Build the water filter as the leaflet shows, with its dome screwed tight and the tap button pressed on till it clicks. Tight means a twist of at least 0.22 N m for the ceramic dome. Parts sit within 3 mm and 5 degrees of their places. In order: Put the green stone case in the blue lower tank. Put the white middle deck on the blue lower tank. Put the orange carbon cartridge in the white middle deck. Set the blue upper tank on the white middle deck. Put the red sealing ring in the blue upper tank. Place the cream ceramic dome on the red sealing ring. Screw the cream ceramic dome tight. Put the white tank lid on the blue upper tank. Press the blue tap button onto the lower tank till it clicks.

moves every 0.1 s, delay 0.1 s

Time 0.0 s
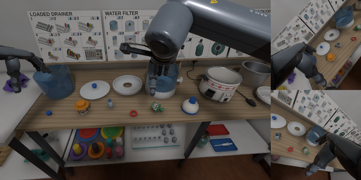C540 R518566341500600501523499597096t517487622i529606624m506607625r482607621e595532284 L412564341501600500477500403096t517513622i529394623m506393625r482393621e382583262 E513540

hold
R500498500 L500498500
R500495500e500495500 L500495500e500495500
R500490500e500489500 L500489500e500489500
R500485499e500484500 L500484499e500484499
R500480499e500481500 L501480499e500481500
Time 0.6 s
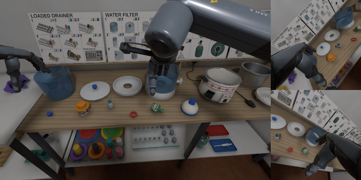C541 R518566341500600501523499597096t517487622i529606624m506607625r482607621e595532283 L412564341501600500477500403096t517513622i529394623m506393625r482393621e382583262 E513540

R500475500e500478500 L501476500e500478502
R500473500e499477500 L500474500e499475503
R500478500e500479500 L500478500e499478501
R501481500e500481500 L500481500e500481500
R501480500e501480500 L500480500e500481500
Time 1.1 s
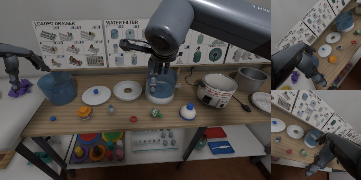C540 R518564341500600500523500597096t517487622i529606624m506607625r482607621e594532284 L412562341501600500477500403096t517513622i529394623m506393625r482393621e382582263 E513540

R500479500e500479500 L500479500e500480500
R500480500e500479500 L500480499e500480499
R500480500e500480500 L500480499e500480500
R500480499e500481500 L500480500e500480500
R500481500e500480500 L500480500e500480500
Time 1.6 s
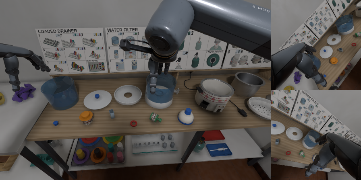C540 R518564341500600501523499597096t517487622i529606624m506607625r482607621e594532284 L412562341501600500477500403096t517513622i529394623m506393625r482393621e382583263 E513540

R500480500e500480500 L500480500e500480500
R500480500e500480500 L500480500e500481500
R500481500e500481500 L500481500e500481500
R500482500e501482500 L500482500e500482499
R500481500e501481500 L500481500e500481499
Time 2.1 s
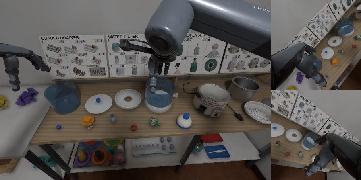C540 R518564341500600501523499597096t517487622i529606624m506607625r482607621e594532284 L412562341501600500477500403096t517513622i529394623m506393625r482393621e382582263 E513540

R500479499e500479500 L500479500e500480500
R501479499e500479500 L500479499e500479500
R501479500e500480500 L500480499e500480500
R500480500e500480500 L500480500e500480500
R500481500e500480500 L501480500e500480500
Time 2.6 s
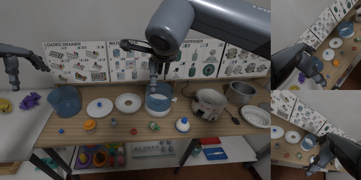C540 R518564341500600501523499597096t517487622i529606624m506607625r482607621e595532284 L412562341501600500477500403096t517513622i529394623m506393625r482393621e382583263 E513540

R500482500e500480500 L500481500e500481499
R500485500e501482500 L500485500e501484497
R500490499e501487500 L500490500e501489497
R500495499
hold
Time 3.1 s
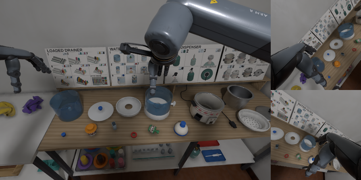C540 R518566341500600501523499597096t517487622i529606624m506607625r482607621e595532284 L412564341501600500477500403096t517513622i529394623m506393625r482393621e382583263 E513540

R500499501
hold
hold
hold
B500500503
B499500510
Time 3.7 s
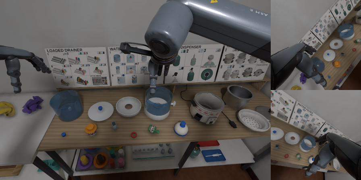C540 R518566341500600501523499597096t517487622i529606623m506607625r482607621e595531283 L412564341501600500477500403096t517513622i529394623m506393625r482393621e382583262 E513540

B497500521
L499499499 B496500531
R497499498 B495500539
L497500498 B495500546
B494500554
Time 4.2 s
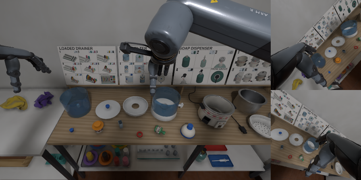C541 R518566341500600500523500597096t517487622i529606623m506607625r482607621e594531283 L412564341501600500477500403096t517513622i529394623m506393625r482393621e382583262 E513540

R500500500 B493500560
L500499499 B492499566
B491499571
R499499499 B490499575
B490499578
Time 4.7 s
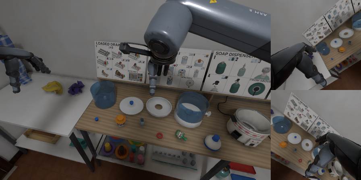C541 R518566341500600500523500597096t517487622i529606623m506607625r482607621e594531283 L411564341501600500477500403096t517513622i529394623m506393625r482393621e382583262 E513540

R499499499 B490499582
B490499584
B490499584
L500500499 B490499583
B490499582
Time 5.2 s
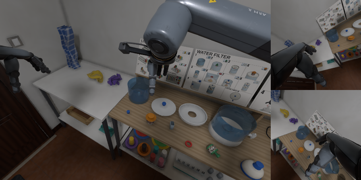C541 R518566341500600500523500597096t517487622i529606623m506607625r482607621e594531284 L411564341501600500477500403096t517513622i529394623m506393625r482393621e382583262 E513540

B490499578
B491499574
B491499570
R502500500 L502499500 B492499565
B493499558
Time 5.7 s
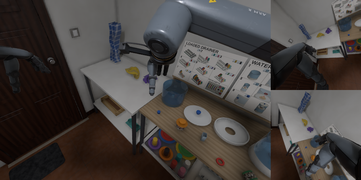C540 R518566341500600501523499597096t517487622i529606623m506607625r482607621e594531284 L411564341501600500477500403096t517513622i529394623m506393625r482393621e382583262 E513540

B494500551
B494500544
R502500500 L502500501 B495500537
B497500528
B498500519
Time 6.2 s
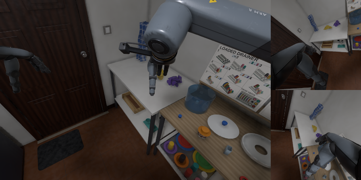C540 R518566341500600501523499597096t517487622i529606624m506607625r482607621e595531284 L412564341501600500477500403096t517513622i529394623m506393625r482393621e382583262 E513540

B499500510
R502500500 L502500501 B503500503
R502500500 L502499501 B513500500
B526500499
B538500500
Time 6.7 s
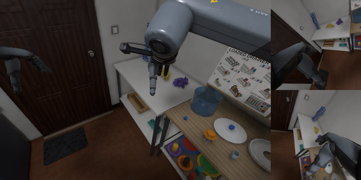C540 R518566341500600501523499597096t517487622i529606623m506607625r482607621e595531285 L412563341501600500477501403096t517513622i529394623m506393625r482393621e383583264 E513540

B548500501
B556500501
B560500501
B561500500
B558500500
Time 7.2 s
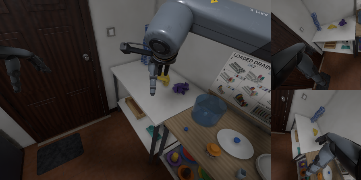C541 R518566341500600501523499597096t517487622i529606624m506607625r482607621e595531283 L412564341501600500477500403096t517513622i529394623m506393625r482393621e382583262 E513540

B551500500
B542500500
L499499496 B531500500
B517500500
B506500498
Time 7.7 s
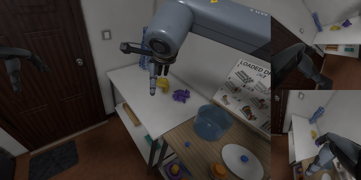C541 R518566341500600500523500597096t517487622i529606623m506607625r482607621e594531282 L412564341501600499477499403096t517513622i529394623m506393625r482393621e382582261 E513540

B501500489
B501500475
R502500500 L502500500 B503500460
L504501505 B504500448
L505501506 B505500439
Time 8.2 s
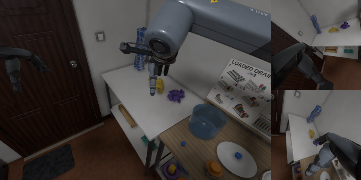C540 R518566341500600501523499597096t517487622i529606623m506607625r482607621e596531285 L412564341501600500477501403096t517513622i529394623m506393625r482393621e383583264 E513540

R503501501 B506499432
B507499427
R501498496 B506499424
B506499424
B507499424
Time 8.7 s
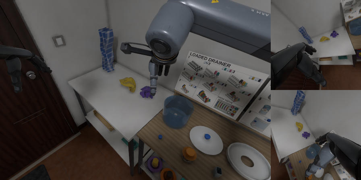C540 R519566341500600501523499597096t517487622i529606623m506607625r482607621e595531283 L412564341501600500477500403096t517513622i529394623m506393625r482393621e382582263 E513540

B507499428
L501500501 B506499435
B505499444
R498499498 B504500454
L498499497 B502500466
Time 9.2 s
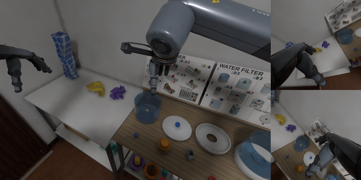C541 R519566341500600500523500597096t517487622i529606623m506607625r482607621e595531283 L412564341501600499477500403096t517513622i529394623m506393625r482393621e382582262 E513540

B501500479
B501500491
R497500500 L497501499
hold
hold
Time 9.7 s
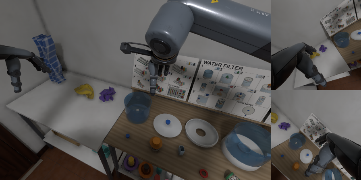C540 R518566341500600501523499597096t517487622i529606623m506607625r482607621e595531283 L412564341501600500477500403096t517513622i529394623m506393625r482393621e382583263 E513540

hold
hold
L501499500
hold
hold
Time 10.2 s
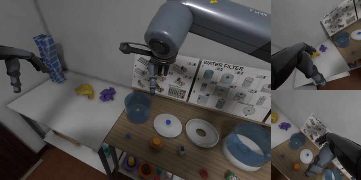C540 R518566341500600501523499597096t517487622i529606623m506607625r482607621e594531284 L412564341501600500477500403096t517513622i529394623m506393625r482393621e382583263 E513540

hold
E492500
E469500
E436500
E404500
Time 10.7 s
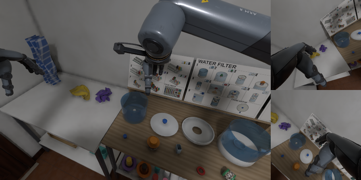C540 R511566342500600501517499599096t517487622i529606623m506607625r482607621e591531290 L404564335501600500484500401096t517513622i529394623m506393625r482393621e380583255 E509540

E383501
E379501
E393501
E424500
hold
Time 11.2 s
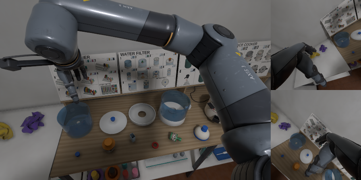C541 R446566329500600500460499592096t517487622i529606623m506607625r482607621e542531329 L361564265501600500540500409096t517513622i529394623m506393625r482393621e385583184 E476540

hold
hold
hold
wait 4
R499501498499500501500
R497504495496500503500
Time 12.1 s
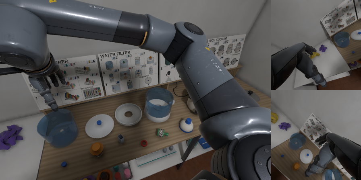C541 R437566323500600500451499587096t517487622i529606623m506607625r482607621e532531333 L359564251501600501549500413096t517513622i529394623m506393625r482393621e390583173 E471540

R494507491493500505500
R492509487490500506500e502507502
R490510483487500508500e503507502
R489511480483501510500e505511503
R487511476480502512500e506517504
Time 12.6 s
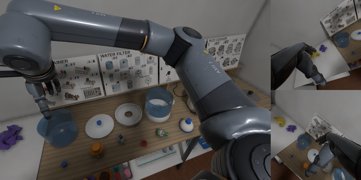C541 R433570317490598486451508587096t517487622i529606623m506607625r482607621e532535334 L359564251501600501549500413096t517513622i529394623m506393625r482393621e390583173 E471540

R486509472476504514500e506520504
R486505468472505515500e508522504
R486501466468507515500e507523503
R486496467464508515500e510526503
R486489468460510515500e510527502
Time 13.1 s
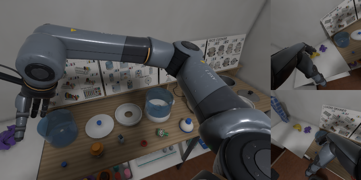C541 R424573300465577446452535581096t517487622i529606623m506607625r482607621e535545336 L359564251501600501549500413096t517513622i529394623m506393625r482393621e390583173 E471540

R488481470457511515500e512528501
R490474475455512515500e513529500
R492467481453512515500e512531498
R495461487452511515500e513533497
R500457495450511516500e513532495
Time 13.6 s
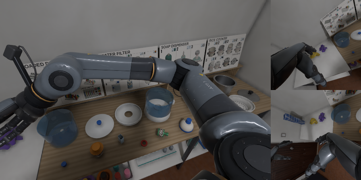C541 R417559284438507422450573546096t517487622i529606623m506607625r482607621e541559336 L359563251501600501549500413096t517513622i529394623m506393625r482393621e390582173 E471540

R504456507449512516500e513534493
R508458520448512515500e513535491
R513463532446513514500
R517471545444514514500
R522482555444515514500
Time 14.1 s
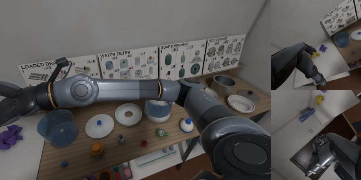C541 R420534292434431470432572485096t517487622i529606623m506607625r482607621e548575332 L359564251501600501549500413096t517513622i529394623m506393625r482393621e390583173 E471540

R527495562443516513500
R531510565444516512500e515534480
R536525566444518512500e515533478
R540538562446520512500e515530478
R544551555447521511500e515527477
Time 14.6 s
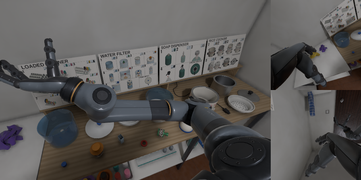C541 R435535328457436563411519459096t517487622i529606623m506607625r482607621e556592323 L359564251501600501549500413096t517513622i529394623m506393625r482393621e390583173 E471540

R548561546448522511500e515526475
R550568536450524510500e514524475
R552573528449526512500e511522475
R549574520449528517500e507521475
R543569514452530521500e502520476
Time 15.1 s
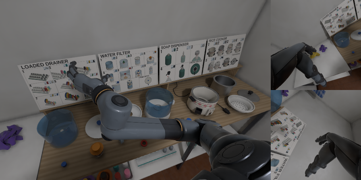C541 R462570352499515599403476502096t517487622i529606623m506607625r482607621e565605311 L359564251501600501549500413096t517513622i529394623m506393625r482393621e390583173 E471540

R534559510458529523500e497518479
R527550507465529523500e495515482
R522542504470528521500e494513485
R518537502474527520500e494511486
R517533500478527518500e494510487
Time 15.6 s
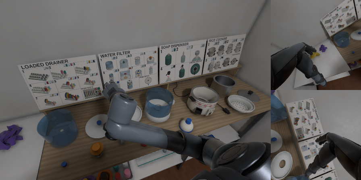C541 R481603356518581555436467569096t517487622i529606623m506607625r482607621e565614299 L359564251501600501549500413096t517513622i529394623m506393625r482393621e390583173 E471540

R516530499481526515500e495508488
R514527497483523512500e495507489
R512524497486521511500e496506490
R511520497488519509500e497505491
R510517496490517507500e497504493
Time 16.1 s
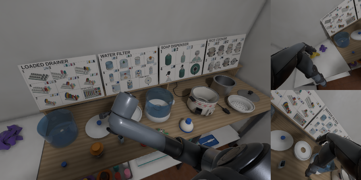C541 R488620354508598517482485597096t517487622i529606623m506607625r482607621e563618293 L359564251501600501549500413096t517513622i529394623m506393625r482393621e390583173 E471540

R508513497492514505500e498503494
R506511497494511504500e498503495
R505508498495508503500e499502496
R503505499497505501500
hold
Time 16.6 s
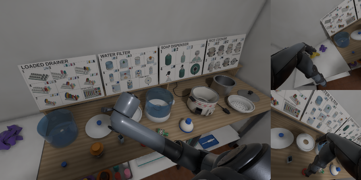C541 R492627352500600501507499600096t517487622i529606623m506607625r482607621e562620289 L359564251501600501549500413096t517513622i529394623m506393625r482393621e390583173 E471540

R500500500500500500500
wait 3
Rm500490501r500497501
Rm500466493r502477499
Ri500499500m500445472r505443481
Rm500451458r504441456
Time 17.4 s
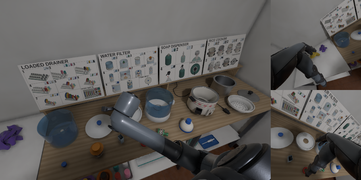C541 R493628352500600500509500600095t517487622i529606623m506593624r483599622e561620289 L359564251501600501549500413096t517513622i529394623m506393625r482393621e390583173 E471540

Rm500474463r502462451
Rm500492480
Rm500498493
Rm500499495r500500495
R503502500t500504501i499491501m500500496r500501496
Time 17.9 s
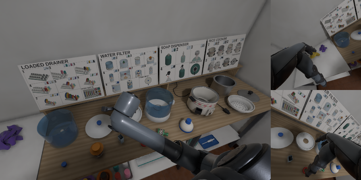C541 R493628352500600500509500600071t517487622i529605624m506544579r487539570e561620289 L359564251501600501549500413096t517513622i529394623m506393625r482393621e390583173 E471540

R511509501500502500500t500509502i499486502
R520517503500505500500t500510501i499485501
R530525504500507500500t500512500i499487500
R536530504500509500500t500512500i499489500
R538532503500509500500t500512500i499488500
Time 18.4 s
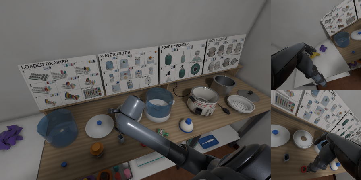C541 R501634353500600500515500599050t517499624i527587625m506544575r487540567e568621284 L359564251501600501549500413096t517513622i529394623m506393625r482393621e390583173 E471540

R538532503500509500500t500514500i499488500e525497477
R538533504500509500500t500512500i500495500
R538532504500509500500t500510500i500496500
R538532504500509500500t500502500i499493499m500500499
R538532504500509500500t500497500i500499500m500499500
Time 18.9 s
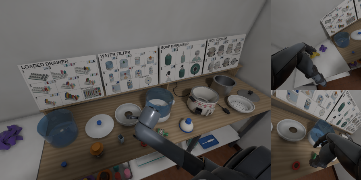C541 R521651355500600500531500595025t517517624i526574625m506544575r487540567e579619271 L359564251501600501549500413096t517513622i529394623m506393625r482393621e390583173 E471540

R538532504501509500500t500501500i500501500m500500501
R537532504501509500500t500509499i499493499m500500499e510495487
R536531504500509500500t500501500i500501500m500501500e509496490
R534529504500508500500t500501500i500502500e506497492
R526522503500506500500
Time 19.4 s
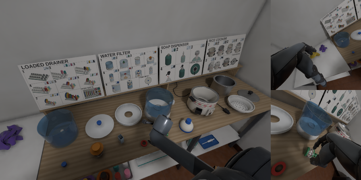C541 R541669357500600500546500589017t517522623i525568624m506544574r487540567e585617263 L359564251501600501549500413096t517513622i529394623m506393625r482393621e390583173 E471540

R518515501500505499500
R508507500
hold
hold
hold
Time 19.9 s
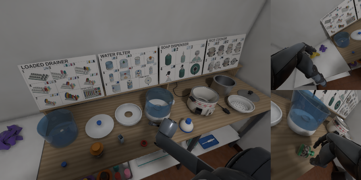C541 R549676358500600500552500585021t517520623i526572625m506544575r487540567e585617261 L359564251501600501549500413096t517513622i529394623m506393625r482393621e390583173 E471540

hold
R507505504
R514512508
R513517507
R508519504
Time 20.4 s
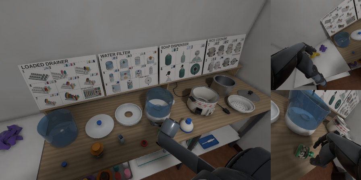C541 R553679360500600500552500585021t517520623i526572625m506544575r487540567e586617262 L359564251501600501549500413096t517513622i529394623m506393625r482393621e390583173 E471540

R503518502
R501515501
R500509500
R500503499
hold
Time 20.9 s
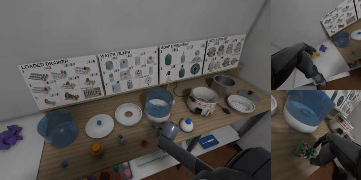C541 R554687361500600500552500585021t517520623i526572625m506544575r487540567e584618263 L359564251501600501549500413096t517513622i529394623m506393625r482393621e390583173 E471540

hold
Rt500503500i500498500
Rt500505500i500496500
R500500500500499500500i500496500
Rt500504500i500496500
Rt500504500i500496500
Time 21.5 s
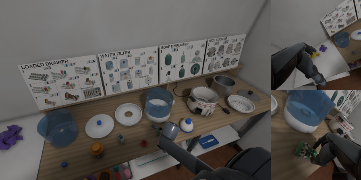C541 R554686361500600500552500586016t517524623i526569625m506544575r487540567e584618263 L359564251501600501549500413096t517513622i529394623m506393625r482393621e390583173 E471540

Ri500496500
Rt500504500i500496500
Rt500504500i500496500
Rt500504500i500495500
Rt500501499i500497499
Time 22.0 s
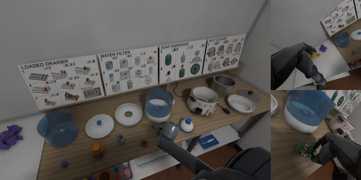C541 R554686361500600500551500586008t517529624i525564625m506544575r487540567e584617263 L359564251501600501549500413096t517513622i529394623m506393625r482393621e390583173 E471540

R500499500t500504499i499495498m500499497r500500498
R499492500r500500497
R498483501t501506499i500495499m500500497r500500497e505497501
R494480502m500500497r500500497e504497503
R490481503m500500497r500500497e500500505
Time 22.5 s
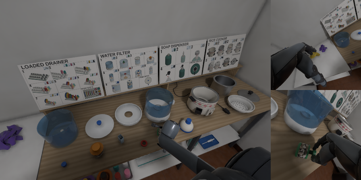C541 R553682361500600500552500586007t517529623i525563625m506544572r487540563e585617263 L359564251501600501549500413096t517513622i529394623m506393625r482393621e390583173 E471540

R485485505m500500497e495503507
R482490506e492504509
R481496506m500500498r500501498
R482501505r500501499
R484504504
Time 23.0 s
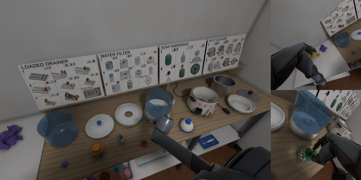C541 R545676364500600500552500586007t517530623i525563625m506544568r487541560e582618267 L359564251501600501549500413096t517513622i529394623m506393625r482393621e390583173 E471540

R488505503
R494504501
hold
R501502500
hold
Rt501504499i500496499
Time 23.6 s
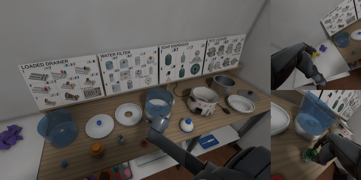C541 R540677365500600500552500586007t517530623i525562625m506544567r487541560e579620269 L359564251501600501549500413096t517513622i529394623m506393625r482393621e390583173 E471540

Rt500501500i500499500
Rt500499500i500501500
Rt500499500i500501500
Rt500498500i500502500
Rt500498500i500503500
Rt500494500i500506500m500500501r500500501
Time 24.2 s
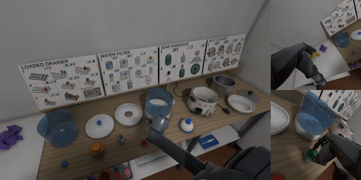C541 R541678365500600500552500586009t517528624i525564625m506544567r487541560e579620269 L359564251501600501549500413096t517513622i529394623m506393625r482393621e390583173 E471540

Rt500495500m500500504r500499504
Rm500500506r500499505
Rm500500505r500499504
Rm500500503r500500503
Rm500500502
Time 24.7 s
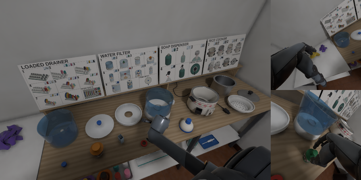C541 R541678365500600500552500586017t517523624i526570625m506544573r487540565e579620269 L359564251501600501549500413096t517513622i529394623m506393625r482393621e390583173 E471540

R500501500
R500505500
R499509500
R499507501
hold
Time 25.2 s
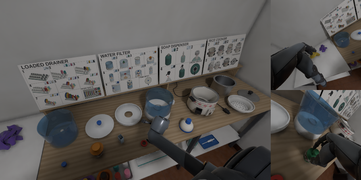C541 R540680365500600500552500586018t517522624i526570625m506544575r487540566e578620269 L359564251501600501549500413096t517513622i529394623m506393625r482393621e390583173 E471540

hold
hold
R503499498
R505498498
R504498499
R502499500
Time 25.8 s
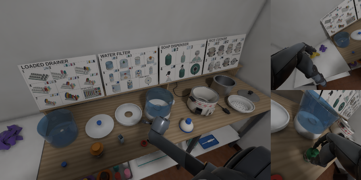C541 R542680364500600500552500586018t517522624i526570625m506544575r487540566e579620269 L359564251501600501549500413096t517513622i529394623m506393625r482393621e390583173 E471540

hold
hold
Rt500503500i500496500
Rt500505500i499494500
Rt500505500
Rt500505500i499494500
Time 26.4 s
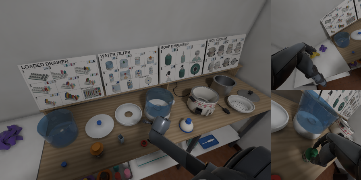C541 R542680364500600500552500586014t517525624i525567625m506544575r487540566e579620269 L359564251501600501549500413096t517513622i529394623m506393625r482393621e390583173 E471540

Rt500504500i499494500
Rt500504500i499494500
Rt500501500i500498499
Rt501506498i500493497m500500499r500500499
Rt501512496i499488495m500500497r500500497
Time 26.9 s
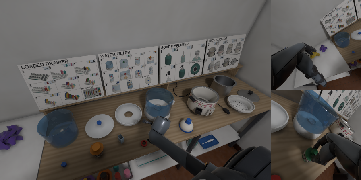C541 R542680364500600500552500586006t517529624i525561626m506544575r487540566e579620269 L359564251501600501549500413096t517513622i529394623m506393625r482393621e390583173 E471540

Rt502516495i499485494
R500498500t502514496m500500497r500500497
R500489500m500500497r500500497
R500477501m500500497
R500463503500499500500m500500497r500500497e508495504
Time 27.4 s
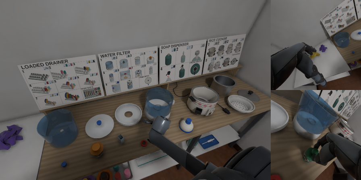C541 R542678364500600500552500586002t515532623i524558624m506544570r487540562e579620268 L359564251501600501549500413096t517513622i529394623m506393625r482393621e390583173 E471540

R501453505500498500500m500500497e510493507
R501447508500496500500m500500497r500501497e509493511
R500446511500495500500e507494515
R501446515500494500500t504513496m500500497r500501498e505493520
R501446519500493500500e504491524
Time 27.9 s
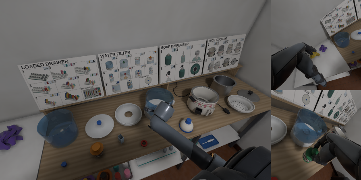C541 R542654368500600500547500588002t515532623i524558624m506544566r487541558e583617273 L359564251501600501549500413096t517513622i529394623m506393625r482393621e390583173 E471540

R501451525499490500500e503488529
R502458531499487500500m500501499r500501499
R503472539500484500500
R503486544501482500500
R503495545501481500500
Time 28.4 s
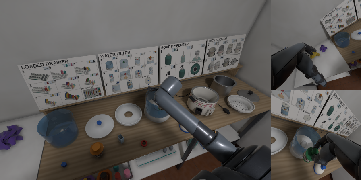C541 R543631383500600500528500596002t516532623i524558624m506545563r486542556e585610288 L359564251501600501549500413096t517513622i529394623m506393625r482393621e390583173 E471540

R503498545501481501500
R503500545501481501500
R502503544501482501500
R502517536501486500500
R501532525501490500500
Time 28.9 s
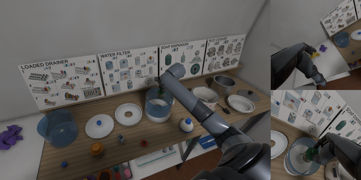C541 R544630407500600499493501600002t516532623i524558624m506545563r486543556e582602303 L359564251501600501549500413096t517513622i529394623m506393625r482393621e390583173 E471540

R501536512
R500529503501498501500
R500518498
hold
hold
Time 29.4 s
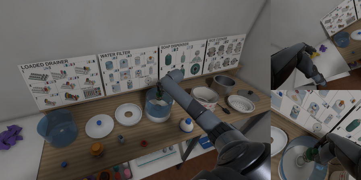C541 R545644413500600500483500599002t516532623i524558624m506545563r486543556e579603305 L359564251501600501549500413096t517513622i529394623m506393625r482393621e390583173 E471540

R500500500
R500502500
R501510500
R502520500501500500500
R502527499502500501500
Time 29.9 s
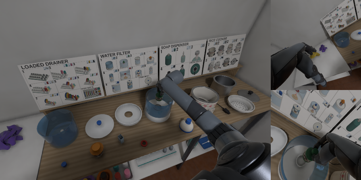C541 R545646414500600500483500599002t516532623i524558624m506545563r486543556e578603305 L359564251501600501549500413096t517513622i529394623m506393625r482393621e390583173 E471540

R501529499
R501530500
R500529500
R500524500
R500518500
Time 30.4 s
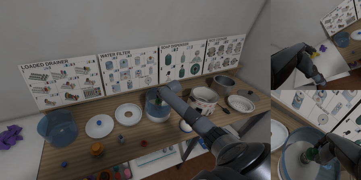C541 R545661414499600502483498599002t516532623i524558624m506545563r486543556e575607303 L359564251501600501549500413096t517513622i529394623m506393625r482393621e390583173 E471540

R500513499
R500509499
hold
R500501500
hold
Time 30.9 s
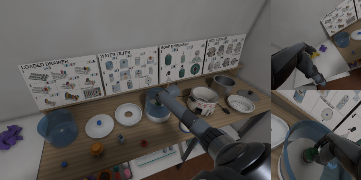C541 R545668414499600502483498599002t516532623i524558624m506545563r486543556e573608303 L359564251501600501549500413096t517513622i529394623m506393625r482393621e390583173 E471540

hold
Rt503510498i499490497
Rt501503499i500497499
Rt500499500i500501500
Rt500499500
Rt500498500i500501500
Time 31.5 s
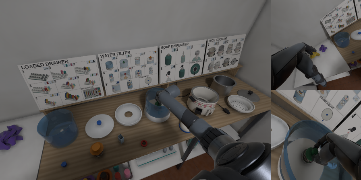C541 R545668414499600502483498599004t516531623i525560624m506545563r486543556e573608303 L359564251501600501549500413096t517513622i529394623m506393625r482393621e390583173 E471540

Rt500498500i500502500
Rt501494500i501507500m500500502r500499502
Rt501488501i501512500m500500506r500499505
Rt501487500i501509500m500498507r500499505
Rt501489500m500499507r500499506
Rt500499500m500500506r500499505
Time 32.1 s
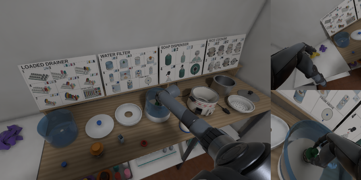C541 R545668414499600502483498599022t517519623i526571624m506543570r487541561e573608303 L359564251501600501549500413096t517513622i529394623m506393625r482393621e390583173 E471540

Rt500503501r500499504
hold
Rm500500501r500500501
Rt500501500r500500501
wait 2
R500488500
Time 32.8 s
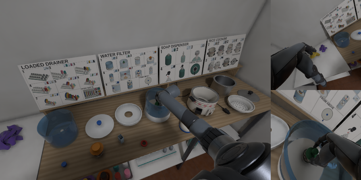C541 R545668414499600502483498599021t517520624i526571624m506544575r487540567e573608303 L359564251501600501549500413096t517513622i529394623m506393625r482393621e390583173 E471540

R500474500
R501460500
R500452500e516489503
R494452497499499500500e514488504
R486457493499497500500
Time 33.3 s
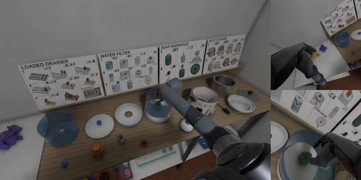C541 R545653414499600502483498599021t517520624i526571624m506544575r487540567e578605303 L359564251501600501549500413096t517513622i529394623m506393625r482393621e390583173 E471540

R472473487498494500500
R460489481497492499500
R453498478497491499500
R453501478498490499500
R455508479498490499500
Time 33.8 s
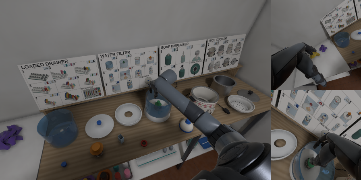C541 R529641406500600499473501596021t517520624i526571624m506544575r487540567e578604304 L359564251501600501549500413096t517513622i529394623m506393625r482393621e390583173 E471540

R458517480498491499500
R463528482498493500500
R469537485498494500500
R474542487499495500500
R476544488499495499500
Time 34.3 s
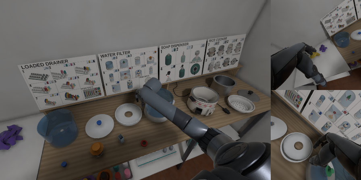C541 R508652396502600495459505591021t517520624i526571624m506544575r487540567e570609303 L359564251501600501549500413096t517513622i529394623m506393625r482393621e390583173 E471540

R479545490499496499500
R481543491500496500500
R486535492500497500500
R490525494500498500500
R495512498
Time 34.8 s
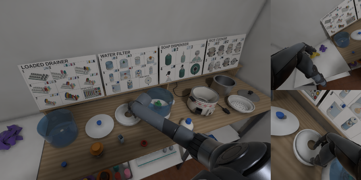C541 R497675390504600494452507587021t517520624i526571624m506544575r487540567e561614301 L359564251501600501549500413096t517513622i529394623m506393625r482393621e390583173 E471540

hold
hold
hold
Rt500499500i500502501m500500501
Rt500492501i501511502m500501511
Rt500481501i502519502m500514533
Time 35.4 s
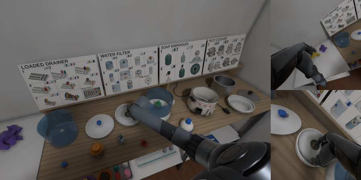C541 R496678390503600494451507587022t517520624i526573625m506544576r487540567e560614301 L359564251501600501549500413096t517513622i529394623m506393625r482393621e390583173 E471540

Rt500473499i503527499m500544546
Rt500475497i502524497m500557536
Rm500543515
Rm500524501
Rm500511499
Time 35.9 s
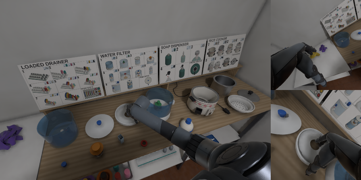C541 R496678390504600494451507587094t517489623i529604624m506597626r487540567e560614301 L359564251501600501549500413096t517513622i529394623m506393625r482393621e390583173 E471540

hold
R501504500t500504502i500495501m500496500
R502512501m500495500
R502517501t500505501i500497500m500495500
R501518501t500505501m500499500
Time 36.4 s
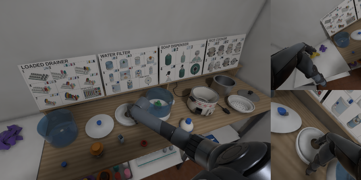C541 R497681390504600494451507587092t517491623i528597626m506602625r487540567e559614301 L359564251501600501549500413096t517513622i529394623m506393625r482393621e390583173 E471540

R500517500t500515503i500499500m500494500r500500498
R500516500t500501501i501505499m500499500r500501500
R500511500t500510502i500501500m500494500r500500499
Rt500519502i500494501m500489500r500500497
Rt501525501i499489501m500486500r500500497
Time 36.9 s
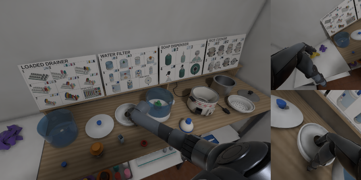C541 R497689390504600494451507587077t517502626i528596627m506596625r487540566e556615301 L359564251501600501549500413096t517513622i529394623m506393625r482393621e390583173 E471540

Rt500487497i501506498m500506500r500500502
Rt500482496i501508497m500508500
Rt500496499i501504499m500495499r500500502
Rt500517502i500493502m500485499r500500497
Rt501531502i499487503m500480498r500500497
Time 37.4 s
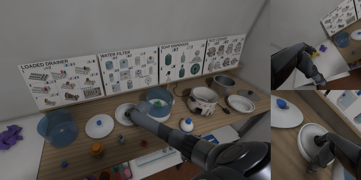C541 R497689390504600494451507587082t517498624i528599625m506594625r487540566e556615301 L359564251501600501549500413096t517513622i529394623m506393625r482393621e390583173 E471540

Rt500497498i500499499m500504500r500500501
Rt500492498i501507498m500498500
Rt500504500i500501500m500491500r500500501
Rt501519501i500493502m500485499r500500497
Rt501526500i499488502m500486498
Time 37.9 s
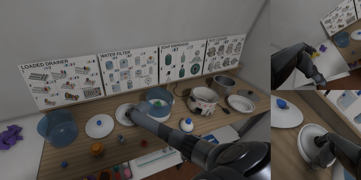C541 R497689390504600494451507587073t517503625i528597626m506588625r487540566e556615301 L359564251501600501549500413096t517513622i529394623m506393625r482393621e390583173 E471540

Rt501524499i499490501m500485498r500500497
Ri500491500m500484497r500500497
R500495500t501523498
R499486499r500500497
R496478498
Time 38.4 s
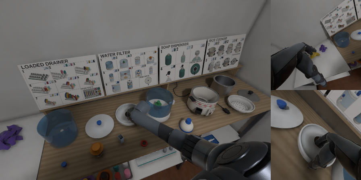C541 R497687390504600494451507587067t517505625i528591626m506588624r487540561e556615301 L359564251501600500549500413096t517513622i529394623m506393625r482393621e390582173 E471540

R493474496r500501497
R490475495
R489476495
R488476495r500501499e504497502
R489476494
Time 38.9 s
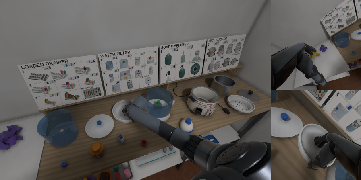C541 R492675388504600494451507587067t517505625i528591626m506588624r487541557e558615301 L359564251501600501549500413096t517513622i529394623m506393625r482393621e390583173 E471540

R493471496
R501463499
R506454501500501500500
R509449501500502500500
R515449503500503500500
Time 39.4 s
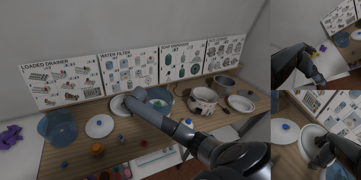C541 R491656387504600494452507588067t517505625i528591626m506588624r487542557e562613303 L359564251501600500549500413096t517513622i529394623m506393625r482393621e390583173 E471540

R524455504500504500500
R535466506500505500500
R545480508500507500500
R552490510500509500500
R553496510500510501500
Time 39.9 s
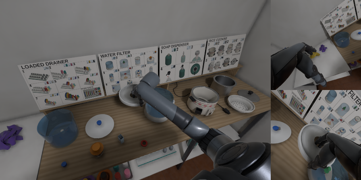C541 R509638390503600494461507592067t517506625i528591626m506588624r487542557e571609303 L359564251501600501549500413096t517513622i529394623m506393625r482393621e390583173 E471540

R553497510500509500500t500523499i500493500r500501500
R553497509500509500500
R552498509500509500500
R551501509500509500500
R542505508500507499500
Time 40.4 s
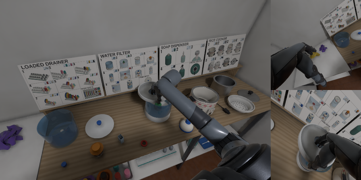C541 R537637395501600493477507597067t516505625i528591626m506588624r486543557e582606297 L359564251501600501549500413096t517513622i529394623m506393625r482393621e390583173 E471540

R527512505500505499500
R512512502
R503507500501501500500
hold
hold
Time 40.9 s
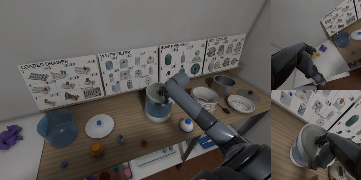C541 R547641397501600493484507598067t516506625i528591626m506588624r486543557e585606294 L359564251501600501549500413096t517513622i529394623m506393625r482393621e390583173 E471540

hold
hold
R498506501502500499500
R496512502502500497500
R497514501
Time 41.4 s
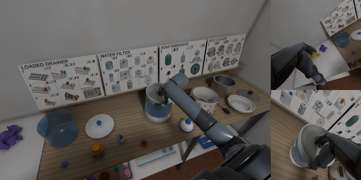C541 R547643397502600494484506598067t516505625i528591626m506588624r486543557e585606294 L359564251501600501549500413096t517513622i529394623m506393625r482393621e390583173 E471540

R498511501
R500509500501500500500
R501507500
R501505500
Rt502524499i500494501
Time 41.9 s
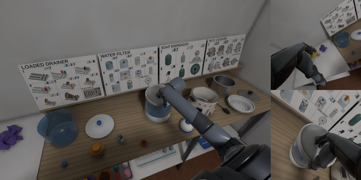C541 R546648398504600496484505599067t516505625i528591626m506587624r486543557e584608294 L359564251501600501549500413096t517513622i529394623m506393625r482393621e390583173 E471540

R500502500
hold
hold
R499500499
R499499499
R499501500
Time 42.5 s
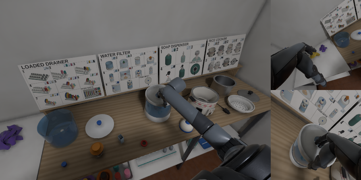C541 R546648397504600496484505599067t516505625i528591626m506587624r486543557e584608293 L359564251501600501549500413096t517513622i529394623m506393625r482393621e390583173 E471540

R499501500
hold
hold
hold
hold
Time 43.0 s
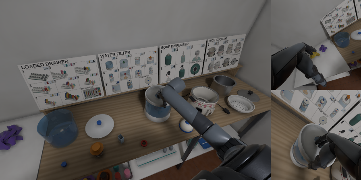C541 R546649397504600495484506599068t516505625i528591626m506588624r486543557e583608293 L359564251501600501549500413096t517513622i529394623m506393625r482393621e390583173 E471540

Rt501512500i500496500m500492499
Rt500501500i500501500m500499500
R500500500t500499500m500501500
Rt500499500i500502500m500501500
Rt500499501i500502501m500502500
Rt500498501m500502500
Rt500494500i501506499m500509500r500499504
Rt501493499m500510500r500499505
Rr500499505
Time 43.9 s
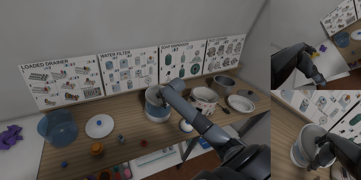C541 R546649397504600495484506599082t516498625i528597626m506595624r487542559e583608293 L359564251501600501549500413096t517513622i529394623m506393625r482393621e390583173 E471540

Ri500501499m500503500r500499505
R500497500r500499504
R500486500r500499504
R498474499500499500500
R486471491500496500500t500499500
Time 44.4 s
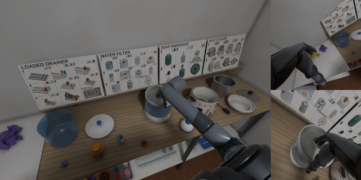C541 R546645397504600495484505599089t517494624i528600625m506600624r487541566e584608294 L359564251501600501549500413096t517513622i529394623m506393625r482393621e390583173 E471540

R471475481500493500500e504497500
R460487474500490500500
R455497471500489501500
R454506470500488501500
R454512471500488501500
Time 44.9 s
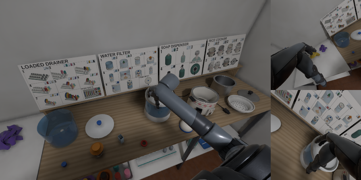C541 R527637386504600497468504595090t517494624i528600625m506600624r487541567e584608293 L359564251501600501549500413096t517513622i529394623m506393625r482393621e390583173 E471540

R455515471500489501500
R455516472500489501500
R455516471500488501500
R455516471501488501500
R456516472501489501500
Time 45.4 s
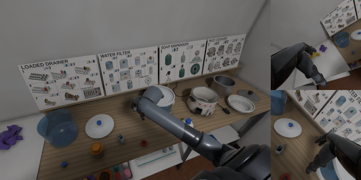C541 R503645370504600498449504586090t517493624i528600625m506600624r487541567e579613290 L359564251501600500549500413096t517513622i529394623m506393625r482393621e390583173 E471540

R455517471500489502500
R455516472500489502500
R456516472500489501500
R455516471500489501500
R455517471500488501500
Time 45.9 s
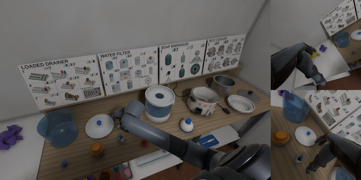C541 R478654355502600499432502573090t517493624i528600625m506600624r487541567e570617290 L359564251501600501549500413096t517513622i529394623m506393625r482393621e390583173 E471540

R456516472501488501500
R456516471500489501500
R456516471500489502500
R458515473500489502500
R466512478500491501500
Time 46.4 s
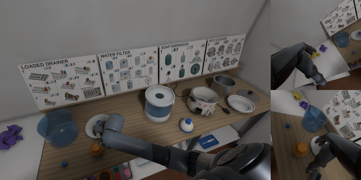C541 R454663340501600500418501557090t517493624i528600625m506600624r487541567e557621290 L359564251501600501549500413096t517513622i529394623m506393625r482393621e390583173 E471540

R476508485500494501500
R488504492
hold
hold
hold
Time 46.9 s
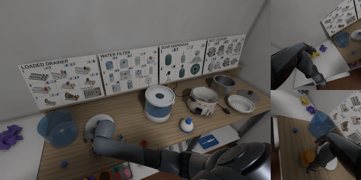C541 R446666334500600500414500551090t517493624i528600625m506600624r487541567e550622290 L359564251501600501549500413096t517513622i529394623m506393625r482393621e390583173 E471540

R501508502t500502500i500497500m500497500
R501516504t500508500i499492500m500491500
R501519503t500511500i499489500m500488500
R501518502t500510499i499489499m500488500
R501517500t500507499i500496500m500495500
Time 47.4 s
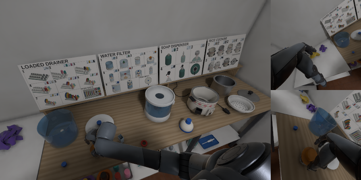C541 R446673335500600500414500551070t517503624i527590625m506590624r487541567e550622289 L359564251501600501549500413096t517513622i529394623m506393625r482393621e390583173 E471540

R501514500i500497500m500497500
R500508500t500503500i500497500m500498500
Rt500508500i499494500m500494499r500500498
Rt500500501i500499500m500499500r500499500
Rt500498500i500502500
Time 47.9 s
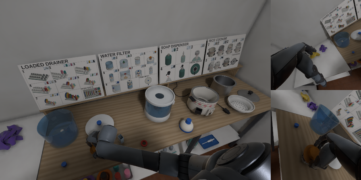C541 R446678335500600500414500551054t517512623i527582625m506583624r487541566e549622289 L359564251501600501549500413096t517513622i529394623m506393625r482393621e390583173 E471540

Rt500502500i500497500m500498501r500500501
Ri500495500m500495500
Rt500505500
Rt500505500i500495500m500495500
Ri500495500m500495500
Rt500504500i500495500m500495500
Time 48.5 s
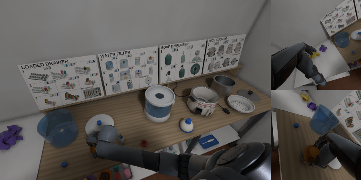C541 R446677335500600500414500551045t517515624i526577625m506578625r487540567e549622289 L359564251501600501549500413096t517513622i529394623m506393625r482393621e390583173 E471540

Rt500504500i500495500m500495500
Rt500504500i500501500m500495500
Rt500499500i500501500m500495500
Rt500504499i500497499m500498499
Rt501514498i499491499m500495498r500500498
Rt501516497m500495498r500500497
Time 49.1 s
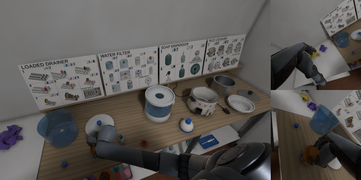C541 R446677335500600500414500551038t517518624i526574624m506572625r487540567e549622289 L359564251501600501549500413096t517513622i529394623m506393625r482393621e390583173 E471540

R501498500t501518497i499492499m500493498r500500497
R503491502t501518496i499491498r500500497
R506481505500501500500t501519496i499489498m500491497r500500497e508497507
R514472512500504500500t502521495i499488498m500490497r500500497
R524467519500506500500t502522495i499487498m500489497r500500497
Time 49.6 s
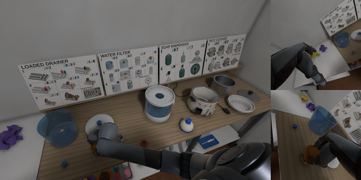C541 R448672337500600500415500552036t516520623i526573625m506571624r487540562e551622290 L359564251501600501549500413096t517513622i529394623m506393625r482393621e390582173 E471540

R530467524500507500500t503525494i499486497m500488496r500500497
R533468526500508500500t503526493m500487496
R535471528500509499500r500501498
R537473529500510499500m500488496
R537474530500510500500r500501499
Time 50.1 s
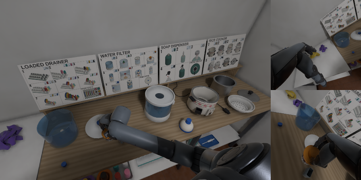C541 R465655350500600500423500564035t516520623i526573625m506571624r487541558e561619293 L359563251501600501549500413096t517513622i529394623m506393625r482393621e390583173 E471540

R537475530500509500500
R537475530500509500500i499486497r500501499
R537475529500510499500
R537475529500510499500
R537475530500509500500
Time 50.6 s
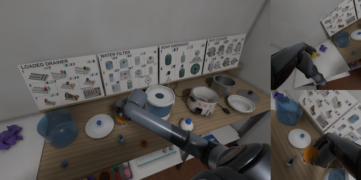C541 R485642366500600500436500577035t516520623i526573625m506571624r486542557e570614295 L359563251501600501549500413096t517513622i529394623m506393625r482393621e390582173 E471540

R537476530500509500500
R538475530500510500500
R537475529500510500500
R537475530500509499500
R538477530500509499500
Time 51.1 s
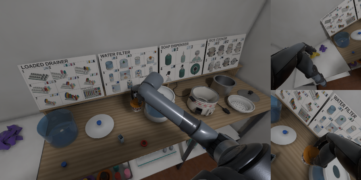C541 R505629382499600500451500587035t516520623i526573625m506571624r486542556e576609299 L359563251501600501549500413096t517513622i529394623m506393625r482393621e390582173 E471540

R538480531500510500500
R540486532500511500500
R541492533500511500500
R542495533501511499500
R541497533501511499500
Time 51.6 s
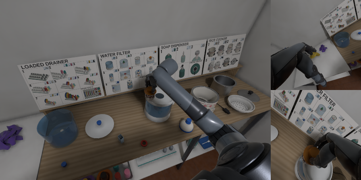C541 R527621399500600500468500595035t516520623i526573625m506571624r486542556e579603304 L359563251501600501549500413096t517513622i529394623m506393625r482393621e390583173 E471540

R541501532500510500500
R538505530500509500500
R524513519501506499500t504526493r500501500
R510517508501503499500
R502513501
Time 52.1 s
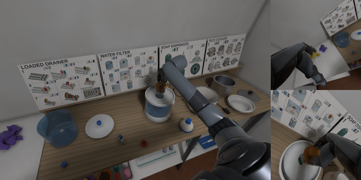C541 R544625413500600500483500599035t517520623i526573625m506571624r486543556e579599308 L359563251501600501549500413096t517513622i529394623m506393625r482393621e390583173 E471540

hold
hold
hold
hold
hold
R500508499501500502500
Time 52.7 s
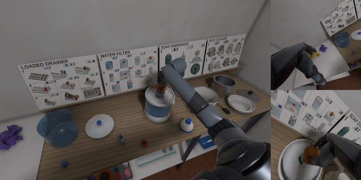C541 R545627413500600500483500599035t517520624i526573625m506571624r486543556e579600307 L359563251501600501549500413096t517513622i529394623m506393625r482393621e390582173 E471540

R500516498502500503500
R500517498
R501512499501500501500
R500513499
R500515499
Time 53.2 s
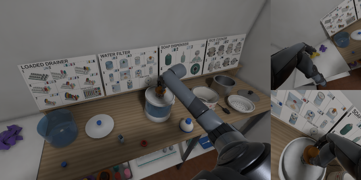C541 R545634413497600502483498599035t517520624i526573625m506571624r486543556e579603305 L359563251501600501549500413096t517513622i529394623m506393625r482393621e390582173 E471540

R500519499
R500520500
R500517500
R500512500
R500507499
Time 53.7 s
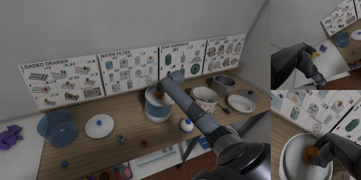C541 R545644413497600502483498599035t517520624i526573625m506571624r486543556e577605303 L359563251501600501549500413096t517513622i529394623m506393625r482393621e390582173 E471540

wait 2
R500500500
Rt502520495i499489497m500491497
Rt501507499i500496499m500497499
Rt500499500i500501500m500501500
Rt500499500i500501500m500501500
Rt500499500i500502500m500502500
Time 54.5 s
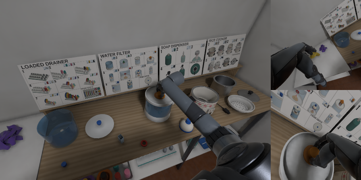C541 R545645413497600502483498599039t517518624i526575625m506572625r486543556e577606303 L359564251501600501549500413096t517513622i529394623m506393625r482393621e390583173 E471540

Rt500498500i500502500m500502500
Rt500495500i500505500m500506500r500499502
Rt500491500i501508500m500510500r500499505
Rt500494500i501506500m500508500r500499505
Rr500499505
R500497500r500499505
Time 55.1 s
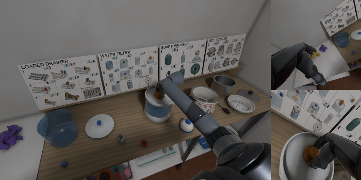C541 R545645413497600502483498599056t517510624i527583625m506582625r487542561e577606303 L359563251501600501549500413096t517513622i529394623m506393625r482393621e390583173 E471540

R500485500r500499504
R497474498t500501500r500499503e507492503
R482473491501497501500
R466480484502494501500
R455489479503492500500
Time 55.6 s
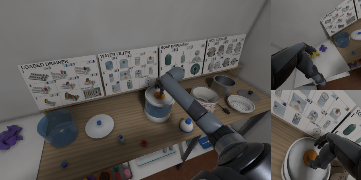C541 R539636411496600503480496598056t517510624i527583625m506583625r487540566e578604303 L359564251501600500549500413096t517513622i529394623m506393625r482393621e390583173 E471540

R450497477504492500500
R449502476503492501500
R450503476503491501500
R451504476503491501500
R451506476503491502500
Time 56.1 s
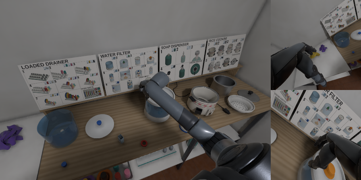C541 R513635398495599509465490593056t517511624i527583625m506583625r487540566e574609300 L359564251501600500549500413096t517513622i529394623m506393625r482393621e390583173 E471540

R450505477504491502500
R450505477504491502500
R450505476503491502500
R450505476503491502500
R451505477503491502500
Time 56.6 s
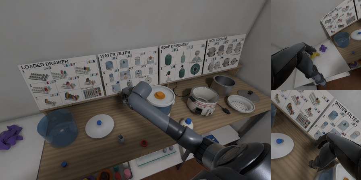C541 R486638386490599514451483585056t517511624i527583625m506583625r487540566e566615297 L359564251501600501549500413096t517513622i529394623m506393625r482393621e390583173 E471540

R451506477503492502500
R451506476503492502500
R450505476504491502500
R451505476503491503500
R451505476503491503500e478502501
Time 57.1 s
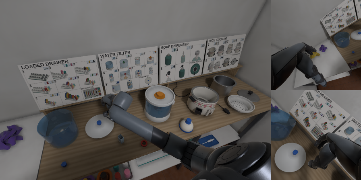C541 R459641374485597518439476575056t517511624i527583625m506583625r487540566e554618296 L359564251501600501549500413096t517513622i529394623m506393625r482393621e390583173 E471540

R451505477503491503500
R451505477503491503500
R451505477503491503500
R451505477503492503500
R451505476503492503500e474494505
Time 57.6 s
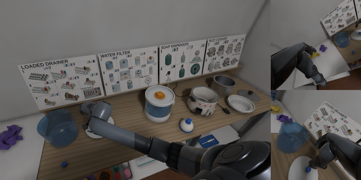C541 R432644361477595520428469563056t517511624i527583625m506583625r487540566e540619296 L359564251501600501549500413096t517513622i529394623m506393625r482393621e390583173 E471540

R451505476503491503500e479487516
R452506477502491503500e479483521
R455506479502492503500e477481520
R464504483501493503500e479484514
R475502489501495503500e484490505
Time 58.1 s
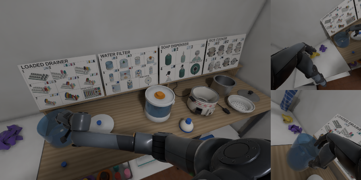C541 R405647349469593520421463550056t517511624i527583625m506583625r487540566e527612303 L359564251501600501549500413096t517513622i529394623m506393625r482393621e390583173 E471540

R487501494
R496500497
hold
hold
hold
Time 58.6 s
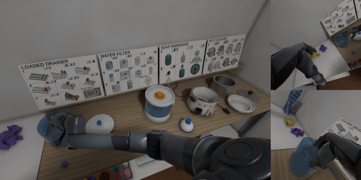C541 R400647347467592520421461547056t517511624i527583625m506583625r487540566e522609304 L359564251501600501549500413096t517513622i529394623m506393625r482393621e390583173 E471540

hold
Rt499499500i500501500
Rt499494501i501507501m500504501r500499505
Rt500486501i501515501m500512501r500503526
Rt500481499i502516500m500519501r498529550
Rt501483497i501514497m500519499r496557547
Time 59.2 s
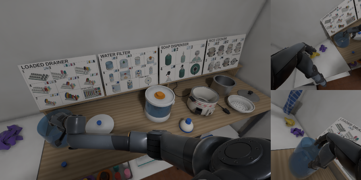C541 R400647347467592520421461547069t516504625i528592626m506588626r487539576e522609304 L359564251501600501549500413096t517513622i529394623m506393625r482393621e390583173 E471540

Rr495557526
Rr497533506
Rr499515498
Rr499509498
Rt500505502i500501500m500499500r500504498
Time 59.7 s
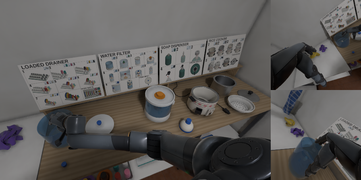C541 R400647347467592520421461547096t517487622i529602625m506607625r483600623e522609304 L359564251501600501549500413096t517513622i529394623m506393625r482393621e390583173 E471540

R501507502t500513502i500495500m500494500r500495499
R502517504t499515502i499490500m500488500r501488500
R502524504i499490500m500488500r501488500
R501527502t500506500i499491499m500488500r501488500
R500528501i499490500m500488500r501488500
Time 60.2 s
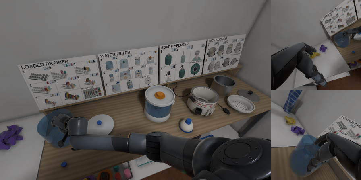C541 R401654348467592520421462547077t517500624i528592625m506596625r483594621e521610302 L359564251501600501549500413096t517513622i529394623m506393625r482393621e390583173 E471540

R500528500i499490500m500488500r501488500
R500526500t500502498i499488500m500488500r501488500
R500522500t500508500i499489500m500488500r501490500
R500514499t500511500i500495500m500495500r500495500
Rt500511500i500497500m500495500r500497500
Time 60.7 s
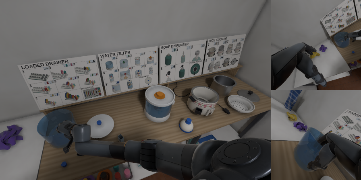C541 R401668348467592519420462547053t517506624i526575625m506577625r485575621e516612296 L359564251501600501549500413096t517513622i529394623m506393625r482393621e390583173 E471540

Rt500510500
Rt500503499i500496499
Ri500498500r500499500
Rt500504500i500495500m500495500r500495500
Ri500496500m500495500
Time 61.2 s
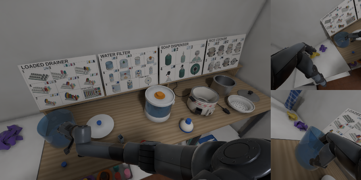C541 R401669348467592519420462547037t517517623i526571625m506572625r485572621e515612295 L359564251501600501549500413096t517513622i529394623m506393625r482393621e390583173 E471540

Rt500505500i499494500m500495500r500495500
Rt500505500i500495500m500495500r500495500
Rt500505500i500495500m500495500r500495500
Rt500504500i500499500m500495500r500495500
Rt500505500m500494500r500495500
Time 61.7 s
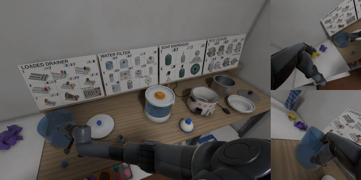C541 R401669348467592519420462547021t517525624i525563625m506563625r486564621e515612295 L359564251501600501549500413096t517513622i529394623m506393625r482393621e390583173 E471540

Rt500505500m500494500r500495500
Rt500505500m500494500r500495500
Rt500505500m500494500r500495500
Rt500505500m500494500r500495500
Rt500505500r500499500
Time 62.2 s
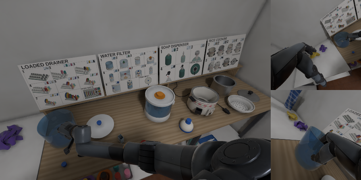C541 R401669348467592519420462547010t517533624i525564625m506555625r487557621e515612295 L359564251501600501549500413096t517513622i529394623m506393625r482393621e390583173 E471540

Rt500505500m500500499
Rt500505500
Rt500508498i500495499m500495498r500498499
Rt502517493i499489497m500491497r500497499
Rt503527487i499484494m500488495r500495498
Ri499488495m500488494
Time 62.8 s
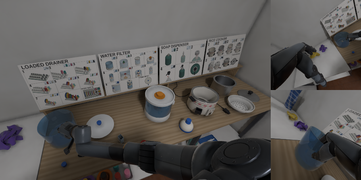C541 R401669348467592519420462547002t517538624i525560624m506553625r487556621e515612295 L359564251501600501549500413096t517513622i529394623m506393625r482393621e390583173 E471540

R502492501t504527487i499491497m500488494r500495498
R505482502
R514471504500502501500m500488494e525502515
R526464506500505501500e536504516
R538466509501507500500
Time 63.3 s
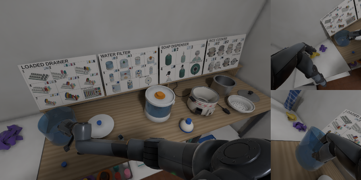C541 R404663349468593519421462548000t517539623i524557623m506552625r487554620e522612299 L359564251501600501549500413096t517513622i529394623m506393625r482393621e391583173 E471540

R545471512501508500500
R549475514501508501500
R549476515500509501500
R549477515500509500500e540500501
R549476515501509500500e540498500
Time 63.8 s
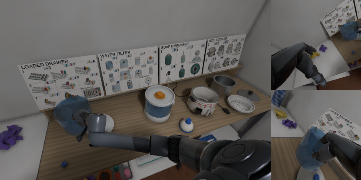C541 R427648355471593524429462559000t517539623i524557623m506551625r487553620e544615302 L359564251501600501549500413096t517513622i529394623m506393625r482393621e390583173 E471540

R550476515501509500500e539497498
R550476515501509501500e537495496
R550476515501509501500e536493495
R550476515501509500500e535492495
R550476515501509500500e533491494
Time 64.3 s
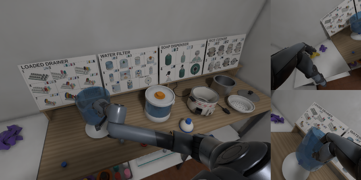C541 R453636363475593528439462570000t517539623i524557623m506551625r487553620e564613301 L359564251501600501549500413096t517513622i529394623m506393625r482393621e390583173 E471540

R550477515501509500500e533489493
R550476516501509500500e532488493
R550476516501510500500e531487492
R550476515501510500500e530485491
R550476515501509500500e529484490
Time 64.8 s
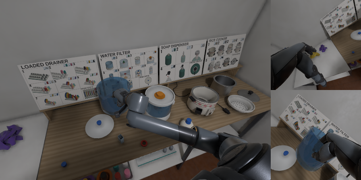C541 R480624371480593531451463579000t517539623i524557623m506551625r487553620e581606298 L359564251501600501549500413096t517513622i529394623m506393625r482393621e390583173 E471540

R551478516501509500500e528484489
R551480516501510500500e527484487
R552484516501510500500
R553489516502510500500
R554493515502510499500
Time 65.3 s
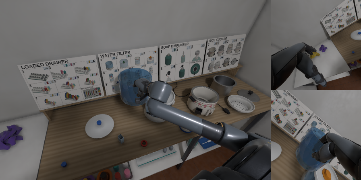C541 R507613379485593534465463586000t517539623i524557623m506551625r487553620e596597292 L359564251501600501549500413096t517513622i529394623m506393625r482393621e390583173 E471540

R553495515501510499500t503527487m500488493r500498499
R553497515501509500500
R553499515501509500500e513493481
R542504512501508500500e508496486
R528509508501506499500e503502490
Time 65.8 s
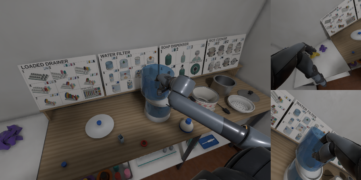C541 R536611387491593536480463591000t517539623i524557623m506551625r487553620e605593281 L359564251501600501549500413096t517513622i529394623m506393625r482393621e390583173 E471540

R513509503e500504493
Re499503496
hold
hold
R500499499502500500500
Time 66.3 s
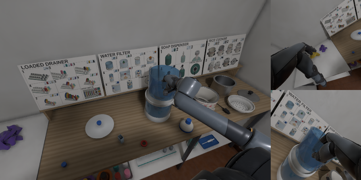C541 R543615389494593537484463592000t517539623i524557623m506551625r487553620e606593279 L359564251501600500549500413096t517513622i529394623m506393625r482393621e390583173 E471540

hold
R499501500
R495509499
R492516499
R494517499
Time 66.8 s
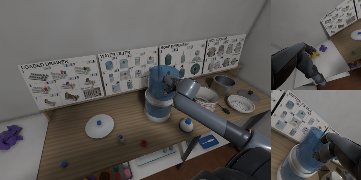C541 R542617389494592537484462591000t517539623i524558623m506551625r487553620e605595278 L359564251501600500549500413096t517513622i529394623m506393625r482393621e390583173 E471540

R498514499
R500511499
R500508499
R500503499
Re502499500
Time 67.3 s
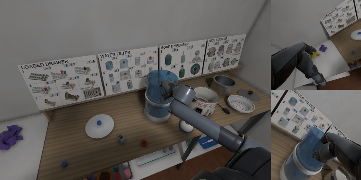C541 R541624389494593537484462591000t517539623i524557623m506551625r487553620e602599277 L359564251501600500549500413096t517513622i529394623m506393625r482393621e390583173 E471540

hold
hold
R501500500500500500500t501518492i500495498m500491495r500499500
Rt500504499i500499500m500498499r500499500
R500500500t500499500i500501500m500501500r500501500
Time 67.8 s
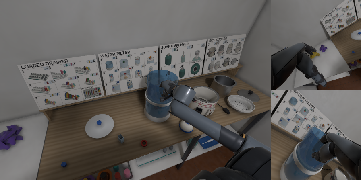C541 R541624389494593537484462591000t517539623i524558623m506551625r487553620e603598278 L359563251501600501549500413096t517513622i529394623m506393625r482393621e390582173 E471540

Rt500499500i500501500m500501500r500502500
Rt500499500i500502500m500502500r500502500
Rt500498500i500502500m500502500r500503500
Rt500493499i501508500m500509499r499508500
Rt500487499i501516500m500512499r499512500
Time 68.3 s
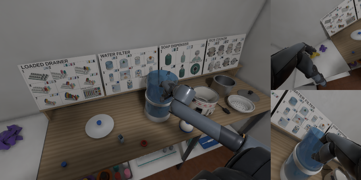C541 R541624389494593537484462591006t517535623i525561624m506555625r487556620e603598278 L359563251501600501549500413096t517513622i529394623m506393625r482393621e390582173 E471540

Rt500489500m500513499r499512500
Ri501506501m500509500
R500498500i500499501
R500488500t500500501i500496501
R500475500i500496500
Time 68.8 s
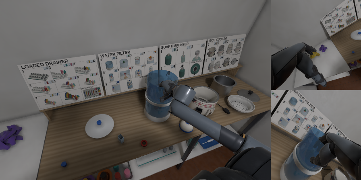C541 R541624389494592537484462591032t517523623i526574625m506570624r485570620e603598278 L359563251501600501549500413096t517513622i529394623m506393625r482393621e390582173 E471540

R500461500
R499454498
R492461490496497499500i500499500
R482475481492493498500e509474513
R474491477489490497500
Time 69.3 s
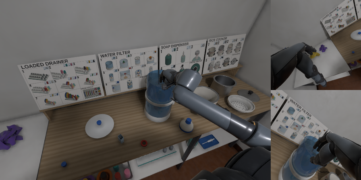C541 R539604386493594534481465592030t517524624i526570625m506570624r485570620e606590282 L359563251501600501549500413096t517513622i529394623m506393625r482393621e390582173 E471540

R471506476488489497500
R474522477489490497500
R480536478492493498500
R485543478495495498500
R489546478496496499500
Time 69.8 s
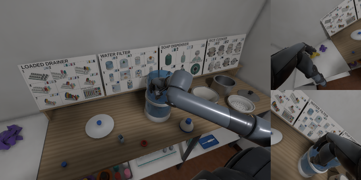C541 R526615373494599516465483592029t517524624i526570625m506570624r485570620e608584287 L359564251501600500549500413096t517513622i529394623m506393625r482393621e390582173 E471540

R491546477496496499500e499512488
R492546475497497499500e499512486
R493545473497497499500
R493544473497497499500
R494544473497497499500
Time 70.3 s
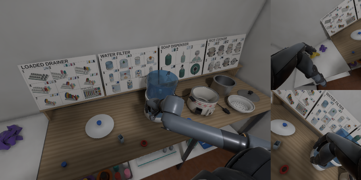C541 R521639360496599509459490591029t517524624i526570625m506570624r485570620e606591281 L359564251501600501549500413096t517513622i529394623m506393625r482393621e390583173 E471540

R494544473497497499500
R493545477497497499500
R492548481497497499500
R491548484497497498500
R491547486497497498500
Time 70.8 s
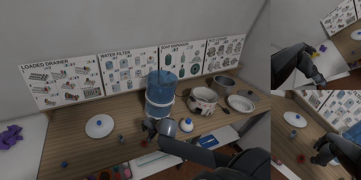C541 R517664348498600503454496589029t517524624i526570625m506570624r485570620e602601273 L359564251501600501549500413096t517513622i529394623m506393625r482393621e390583173 E471540

R493538489498498499500e489512498
R495527492498498500500e493508499
R498514495e496505499
R500505498e498502499
hold
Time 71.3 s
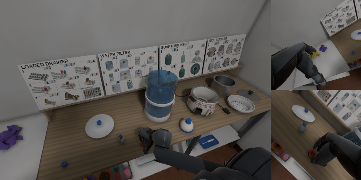C541 R515679343500600500451500587029t517524624i526570625m506570624r485570620e597607271 L359563251501600501549500413096t517513622i529394623m506393625r482393621e390582173 E471540

hold
R500500500
Rt500497500i500505501m500502500
Rt499486501i501515502m500510502r501491497
Rt499474500i503527500m500523502r502475479
Rt500471498i503528498m500531500r502471458
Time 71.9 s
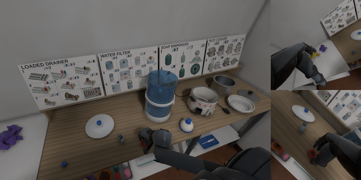C541 R515680343500600500451500587046t517516625i527580627m506576626r486564618e597607271 L359564251501600501549500413096t517513622i529394623m506393625r482393621e390583173 E471540

Rt501477497i502518498m500526498r501483458
Ri501509498r500497473
Ri500504499r500499489
Rr500499494
Rt500499500r500500496
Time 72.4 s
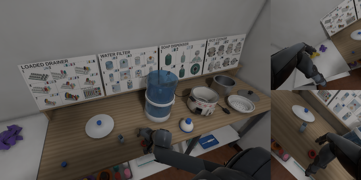C541 R515680343500600500451500587096t517488622i529605624m506607624r487540570e597607271 L359564251501600501549500413096t517513622i529394623m506393625r482393621e390583173 E471540

R500501502t500509501i500497501m500496500
R501506509t500511501i499491501m500491500
R501512514t500514501i499486501m500488500
R501515513i499488500m500488500
R501515509i499489500m500488500
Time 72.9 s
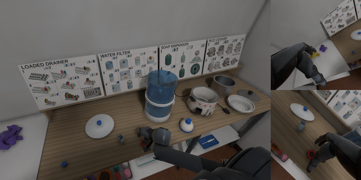C541 R515683347500600500451500587079t517499623i528594625m506596624r487541567e595608273 L359564251501600501549500413096t517513622i529394623m506393625r482393621e390583173 E471540

R500514505i500495500m500488500
R500513501t499502498i500495500m500495500
R500512499t499503500i500495500m500496500
R500510500t500505500
Rt500505500i500498500
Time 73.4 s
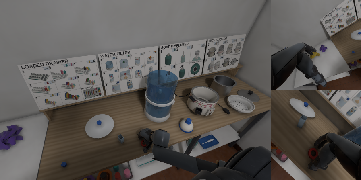C541 R515690348500600500451500587062t517505624i527584625m506584624r487541567e592611273 L359564251501600501549500413096t517513622i529394623m506393625r482393621e390583173 E471540

R500502500t500504500
Rt500503500i500498500m500498500r500500499
Rt500509500i500495500m500495500r500500497
Rt500503500i500497500m500497500r500499500
Rt500505500i500495500m500495500r500500501
Rt500504500i500495500m500496500
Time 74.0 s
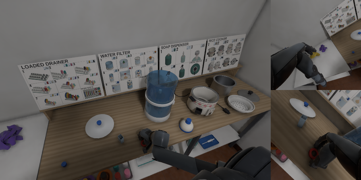C541 R515691349499600500451500587050t517513624i527580625m506579624r487540565e591611273 L359564251501600501549500413096t517513622i529394623m506393625r482393621e390583173 E471540

Rm500496500
Rt500504500i500495500m500496501
Rt500504500i499495500m500496501
Rt500505500i499495500m500495500
Rt500505500i499494500m500495500
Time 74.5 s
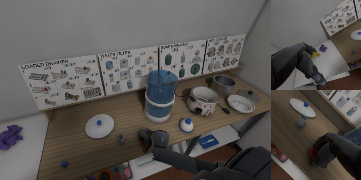C541 R515691349499600500451500587040t517517624i526574625m506574625r487540567e591611273 L359564251501600501549500413096t517513622i529394623m506393625r482393621e390583173 E471540

Rt500501500i499494500m500494500
Ri500498500m500499500
Rt501505499i500498499m500498499r500500499
Rt501508499i500498499r500500497
R501501499i500496499m500498499
R501496500m500497499r500500497
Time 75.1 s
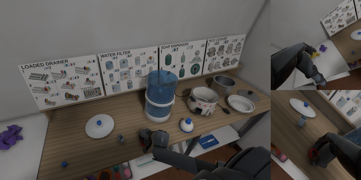C541 R515691349499600500451500587035t517519624i526572625m506570625r487541566e591611273 L359564251501600501549500413096t517513622i529394623m506393625r482393621e390583173 E471540

R501489501r500500497
R501482503r500500497
R502477504500501500500
R504466508500502500500r500501498
R506455513500502499500e516479515
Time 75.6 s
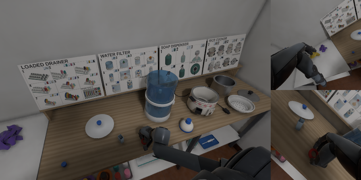C541 R516684350500600500451500587035t517519624i526571625m506570624r487541561e594609274 L359564251501600501549500413096t517513622i529394623m506393625r482393621e390583173 E471540

R508449516500502499500e517475518
R508448517500502500500e516475517
R507448516499502500500
R507447516499503500500
R507447516500503500500
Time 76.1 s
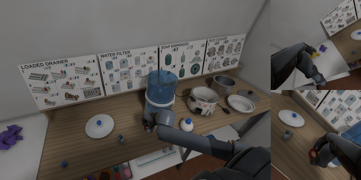C541 R519657357500600500455500589035t517519624i526571625m506570624r487542560e602596282 L359563251501600501549500413096t517513622i529394623m506393625r482393621e390582173 E471540

R507447517500502500500
R507447517500502500500
R508447517500503500500
R508448518500503499500
R508448520500503499500
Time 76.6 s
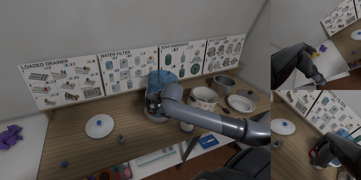C541 R523629366499600500459499591035t517519624i526571625m506570624r487542560e606584289 L359563251501600501549500413096t517513622i529394623m506393625r482393621e390582173 E471540

R510450523500503500500e499478517
R512454527500504500500e498478517
R515464535500505500500
R519475542500507500500
R521487548500508500500
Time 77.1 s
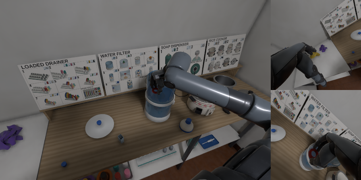C541 R529604380500600500466500594035t517519624i526571625m506570624r487542560e605573299 L359563251501600501549500413096t517513622i529394623m506393625r482393621e390582173 E471540

R522495550500508499500
R522498552500508500500
R521503549501507500500
R517519539501506500500
R511535527501504499500
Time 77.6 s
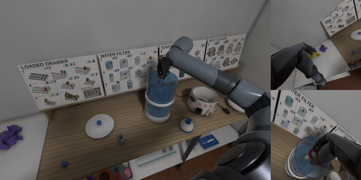C541 R541600406500600499480501598035t517519624i526571625m506570624r487542560e597571310 L359563251501600501549500413096t517513622i529394623m506393625r482393621e390582173 E471540

R506548513501502499500
R502552503
R500545498
R499531498
R499516499
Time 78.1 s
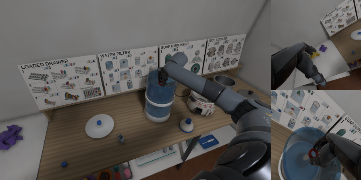C541 R544622413500600499483501599035t517519624i526571625m506570624r487542560e592580311 L359563251501600501549500413096t517513622i529394623m506393625r482393621e390582173 E471540

hold
hold
hold
R500510500499500502500
R500520501497500503500
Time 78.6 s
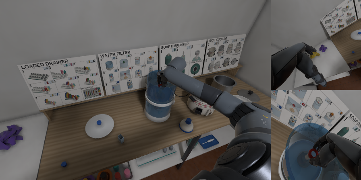C541 R544627413500600500483500599035t517519624i526571625m506570624r487542560e592582310 L359563251501600501549500413096t517513622i529394623m506393625r482393621e390582173 E471540

R500521501
R500516501
R500514500
R500511499
R500510499
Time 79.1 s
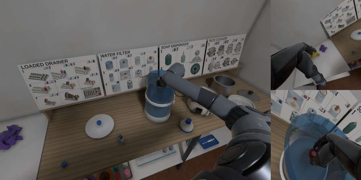C541 R544636414498600497483502599035t517519624i526571625m506570624r487542560e590586310 L359563251501600501549500413096t517513622i529394623m506393625r482393621e390582173 E471540

R500509500
R500506500
hold
Rt499506499m500498500
hold
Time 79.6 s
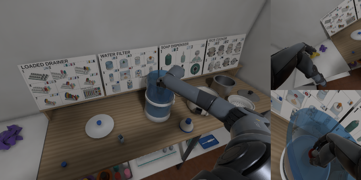C541 R544639414498600497483502599034t517519624i526571625m506569624r487542560e589587310 L359563251501600501549500413096t517513622i529394623m506393625r482393621e390582173 E471540

Rt500505500i500498500
R500500500t501502500i500499500m500499500
Rt501500500i500501500m500500499
Rt501499500i500501500m500501500
Rt500498500i500502500m500502500
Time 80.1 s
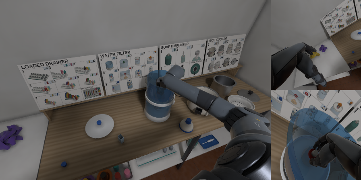C541 R544639414498600497483502599036t516518624i526572625m506570624r487542560e589587310 L359563251501600501549500413096t517513622i529394623m506393625r482393621e390582173 E471540

Rt500498500i500503500m500503500
Rt500495500i501507500m500508500r500500501
Ri501509500m500509500r500499504
Rt500498500i501508500r500499505
Ri500503500m500505501r500499504
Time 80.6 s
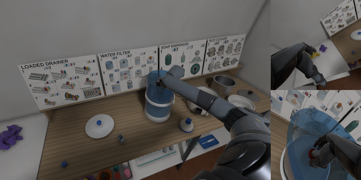C541 R544639414498600497483502599049t516513624i527580625m506578624r487541562e589587310 L359563251501600501549500413096t517513622i529394623m506393625r482393621e390582173 E471540

R500499500t500501500i500498500m500502501r500500503
R500488500r500500502
R501474501e506486503
R500459501m500499500
R500449500t500501500m500498500
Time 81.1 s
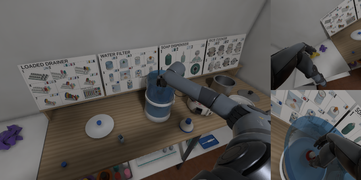C541 R544632414498600497483502599050t516514624i527579625m506581625r487540566e590585310 L359564251501600500549500413096t517513622i529394623m506393625r482393621e390583173 E471540

R500443499
R501443499
R512454492
R526467481
R538483472500500500500
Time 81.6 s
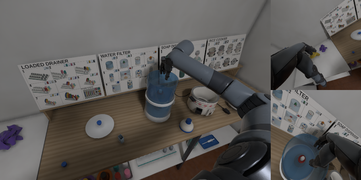C541 R547605411498600498483502599048t517514624i526579625m506579625r487540567e595573311 L359564251501600500549500413096t517513622i529394623m506393625r482393621e391583173 E471540

R544494467
R546503465500500500500
R545507466500500499500
R542518469500500499500
R537531473500501499500
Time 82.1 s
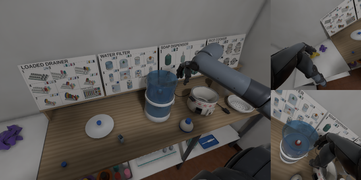C541 R569603394498600499483500599048t517514624i526579625m506579625r487540567e610571292 L359563251501600501549500413096t517513622i529394623m506393625r482393621e390583173 E471540

R532542477
R525548481500500499500
R519552486
R514555489
R511555491
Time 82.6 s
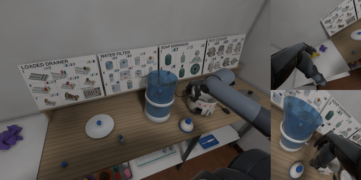C541 R583627384499600500483500599048t516514624i526579625m506579625r487540567e613582274 L359563251501600501549500413096t517513622i529394623m506393625r482393621e390583173 E471540

R510556492
R510555492
R510553492
R508545493
R506533494
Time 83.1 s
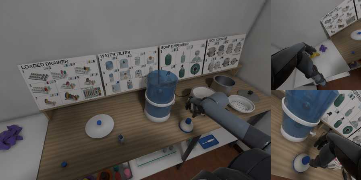C541 R589657379500600499483501599048t516514624i526579625m506579625r487540567e609591269 L359564251501600501549500413096t517513622i529394623m506393625r482393621e390583173 E471540

R503518497
R501506499
hold
hold
R501507499
R502515499
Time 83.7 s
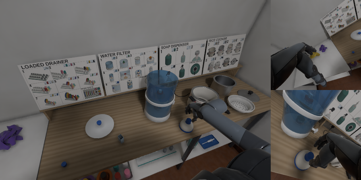C541 R590663378500600500483500599048t516514624i526579625m506579625r487540567e607595269 L359564251501600501549500413096t517513622i529394623m506393625r482393621e390583173 E471540

R502519500
R501517501
R500516500
R500514499
R499507500
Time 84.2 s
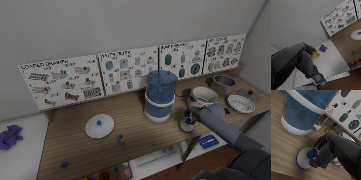C541 R591672378500600499483501599048t516514624i526579625m506579625r487540567e605598270 L359564251501600501549500413096t517513622i529394623m506393625r482393621e390583173 E471540

hold
R500500500
hold
Rt500502500i500497500m500496500
Rt500505500i500495500m500494500
Ri500495500m500494500
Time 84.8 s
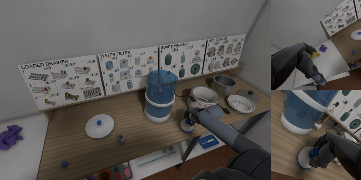C541 R591674378500600500483500599045t517515624i526578625m506577625r487540567e604599270 L359564251501600501549500413096t517513622i529394623m506393625r482393621e390583173 E471540

Rt500505500i499495500m500494500
Rt500505500i499494500m500494500
Rt500505500i499494500m500494500
Rt500505500i499494500m500494500
Rt500505500i500497500m500494500
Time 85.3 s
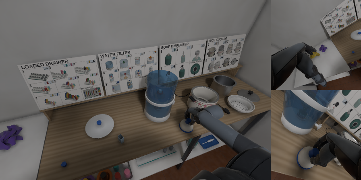C541 R591674378500600500483500599029t517523624i526569625m506567625r487540567e604599270 L359564251501600501549500413096t517513622i529394623m506393625r482393621e390583173 E471540

Rt500503500i500499500m500499500
Rt501514497i499492498m500494497r500500499
Rt503527491i499486496m500487494r500500497
Rt504536485i498480493m500482491
R500498500m500483492r500500497
R499489501t505535486i498479493m500482492r500500497
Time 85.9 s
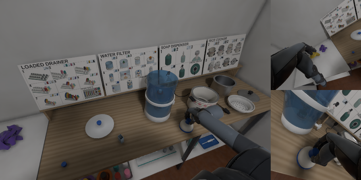C541 R591674378500600500483500599022t516527623i525568625m506565624r487540564e604599270 L359564251501600501549500413096t517513622i529394623m506393625r482393621e390583173 E471540

R499477502501499500500r500500497
R497463503501498500500r500500497
R495453504500496500500
R493447505500495500500r500501497e516472505
R492446506500495500500
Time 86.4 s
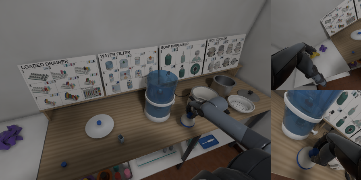C541 R589657380500600500479500598022t516527624i525567625m506564625r487541560e608593269 L359564251501600501549500413096t517513622i529394623m506393625r482393621e390583173 E471540

R491446507499495500500
R492446507499494500500t506535485r500501499
R492445506500494500500
R492445506500494500500
R492445506500495500500
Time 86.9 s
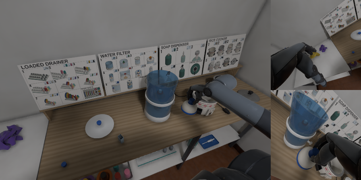C541 R584629383500600500470500595022t516527623i525568625m506564625r487542557e614580272 L359564251501600500549500413096t517513622i529394623m506393625r482393621e390583173 E471540

R491445507500495500500
R491445507500494500500
R492445507500494500500
R490447508499493500500e499478518
R487449510499492500500
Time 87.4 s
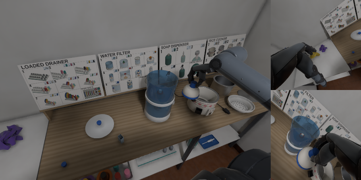C541 R580600386500600500460500592022t516527623i525568625m506564625r487542557e615571279 L359564251501600501549500413096t517513622i529394623m506393625r482393621e390583173 E471540

R480461515500487500500
R474476519500483501500
R471488521500482501500
R471495522501482500500
R472498520501483500500e484476526
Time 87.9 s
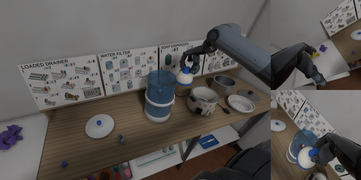C541 R567585395500600499436501577022t517527623i525568625m506564625r487542557e611558294 L359563251501600501549500413096t517513622i529394623m506393625r482393621e390582173 E471540

R474498519501484501500
R476498519501484501500e478508532
R473499519501483500500e472524535
R470500521500482500500
R469500522500482500500
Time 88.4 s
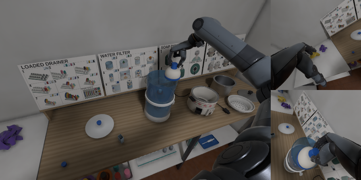C541 R553584406500600500415500553022t517527623i525568625m506564625r487542557e599556311 L359563251501600501549500413096t517513622i529394623m506393625r482393621e390583173 E471540

R473512517501485500500
R480529511501489500500
R491544505501494500500
R498550501
R501545500
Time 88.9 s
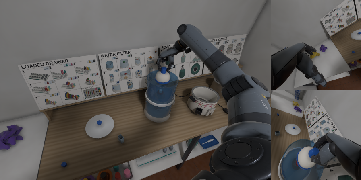C541 R544599413500600500406500535022t517527623i525568625m506564625r487542557e584565323 L359564251501600501549500413096t517513622i529394623m506393625r482393621e390583173 E471540

R501534500
R500520499
R499507499
hold
hold
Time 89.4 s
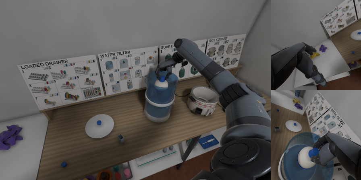C541 R544612413500600500406500535022t517527623i525568625m506564625r487542557e584571321 L359564251501600500549500413096t517513622i529394623m506393625r482393621e390583173 E471540

hold
hold
R501507501499500500500
R501514501498500501500
R501516500
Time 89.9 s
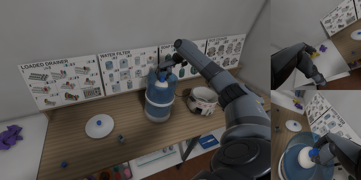C541 R544614413500600499406500535022t517527623i525568625m506564625r487542557e583572321 L359563251501600501549500413096t517513622i529394623m506393625r482393621e390583173 E471540

R501512500
R500510500
R500507499
R500503499
hold
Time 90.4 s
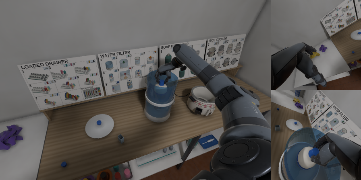C541 R544620413499600499406500535022t517527623i525568625m506564625r487542557e582574322 L359564251501600501549500413096t517513622i529394623m506393625r482393621e390583173 E471540

hold
hold
R502501500499521499500e520498487
R502502500499542499500
R502502498500547500500e532500474
R502502498500547500500
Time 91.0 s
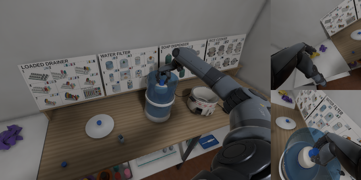C541 R545620414500600498421501561022t517527623i525568625m506564625r487542557e589573317 L359564251501600500549500413096t517513622i529394623m506393625r482393621e390583173 E471540

R501502500500547500500
R500503500500547500500
R499503500500548500500
R500503500500550499500
R500502501500551499500
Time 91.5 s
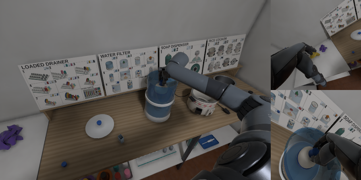C541 R545620413498600500495500600022t517527623i525567625m506564625r487542557e594576312 L359564251501600501549500413096t517513622i529394623m506393625r482393621e390583173 E471540

R500502501500551499500
R500502501500551500500
R500502501500551499500
R499502501499550499500
R499501501499549499500
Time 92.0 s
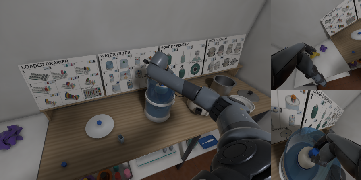C541 R545620413498600502577500563022t516526623i525567625m506564624r487542557e576584321 L359564251501600501549500413096t517513622i529394623m506393625r482393621e390583173 E471540

R499501500500535499500
R500501500500516499500
hold
hold
R501500500t505532488i498481494m500485494r500501499
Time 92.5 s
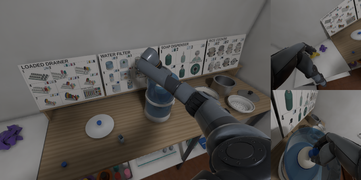C541 R544621413500600502598500518022t516527623i525567625m506564624r487542557e560584327 L359564251501600501549500413096t517513622i529394623m506393625r482393621e390583173 E471540

Rt502515496i499491498m500493498
Rt500499500i500501500m500501500r500499500
R501500500500497500500r500499501
R501500501500478501500t500499500i500502500m500502500e526501492
R501501501500458501500t500499500i500502500m500502500
R502501500500449501500t500497500i500503500m500503500
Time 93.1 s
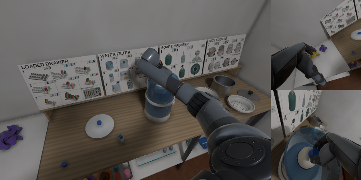C541 R545620413499600502595500531027t516524624i526569625m506566625r487542557e565585325 L359564251501600501549500413096t517513622i529394623m506393625r482393621e390583173 E471540

R502500500500448501500t500492500i501508500m500510500r500499504e551491476
R501500500500447501500t500491500m500510500r500499505
R500499500500446501500t500495500r500499505
R500499501500447502500t500499500r500499505
R500499501501447502500r500499504
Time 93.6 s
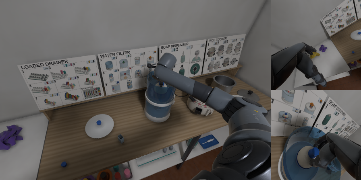C541 R545621413499600500538501593044t516516624i526577625m506576625r487541561e589580314 L359563251501600501549500413096t517513622i529394623m506393625r482393621e390583173 E471540

R501499501501450502500r500500503e514480495
R501499502501454502500
R501498502500455501500t500501500r500500501
R500498502500455501500
R498498502500454501500
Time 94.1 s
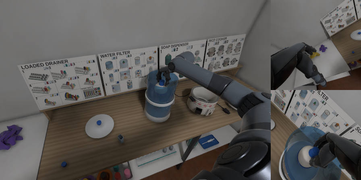C541 R545621414500600498442501582045t516516624i526577625m506577625r487540566e594573313 L359563251501600501549500413096t517513622i529394623m506393625r482393621e390583173 E471540

R498499502500453501500
R498499501500456501500
R497499500500473501500
R498499499
hold
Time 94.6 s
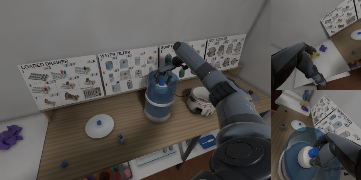C541 R545621414499600499402500521044t516516624i526577625m506577625r487540567e576572325 L359564251501600500549500413096t517513622i529394623m506393625r482393621e390583173 E471540

R502499498500500500500
hold
R500500501
hold
Rt500504500i500496500m500496500
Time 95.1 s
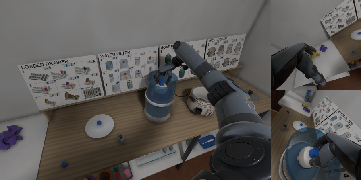C541 R545620414499600498402500520044t516516624i526577625m506577625r487540567e576572326 L359564251501600501549500413096t517513622i529394623m506393625r482393621e390583173 E471540

Rt500505500i499494500m500494500
Rt500505500i499494500
Rt500505500i499493500m500494500
Rt500504500i499493500m500494500
Rt500505500i500498500m500494500
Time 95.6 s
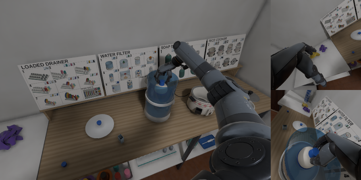C541 R545620414500600498402500520032t516522624i526571625m506571625r487540567e576572326 L359564251501600501549500413096t517513622i529394623m506393625r482393621e390583173 E471540

Rt500505499i500499499m500494499
Rt500500499m500494499
Rt501508498i499492498m500496498
Rt502522494i499485497m500490496r500500497
Rt503527492i499484496m500489495
Rm500489495r500500497
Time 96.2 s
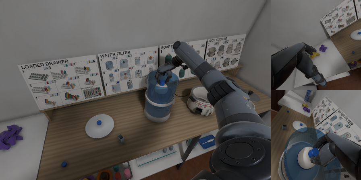C541 R545620414500600498402500520024t516525623i525567625m506564624r487540566e576572326 L359564251501600501549500413096t517513622i529394623m506393625r482393621e390583173 E471540

R501500500500505500500t503527491i499484495m500488495r500500497
R501501501500523499500r500500497
R502501500500541499500t504531489i499482494m500486494r500500497e544502472
R502501499500548500500t505532488i498481494r500500497
R501502499500547500500t506535486i498480493m500484493
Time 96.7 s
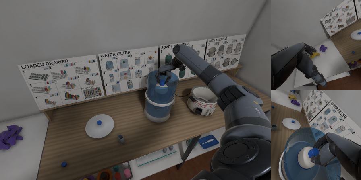C541 R545620414500600498413501550022t516526623i525567625m506564624r487540561e586573319 L359564251501600501549500413096t517513622i529394623m506393625r482393621e390583173 E471540

R500502499500546500500r500501498e520499482
R500502499500545500500r500501498
R499503499500545500500
R499503499500549500500
R499503499500552500500r500501499
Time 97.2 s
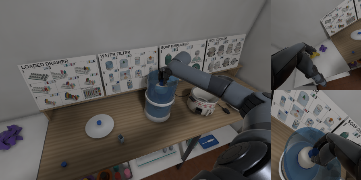C541 R545620414498600499480500598022t516527623i525567625m506564624r487541557e595573311 L359563251501600501549500413096t517513622i529394623m506393625r482393621e390582173 E471540

R499503499500554499500
R498503499499554499500
R498503499499554499500
R498502499499553499500
R498502499499553499500
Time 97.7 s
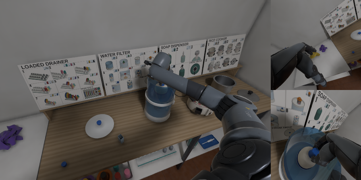C541 R545620413498600502570500571022t516527623i525567625m506564624r487542557e580582320 L359563251501600501549500413096t517513622i529394623m506393625r482393621e390583173 E471540

R498502499499545499500
R498502499499525499500
hold
R499501499500501500500
hold
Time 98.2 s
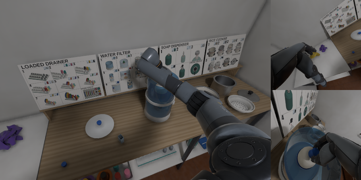C541 R544621413499600502598500518022t516527623i525567625m506564624r487542556e561584327 L359564251501600501549500413096t517513622i529394623m506393625r482393621e390583173 E471540

hold
Rt504522493i499488497m500490496
R499500499t501504499i500498499m500498499
Rt500499500i500501500m500501500
R500500500499497500500t500499500i500501500m500501500
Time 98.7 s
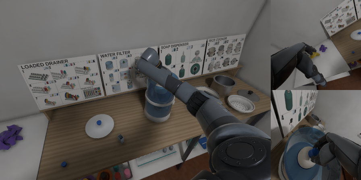C541 R544621413499600502598500518023t516526623i525568625m506564625r487542556e561584327 L359563251501600501549500413096t517513622i529394623m506393625r482393621e390583173 E471540

R501501501500479500500t500498500i500501500m500502500e525498493
R501501501500459500500t500498500i500502500m500502500
R502501500500449501500t500493500i501506500m500508500r500499503
R502500500500447501500t500491500i501508500m500512500r500499505
R501499501500447501500t501494500i501505500m500509500r500499505
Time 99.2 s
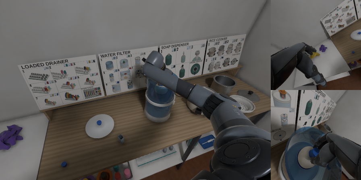C541 R544621413499600501577500563032t516522624i526572625m506569625r487542557e577583321 L359564251501600501549500413096t517513622i529394623m506393625r482393621e390583173 E471540

R500499501500446501500m500504500r500499506e539481479
R500499501500446502500r500499505
R501499501500447502500
R501498502501451502500r500500502e513480495
R501498503501454502500
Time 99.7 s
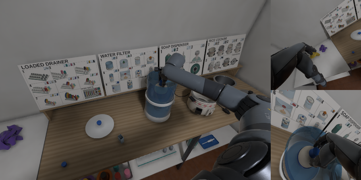C541 R544621413499600499490501599045t517516624i526577625m506578625r487540566e594574312 L359564251501600501549500413096t517513622i529394623m506393625r482393621e390583173 E471540

R501498503500456501500
R500498503500456501500
R499499502500455501500
R499499501500453501500
R498498501500455501500
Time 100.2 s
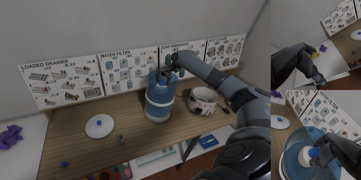C541 R545621414500600498419501559045t517516624i526577625m506578625r487540566e589572317 L359563251501600501549500413096t517513622i529394623m506393625r482393621e390583173 E471540

R497498500500471501500
R498499499500489500500
hold
hold
hold
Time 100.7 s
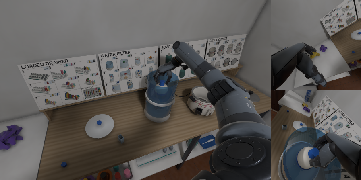C541 R544621414500600498402500520045t517516624i526577625m506578625r487540566e576571325 L359564251501600500549500413096t517513622i529394623m506393625r482393621e390583173 E471540

hold
R499500501500500500500t500505500i499494500m500495500
hold
R500500500t500505500i499494500m500495500
Rt500504500i499494500m500495500
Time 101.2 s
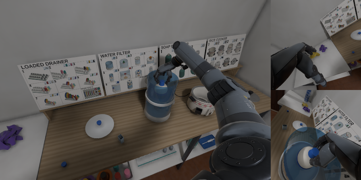C541 R544621414500600498402500520037t517519624i526572625m506574625r487540566e576571326 L359564251501600500549500413096t517513622i529394623m506393625r482393621e390583173 E471540

Rt500504500i499494500m500495500
Rt500504500i500498500m500494500
Rt500504500i500499499m500494500
Rt500499500m500494500
Rt500499500m500494500
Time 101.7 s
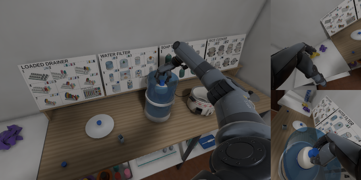C541 R544621414500600498402500520027t517524624i525569625m506566625r487540566e576571326 L359564251501600501549500413096t517513622i529394623m506393625r482393621e390583173 E471540

Rt500508498i500495499m500497498
Rt502522494i499489497m500491495r500500498
Rt503527491i499486496m500489494r500500497
R501500500500511500500t503525492
R502500499500530500500t503525492i499486496m500488495r500500497
R502500498500543499500t503527491i499485496m500487495r500500497
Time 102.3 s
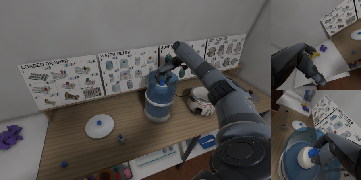C541 R544621414500600498402500522022t516526623i525567624m506563624r487540564e578572325 L359564251501600501549500413096t517513622i529394623m506393625r482393621e390583173 E471540

R501501497500546500500t504530489i499483495m500486494r500500497e539491473
R500502498500545500500t505534487i498481494m500484493r500500497e527491480
R500502498500545500500
R499502498500544500500r500501497
R498502498500546500500e500510497
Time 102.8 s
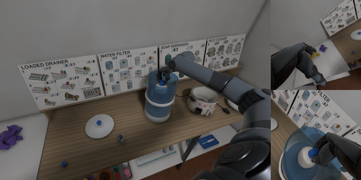C541 R545621414499600499452501588022t516527623i525567624m506563624r487540559e595570313 L359564251501600501549500413096t517513622i529394623m506393625r482393621e390583173 E471540

R498502498500550500500
R498502499500553500500r500501499
R498502499500554499500
R498502499499554499500
R497502499499553499500
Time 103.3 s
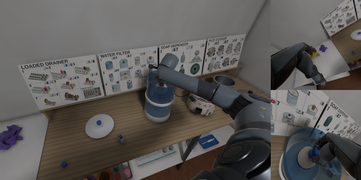C541 R544621413498600501541500591022t515527623i525567624m506563624r487542557e589577316 L359563251501600501549500413096t517513622i529394623m506393625r482393621e390582173 E471540

R497502499499553499500
R497502500499553499500e444504524
R497502499499541499500t507534487r500501500
R497501499500520499500
hold
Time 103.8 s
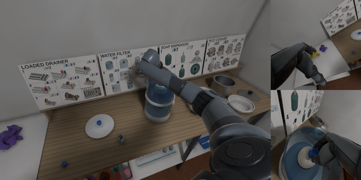C541 R544621412499600502597500523021t515527623i525567624m506563624r487542557e564582327 L359564251501600501549500413096t517513622i529394623m506393625r482393621e390583173 E471540

R500501500499501500500
hold
hold
hold
Rt503518495i499490497m500492497
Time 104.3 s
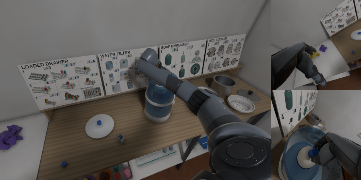C541 R544621412499600502598500518021t516527623i525567625m506563624r486543557e562582327 L359564251501600501549500413096t517513622i529394623m506393625r482393621e390583173 E471540

R500500500t500499500i500499500m500499500
Ri500501500m500501500
R500500500500496500500t500499500i500501500m500501500
R500500500500478500500t500499500i500502500m500502500
R501501501500459501500t500498500i500502500m500503500
R502501501500449501500t500493500i501508500m500511500r500499504e552493479
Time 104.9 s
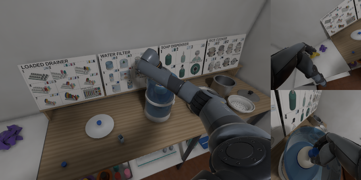C541 R544621412500600501595500531027t516524623i526570625m506565625r486543557e567583326 L359564251501600500549500413096t517513622i529394623m506393625r482393621e390582173 E471540

R502500501500447501500t501492500i501510500m500514499r500499505
R501499500500447501500t501494500i501506500m500509499r500499505
R500499501500447502500i500500499m500503500r500499505
R500499502501447502500i500498500m500499500r500499504e531478482
R501499502501448502500r500499504
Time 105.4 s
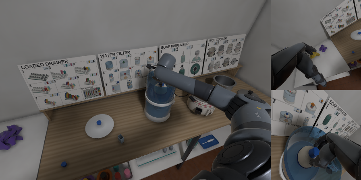C541 R544621413499600499528501596045t517516624i526578625m506578624r487541563e590577315 L359563251501600501549500413096t517513622i529394623m506393625r482393621e390583173 E471540

R501498502501452502500
R501498502500456501500e502486502
R501499502500457501500
R500499503500457501500
R499499503500456502500
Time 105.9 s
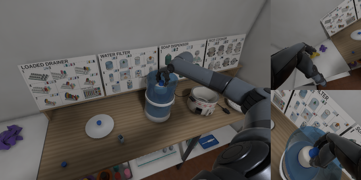C541 R544621413500600499444501583044t517516623i526577625m506577624r487540567e595569313 L359564251501600501549500413096t517513622i529394623m506393625r482393621e390583173 E471540

R498498502500454501500
R498498501500454501500
R498499500500469501500
R498499499
R500499499500498499500
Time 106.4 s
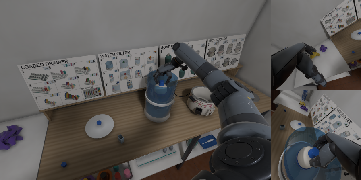C541 R544621414499600498402499522044t517516624i526577625m506577624r487540567e577571325 L359564251501600501549500413096t517513622i529394623m506393625r482393621e390583173 E471540

hold
Rt500502500i500497500m500498500
Rt500505500i499495500m500496500
Ri499495500m500496500
Rt500504500i499494500m500496500
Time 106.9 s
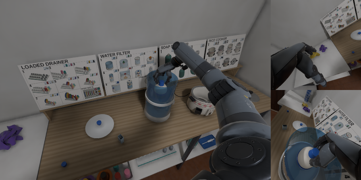C541 R544621414500600499402500520040t517518624i526574625m506575624r487540567e576571326 L359564251501600501549500413096t517513622i529394623m506393625r482393621e390583173 E471540

Rt500504500i499494500m500496500
Rt500504500i499494500m500496500
Rt500504500i500497500m500496500
Rt500504500i500499499m500496500
Rt500499500m500496500
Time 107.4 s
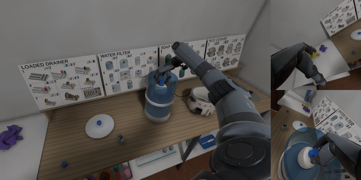C541 R544621414500600498402500520029t517523624i525568625m506569624r487540567e576571326 L359564251501600501549500413096t517513622i529394623m506393625r482393621e390583173 E471540

Rm500496501
Ri500499500m500496500
Rt500501500i500501500m500499500
Rt501513498i500495499m500495498r500500499
Rt502522494i499490497m500491496r500500497
R501500499500502500500t502519495i499491498m500492496
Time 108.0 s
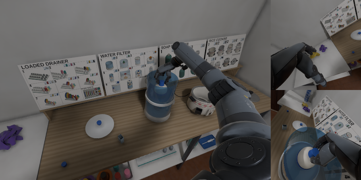C541 R544621414500600498402500520024t517525624i525568624m506564625r487540566e576571326 L359564251501600501549500413096t517513622i529394623m506393625r482393621e390583173 E471540

R502500499500518500500t502520494i499489498m500490496r500500497
R503501499499537499500t503523493i499488497m500488495r500500497
R503501498500545500500t503526491i499486496r500500497e543492472
R502501498500544500500t504529489i499484495m500486494r500500497
R501502498500543500500t505532487i499483494m500484493r500500497e523491482
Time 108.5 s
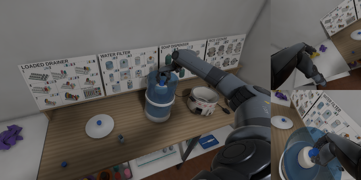C541 R545621414500600498425501566022t516527623i525568625m506564624r487540561e590570317 L359564251501600501549500413096t517513622i529394623m506393625r482393621e390583173 E471540

R499502498500543500500t505532487
R499502498500543500500r500501498
R499502498500545500500r500501498
R499502499500550499500
R499502499500553499500
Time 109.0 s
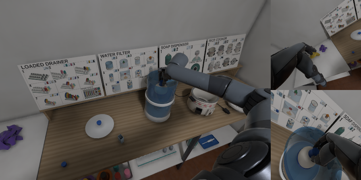C541 R544621413498600500496500600022t516527623i525568624m506564624r487541558e596568312 L359563251501600501549500413096t517513622i529394623m506393625r482393621e390583173 E471540

R499502499500554499500i499482494r500501499
R498502500499553499500
R498502500499553499500
R498502500500553499500
R498501499500553499500
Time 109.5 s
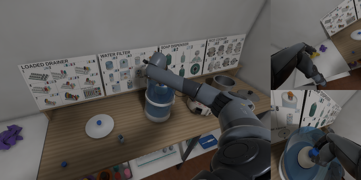C541 R544621413498600502581500558022t516527623i525567624m506564624r486542556e580579321 L359563251501600501549500413096t517513622i529394623m506393625r482393621e390583173 E471540

R498501499499538499500
R499501499499517499500
R500501499
hold
Rt505529489i499484495m500486493
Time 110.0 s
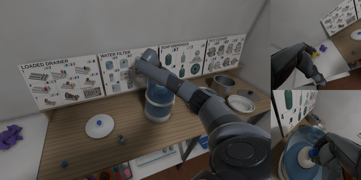C541 R544621412500600502598500518022t516527623i525567624m506564624r486542556e563582327 L359564251501600501549500413096t517513622i529394623m506393625r482393621e390583173 E471540

Rt502514496i499493498m500493497
R500500500t499500500i500501500m500501500
Rt500499500
Rt500499500i500501500m500501500
R501500500500485501500t500499500i500502500m500502500
R501500501500463501500t500497500i500504500m500504500e542496486
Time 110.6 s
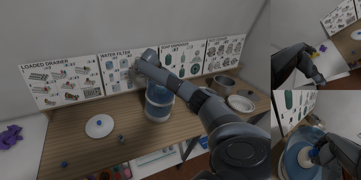C541 R544621412500600502598500520027t516525623i526570624m506566624r486542556e563582327 L359563251501600501549500413096t517513622i529394623m506393625r482393621e390583173 E471540

R502500500500450501500t501490500i501510500m500512500r500499504
R503500500500447501500t501492500i501508500m500512500r500498506
R502499500500447501500i500503500m500507500r500498507
R501499501501447501500t500499500i500499500m500501500r500499506e540479478
R500499502501447501500r500500504
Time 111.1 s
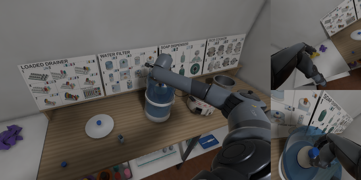C541 R544622413499600500544501590045t517516623i526578624m506578625r487540563e586578317 L358563251501600501549500413096t517513622i529394623m506393625r482393621e390583173 E471540

R500499502500446501500
R500499502500449502500r500500501e514478492
R501498502501455502500r500500501
R502498502501458501500
R501498502500458501500
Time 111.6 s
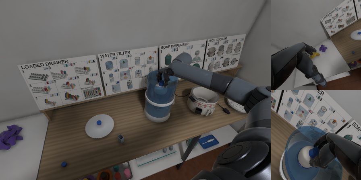C541 R544622413499600499455501589044t516516623i526577624m506577625r487540566e596567312 L359564251501600501549500413096t517513622i529394623m506393625r482393621e390583173 E471540

R499498502500457501500
R499499502500455501500
R499499502500453501500
R498499501500462501500
R497499499500481500500
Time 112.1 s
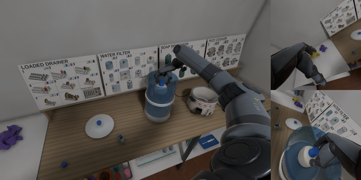C541 R545621414499600499404500529044t516516623i526577624m506577625r487540567e583571322 L359563251501600501549500413096t517513622i529394623m506393625r482393621e390583173 E471540

hold
hold
R502499499500500500500
hold
hold
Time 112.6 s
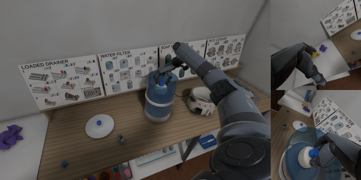C541 R544621414500600499402500520044t516516623i526577624m506577625r487540567e577570326 L359564251501600501549500413096t517513622i529394623m506393625r482393621e390583173 E471540

Rt500505500i500495500m500495500
hold
Rm500495500
Rt500503500i500496500m500495500
Rt500503500i500496500m500495500
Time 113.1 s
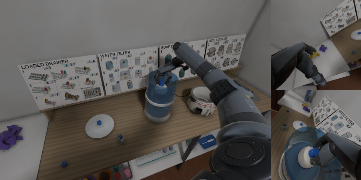C541 R544621414500600499402500520035t517521623i526573624m506572625r487540567e577570325 L359564251501600501549500413096t517513622i529394623m506393625r482393621e390583173 E471540

Rt500503500i500496500m500495500
Rt500503500i500501500m500495500
Rt500504500i500501500m500495500
Rm500499500
Rt501503500i500498500m500497499
Rt501513497i499493499m500492497r500500498
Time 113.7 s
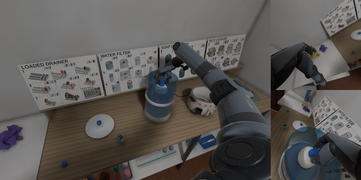C541 R544621414500600499402500520027t517525624i526571625m506566625r487540567e577570325 L359564251501600501549500413096t517513622i529394623m506393625r482393621e390583173 E471540

Rt502522493i499488497m500487495r500500497
R501501500499511500500t502523492i499488497m500487494
R502501501499532499500t503524492i499487497m500486494r500500497
R502502500500545499500t504529490i499485496m500484494r500500497e544493472
R501502498500545500500t504532488i499483495m500483493r500500497
R501503498500543500500t504534486m500482492r500500497
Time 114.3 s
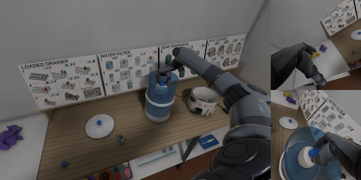C541 R545621414500600498417501555022t516527623i525568624m506564624r487540562e589570318 L359564251501600501549500413096t517513622i529394623m506393625r482393621e390583173 E471540

R499504499500543500500r500500497e517494485
R499504499500543500500t505533486e509503490
R499505499500545500500r500501498
R499505499500549500500
R499506499500552500500
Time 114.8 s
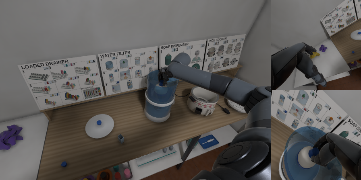C541 R545621414498600500482500598022t516528623i525568624m506564624r487541558e596568312 L359564251501600501549500413096t517513622i529394623m506393625r482393621e390583173 E471540

R498506500499553499500r500501499
R498506500499553499500
R498506500499553499500
R498506500499554499500e450515524
R498506500499553499500e445509523
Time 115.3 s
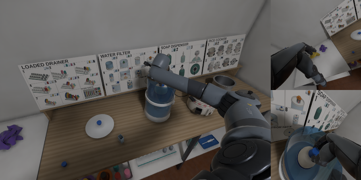C541 R544622413498600502571500570022t515528623i525568624m506564624r487542557e581579321 L359564251501600501549500413096t517513622i529394623m506393625r482393621e390583174 E471540

R498506499499544499500e451505518
R498506499499524500500t513533487r500501499
hold
hold
hold
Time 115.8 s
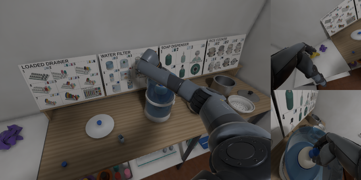C541 R544622413499600503598500519021t512528622i525567624m506565625r486543556e564581328 L359564251501600501549500413096t517513622i529394623m506393625r482393621e391583173 E471540

R500503500t507519495i499491498m500489496
R500501500t500502500i500499500m500499500
Rt500499500i500501500m500501500
R501501500499498500500t500499500i500501500m500502500
R501501500499480500500t500499500i500502500m500502500
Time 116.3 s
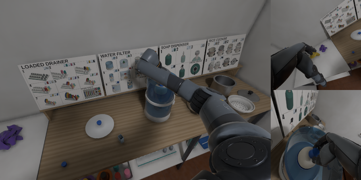C541 R544622413499600502598500519025t511526623i525568624m506566625r486543556e564580328 L359564251501600501549500413096t517513622i529394623m506393625r482393621e390583173 E471540

R501501500500461500500t500498500i500502500m500503500
R502500500500452501500t502492500i501508500m500509500r500499504e551491479
R503499499500449501500t504491500i501509500m500510500r500497506
R502499499500449501500t504494500i501506500r500498507
R500499500500453501500i500501500r500499506
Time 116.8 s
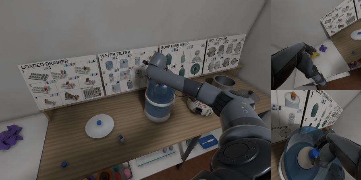C541 R544622413499600501565500576040t513518623i526576625m506575625r487542559e583577320 L359563251501600501549500413096t517513622i529394623m506393625r482393621e390583173 E471540

R499499501501470501500t502500500r500500504
Rr500500503
R499500501500498501500
hold
hold
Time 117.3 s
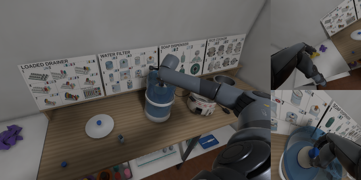C541 R544622413498600501526500597044t517516623i526577625m506578625r487541566e592573314 L359563251501600501549500413096t517513622i529394623m506393625r482393621e390583173 E471540

Rt500502500i500497500m500496499
Rt500505500i500495500m500494499
Rm500495500
R500500500i500495500m500496500
Rt500503500i500495500m500496500
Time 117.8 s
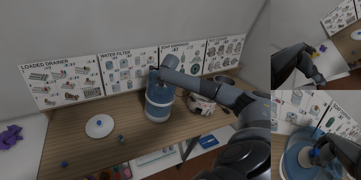C541 R544622413498600500526500597035t517521623i526572625m506572624r487541566e592573314 L359563251501600501549500413096t517513622i529394623m506393625r482393621e390583173 E471540

Ri500495500m500495500
Rt500503500i500495500m500495500
Rt500503500i500501500m500495500
Rt500503501i500501500m500495500
Rt500499500m500495500
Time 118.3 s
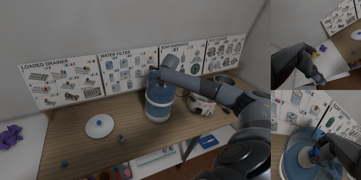C541 R544622413498600500526500597027t517524623i526569625m506565624r487541566e592573314 L359563251501600501549500413096t517513622i529394623m506393625r482393621e390583173 E471540

Rt500504499i500496499m500498499
Rt501516496i499490498m500493497r500500498
Rt503527492i499485496m500488494r500500497
Rt503526491
R500500500500501500500t503524492m500488495r500500497
R500502500500508500500i499486496r500500497
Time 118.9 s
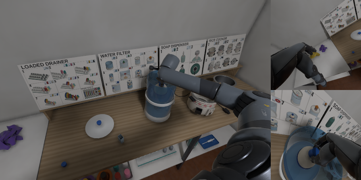C541 R544622413498600500526500597022t517527623i525568625m506563624r487541564e592573314 L359563251501600501549500413096t517513622i529394623m506393625r482393621e390583173 E471540

R499505500500515500500
R499505500500519499500t504525492i499485496r500500497e488505508
R500505500499520499500t506529490i499484495m500486494e486506509
R500505500499520500500t509532488i499483495m500483493r500501497
R500505500499521500500t511534487m500482492
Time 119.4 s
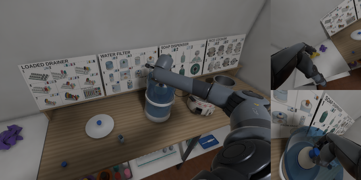C541 R544622413498600501552500585021t511527622i525566624m506564624r487541559e588575318 L359564251501600501549500413096t517513622i529394623m506393625r482393621e390583173 E471540

R500505500499521499500r500501498
R500505500499519499500t513534487r500501499
R500505500499513500500
Rt515534487i499483494r500501499
R500505500
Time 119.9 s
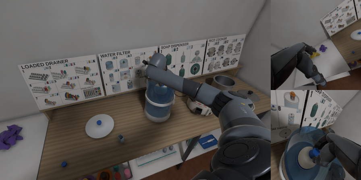C541 R544622413499600502574500567021t510527622i525566624m506563624r486542557e580579321 L359563251501600501549500413096t517513622i529394623m506393625r482393621e390583173 E471540

hold
hold
R500506500500504500500t515534486m500483492
R500508500500508500500
R500508500499512500500
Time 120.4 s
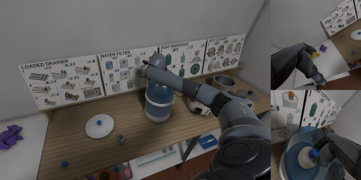C541 R544622413498600503576500565021t511527622i525566624m506563624r486543556e579579322 L359563251501600501549500413096t517513622i529394623m506393625r482393621e390583174 E471540

R500508500498516500500t516534486
R500508501499519499500
R500508501499518499500
R499508501499512500500
R500508501t511533486i498480493m500486493
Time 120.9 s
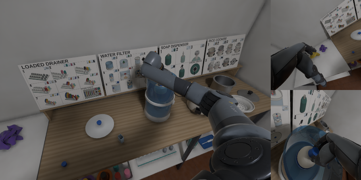C540 R544622413499600503591499542020t517527623i525568625m506561624r486543556e571581325 L359563251501600501549500413096t517513622i529394623m506393625r482393621e390583174 E471540

hold
hold
R500505501
R501502501
R501501501
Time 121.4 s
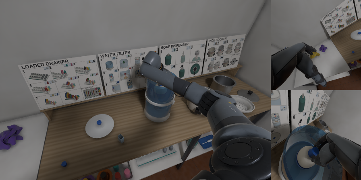C541 R544622413499600502591500541020t517528623i525568625m506561624r486543556e570581325 L359563251501600501549500413096t517513622i529394623m506393625r482393621e390583174 E471540

R501501500
hold
hold
Rt507533487i498479493m500488495
hold
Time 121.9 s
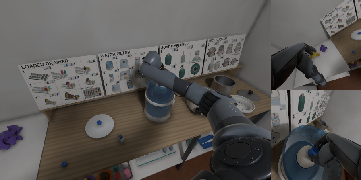C541 R544622412499600502591500541020t521527623i525568625m506559623r486543556e571581325 L359563251501600501549500413096t517513622i529394623m506393625r482393621e390582173 E471540

Rt504525491i498483495m500492496
Rt501509498i499494499m500497499
R500500501t500499500i500501500m500501500
Ri500501500m500502500
R500500501500498500500t501499500i500502500m500502500
R501500502500484500500t501498500i500502500m500503500e517494494
R501500503500468501500t500495500i501505500m500508500r500499502
R501500503500461501500t498490500i501509500m500516500r500499505
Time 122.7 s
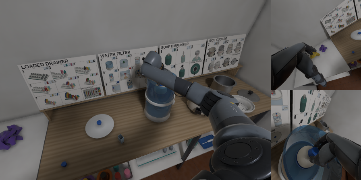C541 R544622412499600502587500549026t520524623i526571625m506562624r486543556e574580324 L359564251501600501549500413096t517513622i529394623m506393625r482393621e390583173 E471540

R501500502500460501500t497492500i501506500m500517500r500499505
R500500502500460501500t497496500i500501499m500509500r500499505e531485484
R499499502500462501500t498500500m500501500r500499505
R500498501501476501500i500499500r500499505
R500499500501491500500
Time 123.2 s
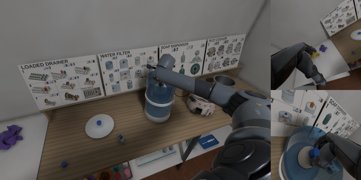C541 R544622414498600500533501594045t517516623i526577624m506579624r487541563e590574316 L359564251501600501549500413096t517513622i529394623m506393625r482393621e390583173 E471540

hold
R500500501
hold
hold
R500500499t500502500i500497500m500498500
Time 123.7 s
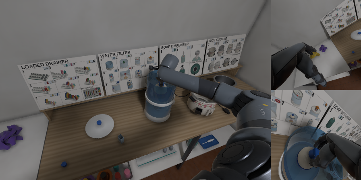C541 R544622414499600501525500597044t517516623i526577625m506577624r487540566e591573315 L359564251501600501549500413096t517513622i529394623m506393625r482393621e390583173 E471540

Rt500504501i500495500m500496501
Ri500495500
Rt500504500i500495500m500496500
Rt500505500i500495500m500495500
Rt500505500i500495500m500495500
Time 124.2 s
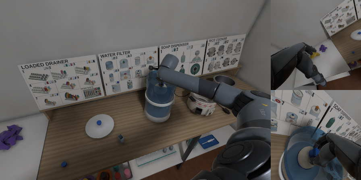C541 R544622414499600501525500597034t517521624i526571625m506573625r487540567e591573315 L359564251501600501549500413096t517513622i529394623m506393625r482393621e390583173 E471540

Rt500505500i500495500m500495500
Rt500500499i500499500m500495500
Rm500495500
Rm500495500
Rm500497500
Rt501513497i499492498m500495497r500500499
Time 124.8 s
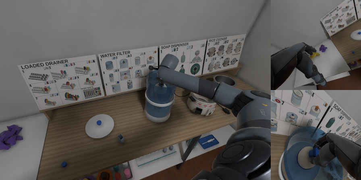C541 R544622414499600501525500597027t517522623i525568625m506564625r487540567e591573315 L359564251501600501549500413096t517513622i529394623m506393625r482393621e390583173 E471540

R500500498t502526493i499486496m500489495r500500497
R501500498t504535487i498481494m500484492
R501499498t503527491i499485495m500488494r500500497
R501499498t502523493i499486496m500489495r500500497
Rr500500497
Rr500500497
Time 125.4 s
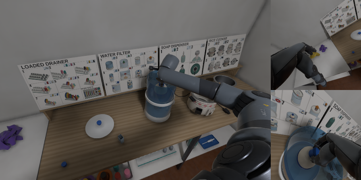C541 R544622413499600501525500597023t517526623i525567625m506563624r487541562e592573314 L359564251501600501549500413096t517513622i529394623m506393625r482393621e390583173 E471540

hold
Rr500501497
hold
hold
R500499499r500501499
hold
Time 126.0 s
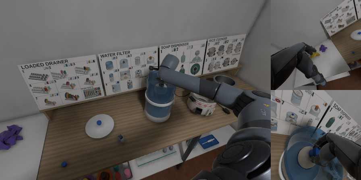C541 R544622413499600501525500597023t517526623i525567625m506563624r487542557e592573314 L359564251501600500549500413096t517513622i529394623m506393625r482393621e390583173 E471540

hold
Rt501512497i499493498m500494498
R500500499t500501500i500499500m500499500
Rt500499500i500501500m500501500
Rt500499500i500501500m500502500
Rt500498500i500502500
Rt500497500i500502500m500502500
Rt500492500i501508500m500511500r500499504
Rm500513499r500498506
Ri500505500m500508500r500498507
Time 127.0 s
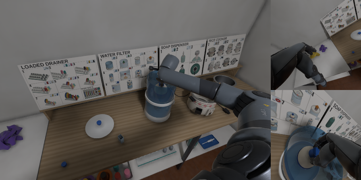C541 R544622413499600501525500597038t517519623i526575625m506572625r487542559e592573314 L359564251501600501549500413096t517513622i529394623m506393625r482393621e390583173 E471540

Rr500499505
Rt500500501r500500503
Rr500500502
Rt500501500
R500500500
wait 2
R500487500t500499500i500501500m500501500
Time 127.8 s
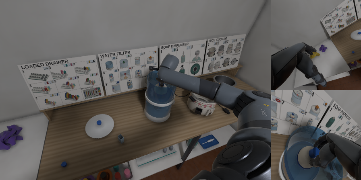C541 R544622413499600501525500597044t517517623i526577625m506577625r487540566e592573314 L359564251501600501549500413096t517513622i529394623m506393625r482393621e390583173 E471540

R500473500
R499459500t500499500
R494455498499498500500
R477465493499493500500
R461482488500488500500e493496507
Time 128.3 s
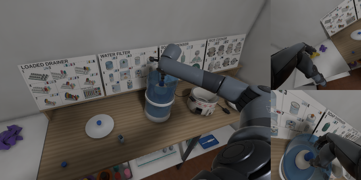C541 R543607413498600501524500597045t516516623i526578625m506578625r487540566e592568315 L359564251501600501549500413096t517513622i529394623m506393625r482393621e390583173 E471540

R451495485500485500500e490502508
R449499485500485500500e487506509
R450505484500485500500
R451510485500485500500
R452516485500485500500
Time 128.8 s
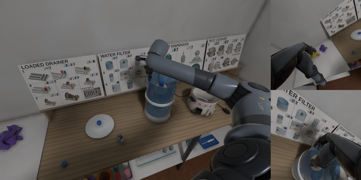C541 R519603405499600500500500600045t516516623i526578625m506578625r487540566e587569320 L359564251501600500549500413096t517513622i529394623m506393625r482393621e390583173 E471540

R454520485500486500500
R455522485500486500500
R454522486500486500500
R454522486500486501500
R454522485500486501500e478511506
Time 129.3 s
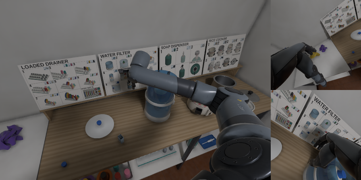C541 R494614397500600500473500596045t516516623i526578625m506578625r487540566e576578324 L359564251501600501549500413096t517513622i529394623m506393625r482393621e390583173 E471540

R455521485500486500500
R455521485501486500500
R455522486501486500500
R455522486500486500500
R455522486500486501500
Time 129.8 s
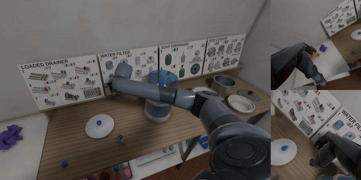C541 R469626390500600500449500586045t516516623i526578625m506578625r487540566e562584327 L359564251501600501549500413096t517513622i529394623m506393625r482393621e390583173 E471540

R455521485500486501500
R456521485500487500500
R457520486501487501500
R466517489501489501500e474502499
R476512492501493500500e481499500
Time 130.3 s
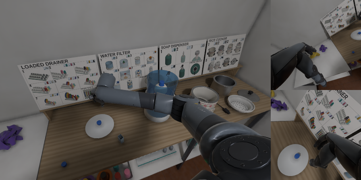C541 R447636383501600499430501572045t516516623i526578625m506578625r487540566e544588327 L359564251501600501549500413096t517513622i529394623m506393625r482393621e390583173 E471540

R488505497500497500500
R497502499500499501500
R501499500
hold
R501500500
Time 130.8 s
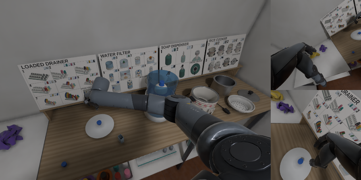C541 R438640380500600500424500565046t517516623i526578625m506578625r487540566e539588327 L359563251501600501549500413096t517513622i529394623m506393625r482393621e390582173 E471540

R500504500e500504500 L500504500e500504500
R500510500e499510500 L500511500e500510500
R500517500e499517500 L500517500e500517500
R500523500e499521499 L500523500e501522499
R500527500e499523499 L500526500e503525498
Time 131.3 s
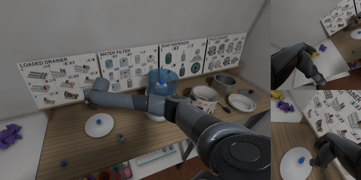C541 R438641380500600500424500565046t517516623i526578625m506578625r487540566e539588327 L359564251501600501549500413096t517513622i529394623m506393625r482393621e390583173 E471540

R500524500e499522499 L500524500e501523499
R500520500e500521500 L500520500e500520500
R500519500e500520500 L500519500e499520500
R501520500e500520500 L500521500e500521500
R501520500e500520500 L500521500e500521500
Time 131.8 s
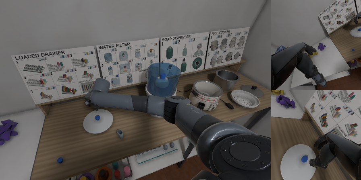C541 R438642380500600500424500565046t517516623i526578625m506578625r487540566e538589326 L359565251501600501549500413096t517513622i529394623m506393625r482393621e391584173 E471540

R500519500e500520500 L500519500e500519500
R500518500e500519500 L500518500e499518500
R500519500e500519500 L500519499e500519500
R500518500e500519501 L501518499e499519500
R500514500e501518502 L501514500e497516502
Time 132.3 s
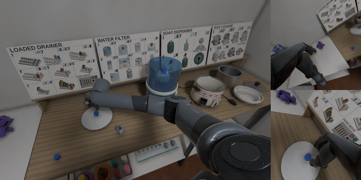C541 R438642380500600500424500565046t517516623i526578625m506578625r487540566e539589326 L358565251501600501549500413096t517513622i529394623m506393625r482393621e391584173 E471540

R500507500e501511501
R500501500 L500501500
hold
hold
hold
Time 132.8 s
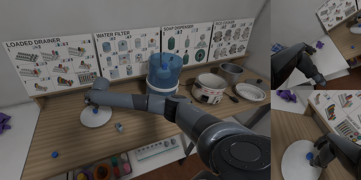C541 R438640380500600500424500565046t517516623i526578625m506578625r487540566e539588327 L359563251501600501549500413096t517513622i529394623m506393625r482393621e390582173 E471540

R501509502
R502517503
R502520502
R501519501
R501518500
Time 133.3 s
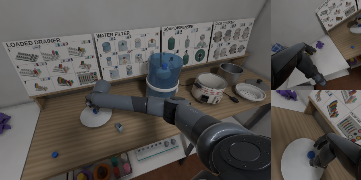C541 R439646381500600500424500565046t517516623i526578625m506578625r487540566e538590326 L359564251501600501549500413096t517513622i529394623m506393625r482393621e390583173 E471540

R500514500
R500508500
hold
hold
hold
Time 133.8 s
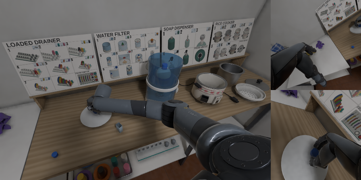C541 R439652381500600500424500565046t517516623i526578625m506578625r487540566e537592324 L359564251501600501549500413096t517513622i529394623m506393625r482393621e390583173 E471540

Rt500505500i499494500m500495500
hold
Rt500505500i499494500m500495500
Rt500504500i499494500m500495500
Rt500503500i499493500m500495500
Rt500503500i499493500m500495500
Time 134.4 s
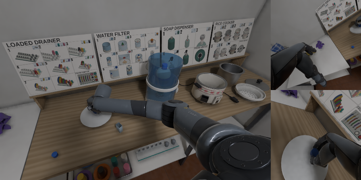C541 R439652381500600500424500565032t517522623i526570625m506571625r487540566e537592324 L359564251501600501549500413096t517513622i529394623m506393625r482393621e390583173 E471540

Rt500504500i500499499m500495500
Rt500499500m500495500
Rm500494500
Rt500501500m500499500
Rt501512498i500495499m500496498r500500499
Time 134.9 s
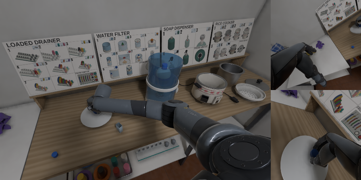C541 R439652381500600500424500565028t516522624i525568624m506564625r487540566e537592324 L359564251501600501549500413096t517513622i529394623m506393625r482393621e390583173 E471540

Rt502520496i499492499m500494497r500500497
R501495500t501516496m500494497
R503485501499501500500t502517496i499492498m500493497r500500497
R508473503499502500500t502519495i499489497m500491496r500500497
R516463505500503500500t502520494r500500497
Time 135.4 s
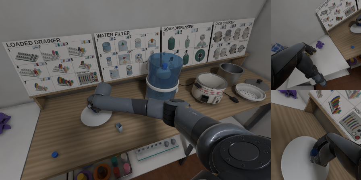C541 R440648381500600499425500566023t517526623i525567625m506564624r487540563e538591325 L359564251501600501549500413096t517513622i529394623m506393625r482393621e390583173 E471540

R524457507500504499500t502523493i499488496m500489496r500500497
R528456508500505499500t503526492i499486496m500488495r500500497e526482509
R529455509500506500500t503527491
R529454510500506500500r500501498
R529455510499505500500
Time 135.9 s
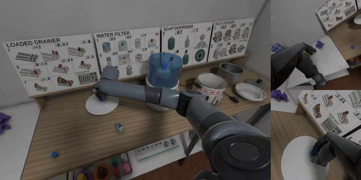C541 R453625385500600500431500572023t516526623i525567625m506564624r487540558e550584329 L359564251501600501549500413096t517513622i529394623m506393625r482393621e390583173 E471540

R529454509499505500500
R529454509500505499500i499485495r500501499
R529455509500506499500
R529455510499506500500
R529455510499505500500e515477502
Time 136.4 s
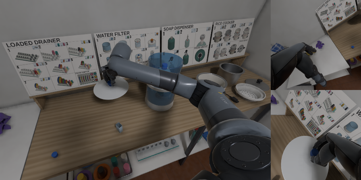C541 R469601390500600500439500579022t516526623i525567625m506564624r487542557e561574330 L359564251501600501549500413096t517513622i529394623m506393625r482393621e390583173 E471540

R529454509500505499500e515476501
R529454509500506499500e513478500
R529454509500506500500e512479499
R529454510500505500500
R532459510499506500500
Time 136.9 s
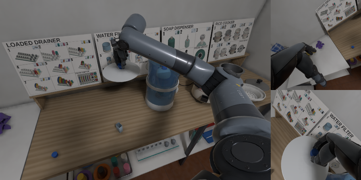C541 R484577395500600500447500585022t516526623i525567625m506564624r487542557e569563331 L359564251501600501549500413096t517513622i529394623m506393625r482393621e390583173 E471540

R536464511500507500500
R542473513500508499500
R547484515500509499500
R551493516500510500500
R552497517500510500500
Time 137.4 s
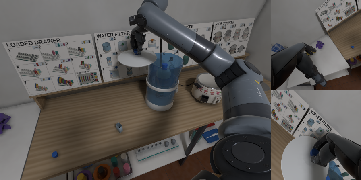C541 R506563402500600500460500592022t516526623i525567625m506564624r487542557e577555328 L359564251501600501549500413096t517513622i529394623m506393625r482393621e390583173 E471540

R552497516500509500500
R552498516500510500500
R551498515500510499500e518491487
R550499515500510499500e515490488
R542504513500508500500
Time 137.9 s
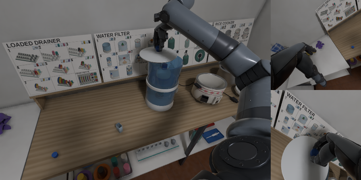C541 R534562411500600500477500597022t516526623i525567625m506564624r487542557e588552321 L359564251501600501549500413096t517513622i529394623m506393625r482393621e390583173 E471540

R526512508500505500500
R513511504t505526491r500501500
hold
hold
hold
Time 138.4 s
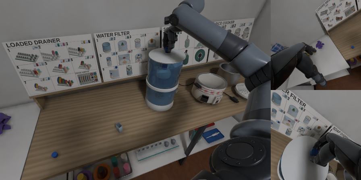C541 R544566414500600500483500599022t517526623i525567625m506564624r486543557e592550317 L359564251501600501549500413096t517513622i529394623m506393625r482393621e390583173 E471540

hold
R500508499501501502500
R500516498501501504500
R501517498
R501512498
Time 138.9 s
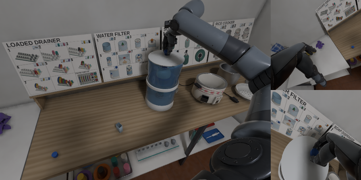C541 R544570413497600501484499599022t517526623i525567625m506564624r486543557e594551316 L359564251501600500549500413096t517513622i529394623m506393625r482393621e390583173 E471540

R500506499
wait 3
Rt502520494i499488497m500491497
R500500500t500507499i500496499m500497499
Rt500499500i500501500m500501500
Rt500499500i500501500m500501500
Rt500499500i500502500m500502500
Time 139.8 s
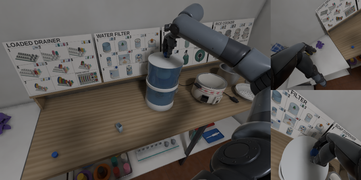C541 R544572413497600501484499599026t517524624i525569625m506565625r486543557e595551315 L359564251501600501549500413096t517513622i529394623m506393625r482393621e390583173 E471540

R500500500t500498500i500502500m500502500
Rt500495500i501505500m500507500r500499501
Rt500492500i501508500m500512500r500499505
Rt500494500i501506500m500509500r500498506
Rr500498506
Rr500499505
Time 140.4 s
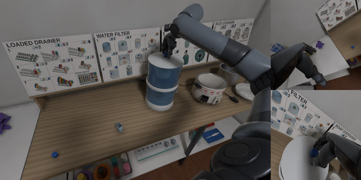C541 R544572413497600501484499599043t517517624i526577625m506576625r487541561e595551315 L359564251501600501549500413096t517513622i529394623m506393625r482393621e390583173 E471540

R500494500t500501500i500498500m500499500
R499481500r500500502
R492475494500497500500r500500501
R477480483500493501500t500501500m500499500r500500501
R464490474500490502500
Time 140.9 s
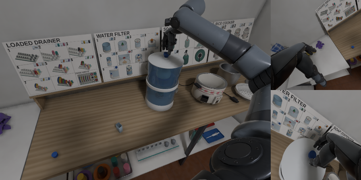C541 R543566412497600501482499598042t517517624i526575625m506576625r487540566e594550316 L359564251501600501549500413096t517513622i529394623m506393625r482393621e390583173 E471540

R459501470499488502500
R458509469499487502500
R458515470499487502500e500504500
R459518471499488502500
R461522472498489502500
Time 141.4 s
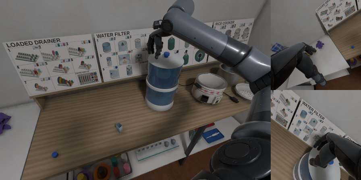C541 R521567397494600499462498592041t517518624i526575625m506576625r487540567e594551315 L359564251501600500549500413096t517513622i529394623m506393625r482393621e390583173 E471540

R462526472498489502500
R462527473499488502500
R462527473499488502500
R463527473499489502500
R462526473499489502500
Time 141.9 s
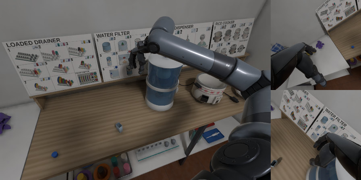C541 R500580382492600495443499582041t517518624i526575625m506575625r487540567e592559317 L359563251501600501549500413096t517513622i529394623m506393625r482393621e390582173 E471540

R462527473498489501500
R462527473498489501500
R462527473499489502500
R462526473499489502500
R462526472499489501500
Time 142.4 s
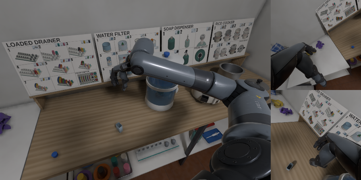C541 R480595367491599491427500569041t517518624i526575625m506575625r487540567e584569322 L359563251501600500549500413096t517513622i529394623m506393625r482393621e390582173 E471540

R463526473499489501500
R462527473498489501500e476517506
R462527473498489502500
R462527473498489502500
R462527473499489501500
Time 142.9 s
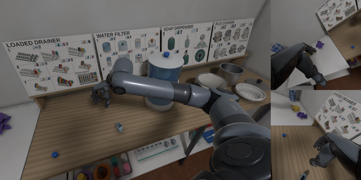C541 R459609353492599486415500552041t517518624i526575625m506575625r487540567e570580325 L359564251501600501549500413096t517513622i529394623m506393625r482393621e390583173 E471540

R462526473499489501500
R462527472499489501500
R462527472498489501500
R463526473498489501500
R463526473499489501500
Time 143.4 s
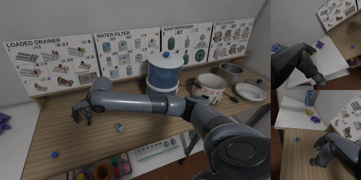C541 R439624338494598481406501533041t517518624i526575625m506575625r487540567e553589326 L359564251501600501549500413096t517513622i529394623m506393625r482393621e390583173 E471540

R462527473499489501500
R462526473498489501500
R462526473498489501500
R463526474499489501500
R467524476499491501500
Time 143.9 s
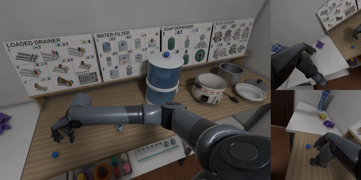C541 R418639323498597477401501513041t517518624i526575625m506575625r487540567e533594322 L359564251501600500549500413096t517513622i529394623m506393625r482393621e390583173 E471540

R475518482499493501500
R484511489499496500500
R493504496
R499500499500500501500
hold
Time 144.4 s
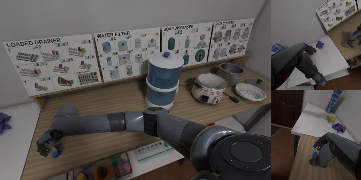C541 R406647315501597475400501501041t517518624i526575625m506575625r487540567e519594318 L359564251501600501549500413096t517513622i529394623m506393625r482393621e390583173 E471540

hold
hold
R494507505
R488513510
R488518509
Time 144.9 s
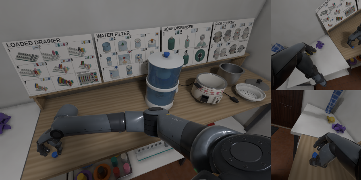C541 R405648316500597475400500501041t517518624i526575625m506575625r487540567e518594317 L359564251501600501549500413096t517513622i529394623m506393625r482393621e390583173 E471540

R492520506e487498494
R497520503
R500515502
R501509500
hold
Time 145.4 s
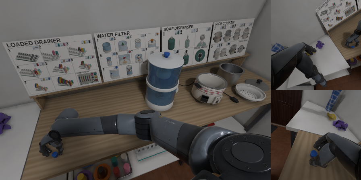C541 R402657319500597475400500501041t517518624i526575625m506575625r487540567e512594314 L359564251501600501549500413096t517513622i529394623m506393625r482393621e390583173 E471540

hold
R500500500
Rt500503500i500497500m500497500
Rt500505500i499495500m500495500
Ri499495500m500495500
Rt500505500i499494500m500495500
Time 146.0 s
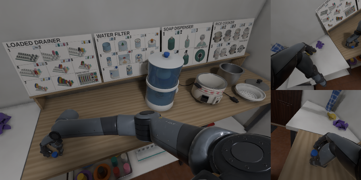C541 R402659319500597475400500501036t517520624i526573625m506573625r487540567e512595313 L359564251501600501549500413096t517513622i529394623m506393625r482393621e390583173 E471540

Rt500504500i499494500m500495500
Rt500504500i499494500m500495500
Rt500505500i499494500m500495500
Rt500505500i499494500m500495500
Rt500499500i500499500m500495500
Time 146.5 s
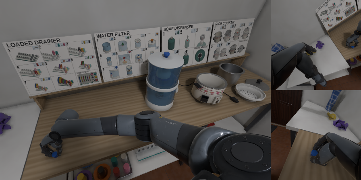C541 R402659318500597475400500501022t517526624i525564625m506565625r487540567e512595313 L359564251501600501549500413096t517513622i529394623m506393625r482393621e390583173 E471540

Rt500499500m500495500
Rm500495500
Rm500494499
Rt501512497i499493498m500496498r500500499
Rt502522494i499489497m500494496r500500497
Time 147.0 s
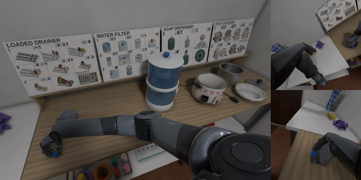C541 R402659319500597475400500501020t517525624i525563625m506558625r487540567e512595313 L359564251501600501549500413096t517513622i529394623m506393625r482393621e390583173 E471540

R501499500t502529490i499486495m500491494
R504491502500501500500t502523493i499488496m500491495r500500497
R510483506500503500500t502520494i499488496r500500497
R524481514500507500500t503519494r500500497
R537484521500512500500t503521493r500500497
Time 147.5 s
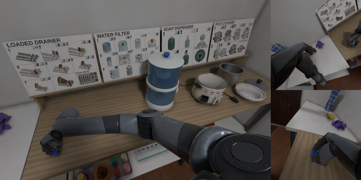C541 R404655320499597476400500503016t516528623i525562625m506559624r487540563e515594316 L359564251501600501549500413096t517513622i529394623m506393625r482393621e390583173 E471540

R545487526500514500500r500500497
R547488527500514500500t504524492i499486495m500489494
R547489526499514499500t504526491i499485495m500487494r500501498
R548489527499515499500t504527490i499484494r500501498
R548489527500515500500
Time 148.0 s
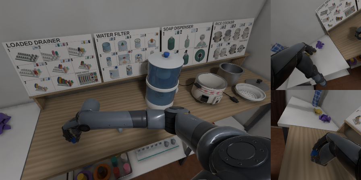C541 R426647333493597477404500528015t516529623i525562625m506559624r487541558e541597321 L359564251501600501549500413096t517513622i529394623m506393625r482393621e390583173 E471540

R548489527500515500500r500501499
R548489526499515499500
R549489526499515499500e542489496
R548489525500515500500
R548489525500514500500
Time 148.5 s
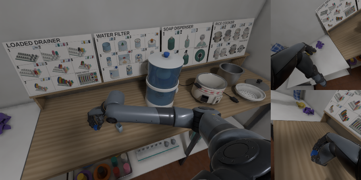C541 R452641347487597479416500554015t516529623i525562625m506559625r487542557e566595319 L359564251501600501549500413096t517513622i529394623m506393625r482393621e390583173 E471540

R549489524500514499500
R549489523500515499500
R550489521500515499500
R551489520499514500500
R552489517499514500500
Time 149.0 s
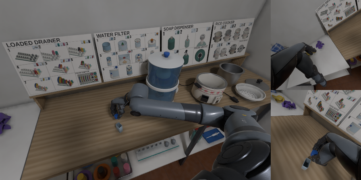C541 R478635360482597484433500575015t516529623i525562625m506559625r487542557e586587312 L359564251501600501549500413096t517513622i529394623m506393625r482393621e390583173 E471540

R553490513500513500500
R555491506500512499500e534465477
R555492501500510499500e532456476
R549494497500508500500
R544496495500506500500e519451480
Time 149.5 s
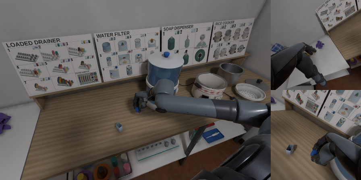C541 R507630365479597488452500588015t516529623i525562625m506559625r487542557e605569301 L359564251501600501549500413096t517513622i529394623m506393625r482393621e390583173 E471540

R541497494500504499500t505527490m500486493r500501500e515458479 Le500501500
R540497495499503499500e515483472 Le500500500
R542499496499503500500e516504466
R548499500500503500500e515505465
R554499504500503499500e512502467
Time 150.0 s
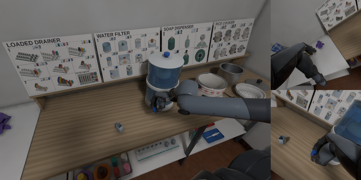C541 R529628362478597490459500591015t517529623i525562625m506559624r486543557e615556286 L359564251501600501549500413096t517513622i529394623m506393625r482393621e390583173 E471540

R556499508500503499500e509510469
R555498509e506523470
R552499514499502500500e503523479
R548499522499502500500
R542500532499502499500
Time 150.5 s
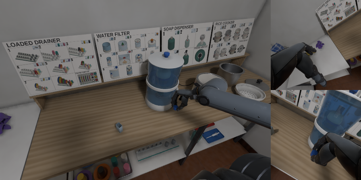C541 R558626367477597491463500593015t517529623i525562625m506559624r486543557e619563270 L359564251501600501549500413096t517513622i529394623m506393625r482393621e390583173 E471540

R536499541500502499500
R532499545500502500500
R531499545500502500500e489498534
R527498547500503499500e485500539
R521498549501504499500
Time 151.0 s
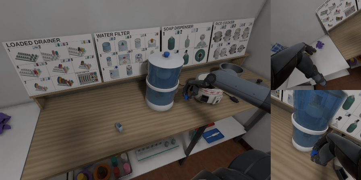C541 R578626388477597491467501594015t517529623i525562625m506559624r486543557e615564283 L359564251501600501549500413096t517513622i529394623m506393625r482393621e390583173 E471540

R511497553501504499500
R500497554501505499500
R486495551501509499500
R476496545500513499500
R477503530501511499500
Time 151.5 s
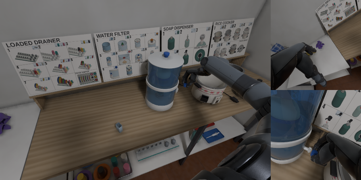C541 R582624415476597493476501597015t517529623i525562625m506559624r486543557e600570306 L359563251501600501549500413096t517513622i529394623m506393625r482393621e390583173 E471540

R486514513501506499500
R494516503501503499500
R498508501t503522493i499485495m500489495r500500499
Rt503518495i499487496m500491496
hold
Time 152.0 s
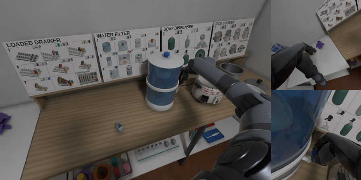C541 R576628424476597496487500599015t517529623i525562625m506559624r486543557e593574312 L359564251501600501549500413096t517513622i529394623m506393625r482393621e390583173 E471540

hold
R499505499501500499500t503520494
R499513497503500496500
R499518497503500496500
R500517499
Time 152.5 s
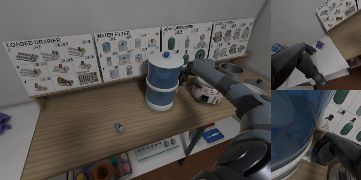C541 R575631423479598498487499599016t517528624i525562625m506558624r486543556e595575311 L359564251501600501549500413096t517513622i529394623m506393625r482393621e390583173 E471540

R500513500
R499509500
R500505500
hold
hold
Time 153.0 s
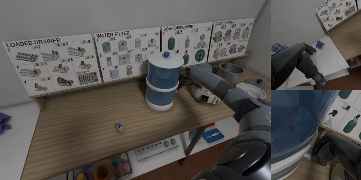C541 R575637423481598500487498599016t517528624i525562625m506558624r486543556e594578311 L359564251501600501549500413096t517513622i529394623m506393625r482393621e390583173 E471540

hold
R500502500
R500504500
R500505499
R500506499t502523493i499486495m500491495
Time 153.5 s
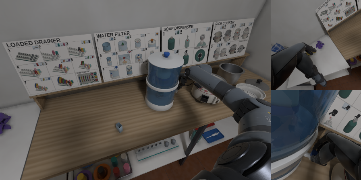C541 R575637423481598500487497599016t517528624i525562625m506558624r486543556e593578311 L359564251501600501549500413096t517513622i529394623m506393625r482393621e390583173 E471540

Rt502525491i499485494m500489494
R500506499t503528490i499484494m500488494
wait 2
R500503499
R500501499
R500500500
R500498499
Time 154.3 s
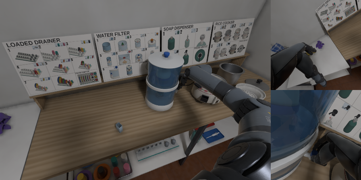C541 R575637423481598500487497599015t517528623i525562625m506558624r486543556e593578311 L359564251501600501549500413096t517513622i529394623m506393625r482393621e390583173 E471540

Rt503525492i499485495m500489495
R500498500t502520494i499487496m500491496
Rt502519494
Rt502521494i499487495
Rt502517495i499489496m500492496
R500500500t501506499i500496499m500497499
R500501499t500499500i500501500m500501500
Ri500502500m500502500
Rt500499500i500502500m500502500
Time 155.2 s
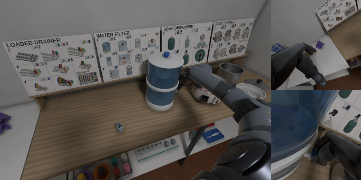C541 R575637423481598500487497599018t517527624i525563625m506559625r486543556e593578311 L359564251501600501549500413096t517513622i529394623m506393625r482393621e390583173 E471540

R500501500t500498500i500502500m500502500
Rt500495500i501506500m500507500r500499502
Rt500491500i501510500m500513500r500499505
Rt500494500r500499505
Rt500498500i500504500r500499505
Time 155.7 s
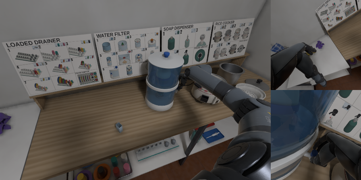C541 R575638423481598500487498599031t517521624i526570625m506568625r487542558e593578311 L359564251501600501549500413096t517513622i529394623m506393625r482393621e390583173 E471540

Rr500499505
Rr500499505
hold
R500498500
R502490500r500500501
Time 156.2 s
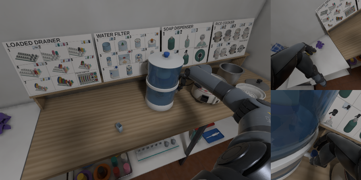C541 R575638423481598500487498599038t517519624i526574625m506574625r487540566e593578311 L359564251501600501549500413096t517513622i529394623m506393625r482393621e390583173 E471540

R505479499
R511469496e512482496
R517463493e516476492
R523463489
R528467485
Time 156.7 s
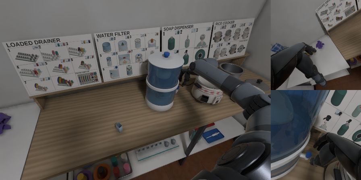C541 R580625422481598500487497599038t517519624i526574625m506574625r487540567e598571309 L359564251501600500549500413096t517513622i529394623m506393625r482393621e390583173 E471540

R530469483
R528471484
R521477487
R514484491
R507492496
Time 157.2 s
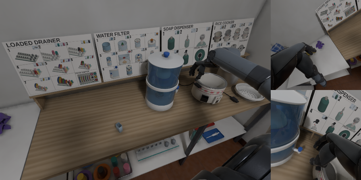C541 R593609414481598500487497599038t517519624i526574625m506574625r487540567e606559301 L359563251501600501549500413096t517513622i529394623m506393625r482393621e390583173 E471540

hold
hold
hold
hold
hold
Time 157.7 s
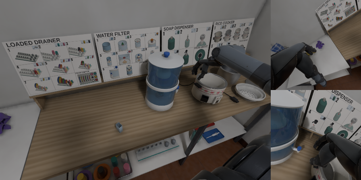C541 R595607413481598500487498599038t517519624i526574625m506574625r487540567e607558299 L359563251501600501549500413096t517513622i529394623m506393625r482393621e390583173 E471540

hold
hold
hold
hold
hold
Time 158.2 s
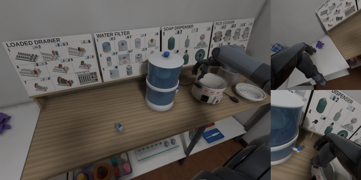C541 R595607413481598500487498599038t517519624i526574625m506574625r487540567e607558300 L359563251501600501549500413096t517513622i529394623m506393625r482393621e390583173 E471540

hold
hold
hold
hold
hold
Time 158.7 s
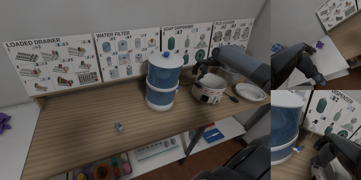C541 R595607413481598500487498599038t517519624i526574625m506574625r487540567e607558300 L359563251501600501549500413096t517513622i529394623m506393625r482393621e390583173 E471540

done
